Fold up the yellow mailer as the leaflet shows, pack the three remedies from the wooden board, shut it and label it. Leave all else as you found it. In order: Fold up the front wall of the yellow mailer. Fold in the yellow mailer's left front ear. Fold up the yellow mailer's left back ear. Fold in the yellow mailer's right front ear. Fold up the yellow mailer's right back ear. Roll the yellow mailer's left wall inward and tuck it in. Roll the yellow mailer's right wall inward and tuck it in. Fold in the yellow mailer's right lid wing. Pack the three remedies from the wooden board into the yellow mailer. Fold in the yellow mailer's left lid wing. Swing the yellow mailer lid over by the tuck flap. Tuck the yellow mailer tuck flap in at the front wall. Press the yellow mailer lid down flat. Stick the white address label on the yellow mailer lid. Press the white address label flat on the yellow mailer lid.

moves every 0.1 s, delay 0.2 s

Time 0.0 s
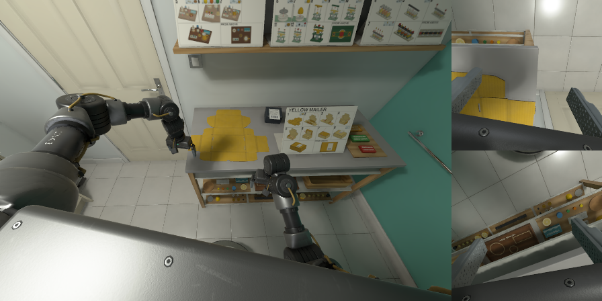C553 R547673322500600500402500517110e561643250 L445667367500600500402500518110e402571333

hold
R500499501
R500496505502498499500
R499491513506494498500
R498485523509490496500
R495478531513486494500
R493471539516482492500
R490464544519478490500
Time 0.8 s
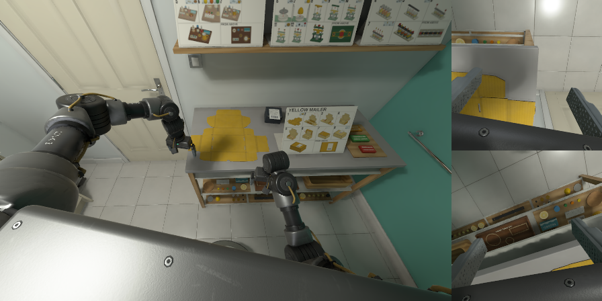C553 R546668329504599509400503508110e564642255 L445667367500600500402500518110e402571333

R486457548521474488500
R480449549524470486500
R474444547525466483500
R469442541525464481500
R464441536525461478500
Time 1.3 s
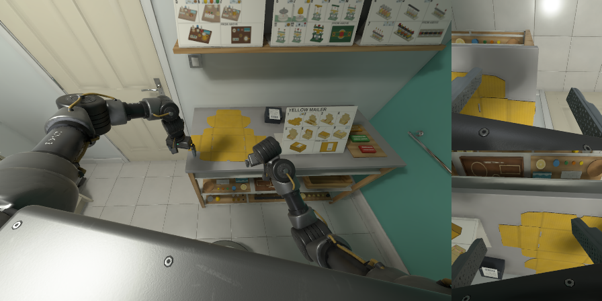C553 R539647352511587548409528469110e573634271 L445667367500600500402500518110e402571333

R459444528525458475500
R458451517524457471500
R460462507521456468500
R465473499518456465500
R474488492515458463500
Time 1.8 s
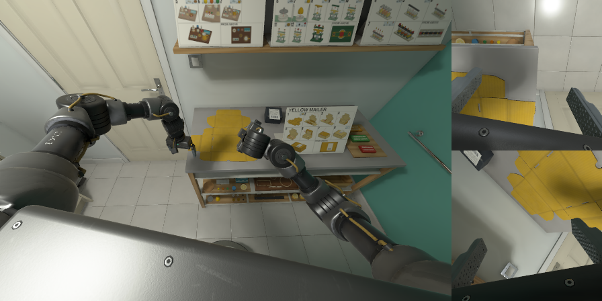C553 R519620366495556583468577445110e588614293 L445667367500600500402500518110e402571332

R485500487512459461500e532445525
R499511485507462461500e528445520
R510516483503465463500e525442517
R520517484499470466500e522438516
R526516486495475471500e515437512
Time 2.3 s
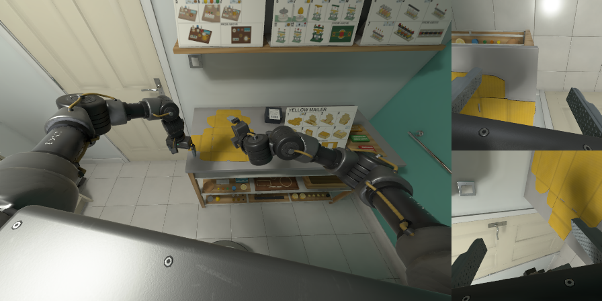C553 R511618361469551581556578472110e602586305 L445667367500600500402500518110e402571333

R529512487492480475500e511434511
R532507488490484478500e507435508
R533502488488489481500e502438504
R536497489487493483500e499442502
R538493490487496485500e497443499
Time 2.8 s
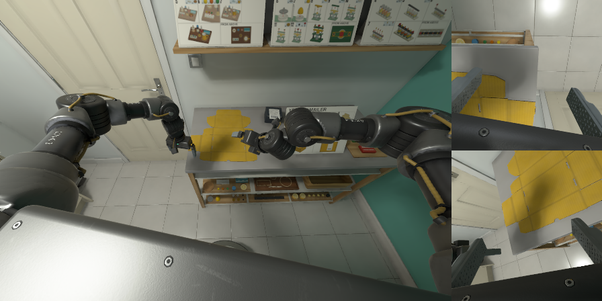C553 R525624355470572563591542496110e608555310 L445667367500600500402500518110e402571332

R539491490487499486500e496447496
R539488490488502487500e495452494
R538488490490503488500e495458493
R535487491491504489500e496462492
R531486492492505491500e496468492
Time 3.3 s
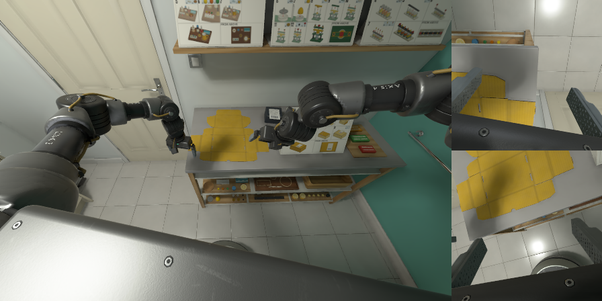C553 R544619350488588545598517492110e607530307 L445666367500600500402500518110e402571333

R527487493493505492500e495474493
R522489494495504494500e496479494
R516492495496503495500e497484495
R510494497498502497500e498490497
R505497498
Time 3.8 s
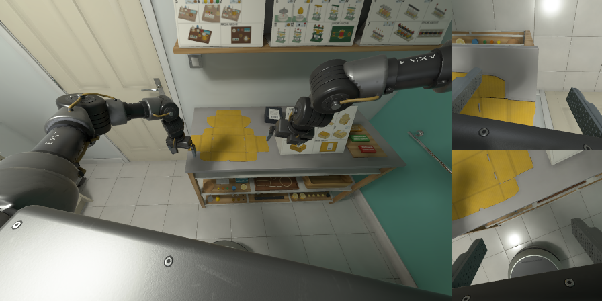C553 R559614346503594535599502484110e605517303 L445667367500600500402500518110e402571333

R502499499
hold
hold
hold
L508489495502508499490
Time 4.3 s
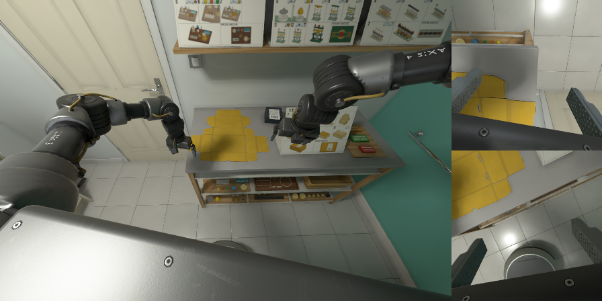C553 R561613346506594534599500483110e605516303 L445667367500600500402500518110e402571333

L516478490504517497500
L524467485506527496500
R500499499500501500500 L527463482506532496500
L531459481506536497500
L532457480507537499500e504473505
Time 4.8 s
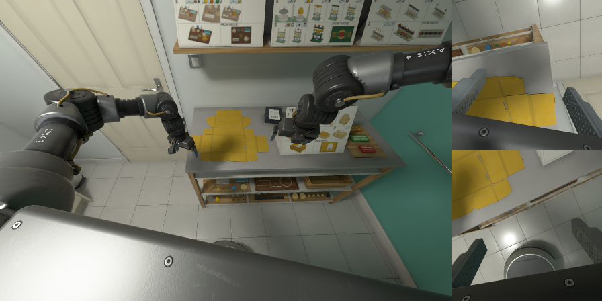C553 R561613346506594534598500483110e605516303 L453655362506600506413502549100e399565332

L532457480507537501500e512463508
L533457479506537502500e519457510
L533456479506536504500e526450509
L531456478506536506500e533450507
L531456478505536508500e540447505
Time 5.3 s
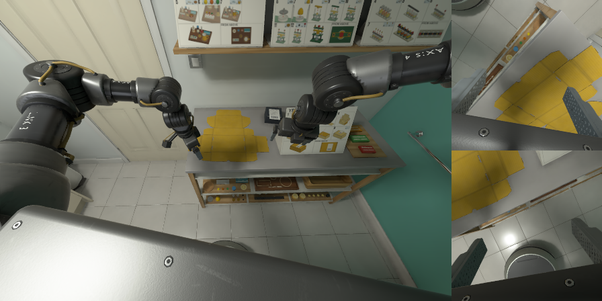C553 R561613346506594534598500482110e605516303 L469634351510599513460492591100e405547336

L529458480504533510500e543449502
L525465483504527509500e542450497
L519472486503520507500e534459493
L510484492501511504500e519477495
L503494497500504502500
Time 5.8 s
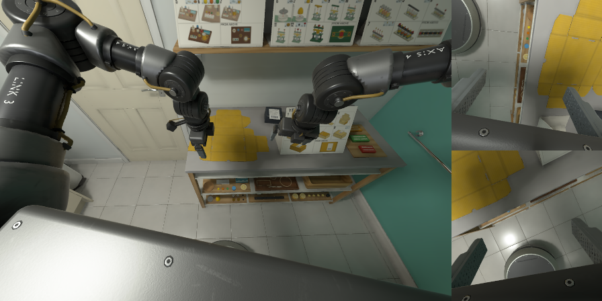C553 R560613346506594534598500482110e605516303 L483614342504598518514482597100e424521336

hold
L499500501
hold
R501501500 L501501500
R501505499e500505500 L501504499e500504500
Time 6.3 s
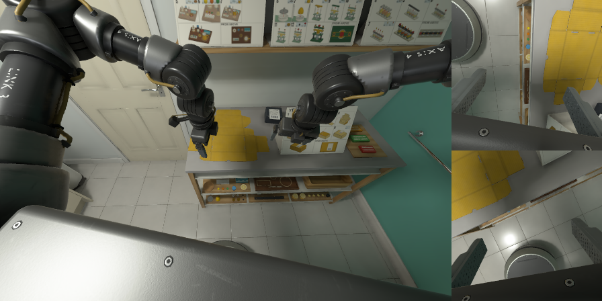C553 R561612346506594534598500482110e605516303 L484612341503598517517482597100e427519335

R500510499e500510500 L500510500e500510500
R500516500e500515499 L499516500e499516499
R500520501e500520499 L499520501e499521500
R500525500e500525500 L500525500e500524500
R500528500e500527502 L500528500e501527501
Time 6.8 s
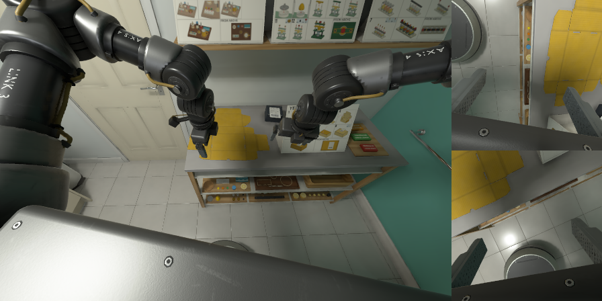C553 R561613346506594534598500482110e605516303 L484613341503598517517482597100e427519335

R500528499e500527502 L500528499e501527502
R500522500e500522500 L500522500e500523501
R500520500e500521499 L500521500e500521500
R500523500e500523500 L500523500e500523500
R500522500e500523500 L500523499e500522500
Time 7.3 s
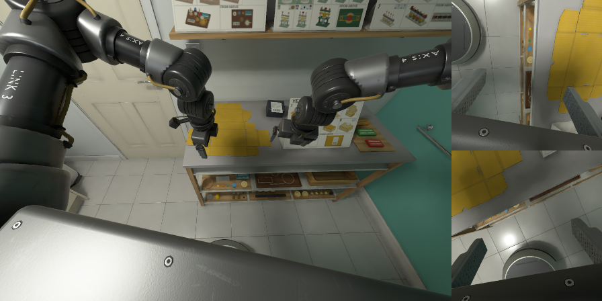C553 R561614346506594534598500482110e605517304 L484614341503598517517482597100e427520336

R500522500e500522500 L500522500e500522500
R500522500e500522500 L500522500e500522500
R500522500e500522500 L500521500e500522500
R500521500e500522500 L500521500e500522500
R500522499e500522500 L500522500e500522500
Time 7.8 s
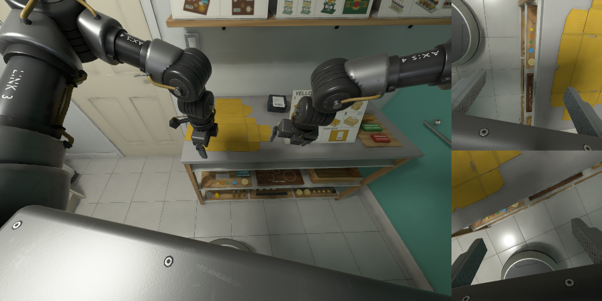C553 R561614346506594534598500482110e605517304 L484614341503598517517482597100e427520336

R500522499e500522500 L500522499e500522500
R500522500e500522500 L500522499e500522500
R500520500e500521499 L500521500e500521500
R500520500e500521499 L500521500e500521500
R500522500e500522500 L500522500e500522500
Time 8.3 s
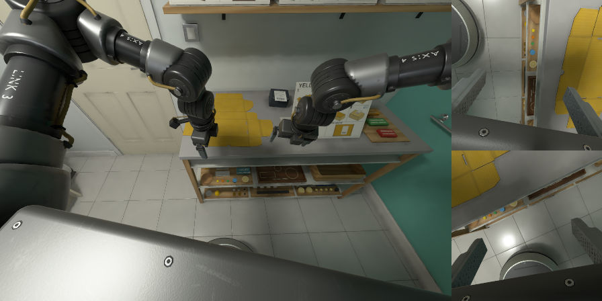C553 R561614346506594534598500482110e605517304 L484614341503598517517482597100e427520336

R500522500e500522500 L500521500e500522500
R500521500e500521500 L500521500e499521500
R500518500e500519499 L500519500e499519499
R500514500e501516498 L500514500e499516498
R500508499e501510498 L500508499e499510498
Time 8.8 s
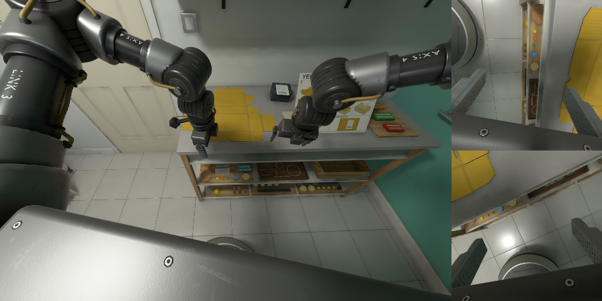C553 R561614346506594534598500482110e605517303 L484614341503598517517482597100e427520335

R500503499
hold
hold
hold
hold
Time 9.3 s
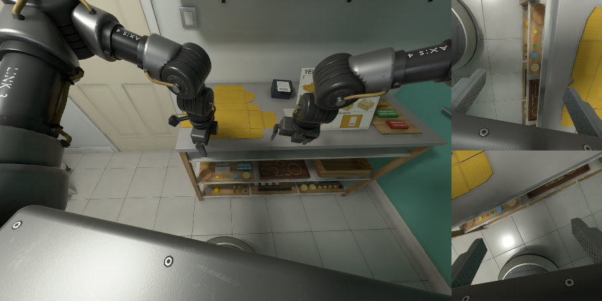C553 R561612346506594534598500482110e605516303 L484612341503598517517482597100e427519335

hold
B505500503
B517500508
L500501502 B532500516
B545501522
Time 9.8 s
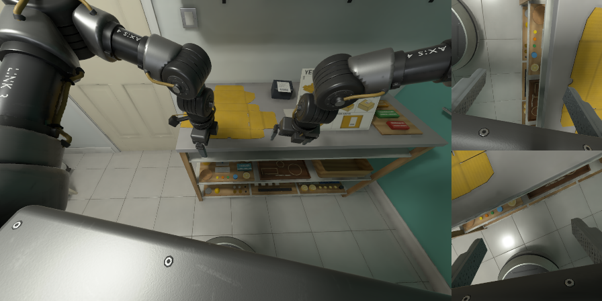C553 R561612346506594534598500482110e605516305 L484612342503598518517482597100e427519337

R499504506 L499504506 B554501527
B559502529
B560502530
B554501526
B546501521
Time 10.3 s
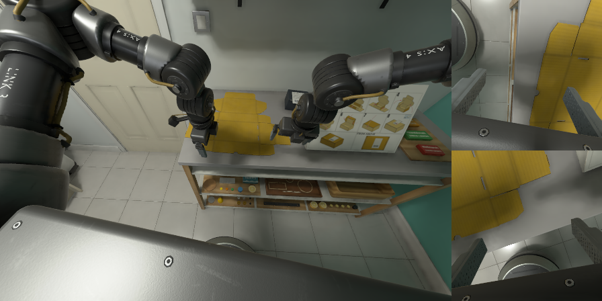C553 R560612346506594534598500482110e605516303 L483612341503598517517483597100e426519335

B533501516
R501498497 L501498497 B518500509
hold
hold
hold
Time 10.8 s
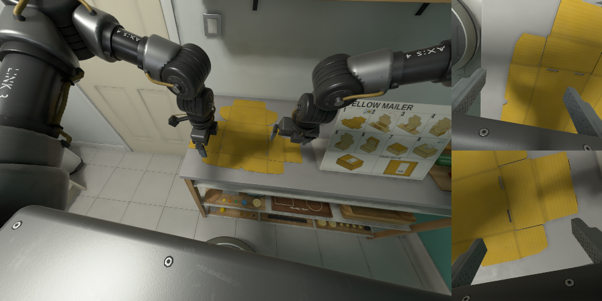C554 R561613345506594533598500482110e605516302 L484613341503599517517483597100e427519334

hold
hold
hold
hold
hold
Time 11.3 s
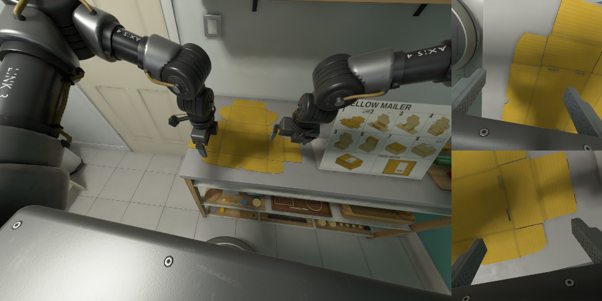C554 R561612345506594534598500482110e605516302 L484612341503598517517483597100e427519335

R500500499
hold
R502502503500500500460 L499501503
R509506513500500500460 L496505512498500500500
R517511525500500500460 L492509524497500501500
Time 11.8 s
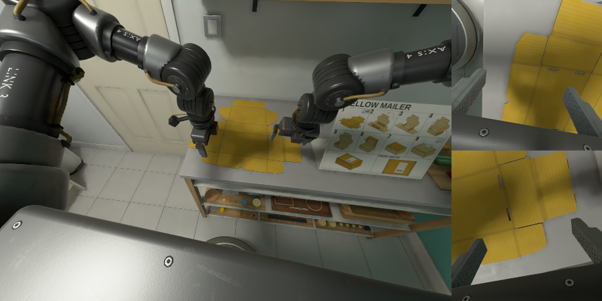C553 R561612346506594534598500482109e605516303 L484612342503598517517482597100e427519335

R525517538500499500460 L487514537495500501500
R530521547500499500460 L485517545494499501500
R533523550500499500464e502523507 L483519549493499501500
R533523550e499525508 L483519549494500501500
R533524549e498535510 L483518549494500501500
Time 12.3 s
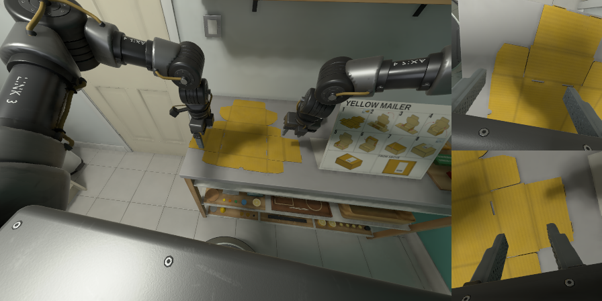C553 R573621365506594533599500483037e608526305 L477619360501600508517492598100e423527337

R530528544 L484519549494499501500
R523535534 L484522548494499501500
R514537523 L485527544495500501500
R506524510 L489532532497500501500
R501508503 L494532519
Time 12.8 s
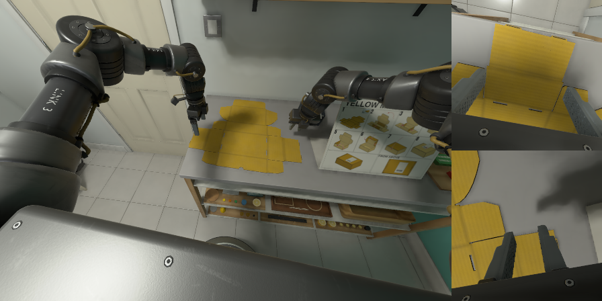C553 R586637384505594533599500483030e604543310 L468630384500600496516504599100e433538340

L498520507500500500500
R500499499
L501500500
hold
hold
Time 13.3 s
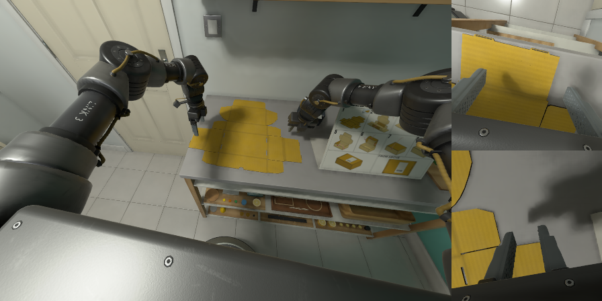C553 R587639385506594534599500484030e604545311 L467639389500600495516505599100e440546342

hold
R499514499500499500500 L500514500500499501500
R499527499 L499527500
R499528499 L500529499
R500518499 L499518499e499517500
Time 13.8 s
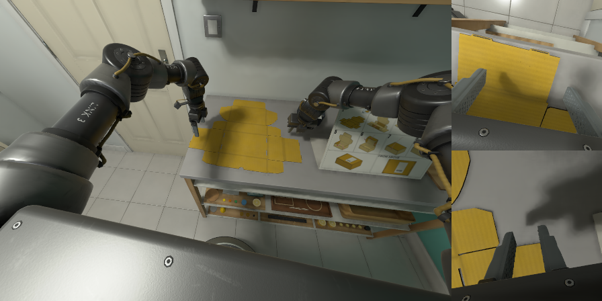C553 R586644385505594534599500484030e604549312 L467644389499600495516505599100e442550342

R498508493 L499507493e491507500
R498501487e512503495 L497502486
R497501483500500500500e515503494 L496502482
R498501483 L497501482
R497501484 L497501482
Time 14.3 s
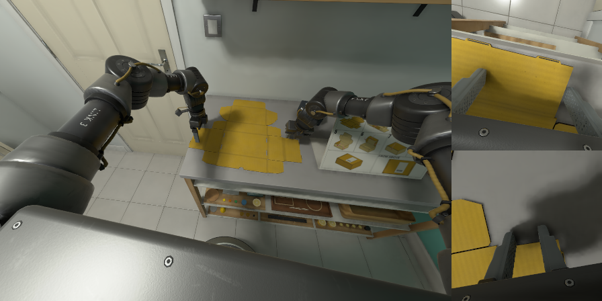C553 R586648381505594534599500484030e607552310 L466649386499600496516504599101e436553342

R497501483 L497501482
R497501482 L496501483
R498501483 L497501483
R497501483 L497501482
R497501483 L497501482
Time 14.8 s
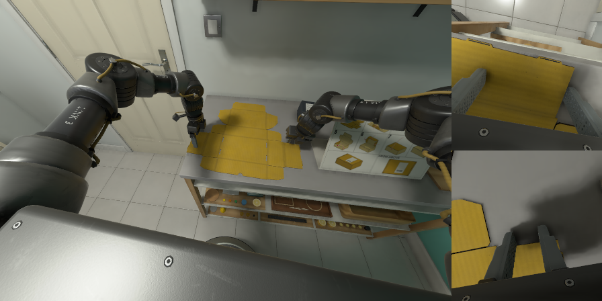C553 R584649373505594534599500484030e612551307 L465649378499600496515504599101e427551341

R497501483 L497501482
R498501483 L497501482
R498501483 L497501483
R498500484 L497500484
R499496492 L498496491
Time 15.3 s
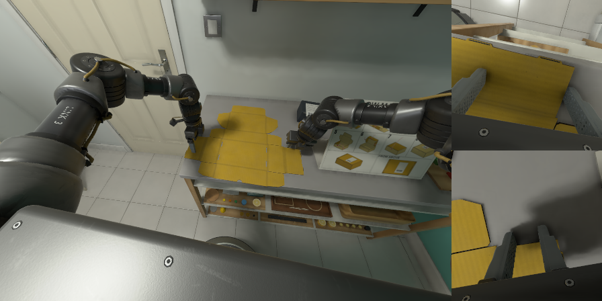C553 R583649365505594534599500484030e616550305 L464649370499600496515504599101e421551340

R498491500500500500540 L502491498499500499500
R484488500499500500540 L514487492503501496500
R468490494497500500540 L525487478506502492500
R455490490496500500540e473491515 L533487465509502488500e478495494
R450490488496500501540e467492517 L536486461510502486500
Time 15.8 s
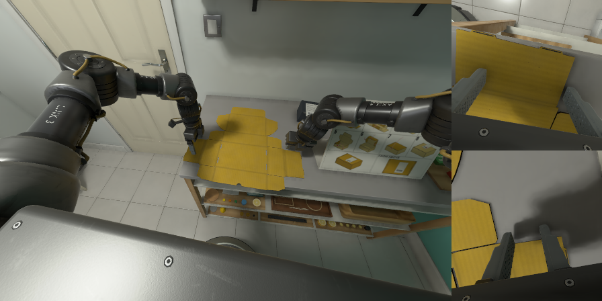C553 R576645362505595532599500484048e613548306 L468645363504600499517500599100e416549339

R447493488496500501532e463493517 L539487459510503485500
R448498489496500501500e462500516 L539489460510503485500
R448503491495500501500e457504516 L540493459510503485500
R450507493495500500500 L540497460510503485500
R455509495496500500500 L541502460510503485500
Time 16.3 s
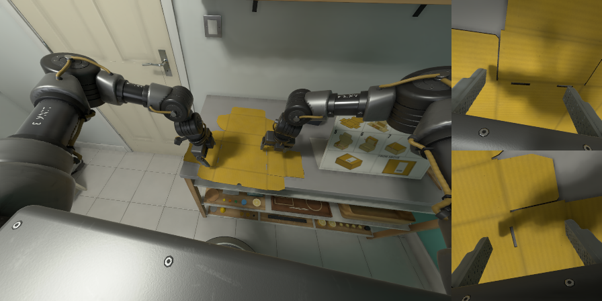C553 R551643357504597525599500484095e595546314 L488639344529594517518477596100e411550338

R465510496497500501500 L539506461509503486500
R480511498 L537507463509502487500
R493511499 L531506469508502489500
R500512500 L518504482
R500512500 L507502493
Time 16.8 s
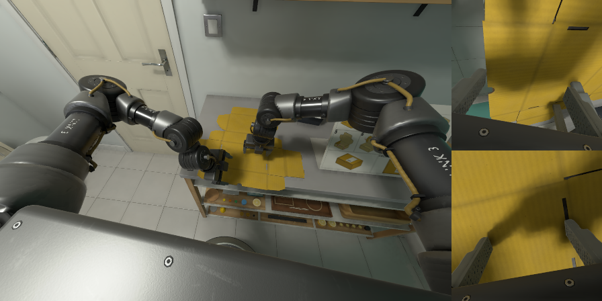C553 R536648355503598521599500484095e582551318 L507641325550581530515458589100e421566339

R500512500 L500501500500500499500
hold
hold
hold
hold
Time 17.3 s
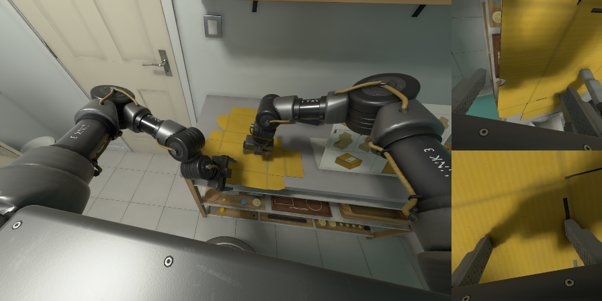C553 R536648356503598521599500484095e582551319 L508641324552579531514456589100e421569339

hold
hold
L501501503
L501501504
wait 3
L501510508
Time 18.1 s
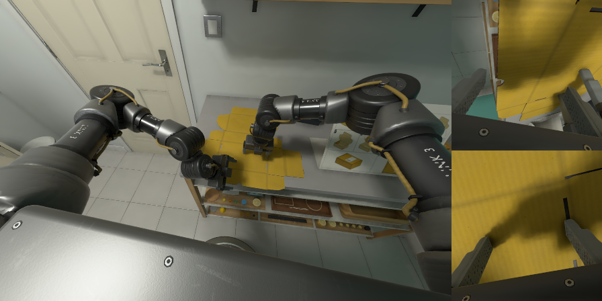C553 R536648356503598521599500484095e582551319 L509641324552579531514456589100e421569339

L501517514500501500500e485517493
L500515514e486513494
L500505510
L501498507501500499500
L501494506
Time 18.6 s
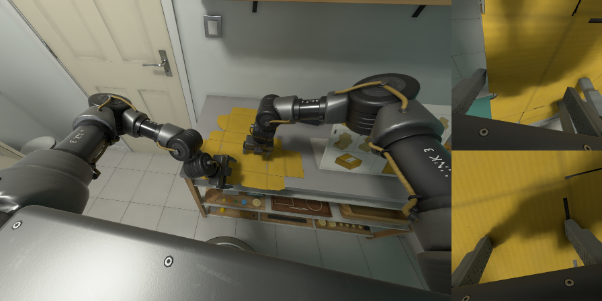C553 R536649356503598521599500484095e582552319 L509646328552579531515456589100e417574337

L501490505501500500500
L501487506
L502483508499500500500
L502480512496500501500
L503479517492499501500
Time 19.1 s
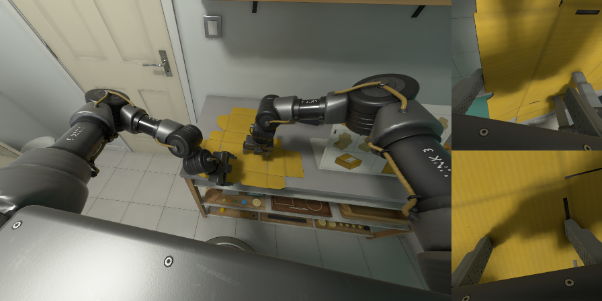C553 R536648356504598521599500484095e582552319 L509641330553579531515456588101e417569339

L505481522488499502500
L506485528484499503500
L507489533483499503500
L507495537483499503500e506487502
L507500539484499502500e512492503
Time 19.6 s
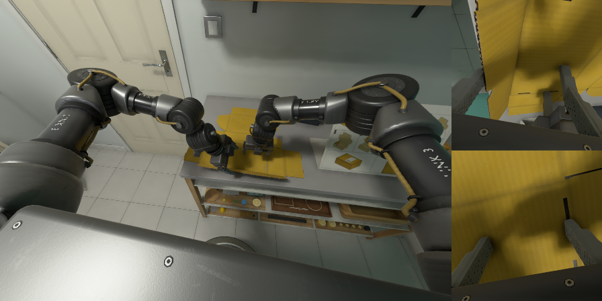C553 R536648356504598522599500484095e582552319 L511632339549586511517478596101e418557340

L507506539489499501500
L507512538494500501500
L506518533
L505524527
L503526519
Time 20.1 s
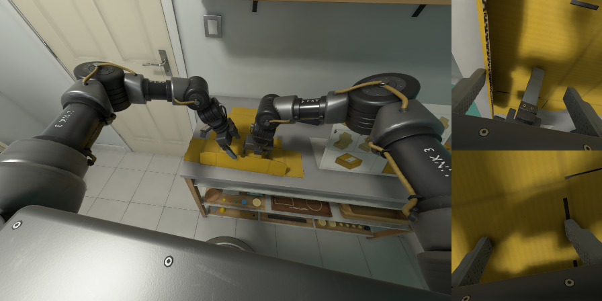C553 R536648356504598521599500484095e582551319 L514635356547588495517496598101e425556342

L502526513
L501527511
L501528509
hold
L500524507
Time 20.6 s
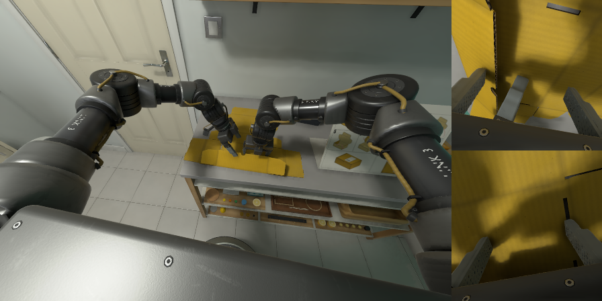C553 R537648357504597523599500484095e582552320 L515640362547588492518500598102e429560343

hold
hold
hold
hold
hold
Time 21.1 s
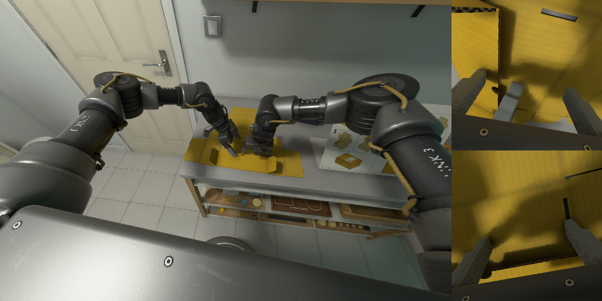C553 R536648356504597522599500484095e582551319 L515643362547588493517499598100e429561342

hold
L496498490505499507500
L491485477506499514500e508472503
L481482464505499519500e510464503
L470488459503500520500
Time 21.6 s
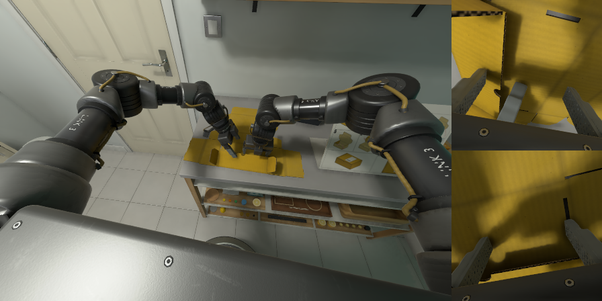C553 R536648356504598521599500484095e582551318 L513640357539592496517497599100e430557342

L458504465502500520500
L451516476501500519500
L450524485501499517500
L453524493500499515500
L461516508500500509500e489501499
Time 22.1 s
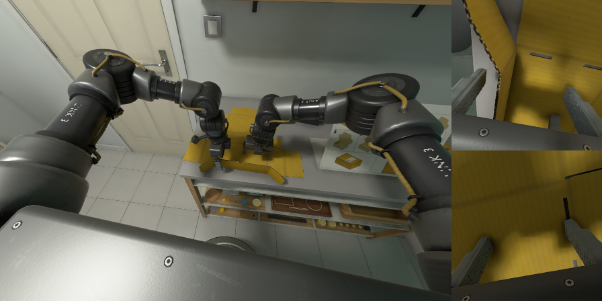C553 R536648356504598521599500484095e582551319 L493642341508600500517498599100e431550342

L470506524
L482501537
L493501543
L505502541
L514502535500500501500
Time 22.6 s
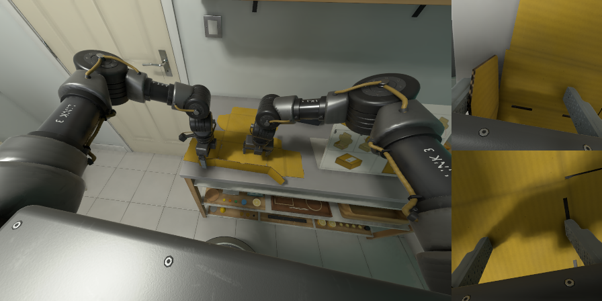C553 R536648356504598521599500484095e582551319 L480646353501600500517500599100e427550342

L524501527
L531501520
L534501511
L533501501e531500499
L531501492e527498498
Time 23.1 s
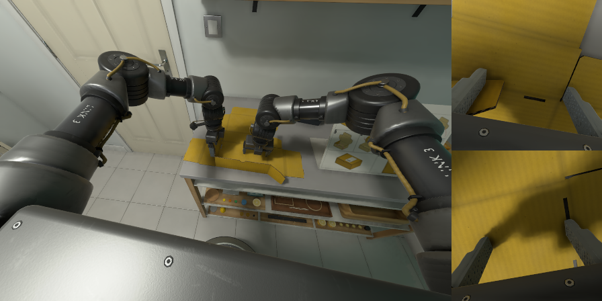C553 R536648356504598521599500484095e582551319 L491646365500600500517500599100e441551342

L528501485
L521502481
L514502480
L507502483
L504501488
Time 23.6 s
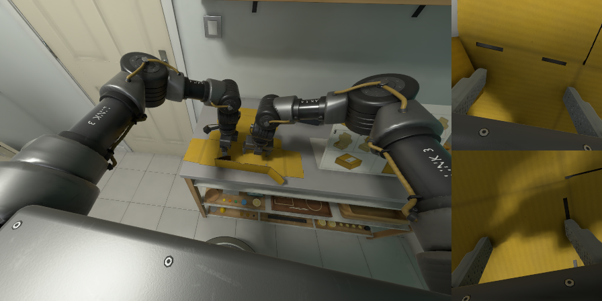C553 R536648356504598521599500484095e582552319 L503646357500600501517500599100e451551342

L501501494
L501500500499502500500
L501497511499512500500
L501492521500524499500
L501488529500530499500
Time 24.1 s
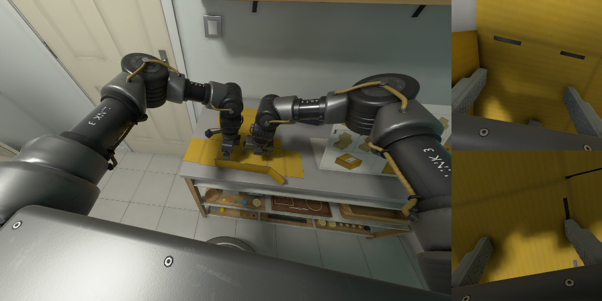C553 R536648356504598521599500484095e582552319 L505645355500600500523500597100e451551342

L501488530500531499500
L500489530501531499500
L499490529501531499500
L495492528501531499500
L492494526501531499500e505489498
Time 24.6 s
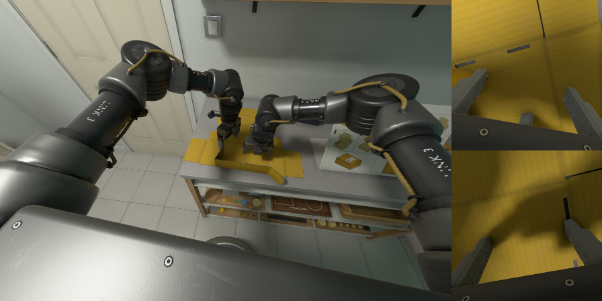C553 R536648356504598521599500484095e582552319 L504639369502600501570498572100e455544341

L489497523501531500500e503489498
L487498521501531500500e498496500
L482501520500531499500e491503502
L479505519500531499500e488507503
L479510517500531499500e489510503
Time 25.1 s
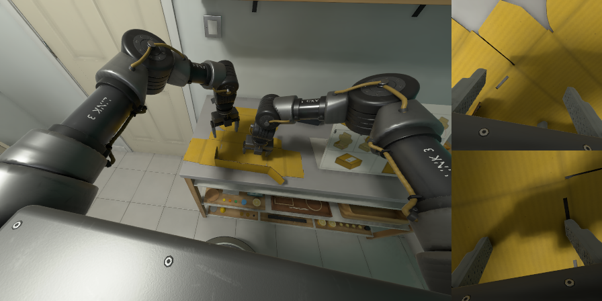C553 R536648356504598521599500484095e581552319 L498637380503600500597497524100e454541341

L482513515501529499500e492510502
L486521511500520500500e496518503
L491528508500510500500e500525502
L497525504e501523501
L501516503
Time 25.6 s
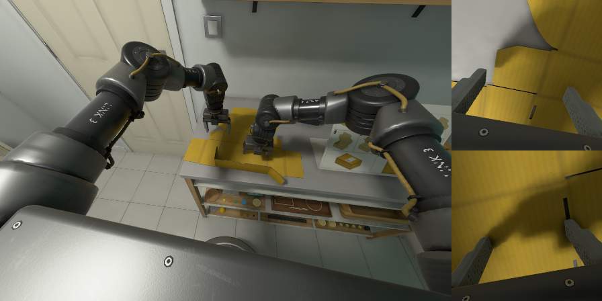C553 R536648356504598521599500484095e582552319 L490645386504600499599496484100e452549342

L502510501
L501507501
hold
hold
L503503501
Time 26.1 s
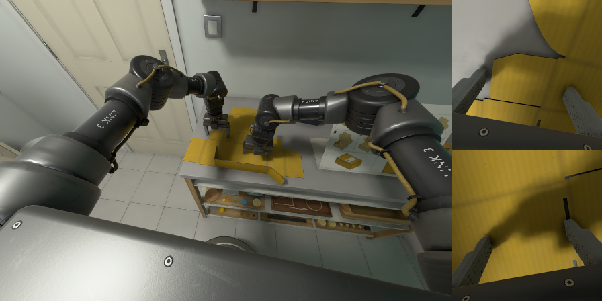C553 R536648356504598521599500484095e582552319 L490649386504600500599496483100e453553342

L507502501
L508502501
L507502501
L505499501
L505496501
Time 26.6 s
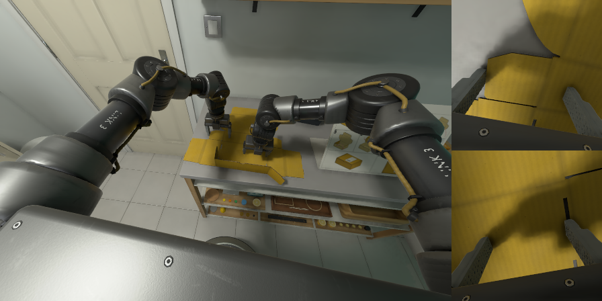C553 R536648356504598521599500484095e582551319 L492649386504600499599496484101e455553341

L505491500
R500512500 L506487500
L509483500
L512481499
L516480499
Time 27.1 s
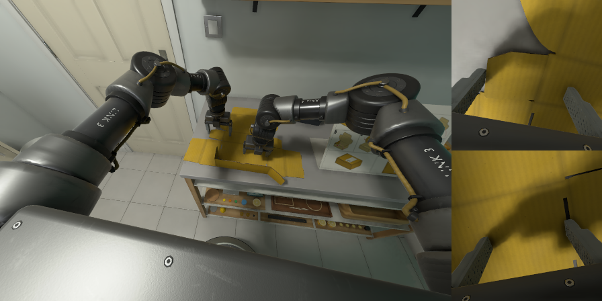C553 R537648356504598521599500484095e582551319 L493643386503600500599497484101e455550341

L520481498
L525483497
L529487496
L533493495501501498500
L534500495503501498472
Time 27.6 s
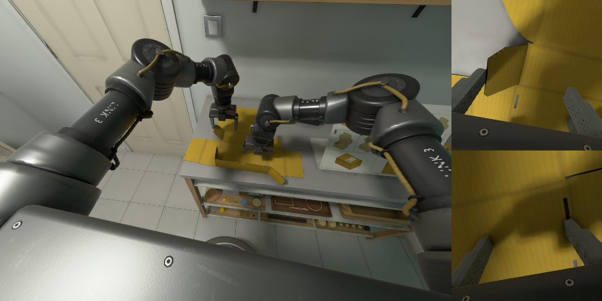C553 R536648356504598521599500484095e582552319 L502633384503600500599497484101e462543340

L529507496505500496500
L522515498505500495460
L515526499503500496460
L510535500501500497463
L505538501
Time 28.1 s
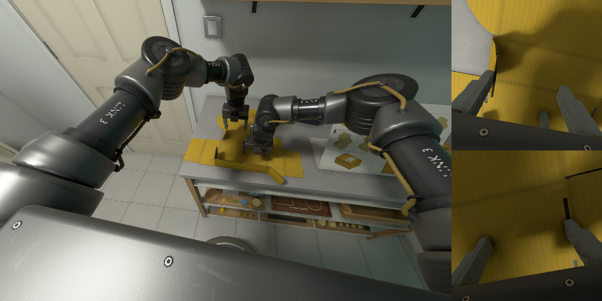C553 R536648356504598522599500484095e582552319 L514633382505600508598496482064e467544338

L505530501
L503519501
L501514501
hold
L498503503
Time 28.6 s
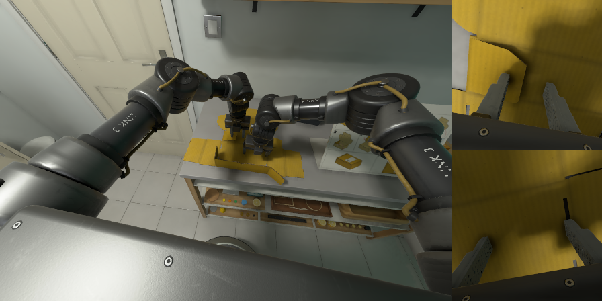C553 R536648356504598521599500484095e582551319 L516646381507599508598495483045e469553338

L489496505501500501500
L478489509503499501479
L471483514506499501500
L468482518507500501500
L472485522506500502500
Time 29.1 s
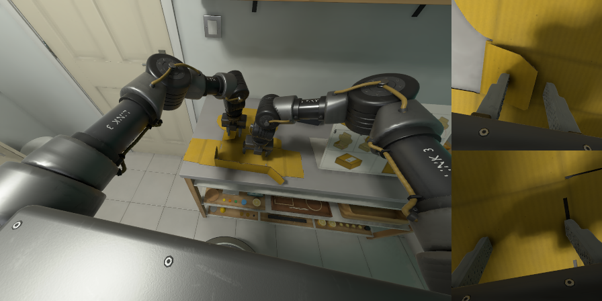C553 R536648356504598521599500484095e582551319 L508642384505599513599497484031e461549340

L477491524505500502500
L488497516503500501500
hold
L500501502
L500501502
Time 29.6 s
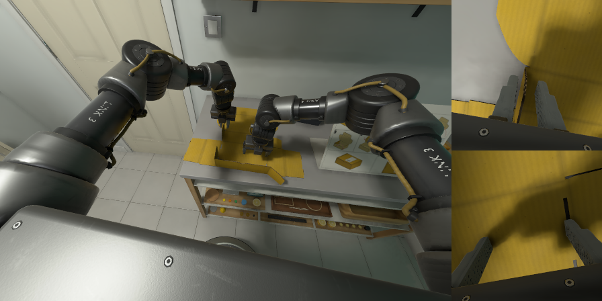C553 R536648356504598521599500484095e582551319 L499637391504598520599500483024e454545341

hold
hold
R506494497498510501487 L500487491501500500540e492484500
R512476494497521503500 L501474479501500500540e484471499
R516457493498530504500 L505471464501500500540
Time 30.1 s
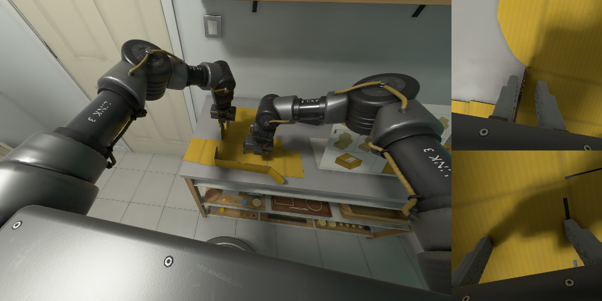C553 R537648355504598520598500480095e582551318 L499636390503598521599500483024e452543341

R517449490498532504500e515464494 L510480452501500500538
R515454484497532504500e511455492 L514497448502500500500
R513461478497532504500e509457491 L515513451
R508476467496532504500e511466490 L513530457
R505488456496533504500e512481492 L511538464
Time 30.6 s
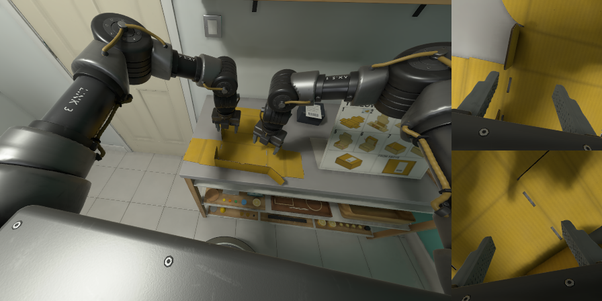C553 R544626348506599514573505432082e590534315 L504630369504597524599500483070e448535340

R503496448496533504500e511488493 L507539472
R501498445497533504500e511488493 L504534481
R500500444497532504500e511493494 L501525491
R500501444496532504500e512501496 L500517497
R501505448496532504500e512507498 L500512500
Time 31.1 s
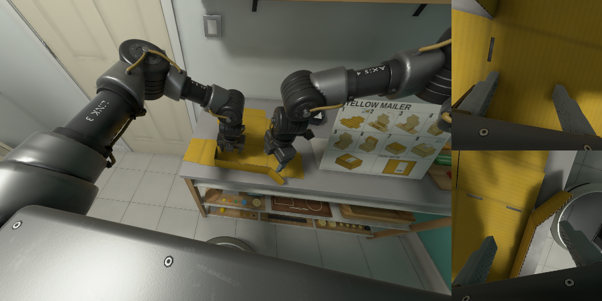C553 R545623323504600506524505403082e596526311 L507647356503597523599500483070e453547341

R501512454496530504500e509511500 L500510500
R500529468497519503500 L500511500500500500500
R500545483498508501500
R500552494
R501545499
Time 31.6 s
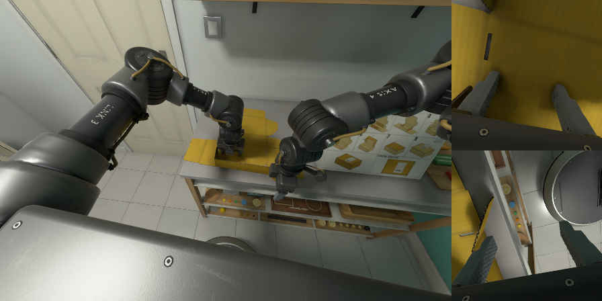C553 R546634304500600500484500401082e599536313 L507649357504597525599500483070e454548342

R501527500
R501510501
hold
R500500502
hold
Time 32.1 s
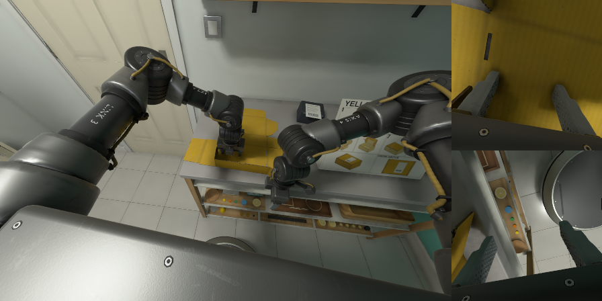C553 R546646303500600500484500401082e598548314 L507648356504597524599500483070e454548341

hold
hold
R501501503
R501501504
hold
R500500502
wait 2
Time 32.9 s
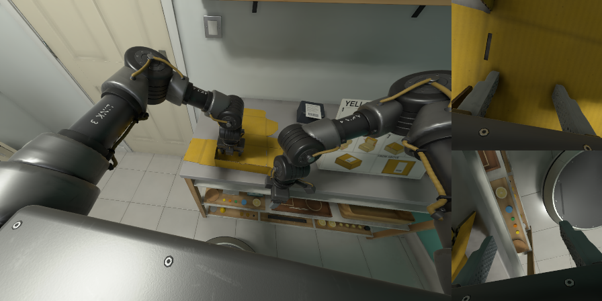C553 R546646304500600500484500401082e598548314 L507648356504597524599500483070e454548341

R514501507
R526501515500501500500
R530501527
R524501535e521495490
R513501541e508495496
R501501540e493497503
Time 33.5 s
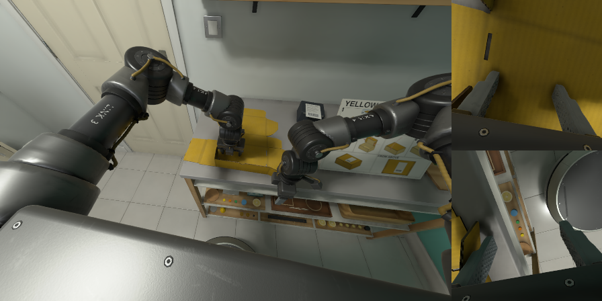C553 R555646311500600500483500401081e608547310 L507648357504597524599500483070e453548341

R487501537e481499509
R477501531e473500512
R469501522
R466500513
R466501501
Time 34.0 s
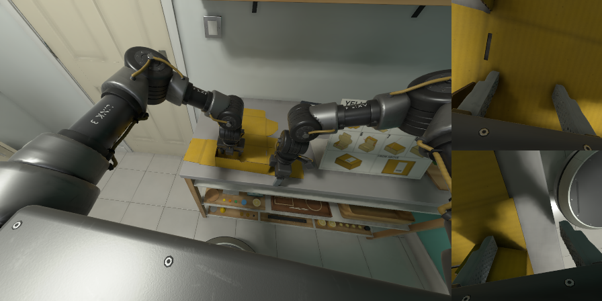C553 R551646328500600500483500401081e599546314 L507648356504597524599500483070e453548341

R468501492
R474501487
R481501485
R488501486
R492501489
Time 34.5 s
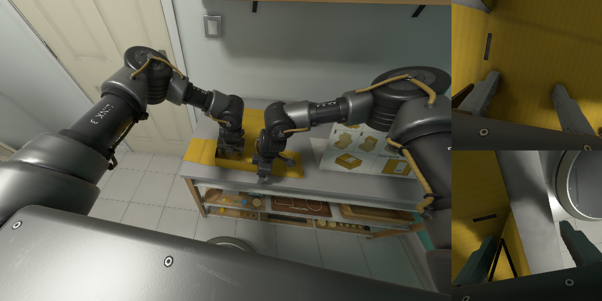C553 R535646326501600500483500402082e587548317 L507648356504597524599500483070e454548341

R497501495
R500500500
R507496512
R515490526e511486497
R521485535
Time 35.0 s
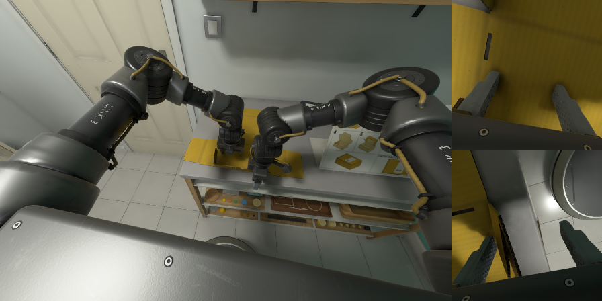C553 R533645322500600501483501402082e586547318 L507648356504597524599500483070e454548341

R522484537
R519486533
R516487530
R510489518
R505487509500500500518
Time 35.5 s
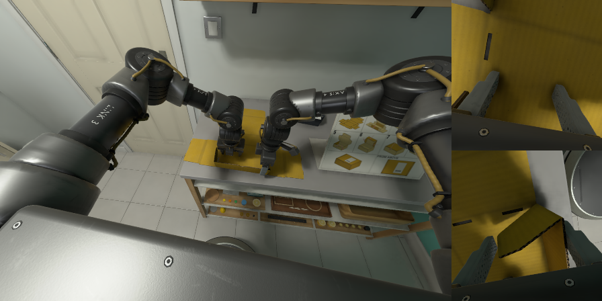C553 R542639338500600500483500401082e591541316 L507649356504597524599500483070e454549341

R507478509500497500500
R511470514501492500500
R514474519501482501500
R514486521500472501500e501483495
R516495526500466500500
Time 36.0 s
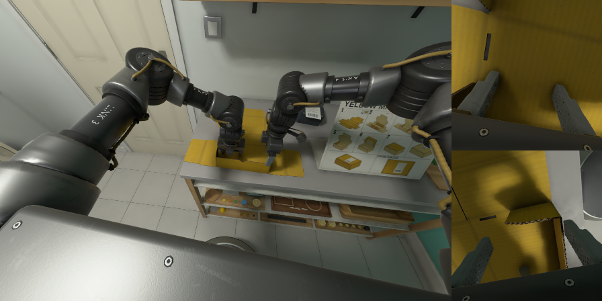C553 R547628344500600501491501400100e594533314 L508649357504597525599500484070e454549341

R517499530501464500500
R516502531501464501500
R516506529501465501500
R514510527501465500500
R512513525501465500500
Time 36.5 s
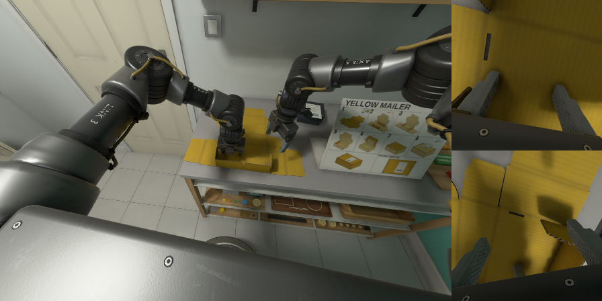C553 R554625357498600501548502412100e591530314 L508648357504597525599500484070e454548341

R510517524501465501500e492517506
R510520522502465501500e493524507
R509525519502465501500e494526506
R507528517501466500500e491528506
R505533513501478500500e490532505
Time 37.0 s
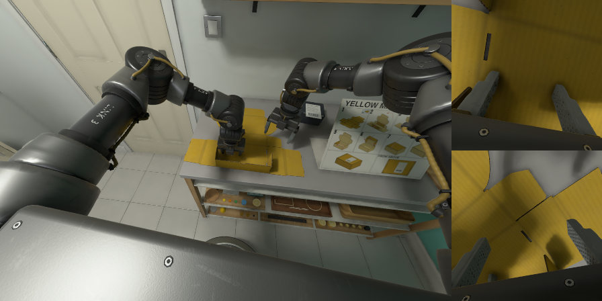C553 R560633369496600501590504457100e586539317 L507648357504597525599500484070e454548341

R502537509501489500500e491532504
R501529506e494524502
R499518503e496516501
R499509502e499510500
R499507501e500507500
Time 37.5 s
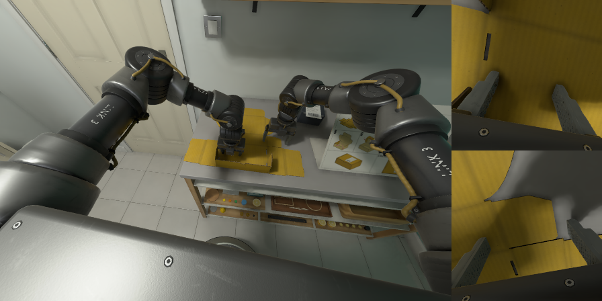C553 R562648373495600501598505483100e582552318 L507649356504597524599500484070e454548341

Re500504500
hold
R500503501
hold
hold
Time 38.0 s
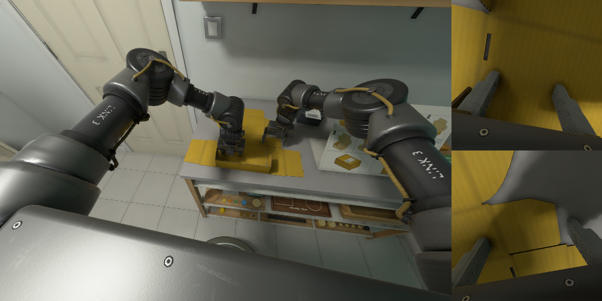C553 R562650373496600501598504483100e582555319 L508650357504597525599500484070e454549341

R497502505499499501500
R493502509499497501500
R492501510
R493501506
R497499502
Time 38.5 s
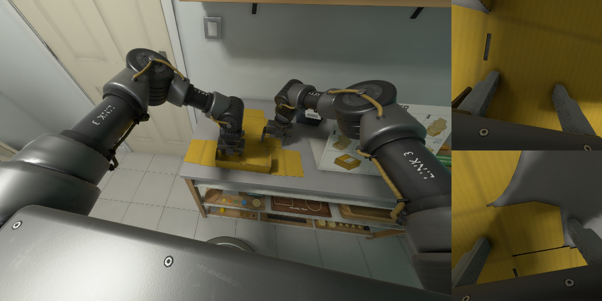C553 R560650375496600500599504485100e577556319 L508649357504597525599500484070e454549341

R497495502
R497490502
R495487502
R493483502
R490481503
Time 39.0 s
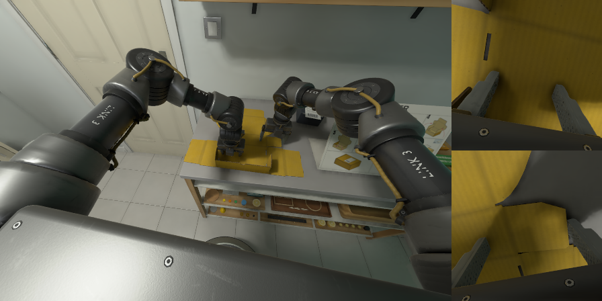C553 R559647375496600500599504485101e576553319 L507650357504597525599500484070e454549341

R486480503
R482480504
R477483505
R472486506
R467491506502500501500
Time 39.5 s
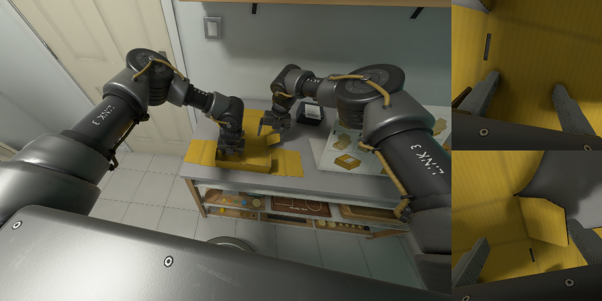C553 R553636376497600500599503485101e572547320 L507650357504597525599500484070e454549341

R466498506504500501472
R471506505506499501500
R479514504506500502460
R485525504504500503460
R490534503502500503464
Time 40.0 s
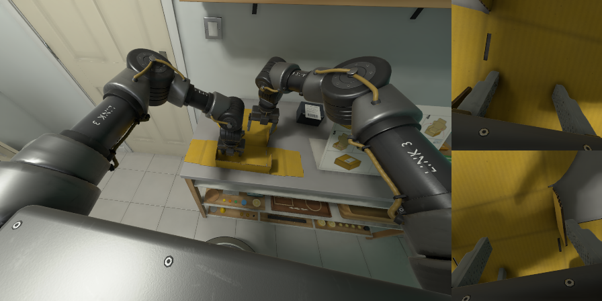C553 R539633379498600508599503486081e566545320 L508650357504597525599500484070e454549342

R495538502500500502500
R496531503
R497519502
R499513501
R501508501
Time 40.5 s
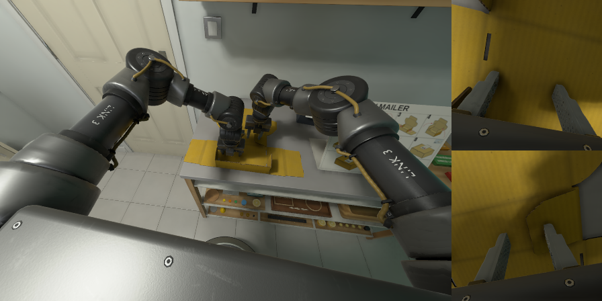C553 R536646379496600509599505486045e562555320 L508649356504597525599500484070e454549341

R503503501
R511495501502500499500
R522488501503500498479
R532482503505501497500
R536482506506501496500
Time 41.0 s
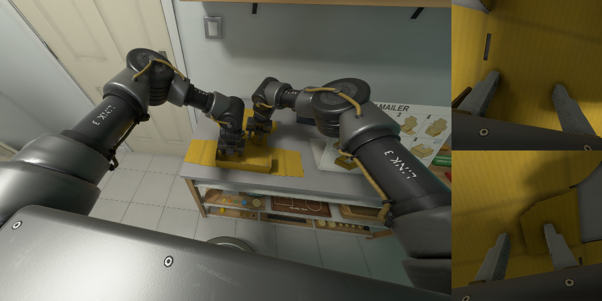C553 R540645379497599512599504486045e568553320 L508649356504597525599500484070e454549341

R534485512506500496500
R528491515504500497500
R517496512503500498500
R507499505
hold
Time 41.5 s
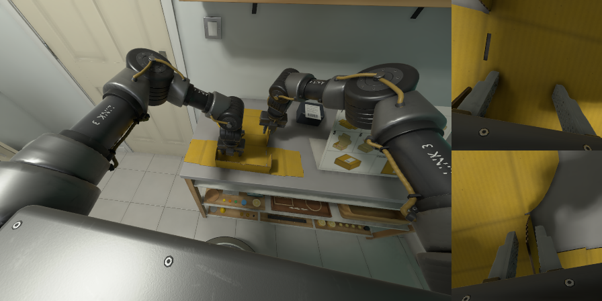C553 R554639383503598521599500485024e579547319 L507649356504597525599500484070e454549341

hold
hold
hold
hold
R499503501
hold
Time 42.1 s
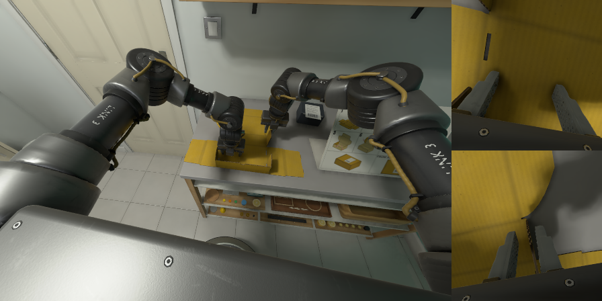C553 R555638383503598521599500486024e579547319 L508650357504597525599500484070e454549341

hold
hold
R500501501499500500494
hold
R500502502500500500500
R501502502500500500494
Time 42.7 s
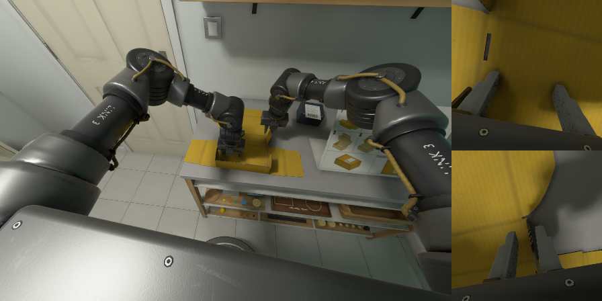C553 R554639383503598520599500486020e579547319 L508650357504597525599500484070e454549341

hold
R500501501500500500495
hold
R500501502500500500497
hold
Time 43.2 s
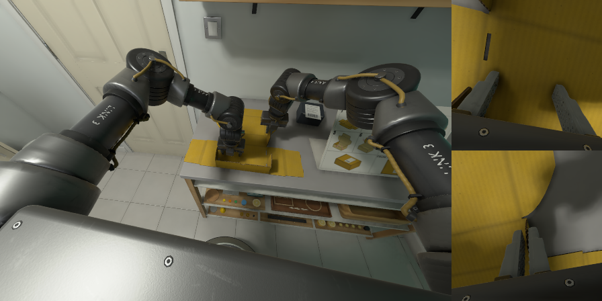C553 R555639383503598521599500486007e579547319 L508650357504597525599500484070e454549341

hold
R500500501
R499496497501500500497
R499492492503500500500
R497487485504500500500
R496485479504500500504
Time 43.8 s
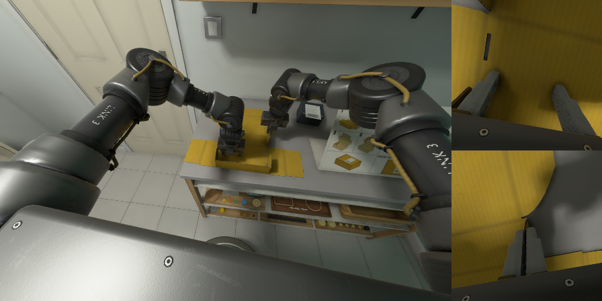C553 R555638381504597524599500485003e582546318 L508649356504597524599500484070e454549341

R493486473503499500500e521482493
R492489469503498500500e519483493
R492494468504498501500e519488493
R492500468505498501500
R492506468504498500500 L498511501500499500500
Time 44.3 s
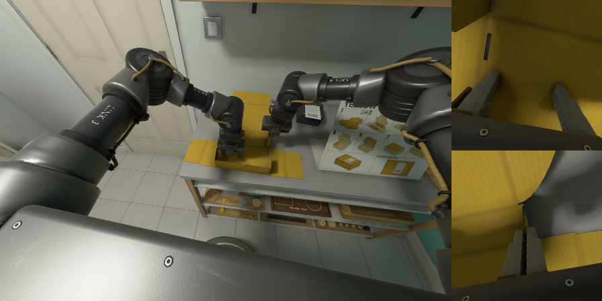C553 R553632369506594535599499484003e593538315 L507649356504597524598500482070e453549341

R492512471503498500500
R493516475502499500500
R494518479501498500500
R495518486500498500500
R496516492
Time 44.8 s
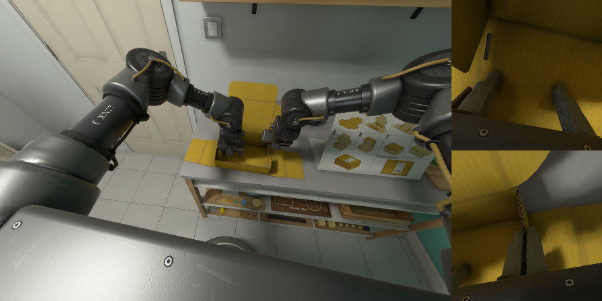C553 R551636357507589544599500484003e596540315 L508650356504597524598500482070e454549342

R497512497
hold
hold
hold
R499506502498500501490 L497498496499499500490
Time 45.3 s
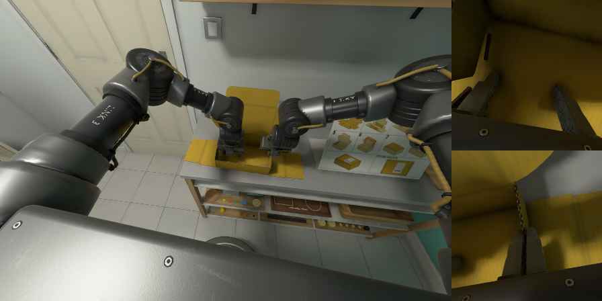C553 R551638354507589544599500485003e596542315 L508649357504597525598500482070e454549342

R500506501 L496483490
R501505500 L496463485
R501504498498501500500 L496449481
L494444481
L487446485500500500460e483456494
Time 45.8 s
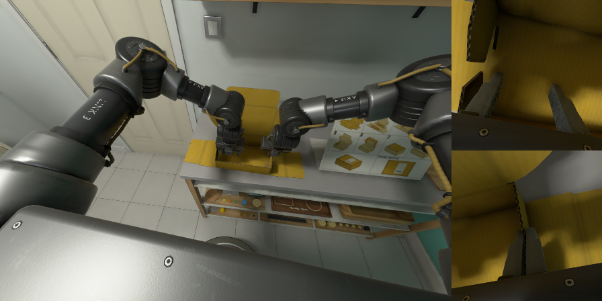C553 R551638354507590544599500484002e596541314 L506637350505597524599500483060e451540340

L472459499500499494460e454468496
L458472513501499488460
L448486524501499485469
L445492529502499484500
L446496530502498485500
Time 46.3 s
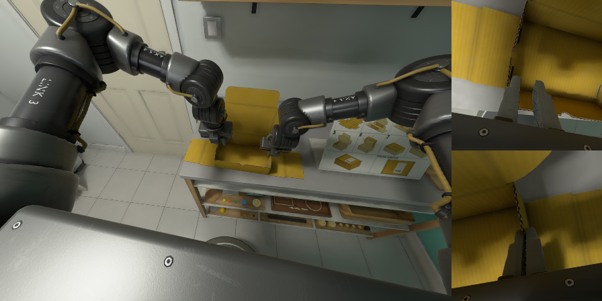C553 R551638354507590544599500484002e596541314 L491618351517595526598487484003e423528338

R501504499499500501500 L448496528502498485500
R503504498500500505500 L448498529502499485500e421523462
R505504498500500510500 L447504528502499485500e429524458
R506504498500500512500 L452515526502499485500
R506505498500500513500 L459525523502498486500
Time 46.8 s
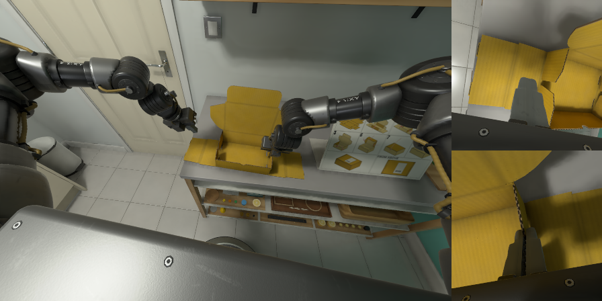C553 R552638353502589545598506484002e602542312 L464617365541586530591462485000e381540321

R506505498501500513500 L475534514502499491500
R506505498501500512500 L491537506
R504505499499500508500 L502525501
hold
R501504499 L501501500
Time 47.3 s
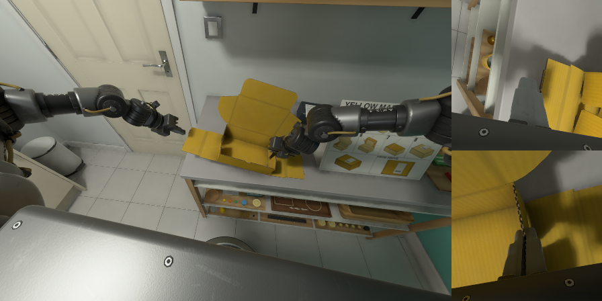C553 R554638353485587548596525485002e617548304 L452632371552579532586450485000e371553314

hold
hold
hold
R501504499499500501500
L502500499
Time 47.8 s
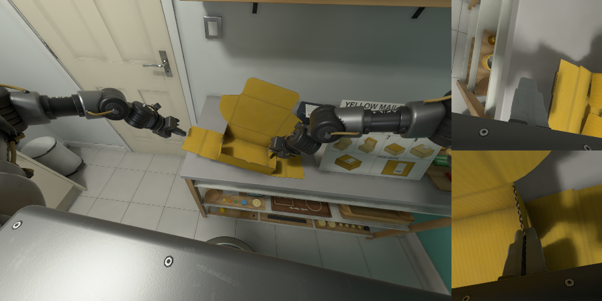C553 R554638353485587547595525485002e617548304 L452632371552579533586450485000e371553314

hold
R500504499
hold
hold
L512499498
L523497496500500499500
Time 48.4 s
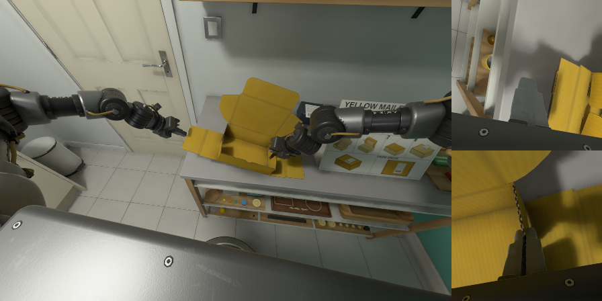C553 R554638353484586548595526485002e618548304 L453632371552579533586450485000e371553314

R500504499498500499500e493496505 L522489496
R499504499498500496500e487495508 L513481498
R496503500497500493500e479494512 L513478498500500502500
R495503500497500491500e473492514 L518481498500500504500
R495503500496500490500 L524485497501500507500e524481519
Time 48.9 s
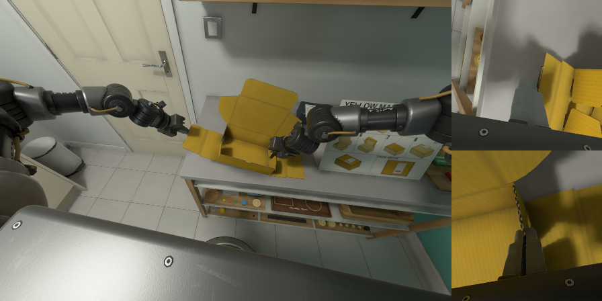C553 R554638353490587547597520484002e613546307 L461626370551579533586451486000e375550317

R495504500497499490500 L528488496502500509510e532479523
R495504500496499490500 L532492495502500512509e543478528
R496504500497499491500 L532496495502500514520e552479529
L534493495502500516500e560472528
L533490495503500517524e567469524
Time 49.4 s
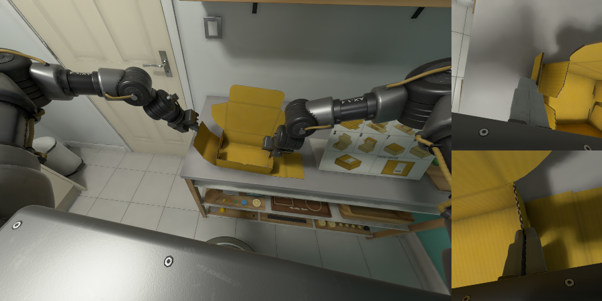C553 R551638354506590544599502483002e597541314 L475620367537586535593466485010e392540329

R500504499 L533491495503500516500
L532495495503500516540
L524501496502500515500
R500504499498500500500 L515506498502500513529
L511514499
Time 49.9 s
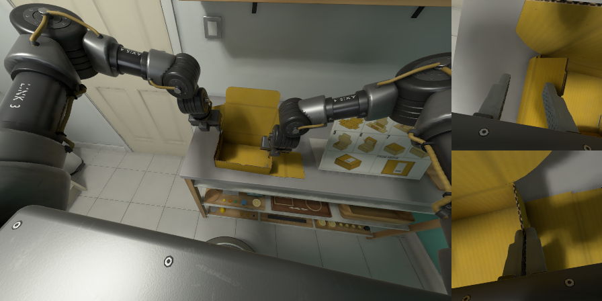C553 R551638354507590544599501483002e595541314 L489617365513591539598493483054e425529338

L512520499501500503510
L512527498500500501500
L512530498500500501496
L508532499
L504530499499500500480e509519503
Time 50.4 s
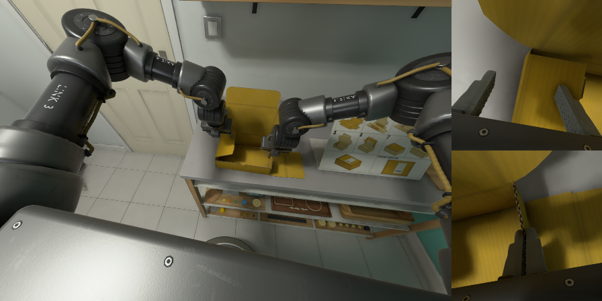C553 R551638354507590544599500483002e595541314 L496627364507591540599500484074e438535340

L501526500
L499524500500500500477
L499525500
L499526500500500501460
L495520501
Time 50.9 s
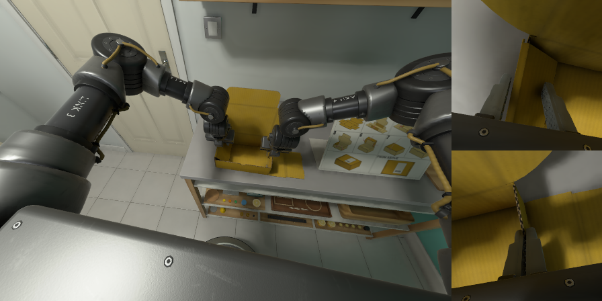C553 R551638354507590544599500483002e595541314 L497640364507591541599499484037e441544342

L494510501
L496507501
R498504500
L498506501
L498505501
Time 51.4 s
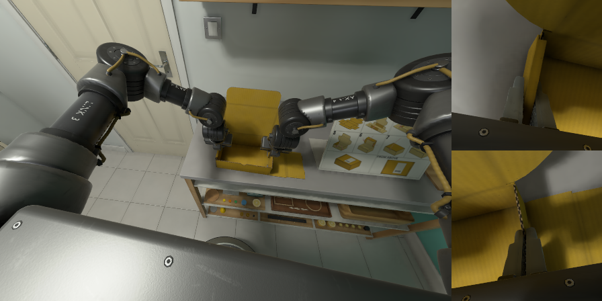C553 R551638354508589544598500483002e595541315 L495643364507591541599499484009e439547342

hold
hold
L498504501
L498504501499500500500
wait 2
L499506501503500499506
L500508501506500499500
L501511501506500499500
L500515500
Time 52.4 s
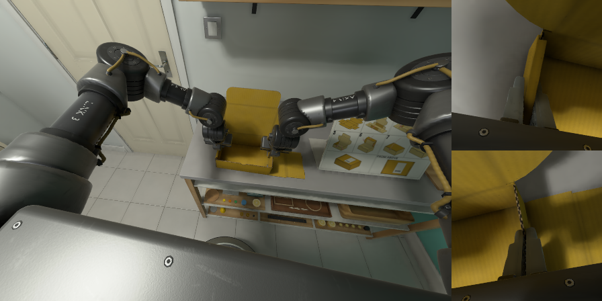C553 R551638354508590544598500483002e595541315 L495643364507590542599500484009e439547342

L500517500
L500518500
L500518500499501499507
L500519501501500499505
L500517501
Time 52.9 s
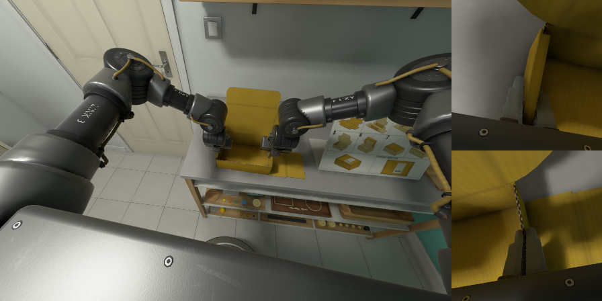C553 R551638354508590544598500483002e595541315 L495646364507589545599500484010e440550343

hold
hold
hold
hold
L501515502
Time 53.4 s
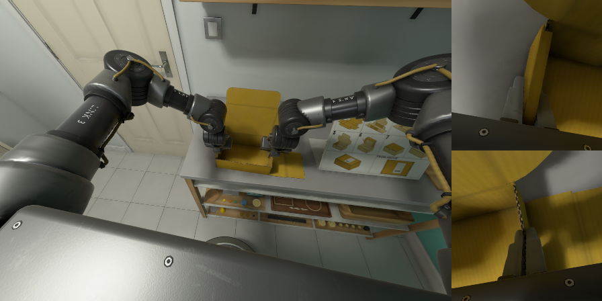C553 R551638354508589544598500483002e595541315 L495647364507590544599500484009e440550343

hold
R498503500498499501522 L501514502504501499490
L501512502
R498501500 L501510502
R499499500 L501507502
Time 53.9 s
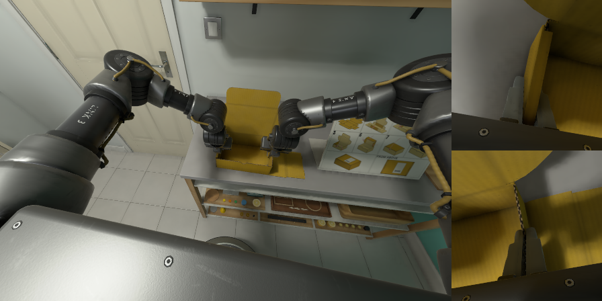C553 R551638354508589544598500483002e595541315 L495647364507590543599501484009e440550343

R500494499 L501505502
R500484495
R498472490 L498505502
R495461486 L491505502
R495459485500500503500 L481505503
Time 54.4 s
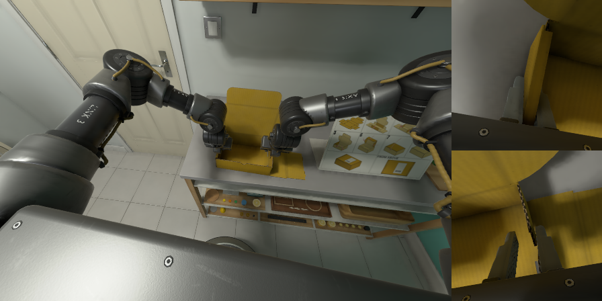C553 R551634352507590543599501483024e596536313 L495647363507590543599500483009e440550342

R502468489501500510500 L469505503e473501499
R511480494501500516500 L462505504e466499498
R518490498501500518500 L460506504
R522495501502500519476 L462506504503501499500
R527500502502499518500 L467506504502501494500
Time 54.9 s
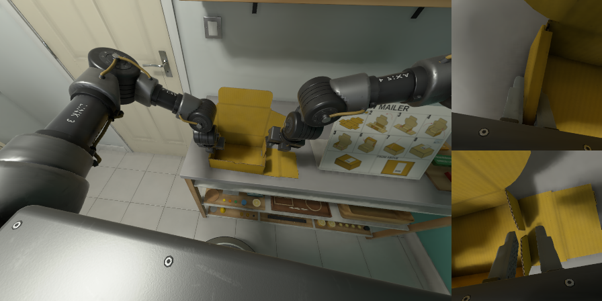C553 R552618346493589544597516484024e614530304 L484647364508590544599499484009e427549341

R533506504502499518500 L474505504502501490500
R536518505502500518500 L484505503502500488500
R535529506502500516500e541541456 L492505502502500488500
R521536505e519532478 L497505502502501488500
R506534503501500503500e505524495 L497505502502501489500
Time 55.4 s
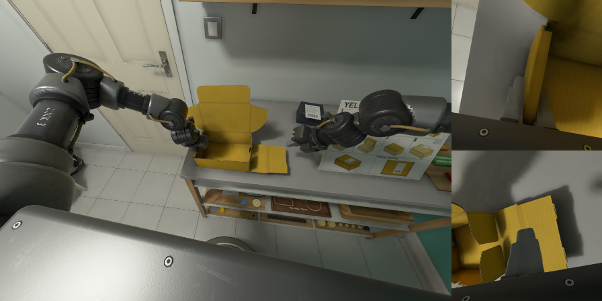C553 R568622347466581547588546485000e643547281 L472647364519589541598486486009e405552336

R497520502e499512502 L497505502503501492500
R498507501e498503501
hold
hold
hold
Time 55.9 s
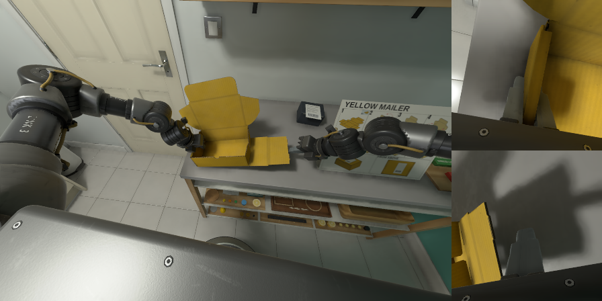C553 R571632348462579548585550486000e644552280 L472647364531587540595473486009e397554333

hold
R498500501
R498499500
hold
hold
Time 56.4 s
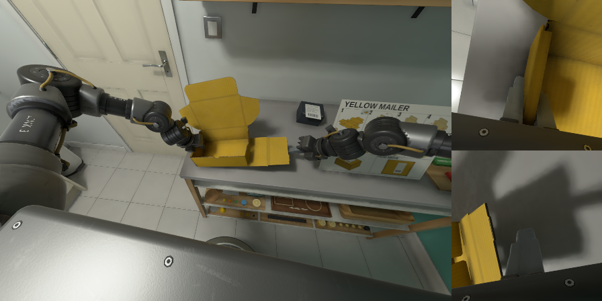C553 R571632348462579548585550486000e643552280 L472647364530587540595473485009e397554333

hold
R487500504
R477498506 L498505502504500500500
R477489505500499500500 L498505502504500502500
R486481503 L499505502505500504500
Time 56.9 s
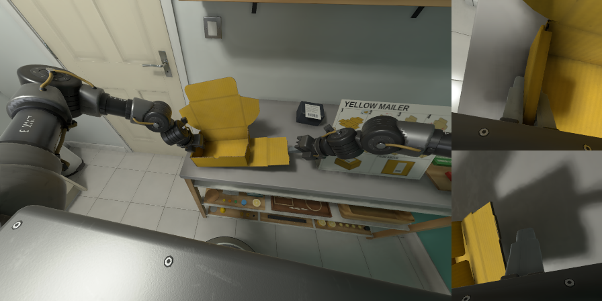C553 R566631349462579548585550486000e640552284 L471647364530587540595474485009e396554333

R487478503499500498500 L500505502505501507500
R483481504499500496500 L500505502506501510500
R477486505499500493500 L500505502506501511500
R472490506498500491510 L500505501506501511500e532494511
R468493506498500488509 L500506501506502510500
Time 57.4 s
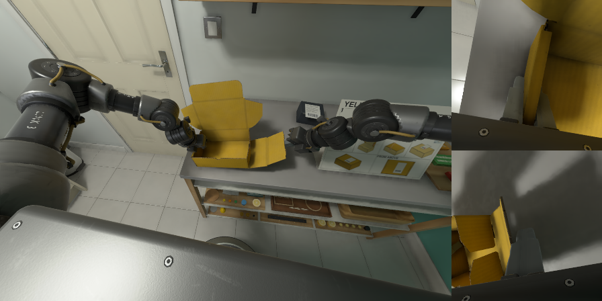C553 R558622350465581547588546486000e634545291 L472647364519589541598486486009e405551336

R467495507497500486518 L500506502506502509500
R467494506497500484500 L499505502505502506500
R468491507497500483526e430470532
R467492507498500483500e428472526
R468495506498501484525
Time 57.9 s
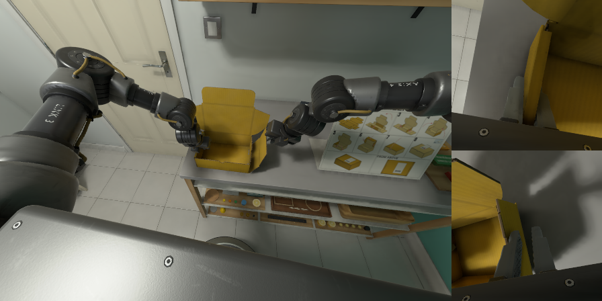C553 R542618353486589543596523485029e606532308 L472647364507590543599500485009e417548340

R476501505498501486500
R485507504498500488524
R489514503498500492500 L499505502
R487521503499500497510
R487527503
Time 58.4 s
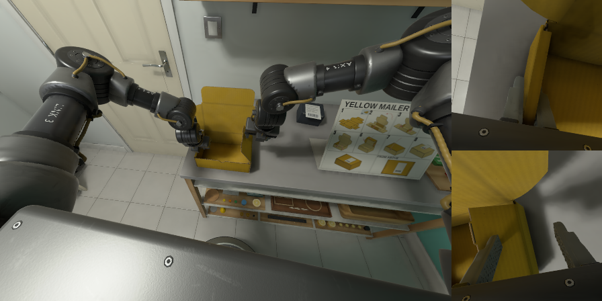C553 R531619355506591540599500484071e579527315 L472647364507590543599499485009e417548340

R487530503500500500497
R491530502
R494528502500500500477
R498526501
R500524501500500500476
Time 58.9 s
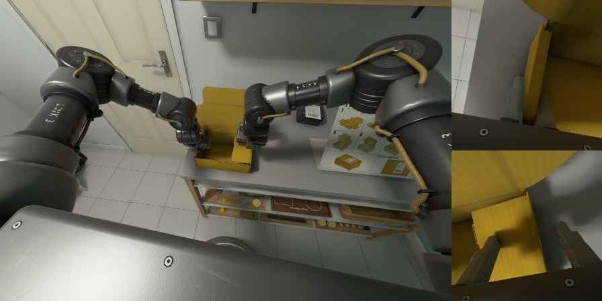C553 R526633355507591540599500484060e573538318 L472647364507590543599500485009e418548340

R500527501
R501531501500500500460e496520502
R504524500
R505513499
R506513498
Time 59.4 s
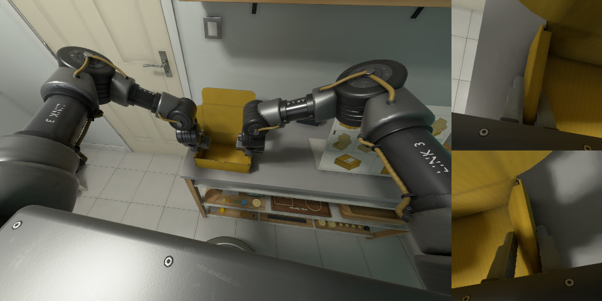C553 R527644356506591541599501484024e572546320 L472647365506590543599500485009e417548340

R505512499
hold
R503511499498500497500
hold
R503510499
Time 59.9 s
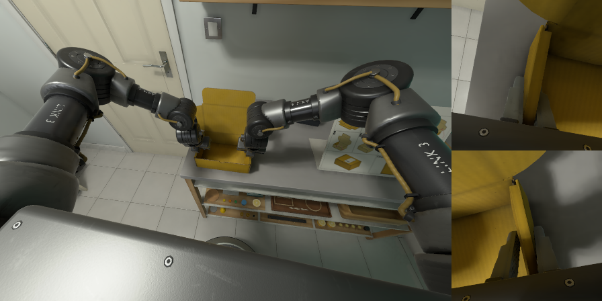C553 R528643356504591542599503484020e574546320 L472647365507590543599500485009e418548340

hold
hold
R501504499498500497524
R499498500
R497491501
R496488502
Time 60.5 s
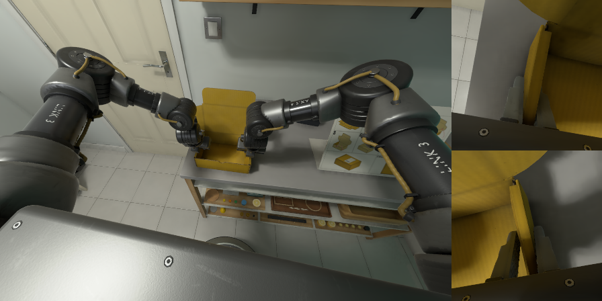C553 R527643355505591541599501484034e573546319 L472647364507590543599500484009e417548340

R497504501499500499492
R499521501500500500460
R504521500500500500460
R508510499500500500460
R507501500500500500490
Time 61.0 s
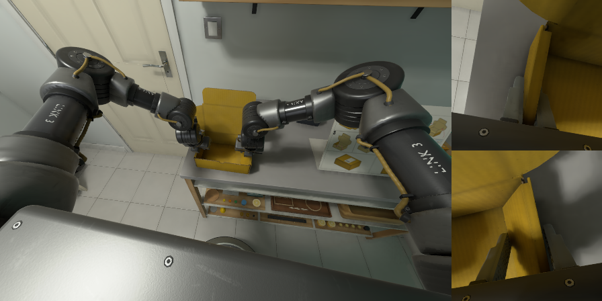C553 R527646355506591540599500484029e572548319 L472647364507590543599500484009e417548340

R504501500499500499490
R501502501499500499491
R501500501500500499481
hold
hold
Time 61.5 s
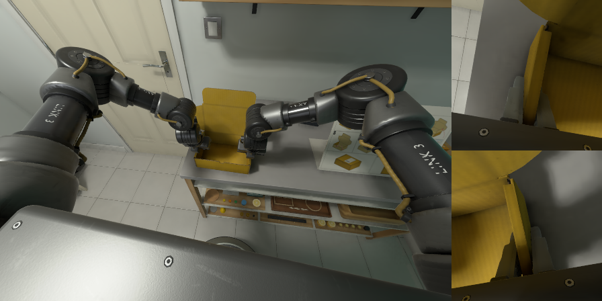C553 R529646355506591540599500484009e574548319 L472647364507590543599500484009e417548340

hold
R499499501504500499497
R499498501507500499500
R499502501506500499500
R499507502504500500506
R499510502
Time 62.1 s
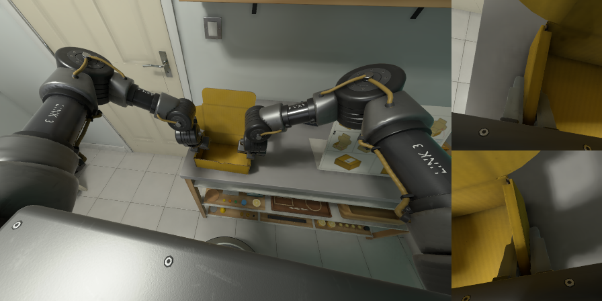C553 R529646355507589544599500484009e573548319 L472647364508590544599500483009e417548340

R499513501
R499516501
R499519501
R499518501
R499517501503500500505
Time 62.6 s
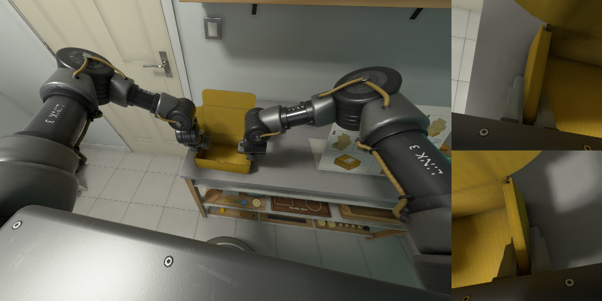C553 R529647356508589544599500483010e573549320 L472647365507590543599500483009e417548340

hold
hold
hold
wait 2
R498502497504499499513e494498500
R497487491
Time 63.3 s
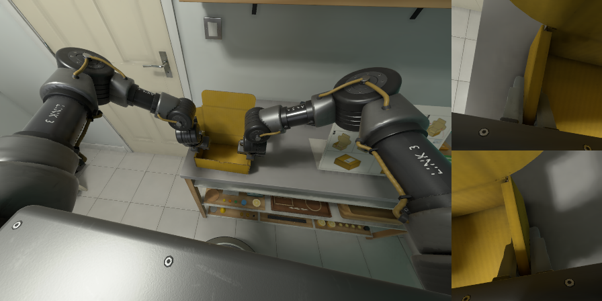C553 R529647356507590543599500483009e573549320 L472647365507590543599500483009e417548340

R495466484
R496449481504499500481
R501445481
R507450485501496500500e514456491
R510465492503485502500
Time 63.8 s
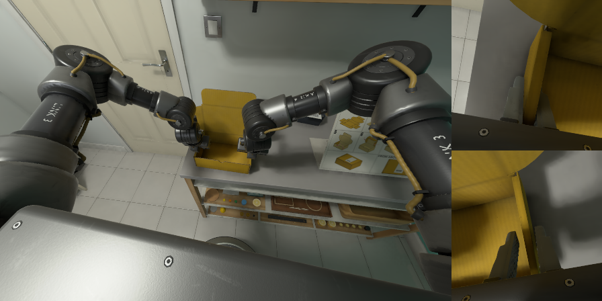C553 R528629347507588546599500484011e574534318 L472646364507590543599500484009e417547340

R511481498504474503500
R513492501505468504500
R514495503505467504500
R515496504506466505500
R516496505506466505500
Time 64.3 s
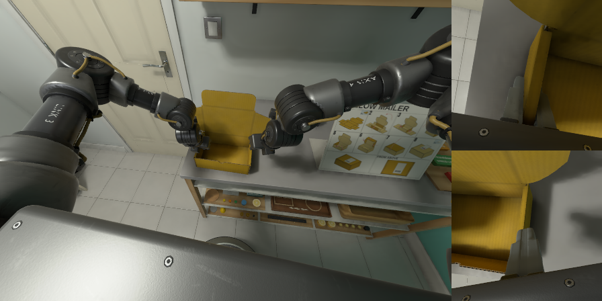C553 R533619345483585550596504526000e600531311 L472647364507590543599500483009e417548340

R518497506506466505500e563524464
R518497506506466505500
R517498507506466505500
R516498507505466505500
R515498509505466505500
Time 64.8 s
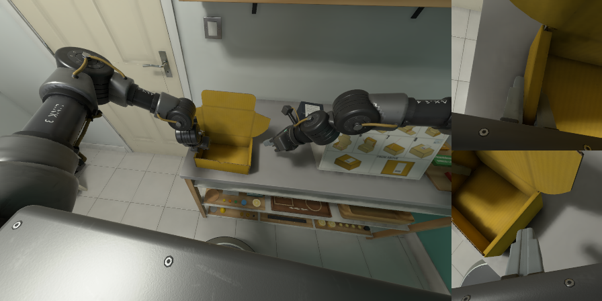C553 R542617347450578538565505576000e629542295 L472647364507590543599500483009e417548340

R514498511505467505500
R515499517505471504500
R514499524504476503500
R507500538502486502500
R495500549
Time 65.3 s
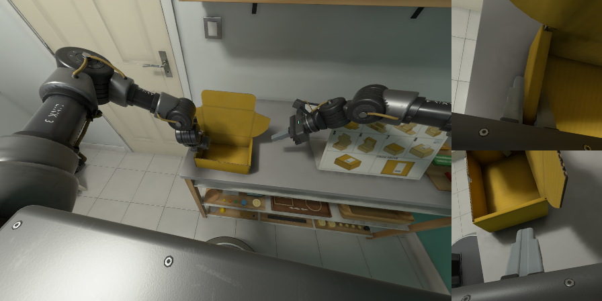C553 R550616354431571511517501599000e630545294 L472647364507590543599500483009e417548340

R478501542
R467501525
R475501507
R490501495501502500500
R499502484501507501500
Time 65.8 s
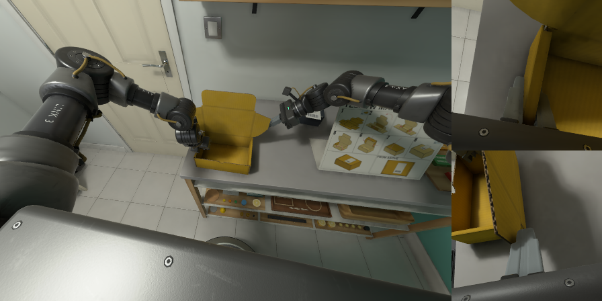C553 R541616370430571508512501599000e615546306 L472647364507590543599500483009e417548340

R498502478501514503500
R493500476501517504500e532509478
R488499477501518505500e525510480
R481500481501517505500e515510488
R477502485502517505500
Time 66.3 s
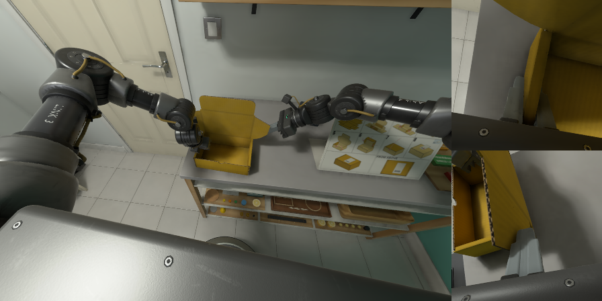C553 R538616360430567526534499594000e627550297 L472647364509590543598499482009e416548340

R473500492502517504500
R471501497502517504500
R470500505502517504500
R472501511503517504500
R476500515503516504500
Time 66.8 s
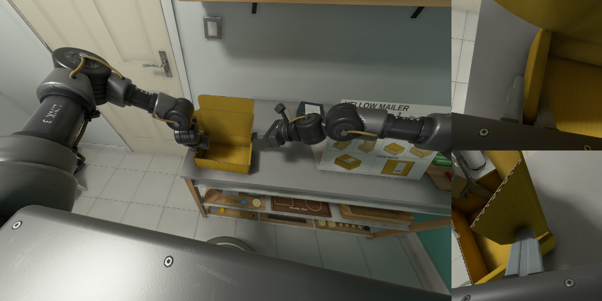C553 R527616356438561549562500579000e626556299 L472647364509590543598499482009e415548339

R482501517503515503500
R487500520503514503500
R491501520503513502500
R494501519502510502500
R496501516502508501500
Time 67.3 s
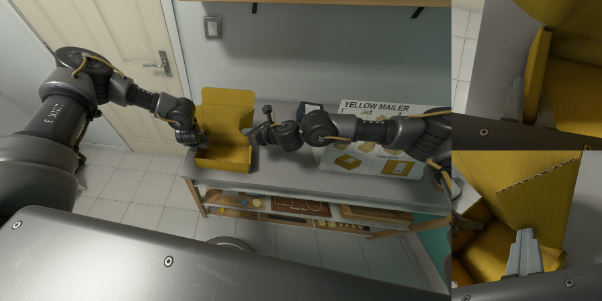C553 R518616364450555567580500560000e615561305 L472647364507590543599500484009e417548340

R498501511
hold
R500500502
hold
hold
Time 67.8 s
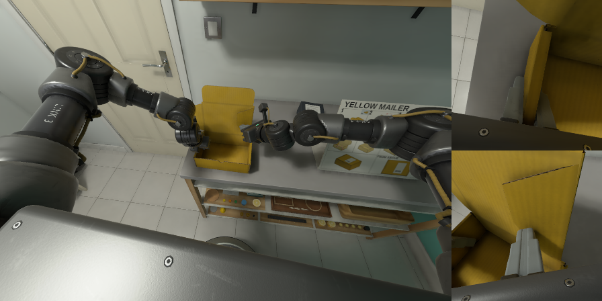C553 R518616368454553571584500554000e612563307 L472647364507590543599500484009e417548340

hold
R509501483497487498500
R518500463494475495500e536481479
R527499449492471491500e538468476 L501504502
R528497445491474487536 L501502501504501499515
R527494444491475484500 L499501501
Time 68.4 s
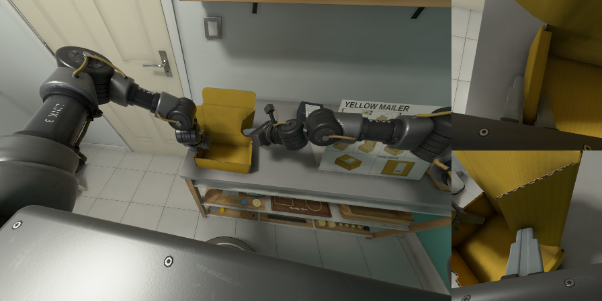C553 R523616356441560554567499574000e622556301 L472647364507590543599500483009e417548340

R526489444491476483500 L499497500
R526486444491477483500 L498485494
R526485445491478483500e504455488 L498468487
R522487452492481485500 L497453482
R517489461493485488500 L494447477500500500540
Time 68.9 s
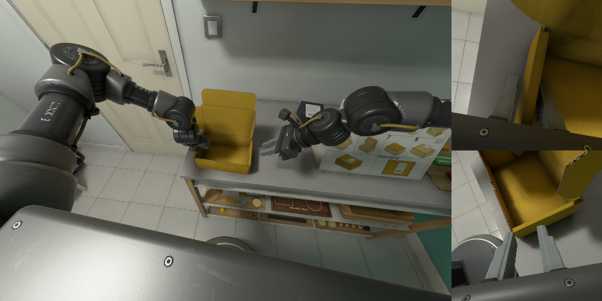C553 R537610328446582521532497595036e630535292 L472640361508589545599500483024e416543338

R510494477495491493500 L486452471494500501540e490452487
R504498491 L478460465487500503540e480457483
L469475458479500505535e469471482
R500501500500499499500 L464486455473501505500e463484481
L464493457472501505500
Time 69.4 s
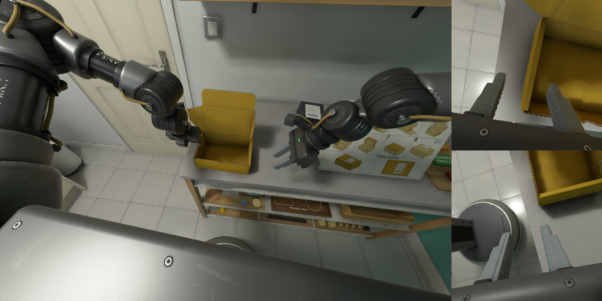C553 R542607318453588508518500598036e629528291 L463619346505595532599500483066e408523332

L470495464476500504500
L482497478485500503500
L494499491
R501500500
L500500500499500500500
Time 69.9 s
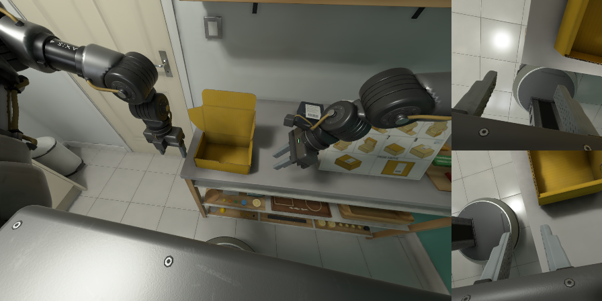C553 R542607318454588508517500599036e630527291 L452617331500600501598500482075e397521327

hold
hold
hold
hold
R502500499 L499500499
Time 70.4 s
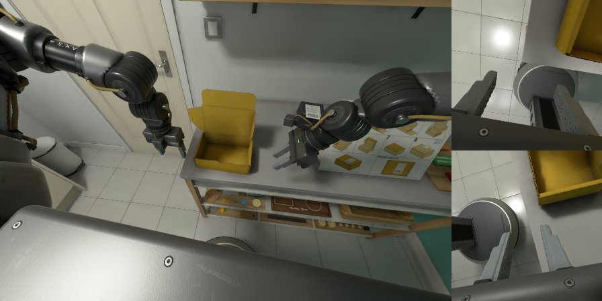C553 R542607318454588508517500599036e630527291 L452617331500600500598500482075e397521327

L498501499
hold
hold
hold
hold
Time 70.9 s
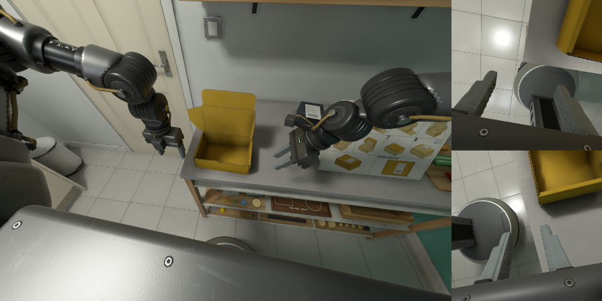C553 R542607317454588508517500599036e630527290 L451617331500600500598500482075e396522326

B500500496
B499500489
B499500481
L501499500 B499500473
R501500499 B498500465
B497500457
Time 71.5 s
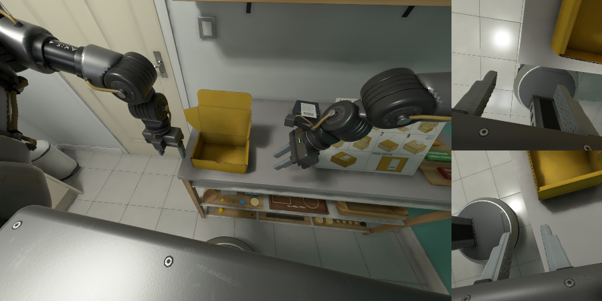C553 R542607317454588508517500599036e630527291 L451617331500600500598499482075e396522326

R501500499 L501500500 B497500451
B497500444
B496500439
L501500500 B496500433
R500500499500501500500 B496500427
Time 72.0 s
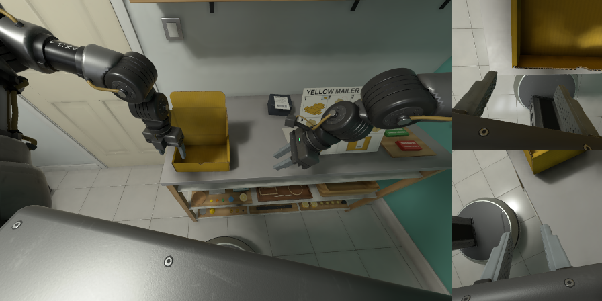C553 R542607317454588508517500599036e630528290 L452617331500600500598500482075e396522326

B495500423
B495500421
B495500416
R501499499 B495500415
L501500500 B494500412
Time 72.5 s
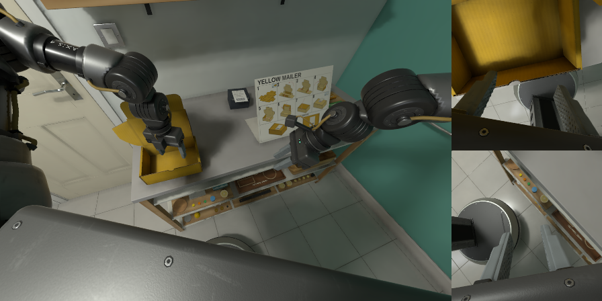C553 R542607317454588509518500598036e630528290 L452617331500600500598500482075e397522327

B494500412
B495500413
B495500413
L499500500 B495500413
B495500417
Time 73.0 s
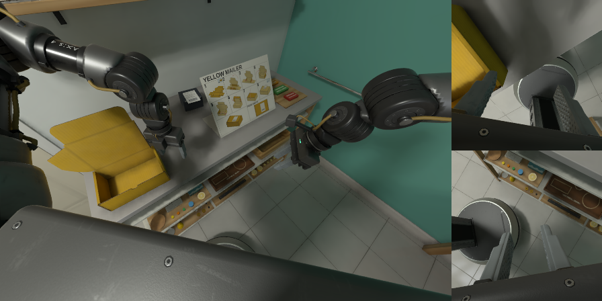C553 R543607317454588509518500598036e630528290 L452617331500600500598500482075e397522327

B495500420
R499500500 B495500422
B495500426
B495500433
L499500500 B496500438
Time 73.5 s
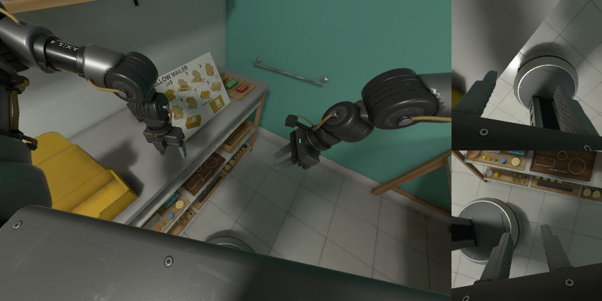C553 R542607317454588509518500598036e630528290 L452617331500600500598500482075e397522327

B497500444
B497500451
L499500500 B497500459
R499500500 B497500466
B498500473
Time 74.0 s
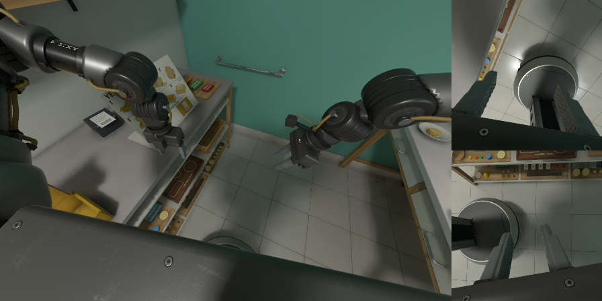C553 R542607317454588509518500598036e630528290 L452617331500600500598500482075e396522326

L499500499 B499500481
B499500489
R499500501500499500500 L499500500
hold
hold
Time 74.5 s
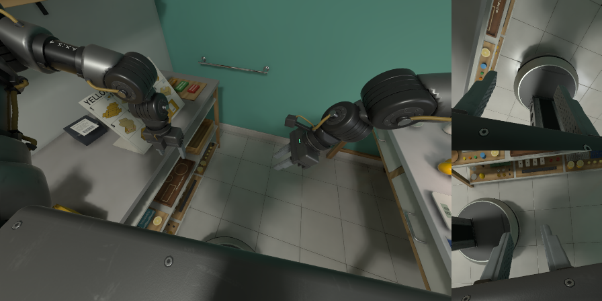C553 R542607317454588508518500598036e630528290 L451617331500600500598500482075e396522326

hold
hold
hold
B503500500
B509500500
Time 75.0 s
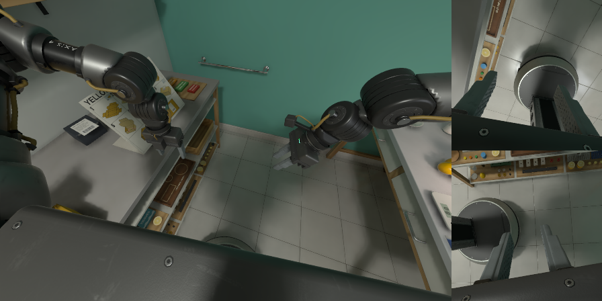C553 R542607317454588508517500599036e630528290 L451617331500600500598500482075e396522326

B517500501
B526500503
B533500505
B541500506
B547501507
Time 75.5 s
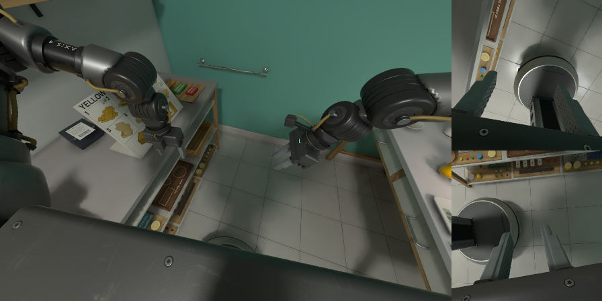C553 R542607317454588508517500599036e630528291 L451617331500600500598500482075e396522327

B554501506
B558501504
B564500503
B567501504
B570501505
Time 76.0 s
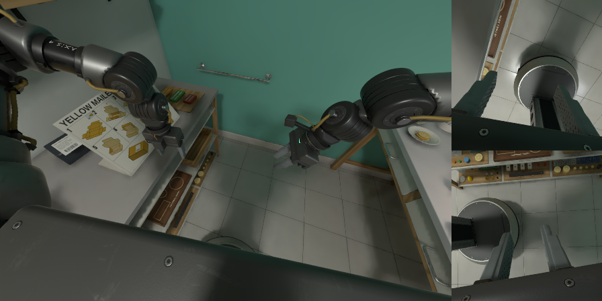C553 R542607317454588508517500599036e630528291 L451617331500600500598500482075e396522327

B573501505
B574500503
B574500504
B574501505
B573501506
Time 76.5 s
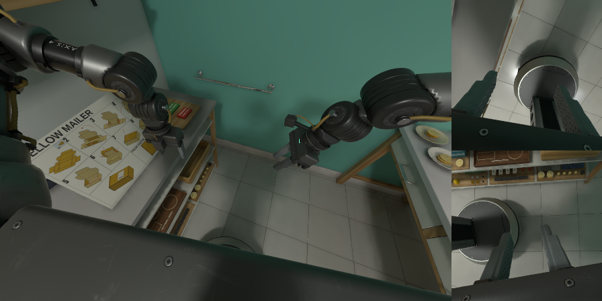C553 R542607317454588508517500599036e630528290 L451617331500600500598500482075e396522326

B570500503
B568500502
B563500504
B558500504
B553500503
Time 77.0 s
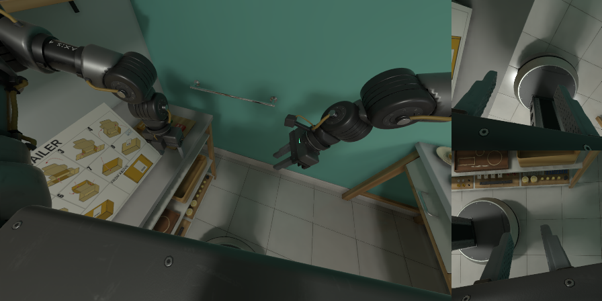C553 R542607317454588508517500599036e630528290 L451617331500600500598500482075e396521326

B547500504
B540500504
B532500502
B525500501
B517500501
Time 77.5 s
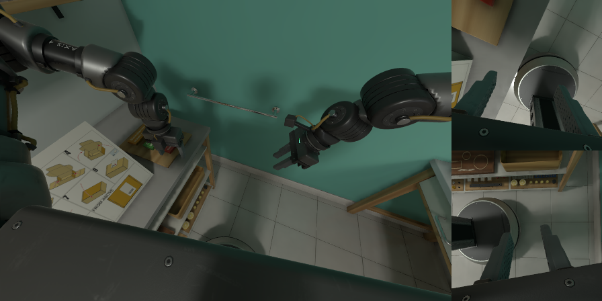C554 R542607317454588508517500599036e630528290 L451617331500600499598500482075e396521325

B509500501
hold
hold
hold
hold
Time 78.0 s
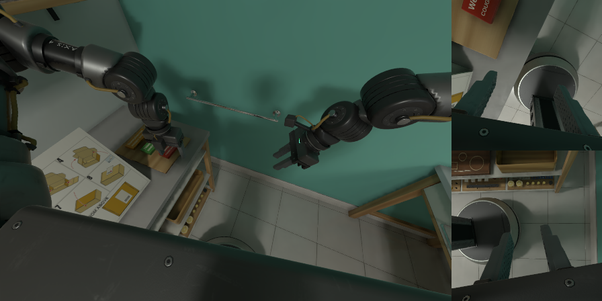C553 R542607317454588508517500599036e630528290 L451617331500600500598500482075e396522326

hold
hold
hold
L499500501
L493504509500503500500
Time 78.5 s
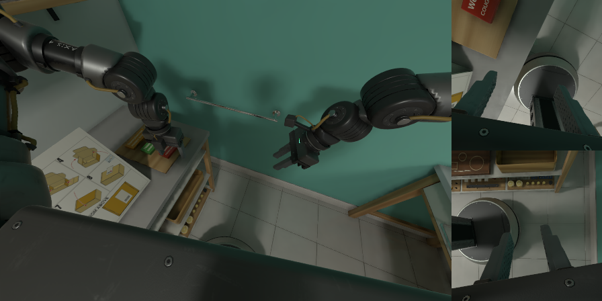C553 R542607317454588508517500599036e630528290 L451617331500600500598500482075e396522326

L486508519500505500500
L479513530500508500500
L474515537500510500500
L471517541501511500500
L471516541501511500500
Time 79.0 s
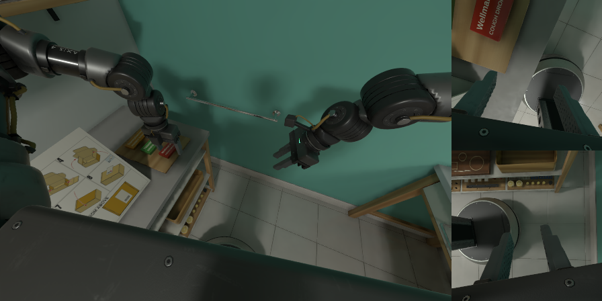C553 R542607317454588508517500599036e630528290 L444622342500600499596499472075e391526325

L473515538501510500500e497508500
L478512531501508500500e500504501
L487507520501505500500e500504501
hold
hold
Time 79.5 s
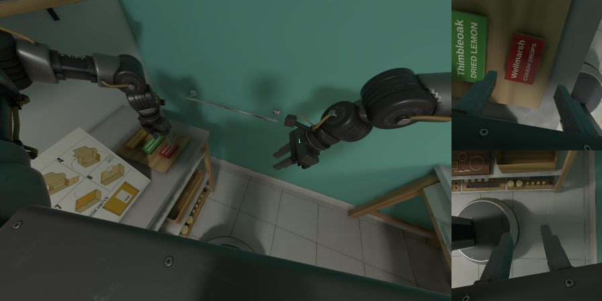C553 R542607317454588508517500599036e630528290 L432629358501600500591499458075e389531325

hold
L500500500
L500502500
L500511501e501510503
L501521501e501520505
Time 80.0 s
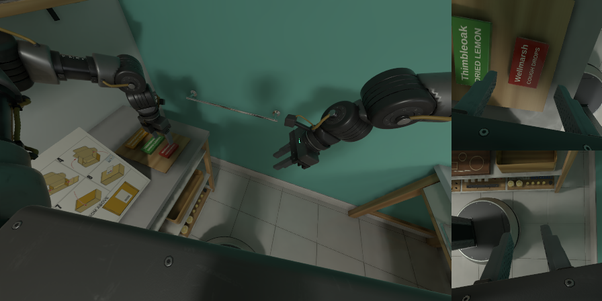C553 R542607317454588508517500599036e630528290 L431629359500600500591500458075e388531325

L501531502e503526507
L501536501500500501500
L501533501
L500526500501500500500
L500513500
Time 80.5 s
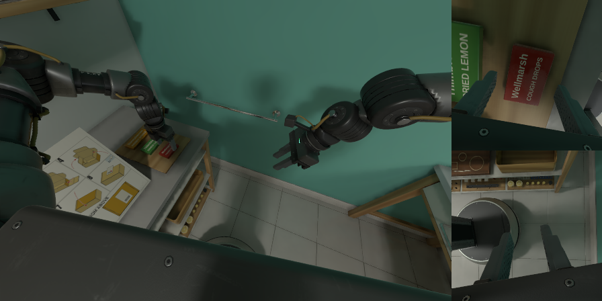C553 R542607317454588508517500599036e630528290 L432644359499600500590500457075e391542328

hold
hold
L500500500500500500474
hold
hold
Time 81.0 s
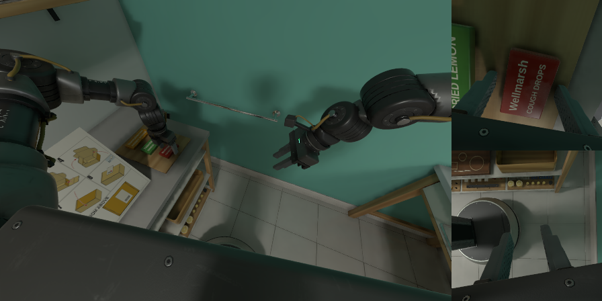C553 R542607317454588508517500599036e630528291 L432647360500600501591500458074e391545329

hold
hold
hold
L500500500500500500491
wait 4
L499485500
L496472501
L481468507500499500500
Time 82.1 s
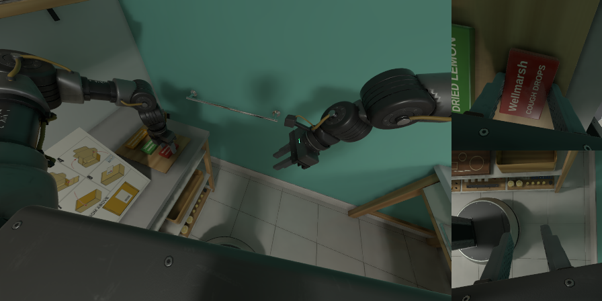C553 R542607317454588508517500599036e630528290 L432647360500600500591500458054e390544328

L463475513
L450485519500498500500
L447494521500498500500
L450499519500498501500
L457498517500498501500
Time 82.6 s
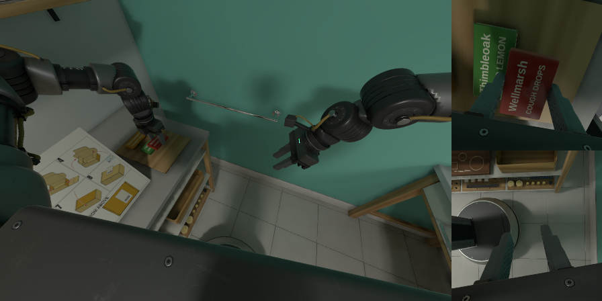C553 R542607317454588508517500599036e630528291 L416635365500600500591500459054e381539322

L474498510
hold
L499499500
hold
hold
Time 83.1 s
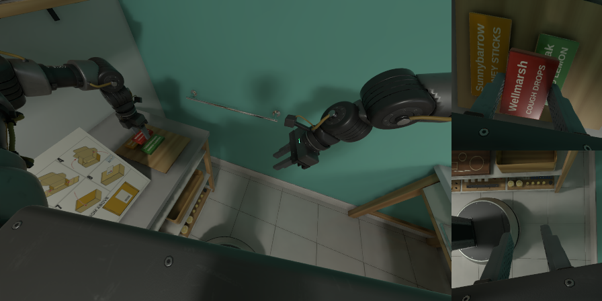C553 R542607317454588508517500599036e630528290 L402635371500600500592500461054e379539320

L490502505500499500500
L479506511500497499500
L470511515500496499500e500514502
L468514515501496500500e500519502
L477518511501497500500e502520503
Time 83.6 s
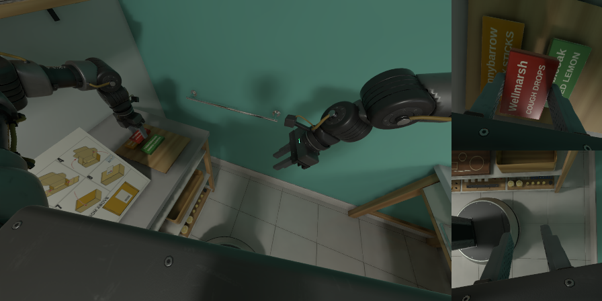C553 R542607317454588508517500599036e630528291 L394637375500600500593500464054e379542321

L490519505
L498512501
L500504500500500500517
L500500500500500500500
hold
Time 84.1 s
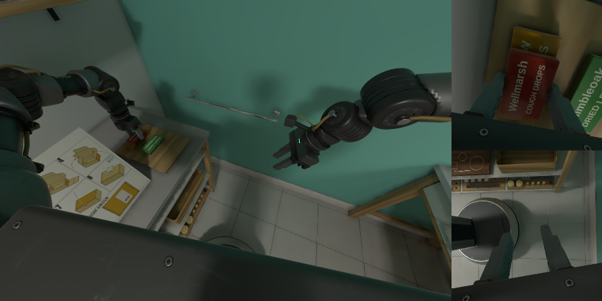C553 R542607317454588508517500599036e630528290 L388643377500600500594500467057e380548322

hold
hold
L501503500
L501506500
L501508500
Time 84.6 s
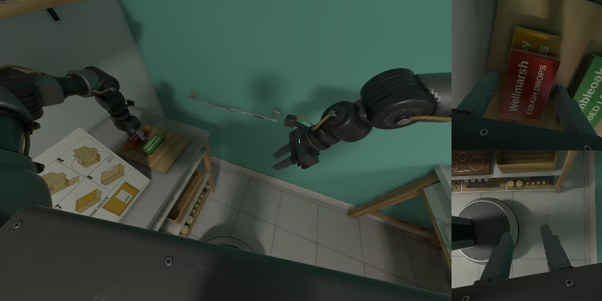C553 R542607317454588508517500599036e630528290 L388644377500600500594500467071e380549322

L500508500
hold
hold
hold
L500500499500500500478
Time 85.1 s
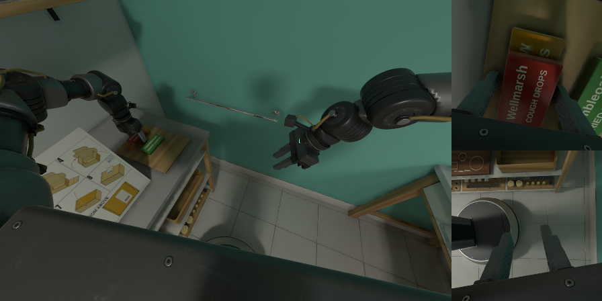C553 R542607317454588508517500599036e630528290 L388647377500600500594500467071e381550322

hold
L500500500
hold
hold
hold
hold
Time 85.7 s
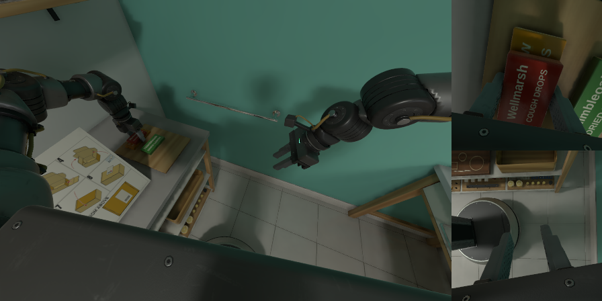C553 R542607317454588508517500599036e630528290 L388647377500600500594500467055e381550322

L500499500500500500490
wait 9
L500489499
L502478499
L509470496500501500500
L519470493500502500500
L526478490500503500500
L527489490500503500500
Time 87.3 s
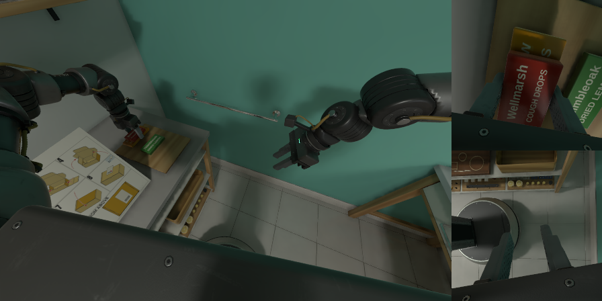C553 R542607317454588508517500599036e630528290 L391639376501600501594500466055e379545320

L518497493499502500500
hold
hold
hold
hold
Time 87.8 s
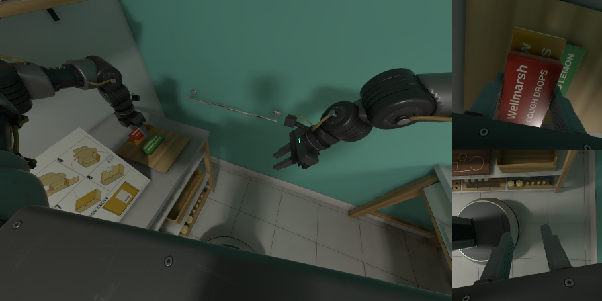C553 R542607317454588508517500599036e630528290 L399634373500600500593500463055e379543320

L509501495
L519505491
L525510488
L525514487
L517517491
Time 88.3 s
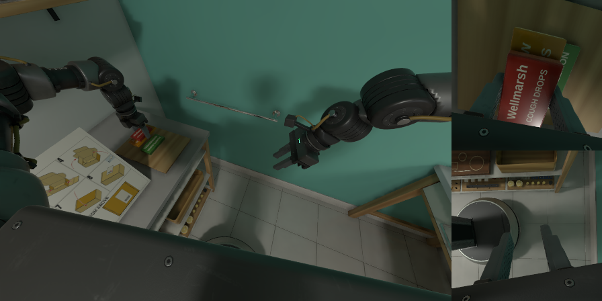C553 R542607317454588508517500599036e630528290 L404636371500600500593500463055e379544320

L508517496
L502511499
L501504500500500500520
hold
hold
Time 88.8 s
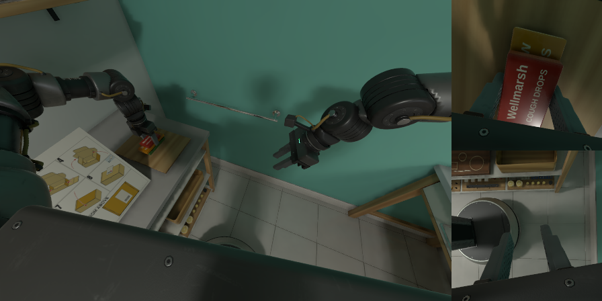C553 R542607317454588508517500599036e630528290 L410643368500600500593500463055e380548321

hold
L499501500
L499504500e501497501
L500507499e501501501
L500508500e503502502
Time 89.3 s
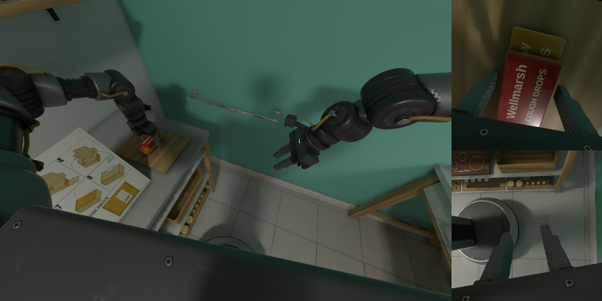C553 R542607317454588508517500599036e630528290 L410643368500600500593500463075e380547322

L500509500e500506501
L500505500e502502501
Le501502500
L500500500
L500500500500500500478
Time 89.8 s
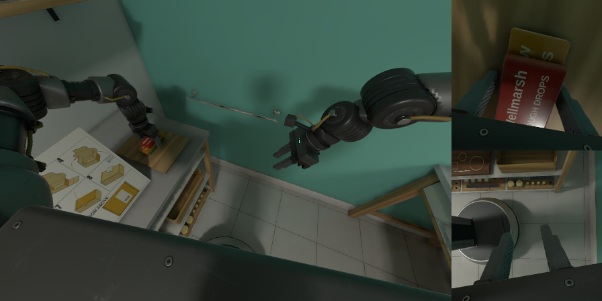C553 R542608317454588508517500599036e630528290 L410647368500600500593500463075e381549322

hold
hold
hold
L500500500500500500491
hold
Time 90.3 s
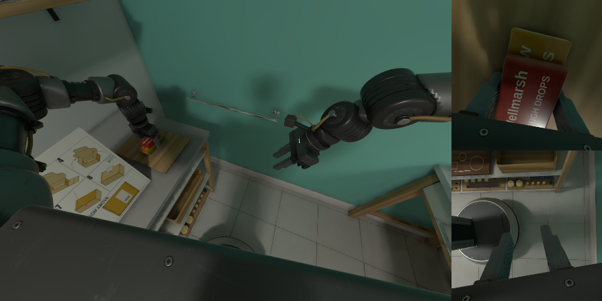C553 R542607317454588508517500599036e630528290 L410647368500600500593500463057e381549323

hold
L500500500500500500504
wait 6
L500501500
hold
hold
L500487499
L502473498
L508461493501495500500
L516461486500489500500
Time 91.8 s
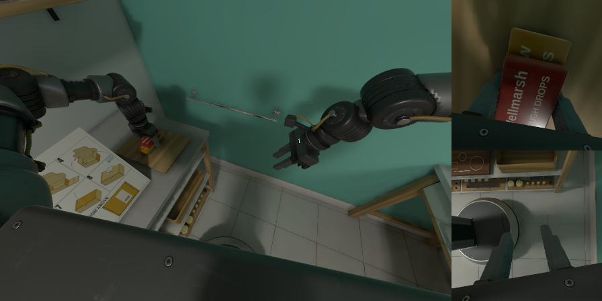C553 R542607317454588508517500599036e630528290 L410642368500600500593500463056e380546321

L523468479500480500500
L529478474499474500500e502482499
L532485471499471500500e506484502
L535487470499470500500e509483504
L535487468499469500500e511484505
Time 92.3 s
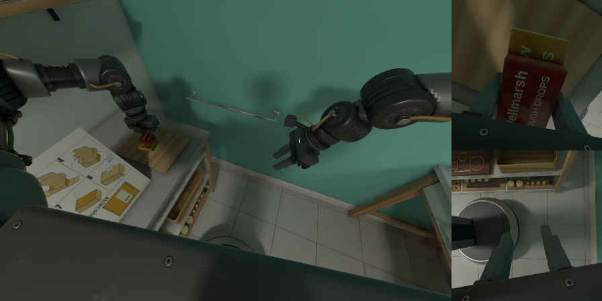C553 R542607317454588508517500599036e630528290 L422628358500600501600500497056e379538320

L535487468499470500500e513486507
L535488468500470500500e514488508
L535489469500470500500e518489510
L535488469499470499500e525482510
L536488469499470499500e528479511
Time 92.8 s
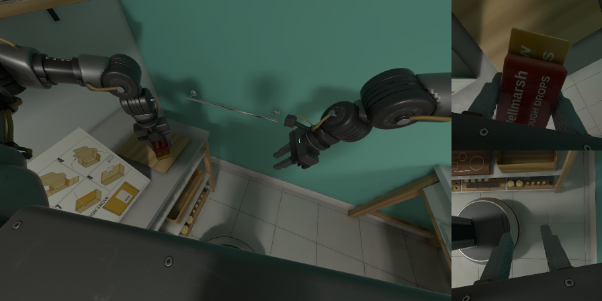C553 R542607317454588508517500599036e630528290 L439622342500600501587500549056e386531323

L535488468499470500500e530481512
L535488468499470500500e533485512
L535487469500470499500e535484510
L535488469500470499500
L533488470499471500500
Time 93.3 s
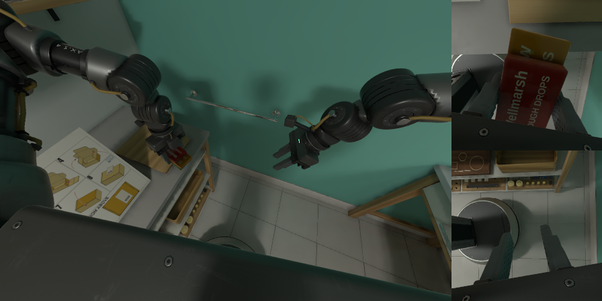C553 R542607317454588508517500599036e630528290 L457616327500600501551499586056e402522329

L529490474499475500500
L519494484499484500500
L507498493
hold
hold
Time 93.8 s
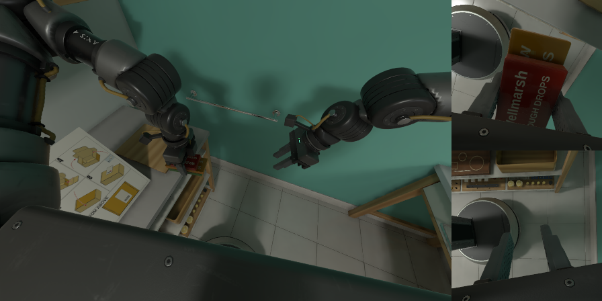C553 R542607317454588508517500599036e629528290 L468612316499600500518500598056e416516332

hold
L501499500 B498500500
B492500500
B482500500
B472500500
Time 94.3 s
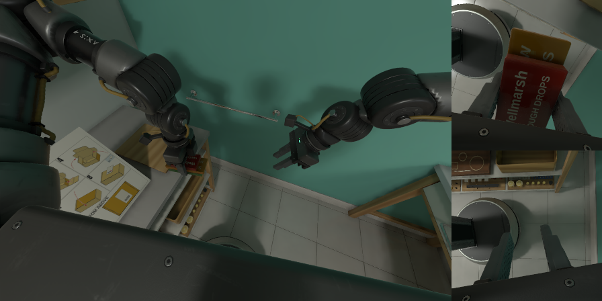C554 R542607317454588508517500599036e630527290 L468612316500600500518500598056e416517331

B463500500
B454500500
B446500500
B441500500
B435500499
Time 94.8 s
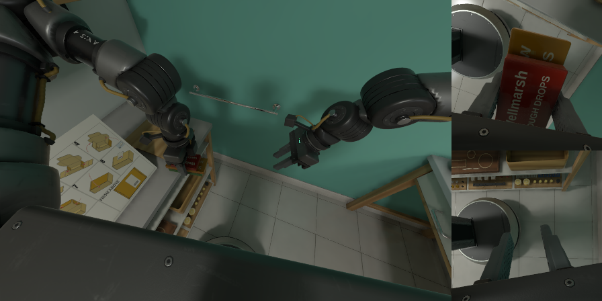C553 R542607317454588508517500599036e630528290 L468612316500600500518500598056e416517332

B431500499
B428500500
B429500500
B428500500
B431500500
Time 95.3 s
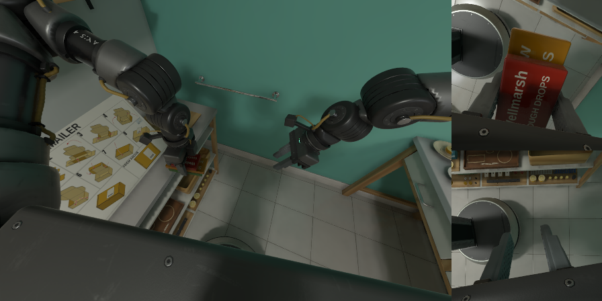C553 R542607317454588508517500599036e630528291 L468612316500600500518500598056e416517332

B433500500
B438500500
B445500500
B451500500
B458500500
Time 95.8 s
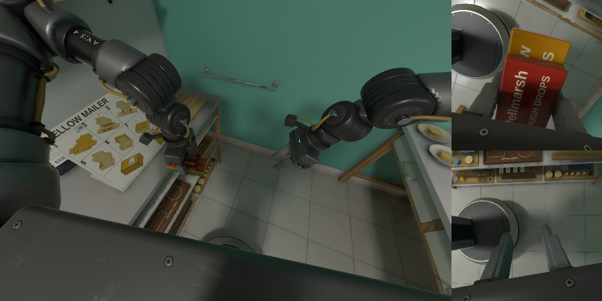C553 R542607318454588508517500599036e630528291 L468612317500600500518500598056e416517333

B467500500
B477500500
B487500500
hold
hold
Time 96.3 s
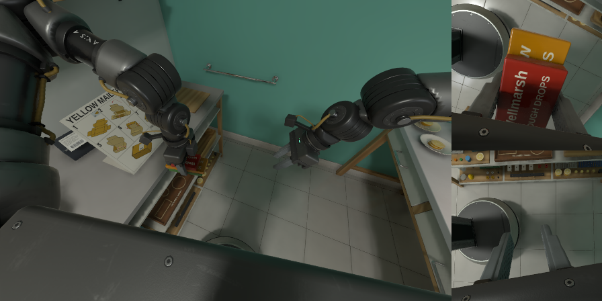C553 R542607318454588509517499599036e630528291 L469612317500600500518500598056e416517333

hold
hold
hold
hold
hold
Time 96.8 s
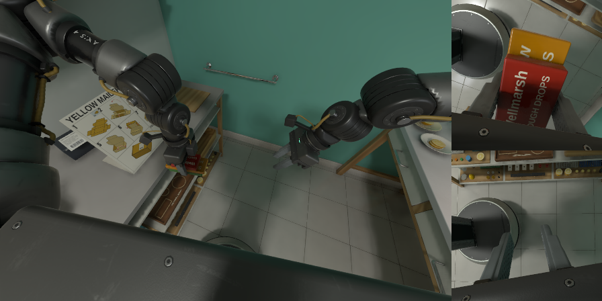C553 R542607317454588508517500599036e630528290 L468612316500600500518500598056e416517332

hold
B500500501
B501500506
B503500514
B504500524
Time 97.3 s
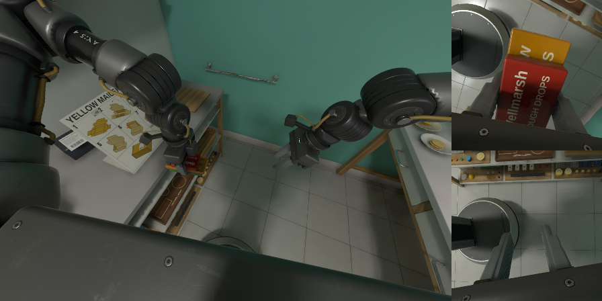C553 R542607317454588508517500599036e630528290 L468612316500600500518500598056e416517332

L499500501 B505500532
R498500501 B507500539
B509500546
B510500553
L499499500 B510501560
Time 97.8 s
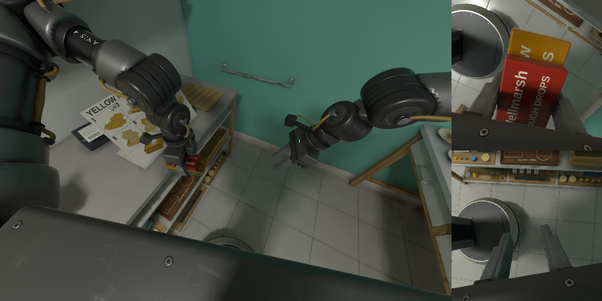C553 R542607317454588508517500599036e630528291 L468612316500600500518500598056e416517332

B511501566
B513501570
L499500499 B514501575
R499500501 B514501579
B515501582
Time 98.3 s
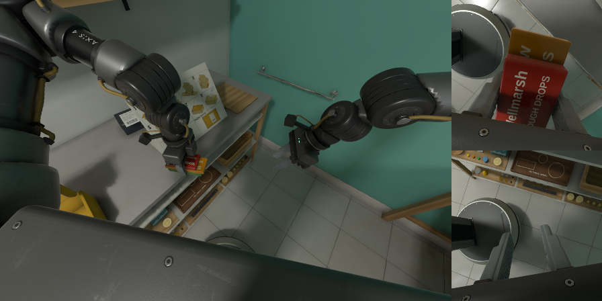C553 R542607317454588508517500599036e630528291 L468612316500600500518500598056e416517332

B515501583
B516501587
B516501588
B515501586
B515501586
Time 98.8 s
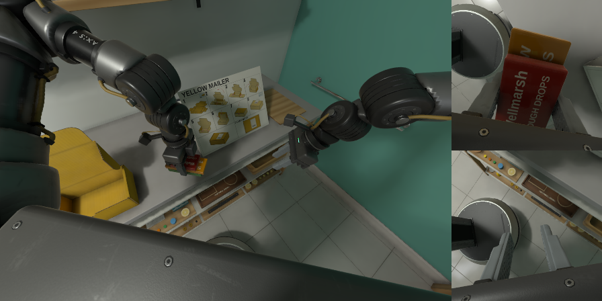C553 R542607318454588508517500599036e629527291 L468612316500600500518500598056e415517332

B515501584
B515501583
B514501578
B514501576
B513501570
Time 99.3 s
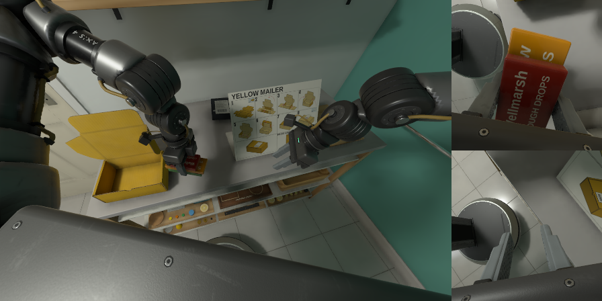C553 R542607317454588508517500599036e629527291 L468612316500600500518500598056e416517332

B512501564
B510501558
R501500499 B509501553
B508501545
B507501538
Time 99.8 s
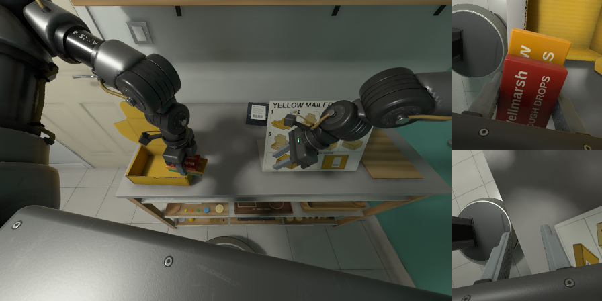C553 R542607317454588508517500599036e630528291 L468612316500600500518500598056e416517332

R501499499 L501499500 B506501529
B504501522
B503500514
R501500499 L501499499
hold
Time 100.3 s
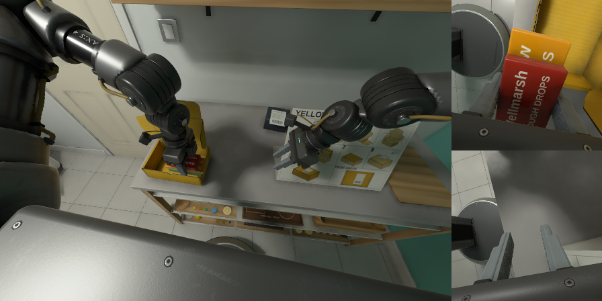C553 R542607317454588508517500599036e630527290 L468612316500600500518500598056e416517332

L501499500
hold
hold
hold
R488501500 L487502505
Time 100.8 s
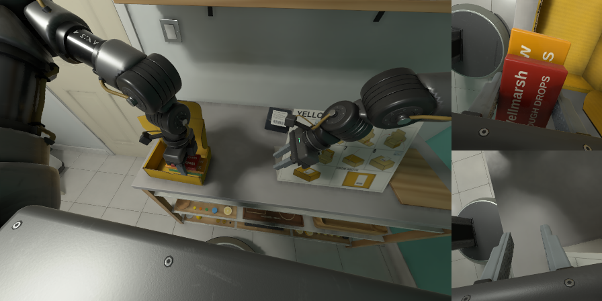C553 R542607317454588508517500599036e630528290 L468612316500600500518500598056e416517332

R477503501 L474504510
R469504502 L463506515
R466504503 L458508518
R467504502 L461510523
R469504501 L469513527
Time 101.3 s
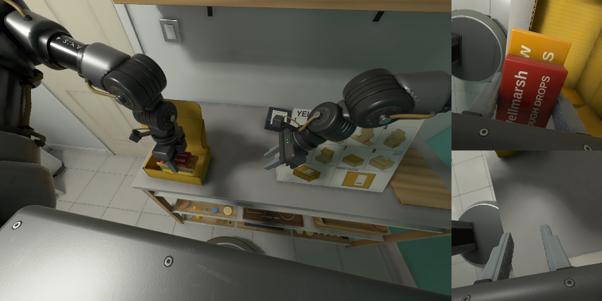C553 R531609318454588508517500599036e621528298 L456615322500600500518500598056e400521328

R470504502e470499518 L483519531e485517497
R469505502e468499518 L494527533501499500500e498519504
R469505502 L500536526e507523510
R468505502 L502542515
R468504501 L501545505
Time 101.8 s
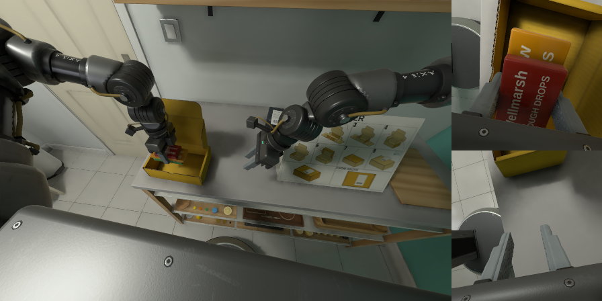C553 R515611319454588508517500599036e605528307 L447627336500600500517500599056e392532327

R469503501 L502544501
R470503501 L501538499
R473503502 L501529500
R482502501 L501516500
L501506499500500500516
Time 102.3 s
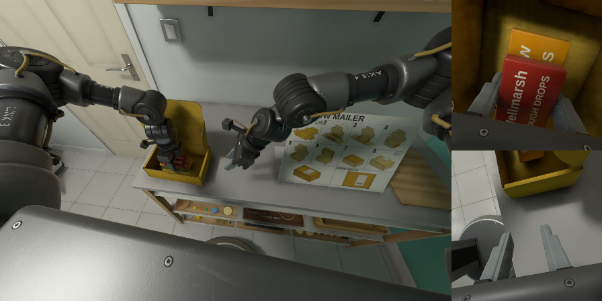C553 R500613320454588508517500599036e590530313 L447647338500600500517500599056e395546331

hold
hold
hold
hold
hold
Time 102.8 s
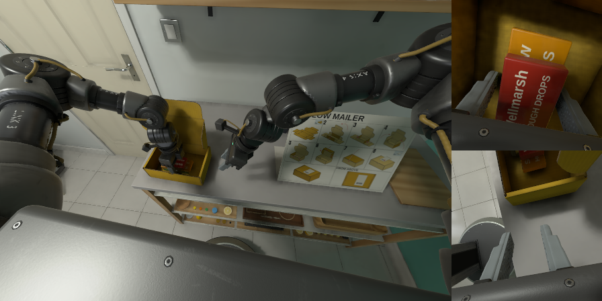C553 R498613320454588508517500599036e588531314 L447649338500600500517500599072e395548331

hold
hold
hold
R487505499 L500486499499500496500
R471510498 L500470497498501491500e473483484
R456514497 L497456496497501486500e459476473
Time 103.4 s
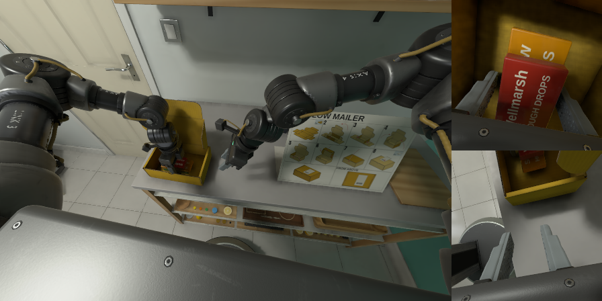C553 R496614320454588508517500598036e586531314 L447647337502600500517500599072e393547330

R447516496 L493449496497501483460e452478464
R445520496 L483448498496500480460e442487451
R447525496 L473450501495501478460e441496443
R457535497 L460460505495501479460
R468542498 L451470509496501480460
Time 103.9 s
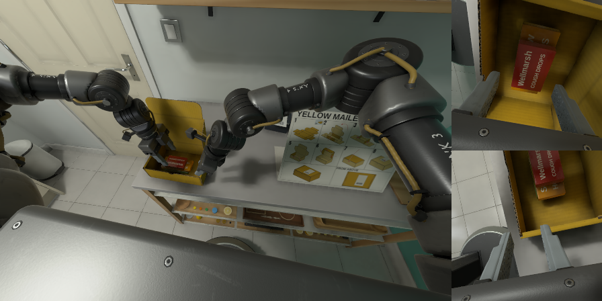C553 R472623318454588508517500599036e561539318 L441623336531595494518500598054e369538310

R484541500e480531500 L447480513496500481460
R495532500500501501464e491522500 L447486517495501481500
R501517500 L449496523495501481500
R502507500500500500500 L453504531496501481500
L462508542497500483500
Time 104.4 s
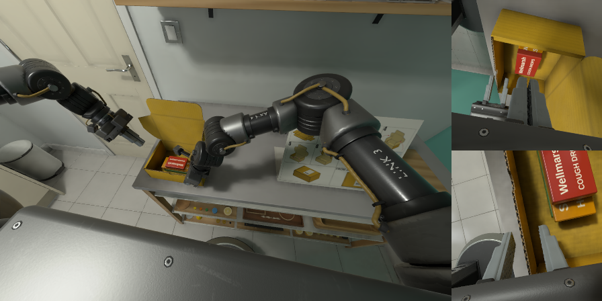C553 R463640317454588508518500598018e551552318 L415613344561578487520501598000e356544293

L476510549497500487500
L499507552
L521504548
R501501500 L536502530
L539501511
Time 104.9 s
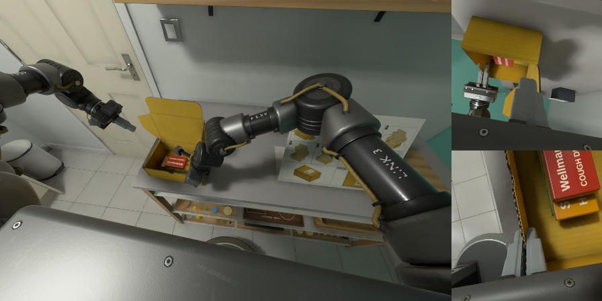C553 R463640317454588508517500599003e551552317 L407615366575564484521500598000e374545316

L527501501500500500500
hold
hold
hold
hold
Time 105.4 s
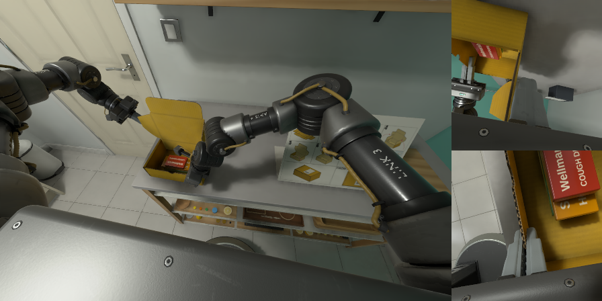C553 R463640318454588508518500598003e551552318 L418616370575564484521500598000e376547318

L499500496
L498500491
L496500483500494498500e470506471
L495501477499488496500e457514453
L496500473499484495500e453518442
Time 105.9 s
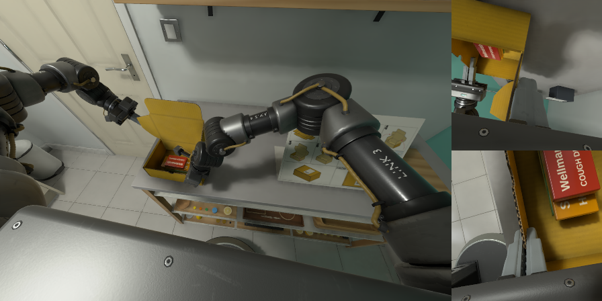C553 R463640317454588508517500598003e550552317 L417617366576564486519500598000e370549313

L501500472500483494500e458518439
L509498475500483494500
L516499478500483494500
L522499482501483494500
L526499487501483494500
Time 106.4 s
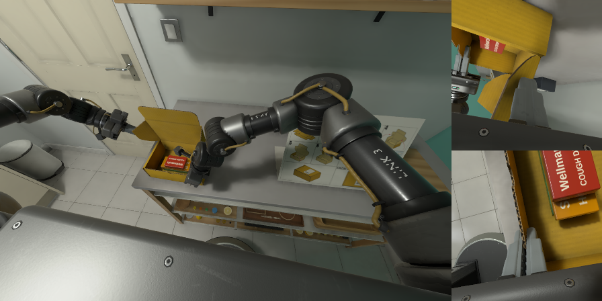C553 R463640318454588508517500599003e551552318 L420616354582557509490500599000e352555286

L529498494501483494500
L529498502501484494500
L527499508502485494500
L522500512502485495500
L518500516502486496500
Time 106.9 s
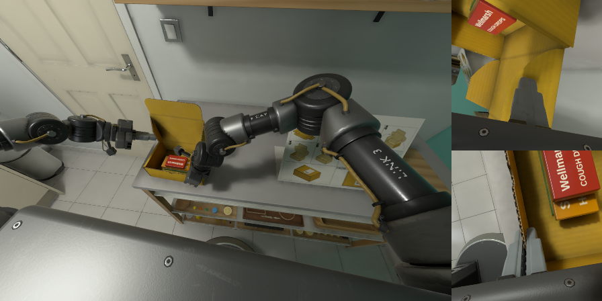C553 R463640318454588508518500598003e551552318 L432616353581549534462500592000e348557277

L515500518502488496500
L512500518502491497500
L509500515501493498500
L505500509
hold
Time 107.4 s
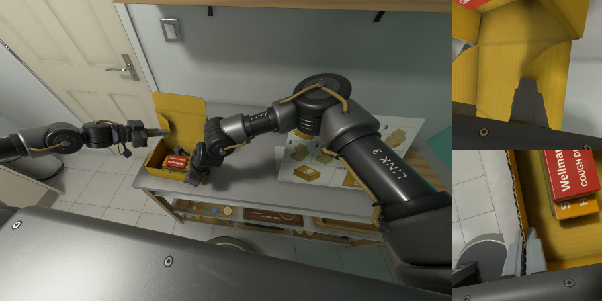C553 R463640318454588509519500598003e551552318 L439616361575543550444500583000e350559281

L501499501
hold
hold
L497496488500503501500
L492492475500507503500
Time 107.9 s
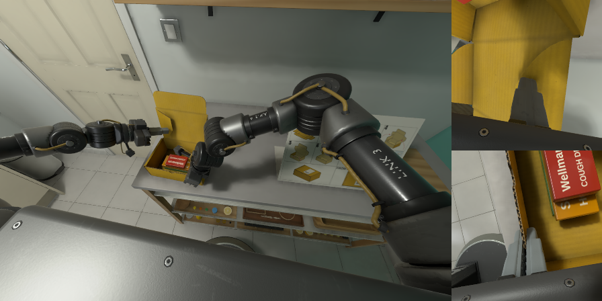C553 R463640318454588509519500598003e551552318 L440616362575543551444500583000e351560282

L488487462500511505500
L487482455499515506540
L489472456498517508540
L494462463498518508540
L501452474498518508535
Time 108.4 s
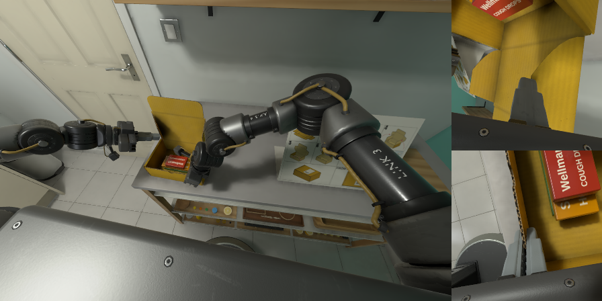C553 R463640318454588508518500598003e551552318 L435608344579550536461497592009e346554269

L506448484498517508500
L509446491498517508500
L512446496499517508500
L516451509498518508500e522484558
L520459523498519508500e532476571
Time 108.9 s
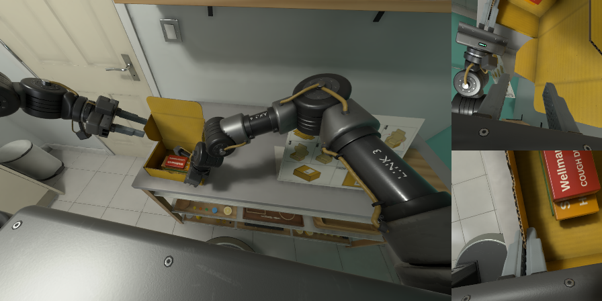C553 R463640318454588508518500598003e551552318 L437582336578561511490495599044e348550275

L524473537498518508500e543472576
L525489544498516507500e548469568
L519503541499510505500e540472547
L511508534500504503500e527481528
L504508519e514491513
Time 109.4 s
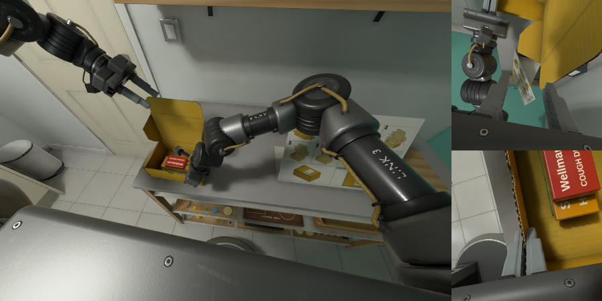C553 R463640317454588508518500598003e550552317 L447571352571570488518498598044e366537307

Le505499505
hold
hold
hold
L500512501
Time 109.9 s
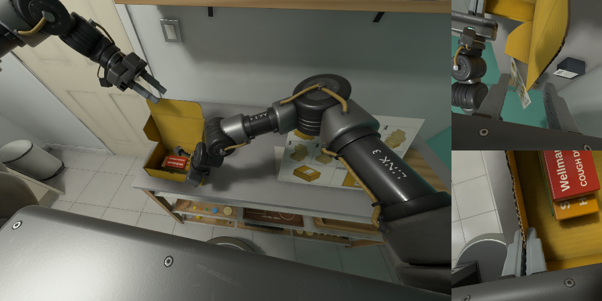C553 R463640318454588508518500598003e551552318 L448573358570571488518498598044e370535310

L500523502
L500530502
L500528501500501500460
L500519500500501500460
L500507501500500500460
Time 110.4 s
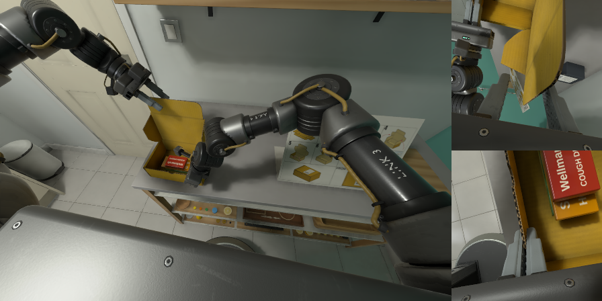C553 R463640318454588508518500598003e551552318 L449584358570571488519498598044e369540311

L500500500501499500460
hold
L500500500500500500500
L500500500501500500500
L499501499509501498500
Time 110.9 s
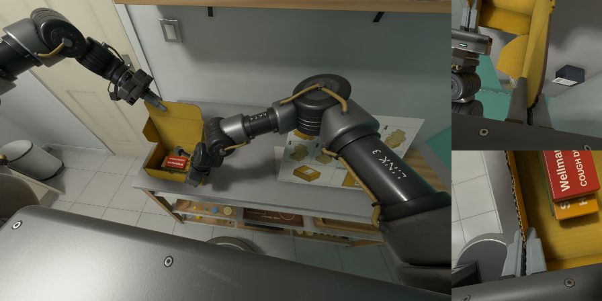C553 R463640318454588508518500598003e551552318 L448585358570571489518498598003e369541311

L499501497519501496500
L499502495524500495500
L498502495525500495500
L499503496526500495500
L499504497526500495500
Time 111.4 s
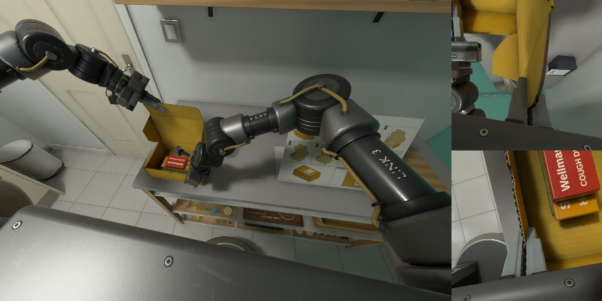C553 R463640318454588508518500598003e551552318 L448586357573567509518469593003e360546300

L499505497526500495500
L499505497526501495500
L499506498525501495500
L500507499525501494500
L500507499525501494500
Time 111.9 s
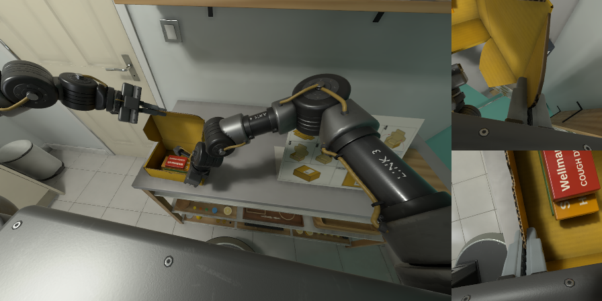C553 R463640318454589508518500598003e551552318 L448588355578551536514430570003e351552284

L500508499525501495500
L500508500524501495500
L500508501524501495500
L500508501525501495500
L500509501525501495500
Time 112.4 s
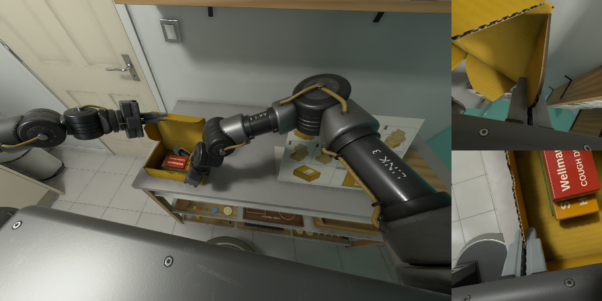C553 R463640318454588508518500598003e551552318 L448591354582525552507406534002e348556275

L500509502525501495500
L500508502521500496500e507514516
R502501501 L500501498504500499500
R503501503 L501494494484501503500
R504501504 L502491491474501505500
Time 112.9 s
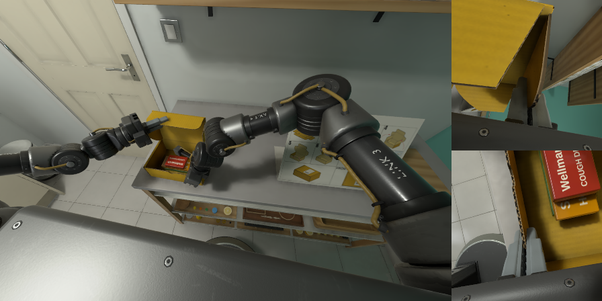C553 R463640318454588508518500598003e551552318 L448594354582501557500400502002e350561279

R505501505 L502491492473501505500
R505501506 L503492497474501505500
R504501506 L503493501476500505528
R503500504 L502496502484500503500
hold
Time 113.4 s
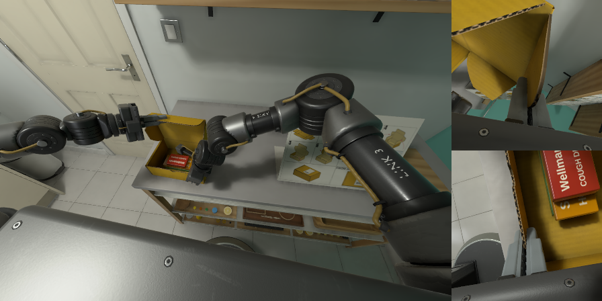C553 R465640320454588509518500598003e553552318 L449590352581533549509412546002e348554275

hold
hold
hold
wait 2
R500500500500500500537 L498490488498500501500
R501497500 L497480478494499502520
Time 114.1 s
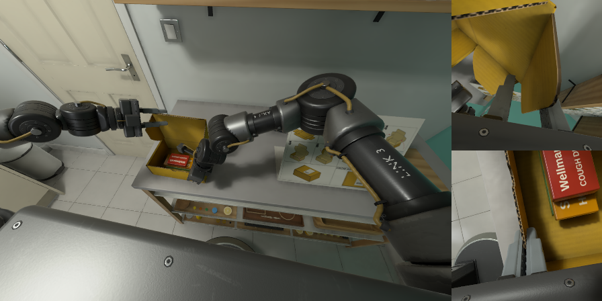C553 R465640320454588508517500598003e553552318 L449590352581536547509414551031e348554276

R507486498500500501500 L502473480489495507500
R516474497500500502513 L510471491485491513500
R531467504501500503500 L517473507483487519500
R542467511501500503500 L521477519481484522538e546457586
R550477520500500503500 L522481526480483523500e562442587
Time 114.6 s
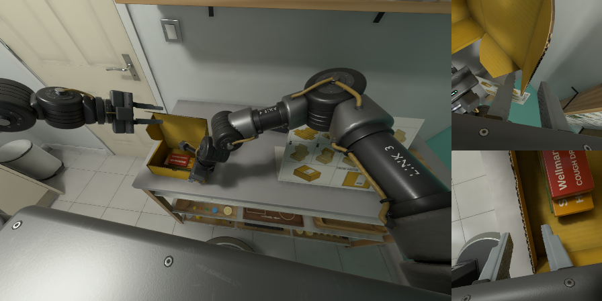C553 R470633320452588508517500598033e562546319 L451579346571553546514425565030e352548285

R553488527500500503500 L520488526479484523500e569433571
R551497535500500503500 L516505526474490518500e563445550
R542501541500500503500 L511520527470495512500e554461535
R528505551500500503500 L505529528470499508500e549475529
R514509558500500503500 L502528525475500505500e546482525
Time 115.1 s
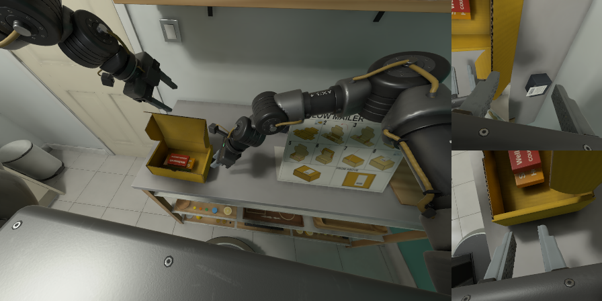C553 R493625333448585509518500598030e587542316 L459575358538588528517463591068e380522316

R507510562501500503500 L501518516485500503500
R502510560501500503500 L501506506
R491511556502501504500
R476512549502501507500
R459514535502501509500 L499499500500499500500
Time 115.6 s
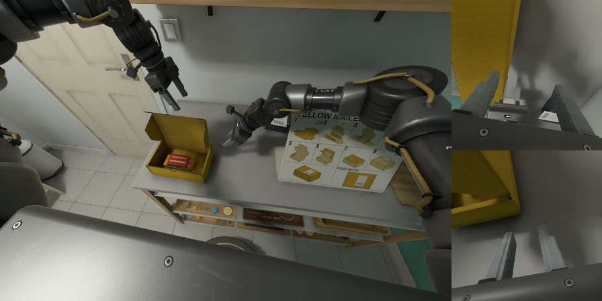C553 R500630362443582509517501598030e582550317 L460584366532595501518493598068e393518323

R447515523503500511540 L500500501
R439513514503500509540
R439510510502501506540
R444506507501501503539
R456505506
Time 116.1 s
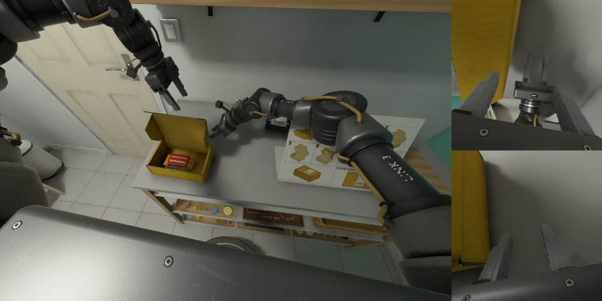C553 R477636377432572511517501599053e556565317 L461584366532595501517493598068e393518323

R475502504
R490500501
hold
hold
hold
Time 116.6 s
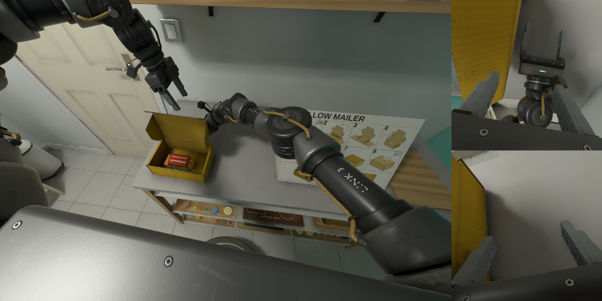C553 R463638379431571512518501598084e540569314 L461584366532595501517493598068e393518323

hold
hold
R500500500
hold
hold
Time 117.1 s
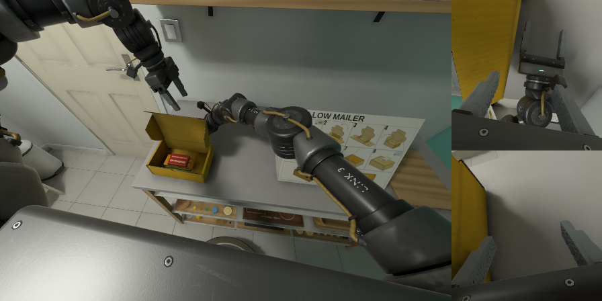C553 R463638379430571512518500598084e540569314 L461584366532595501517493598068e393518323

R499500496500500500524 L498508494495501501500e504497501
R498499492501500500500 L497515487490501502500e507496502
L496517480488501503500e506499503
L497514476489500502500e501504502
L495514473489500502500
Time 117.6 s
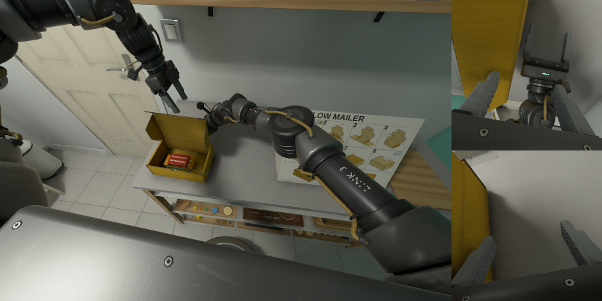C553 R462638377430571513518500598097e544568315 L460588363530595493518502598068e395517324

R499500499 L494515471489500502500
L492518464489500502500
L492521457490500502500
L491523455493500501500
L492522460
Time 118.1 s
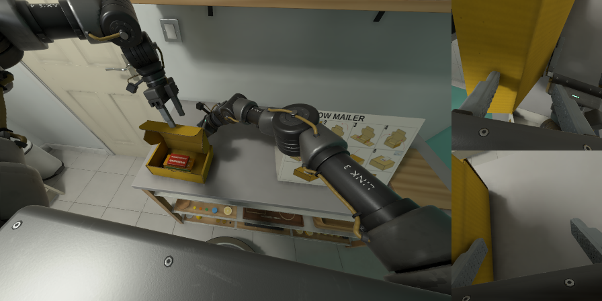C553 R462638377430571513518500598108e544568315 L457596347527593475518521596068e390522323

L492521466506501499500e474512486
L495519474515501498500
L497515484519500497500
L499510492519500496500
L500508498519500496500
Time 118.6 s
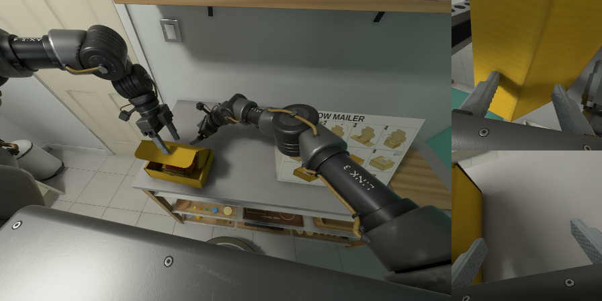C553 R462638377430571513518500598108e543568315 L454607330527595483518512598068e378529316

L501509501519500496500
L501512505518500496500
L501514508516500496500
L502518512508500498500
L503520515499500500500
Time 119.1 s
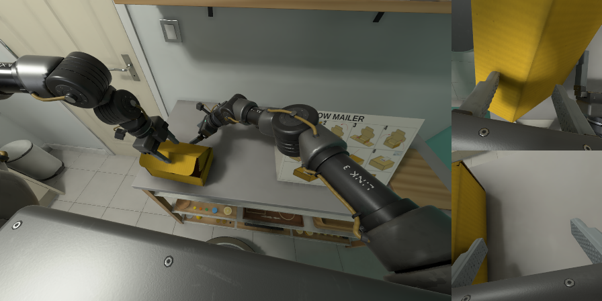C553 R462638377430571513518500598108e543568315 L454612330534593514518479596069e371536312

L503520514496500501500
L502519508
L501516502502500500500
L500514499503500499500
L499512497505500499500
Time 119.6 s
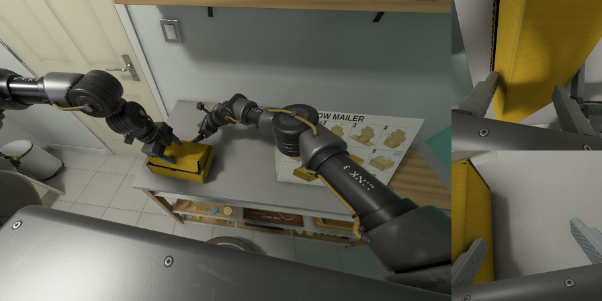C553 R462638377430571513518499598108e543568315 L454621334534593514518479596069e372541314

L499512495505500499507
L499508493499500500500
L499505493492500501510
L499505493487500503500
L500508493486500503500
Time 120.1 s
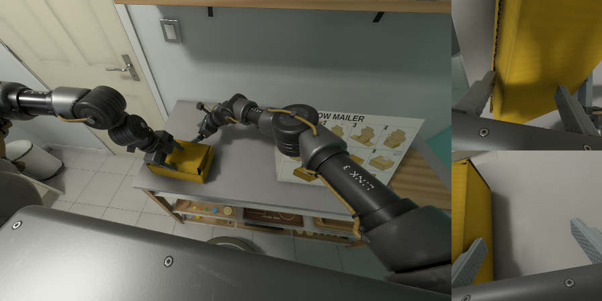C553 R462638377430571513518500598108e544568315 L454626331535592516518477596081e372545314

L500510495487500503500
L500510497489500502500
L499510499493500501500
L499509500496500501500
L500506500
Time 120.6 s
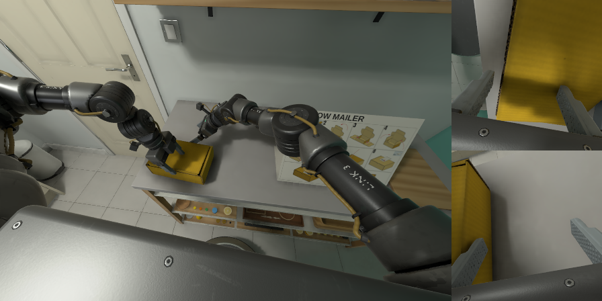C553 R462638377430571513518500598108e543568315 L454630329531595497518498598082e376546318

L500504500
hold
hold
hold
hold
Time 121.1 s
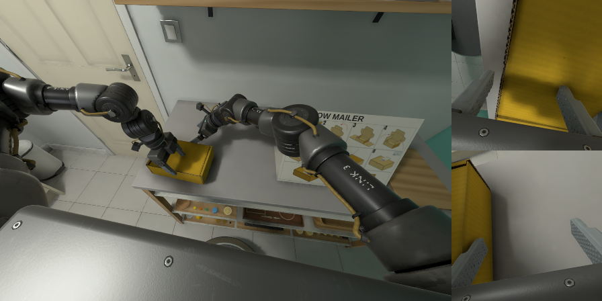C553 R462638377430571513518500598108e543568315 L454632330530595496518498598081e376546319

R500501501
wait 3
R506488500 L496489502500501498460
R513476498500501499492 L493474507502501496460
R524465491500501498500 L495461523506502493460
R530463478500501497500 L500460539508503491460e488485486
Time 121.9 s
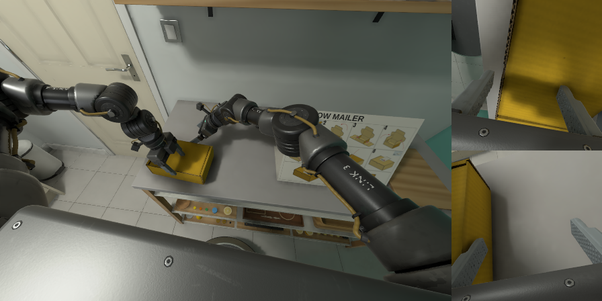C553 R463635377430571513518500598108e549564316 L453629330532595496519498598073e373544315

R537470467 L506468554508503491500e498489497
R538480458500500498500 L512479561508502491500e508495507
R539487454499500498500 L523487560509503491500
R536490451499500497500 L535491552510503491500
R532494446499500497500 L550494535512503491500
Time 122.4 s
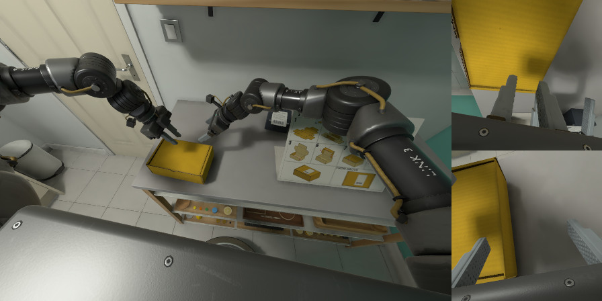C553 R480621363434573515520498598100e579550318 L454613354546589507522482596026e373540315

R528498443499500497500 L562497520513503492500
R524502442499501497500e530493491 L567500509513503492500e533510524
R521504441e523494492 L569502506513504492500e536510524
R519506442500500498500 L569502505512503492500
R517506444500500497500 L570503505512503493500
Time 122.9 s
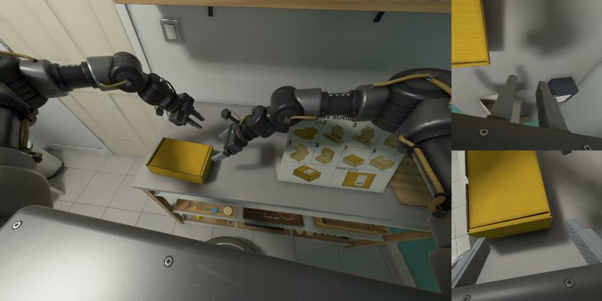C553 R494619335438576516522497598100e597546314 L482611368558579520524460589026e389544328

R515505452 L569504506513503493500
R511503464499501498500 L568507508513504492500e545521518
R506503479 L566511512512504492500
R502501492 L565515516512503492500
L564517517512503493500
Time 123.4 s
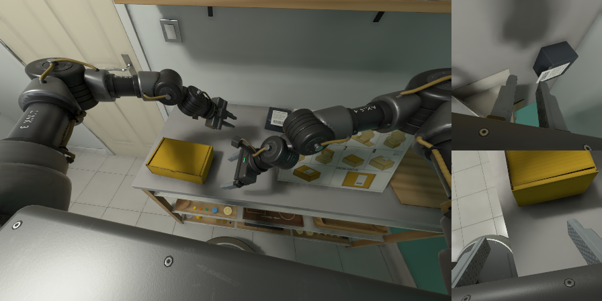C553 R502621312440578517523496597100e601545312 L516614372569565531523439576026e411554338

L563517517512503493500e552531505
L556514515510503493500e549527502
L546512511509502494500
L527507506
hold
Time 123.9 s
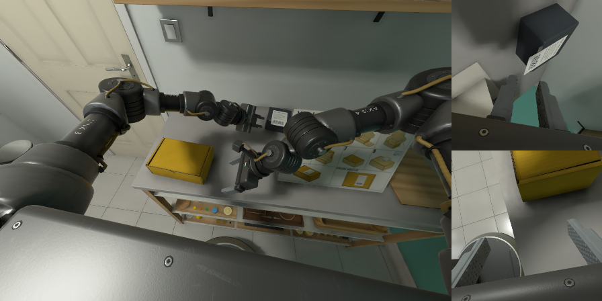C553 R502621311441579517523496597100e601545312 L547621381578550537520424562026e436568340

hold
hold
hold
hold
hold
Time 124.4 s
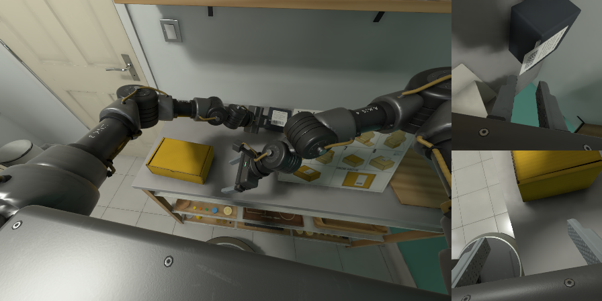C553 R502621311441579517523496597100e602545312 L551622382579548539518421559026e438570340

R500500499
hold
hold
hold
L509505505
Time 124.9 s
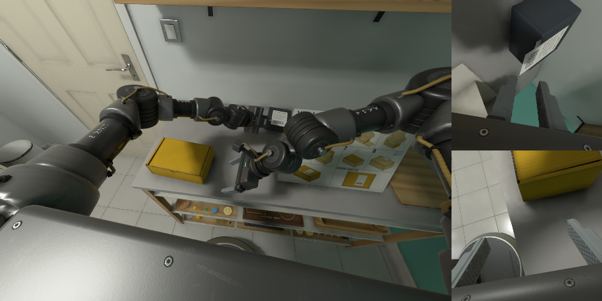C553 R502621311441579517523497597100e602545312 L551622382579548539518422559026e438570340

L518510510
L527515513
L530517515501500499500
L527515513
L520512510500500500497
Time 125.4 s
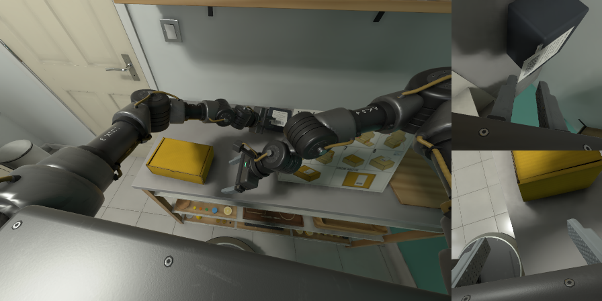C553 R502621311441579517523497597100e601545312 L561628387579547539518421559026e450574338

L511502508
L504496505
L500495503501500500497
L500498503
L500501503500499500497
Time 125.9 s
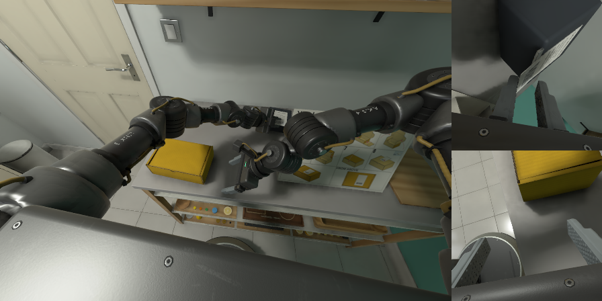C553 R503621311441579517523496597100e602545313 L567629390580547538518421559021e458576337

L500500503500499500500
L500500504500500500497
L500500503501500500500
L500501504501500500497
hold
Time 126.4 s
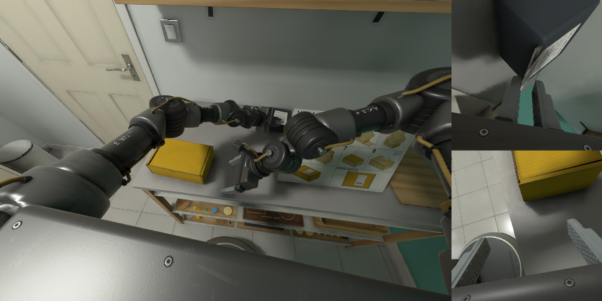C553 R503621311441579517523496597100e602545313 L567629390580547538518421559016e458576337

L500501504500499500497
hold
L501501502500500500497
hold
L500499498500500500497
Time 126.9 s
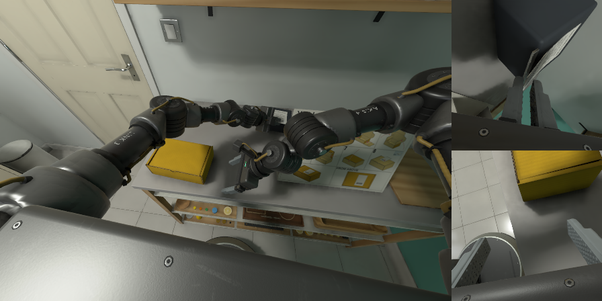C553 R502621311441579517523497597100e601545312 L566629391579547539518421559006e458576336

hold
hold
hold
hold
L499504497499501501506
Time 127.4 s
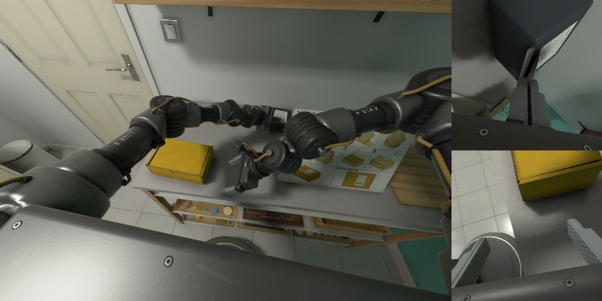C553 R502621311441579517523497597100e602545312 L567628392580546540517420558002e458576337

hold
hold
hold
L499503498498500501506
hold
hold
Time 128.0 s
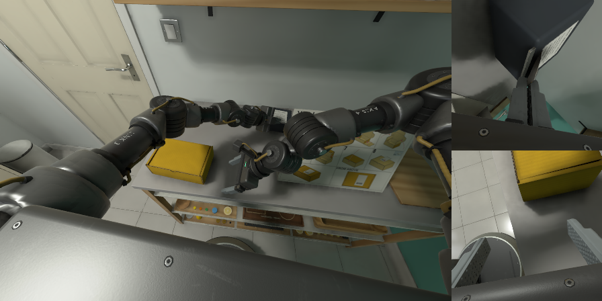C553 R502621311441579517523497597100e602545312 L567629391580546539518420558003e458576337

L500494500496500501500
L501485503492500502500
L502478505491500503500
L502474506491500503490
L503474507492500503500
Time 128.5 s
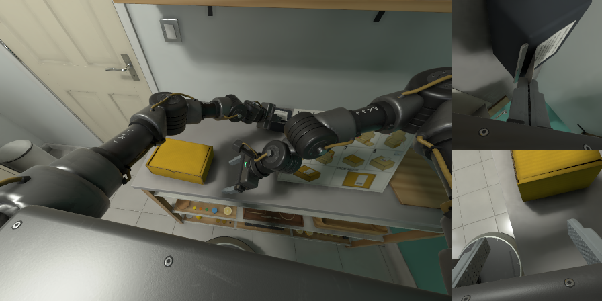C553 R502621311441579517523497597100e601545312 L567624393578551536519426564000e460571337

L503476509492500503500
L503476509492500503500
L502475510492500503500
L502475508
L503475507498500501500
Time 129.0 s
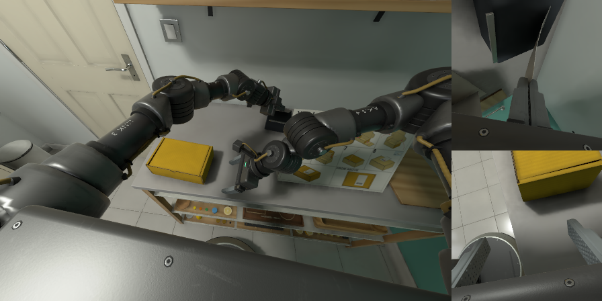C553 R502621311441579517523497597100e601545312 L568611397576559528522437574000e469559336

L502475507
L500476506
L487486497499500500500e478487509
L472495487
L458500480498499500500
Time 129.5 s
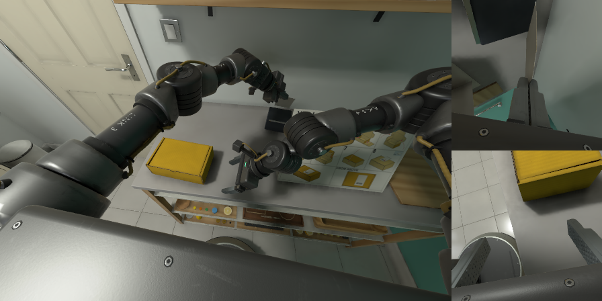C553 R502621311441579517523497597100e601545312 L568600399575560526523439575000e470552336

L452499477498499500500
L451499475498499501500
L452500475498500501500
Re499500500 L453500475498500500500e443498500
L452502475497500500500
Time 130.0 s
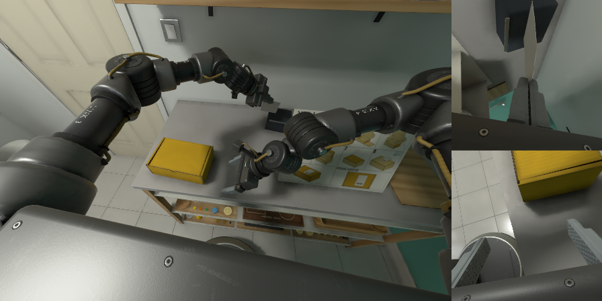C553 R502621311441579517523497597100e602545312 L545600388574562526522441578000e438551342

L451501475497499501500
L451500475
L452501475498500501500
L452501475497500500500
L452501475497500500500e451498482
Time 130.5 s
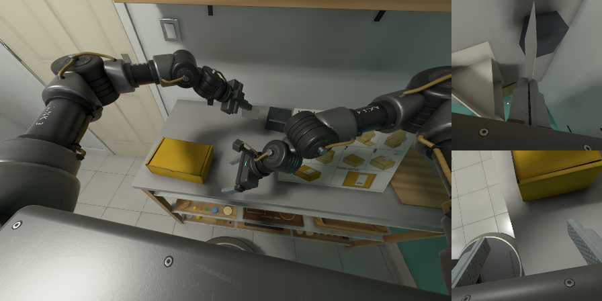C553 R502620311441579517523497597100e602545312 L521599376573563525521444580000e411550338

L452501475498499501500
L452500475498499501500
L452500475497499501500
L452501475
R498500502 L452501475498500500500
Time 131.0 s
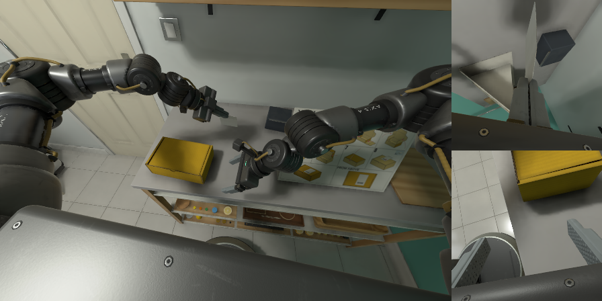C553 R502620311441579517523497597100e602544312 L497599363572565524520447583000e388549327

R489500511 L452501475498500500500e458498465
R478500523500499500500 L452500475497499501500
R467500535 L452500476
R460502541e464500511 L452502476497500501500
R457506543 L457501479
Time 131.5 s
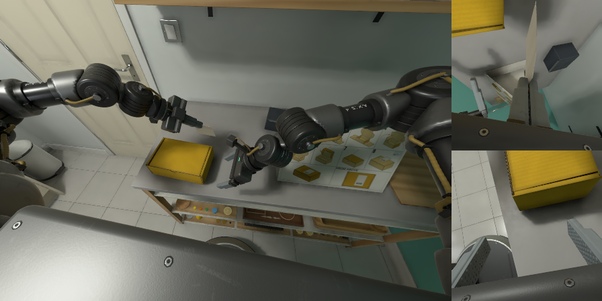C553 R494621319440579516522497598100e595546315 L473600351571566523519451585000e367550309

R458512540 L466500482498499500500
R466518530 L481500489
R476520519 L494500496
R488519509
R497516503
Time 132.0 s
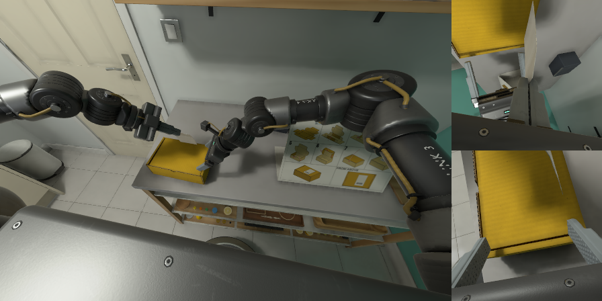C553 R476628336441579516521497598100e576552319 L459600343571567521519453586000e357550295

hold
R501506499
hold
hold
hold
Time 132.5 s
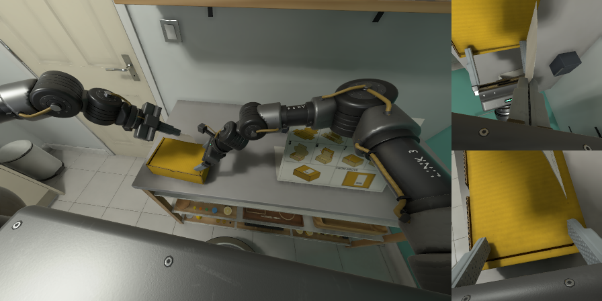C553 R474630337440578516522497598100e574554319 L459600343571567521519453586000e357550296

hold
hold
L499500501
hold
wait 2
L500513501
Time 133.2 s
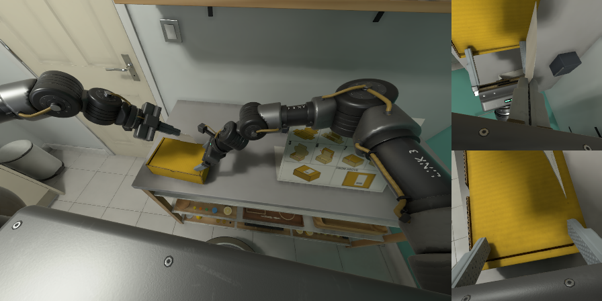C553 R474630337440578516522497598100e574554319 L459600343571567521519453586000e357550295

L500526499
L499528492
L496523486
L495522481
L495523480
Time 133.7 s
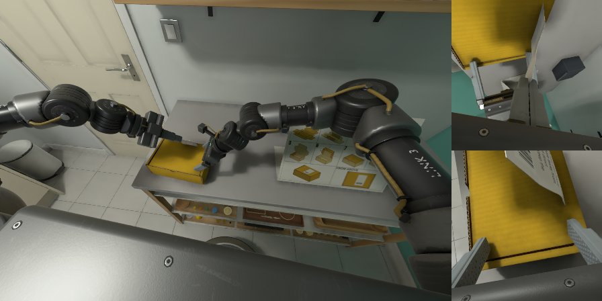C553 R474630337440578516522497598100e574554319 L458610340571567521519453586000e356554294

L496524482
L496525487
L498523491
L498521493
L499516495
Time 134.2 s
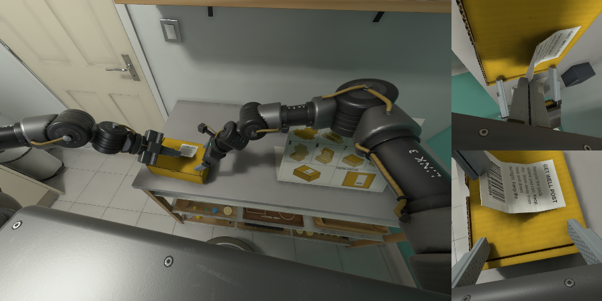C553 R474630337440578516522497598100e574554319 L456622333571567521519453586000e354558290

L499513496
L499510497
L499509498498500501516
hold
hold
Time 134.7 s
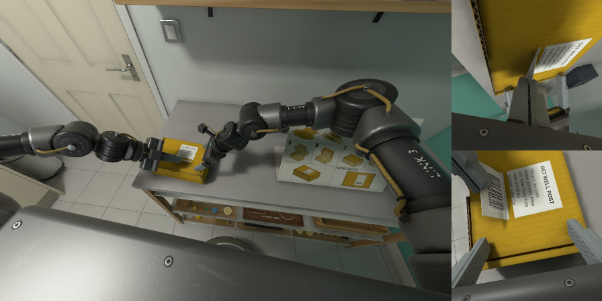C553 R474630337440578516522497598100e574555319 L456626331572566523519451585001e353560289

L500503503499500501500
hold
hold
L500494498495499504497
L499487495491497508500e506485514
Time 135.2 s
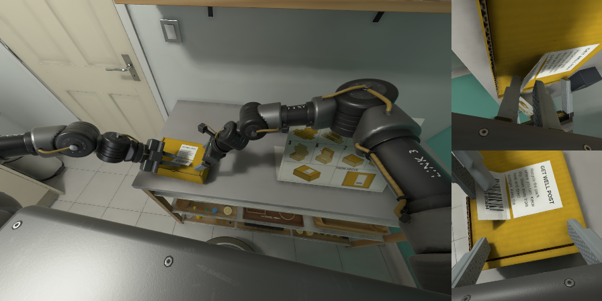C553 R474630337440578516522497598100e574554319 L456627330571567520520453586017e354560289

L502485504490495516497e520480536
L504488519492493524500
L508495535494492528500
L510502545496492529500
L511508547498492529497
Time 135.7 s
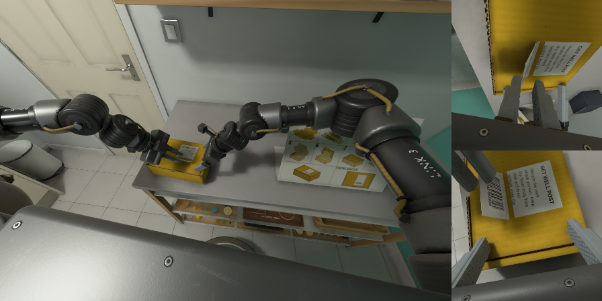C553 R474630337440578516522497598100e574554319 L457623336547587515522472593013e366551309

L509511542499493526500
L507515532499496517497e555491533
L504518522500498508500
L501515511500499502497
L499510502
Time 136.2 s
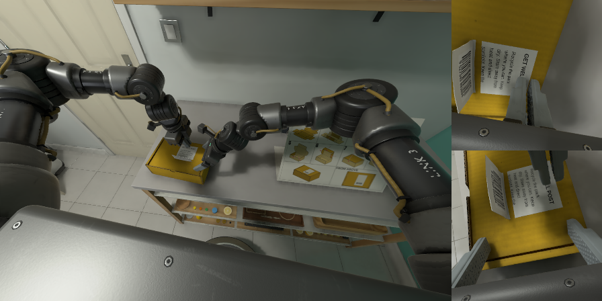C553 R474630337439578516522497598100e574555319 L461629353513598515522483596005e395545331

L497505489501500500500
L494503478
L492504469
L491504468
L492504468
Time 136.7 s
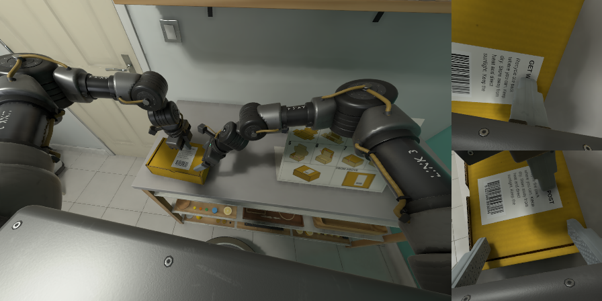C553 R474630337439578516522497598100e574555319 L460631347513598517521481596000e393547330

R501506501500500499500 L492504468e496494497
L492504469e498487498
L492504469
L495504480
hold
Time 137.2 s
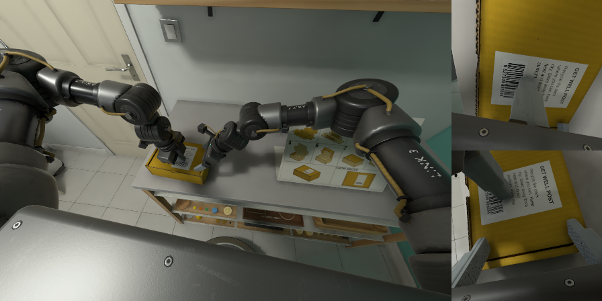C553 R474630337439578515521497598100e574555319 L456632333513598517522481596000e391544329

hold
hold
hold
R505490500 L493486499496501498500
R511474499500501499490 L486469500494501495540
R520458496 L473460508494500493540
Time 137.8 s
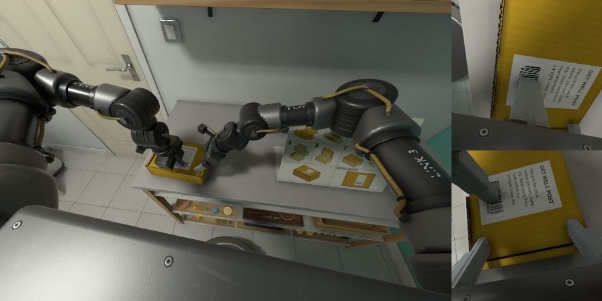C553 R474630337439578515521497598100e575554319 L456632330513598516522482596000e389543328

R531455491 L461461513494500493540
R541459489 L453468518494501493540
R544465489e544469485 L450473522494501493540
R541471492 L448477524494501493540
R532477493 L450477523494501494535e481496473
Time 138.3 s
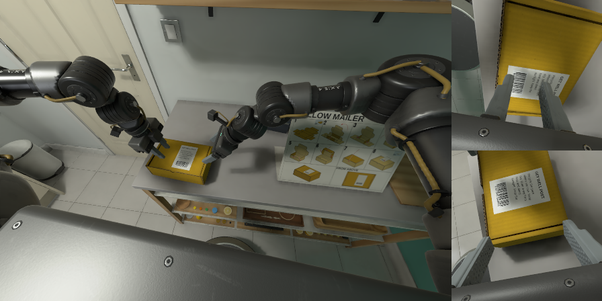C553 R489611334440578516522496598090e592538315 L438614336525597505522490597048e365539306

R518488495 L457481518495501495500e490489482
R507495498 L466484515496500496500e495486489
R501500500 L480492509498500498500e499490495
L492498504
hold
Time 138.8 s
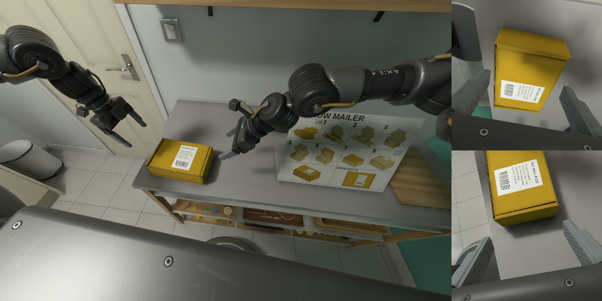C553 R500603331440578516522497598090e601532311 L416604345535594496522496598090e359535296

L501499500
hold
hold
hold
hold
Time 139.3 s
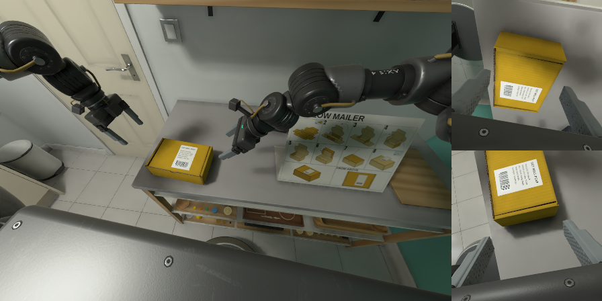C553 R500603331440579516522497598090e601532311 L416603345534594496522496597090e359535296

hold
hold
hold
hold
hold
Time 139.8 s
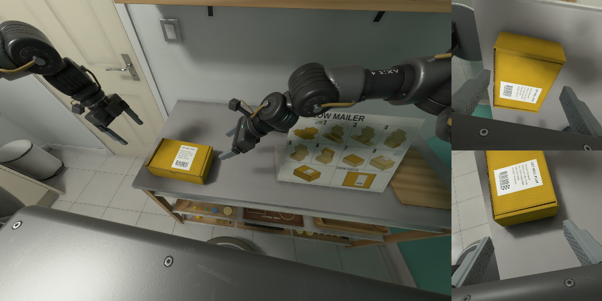C553 R500603331440579516522497598090e601532311 L416603345534594496522496597090e359535296

hold
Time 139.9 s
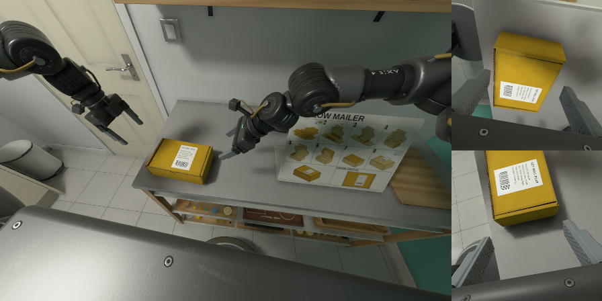C553 R500603331440579516522497598090e601532311 L416603345534594496522496597090e359535296

L500500500
done
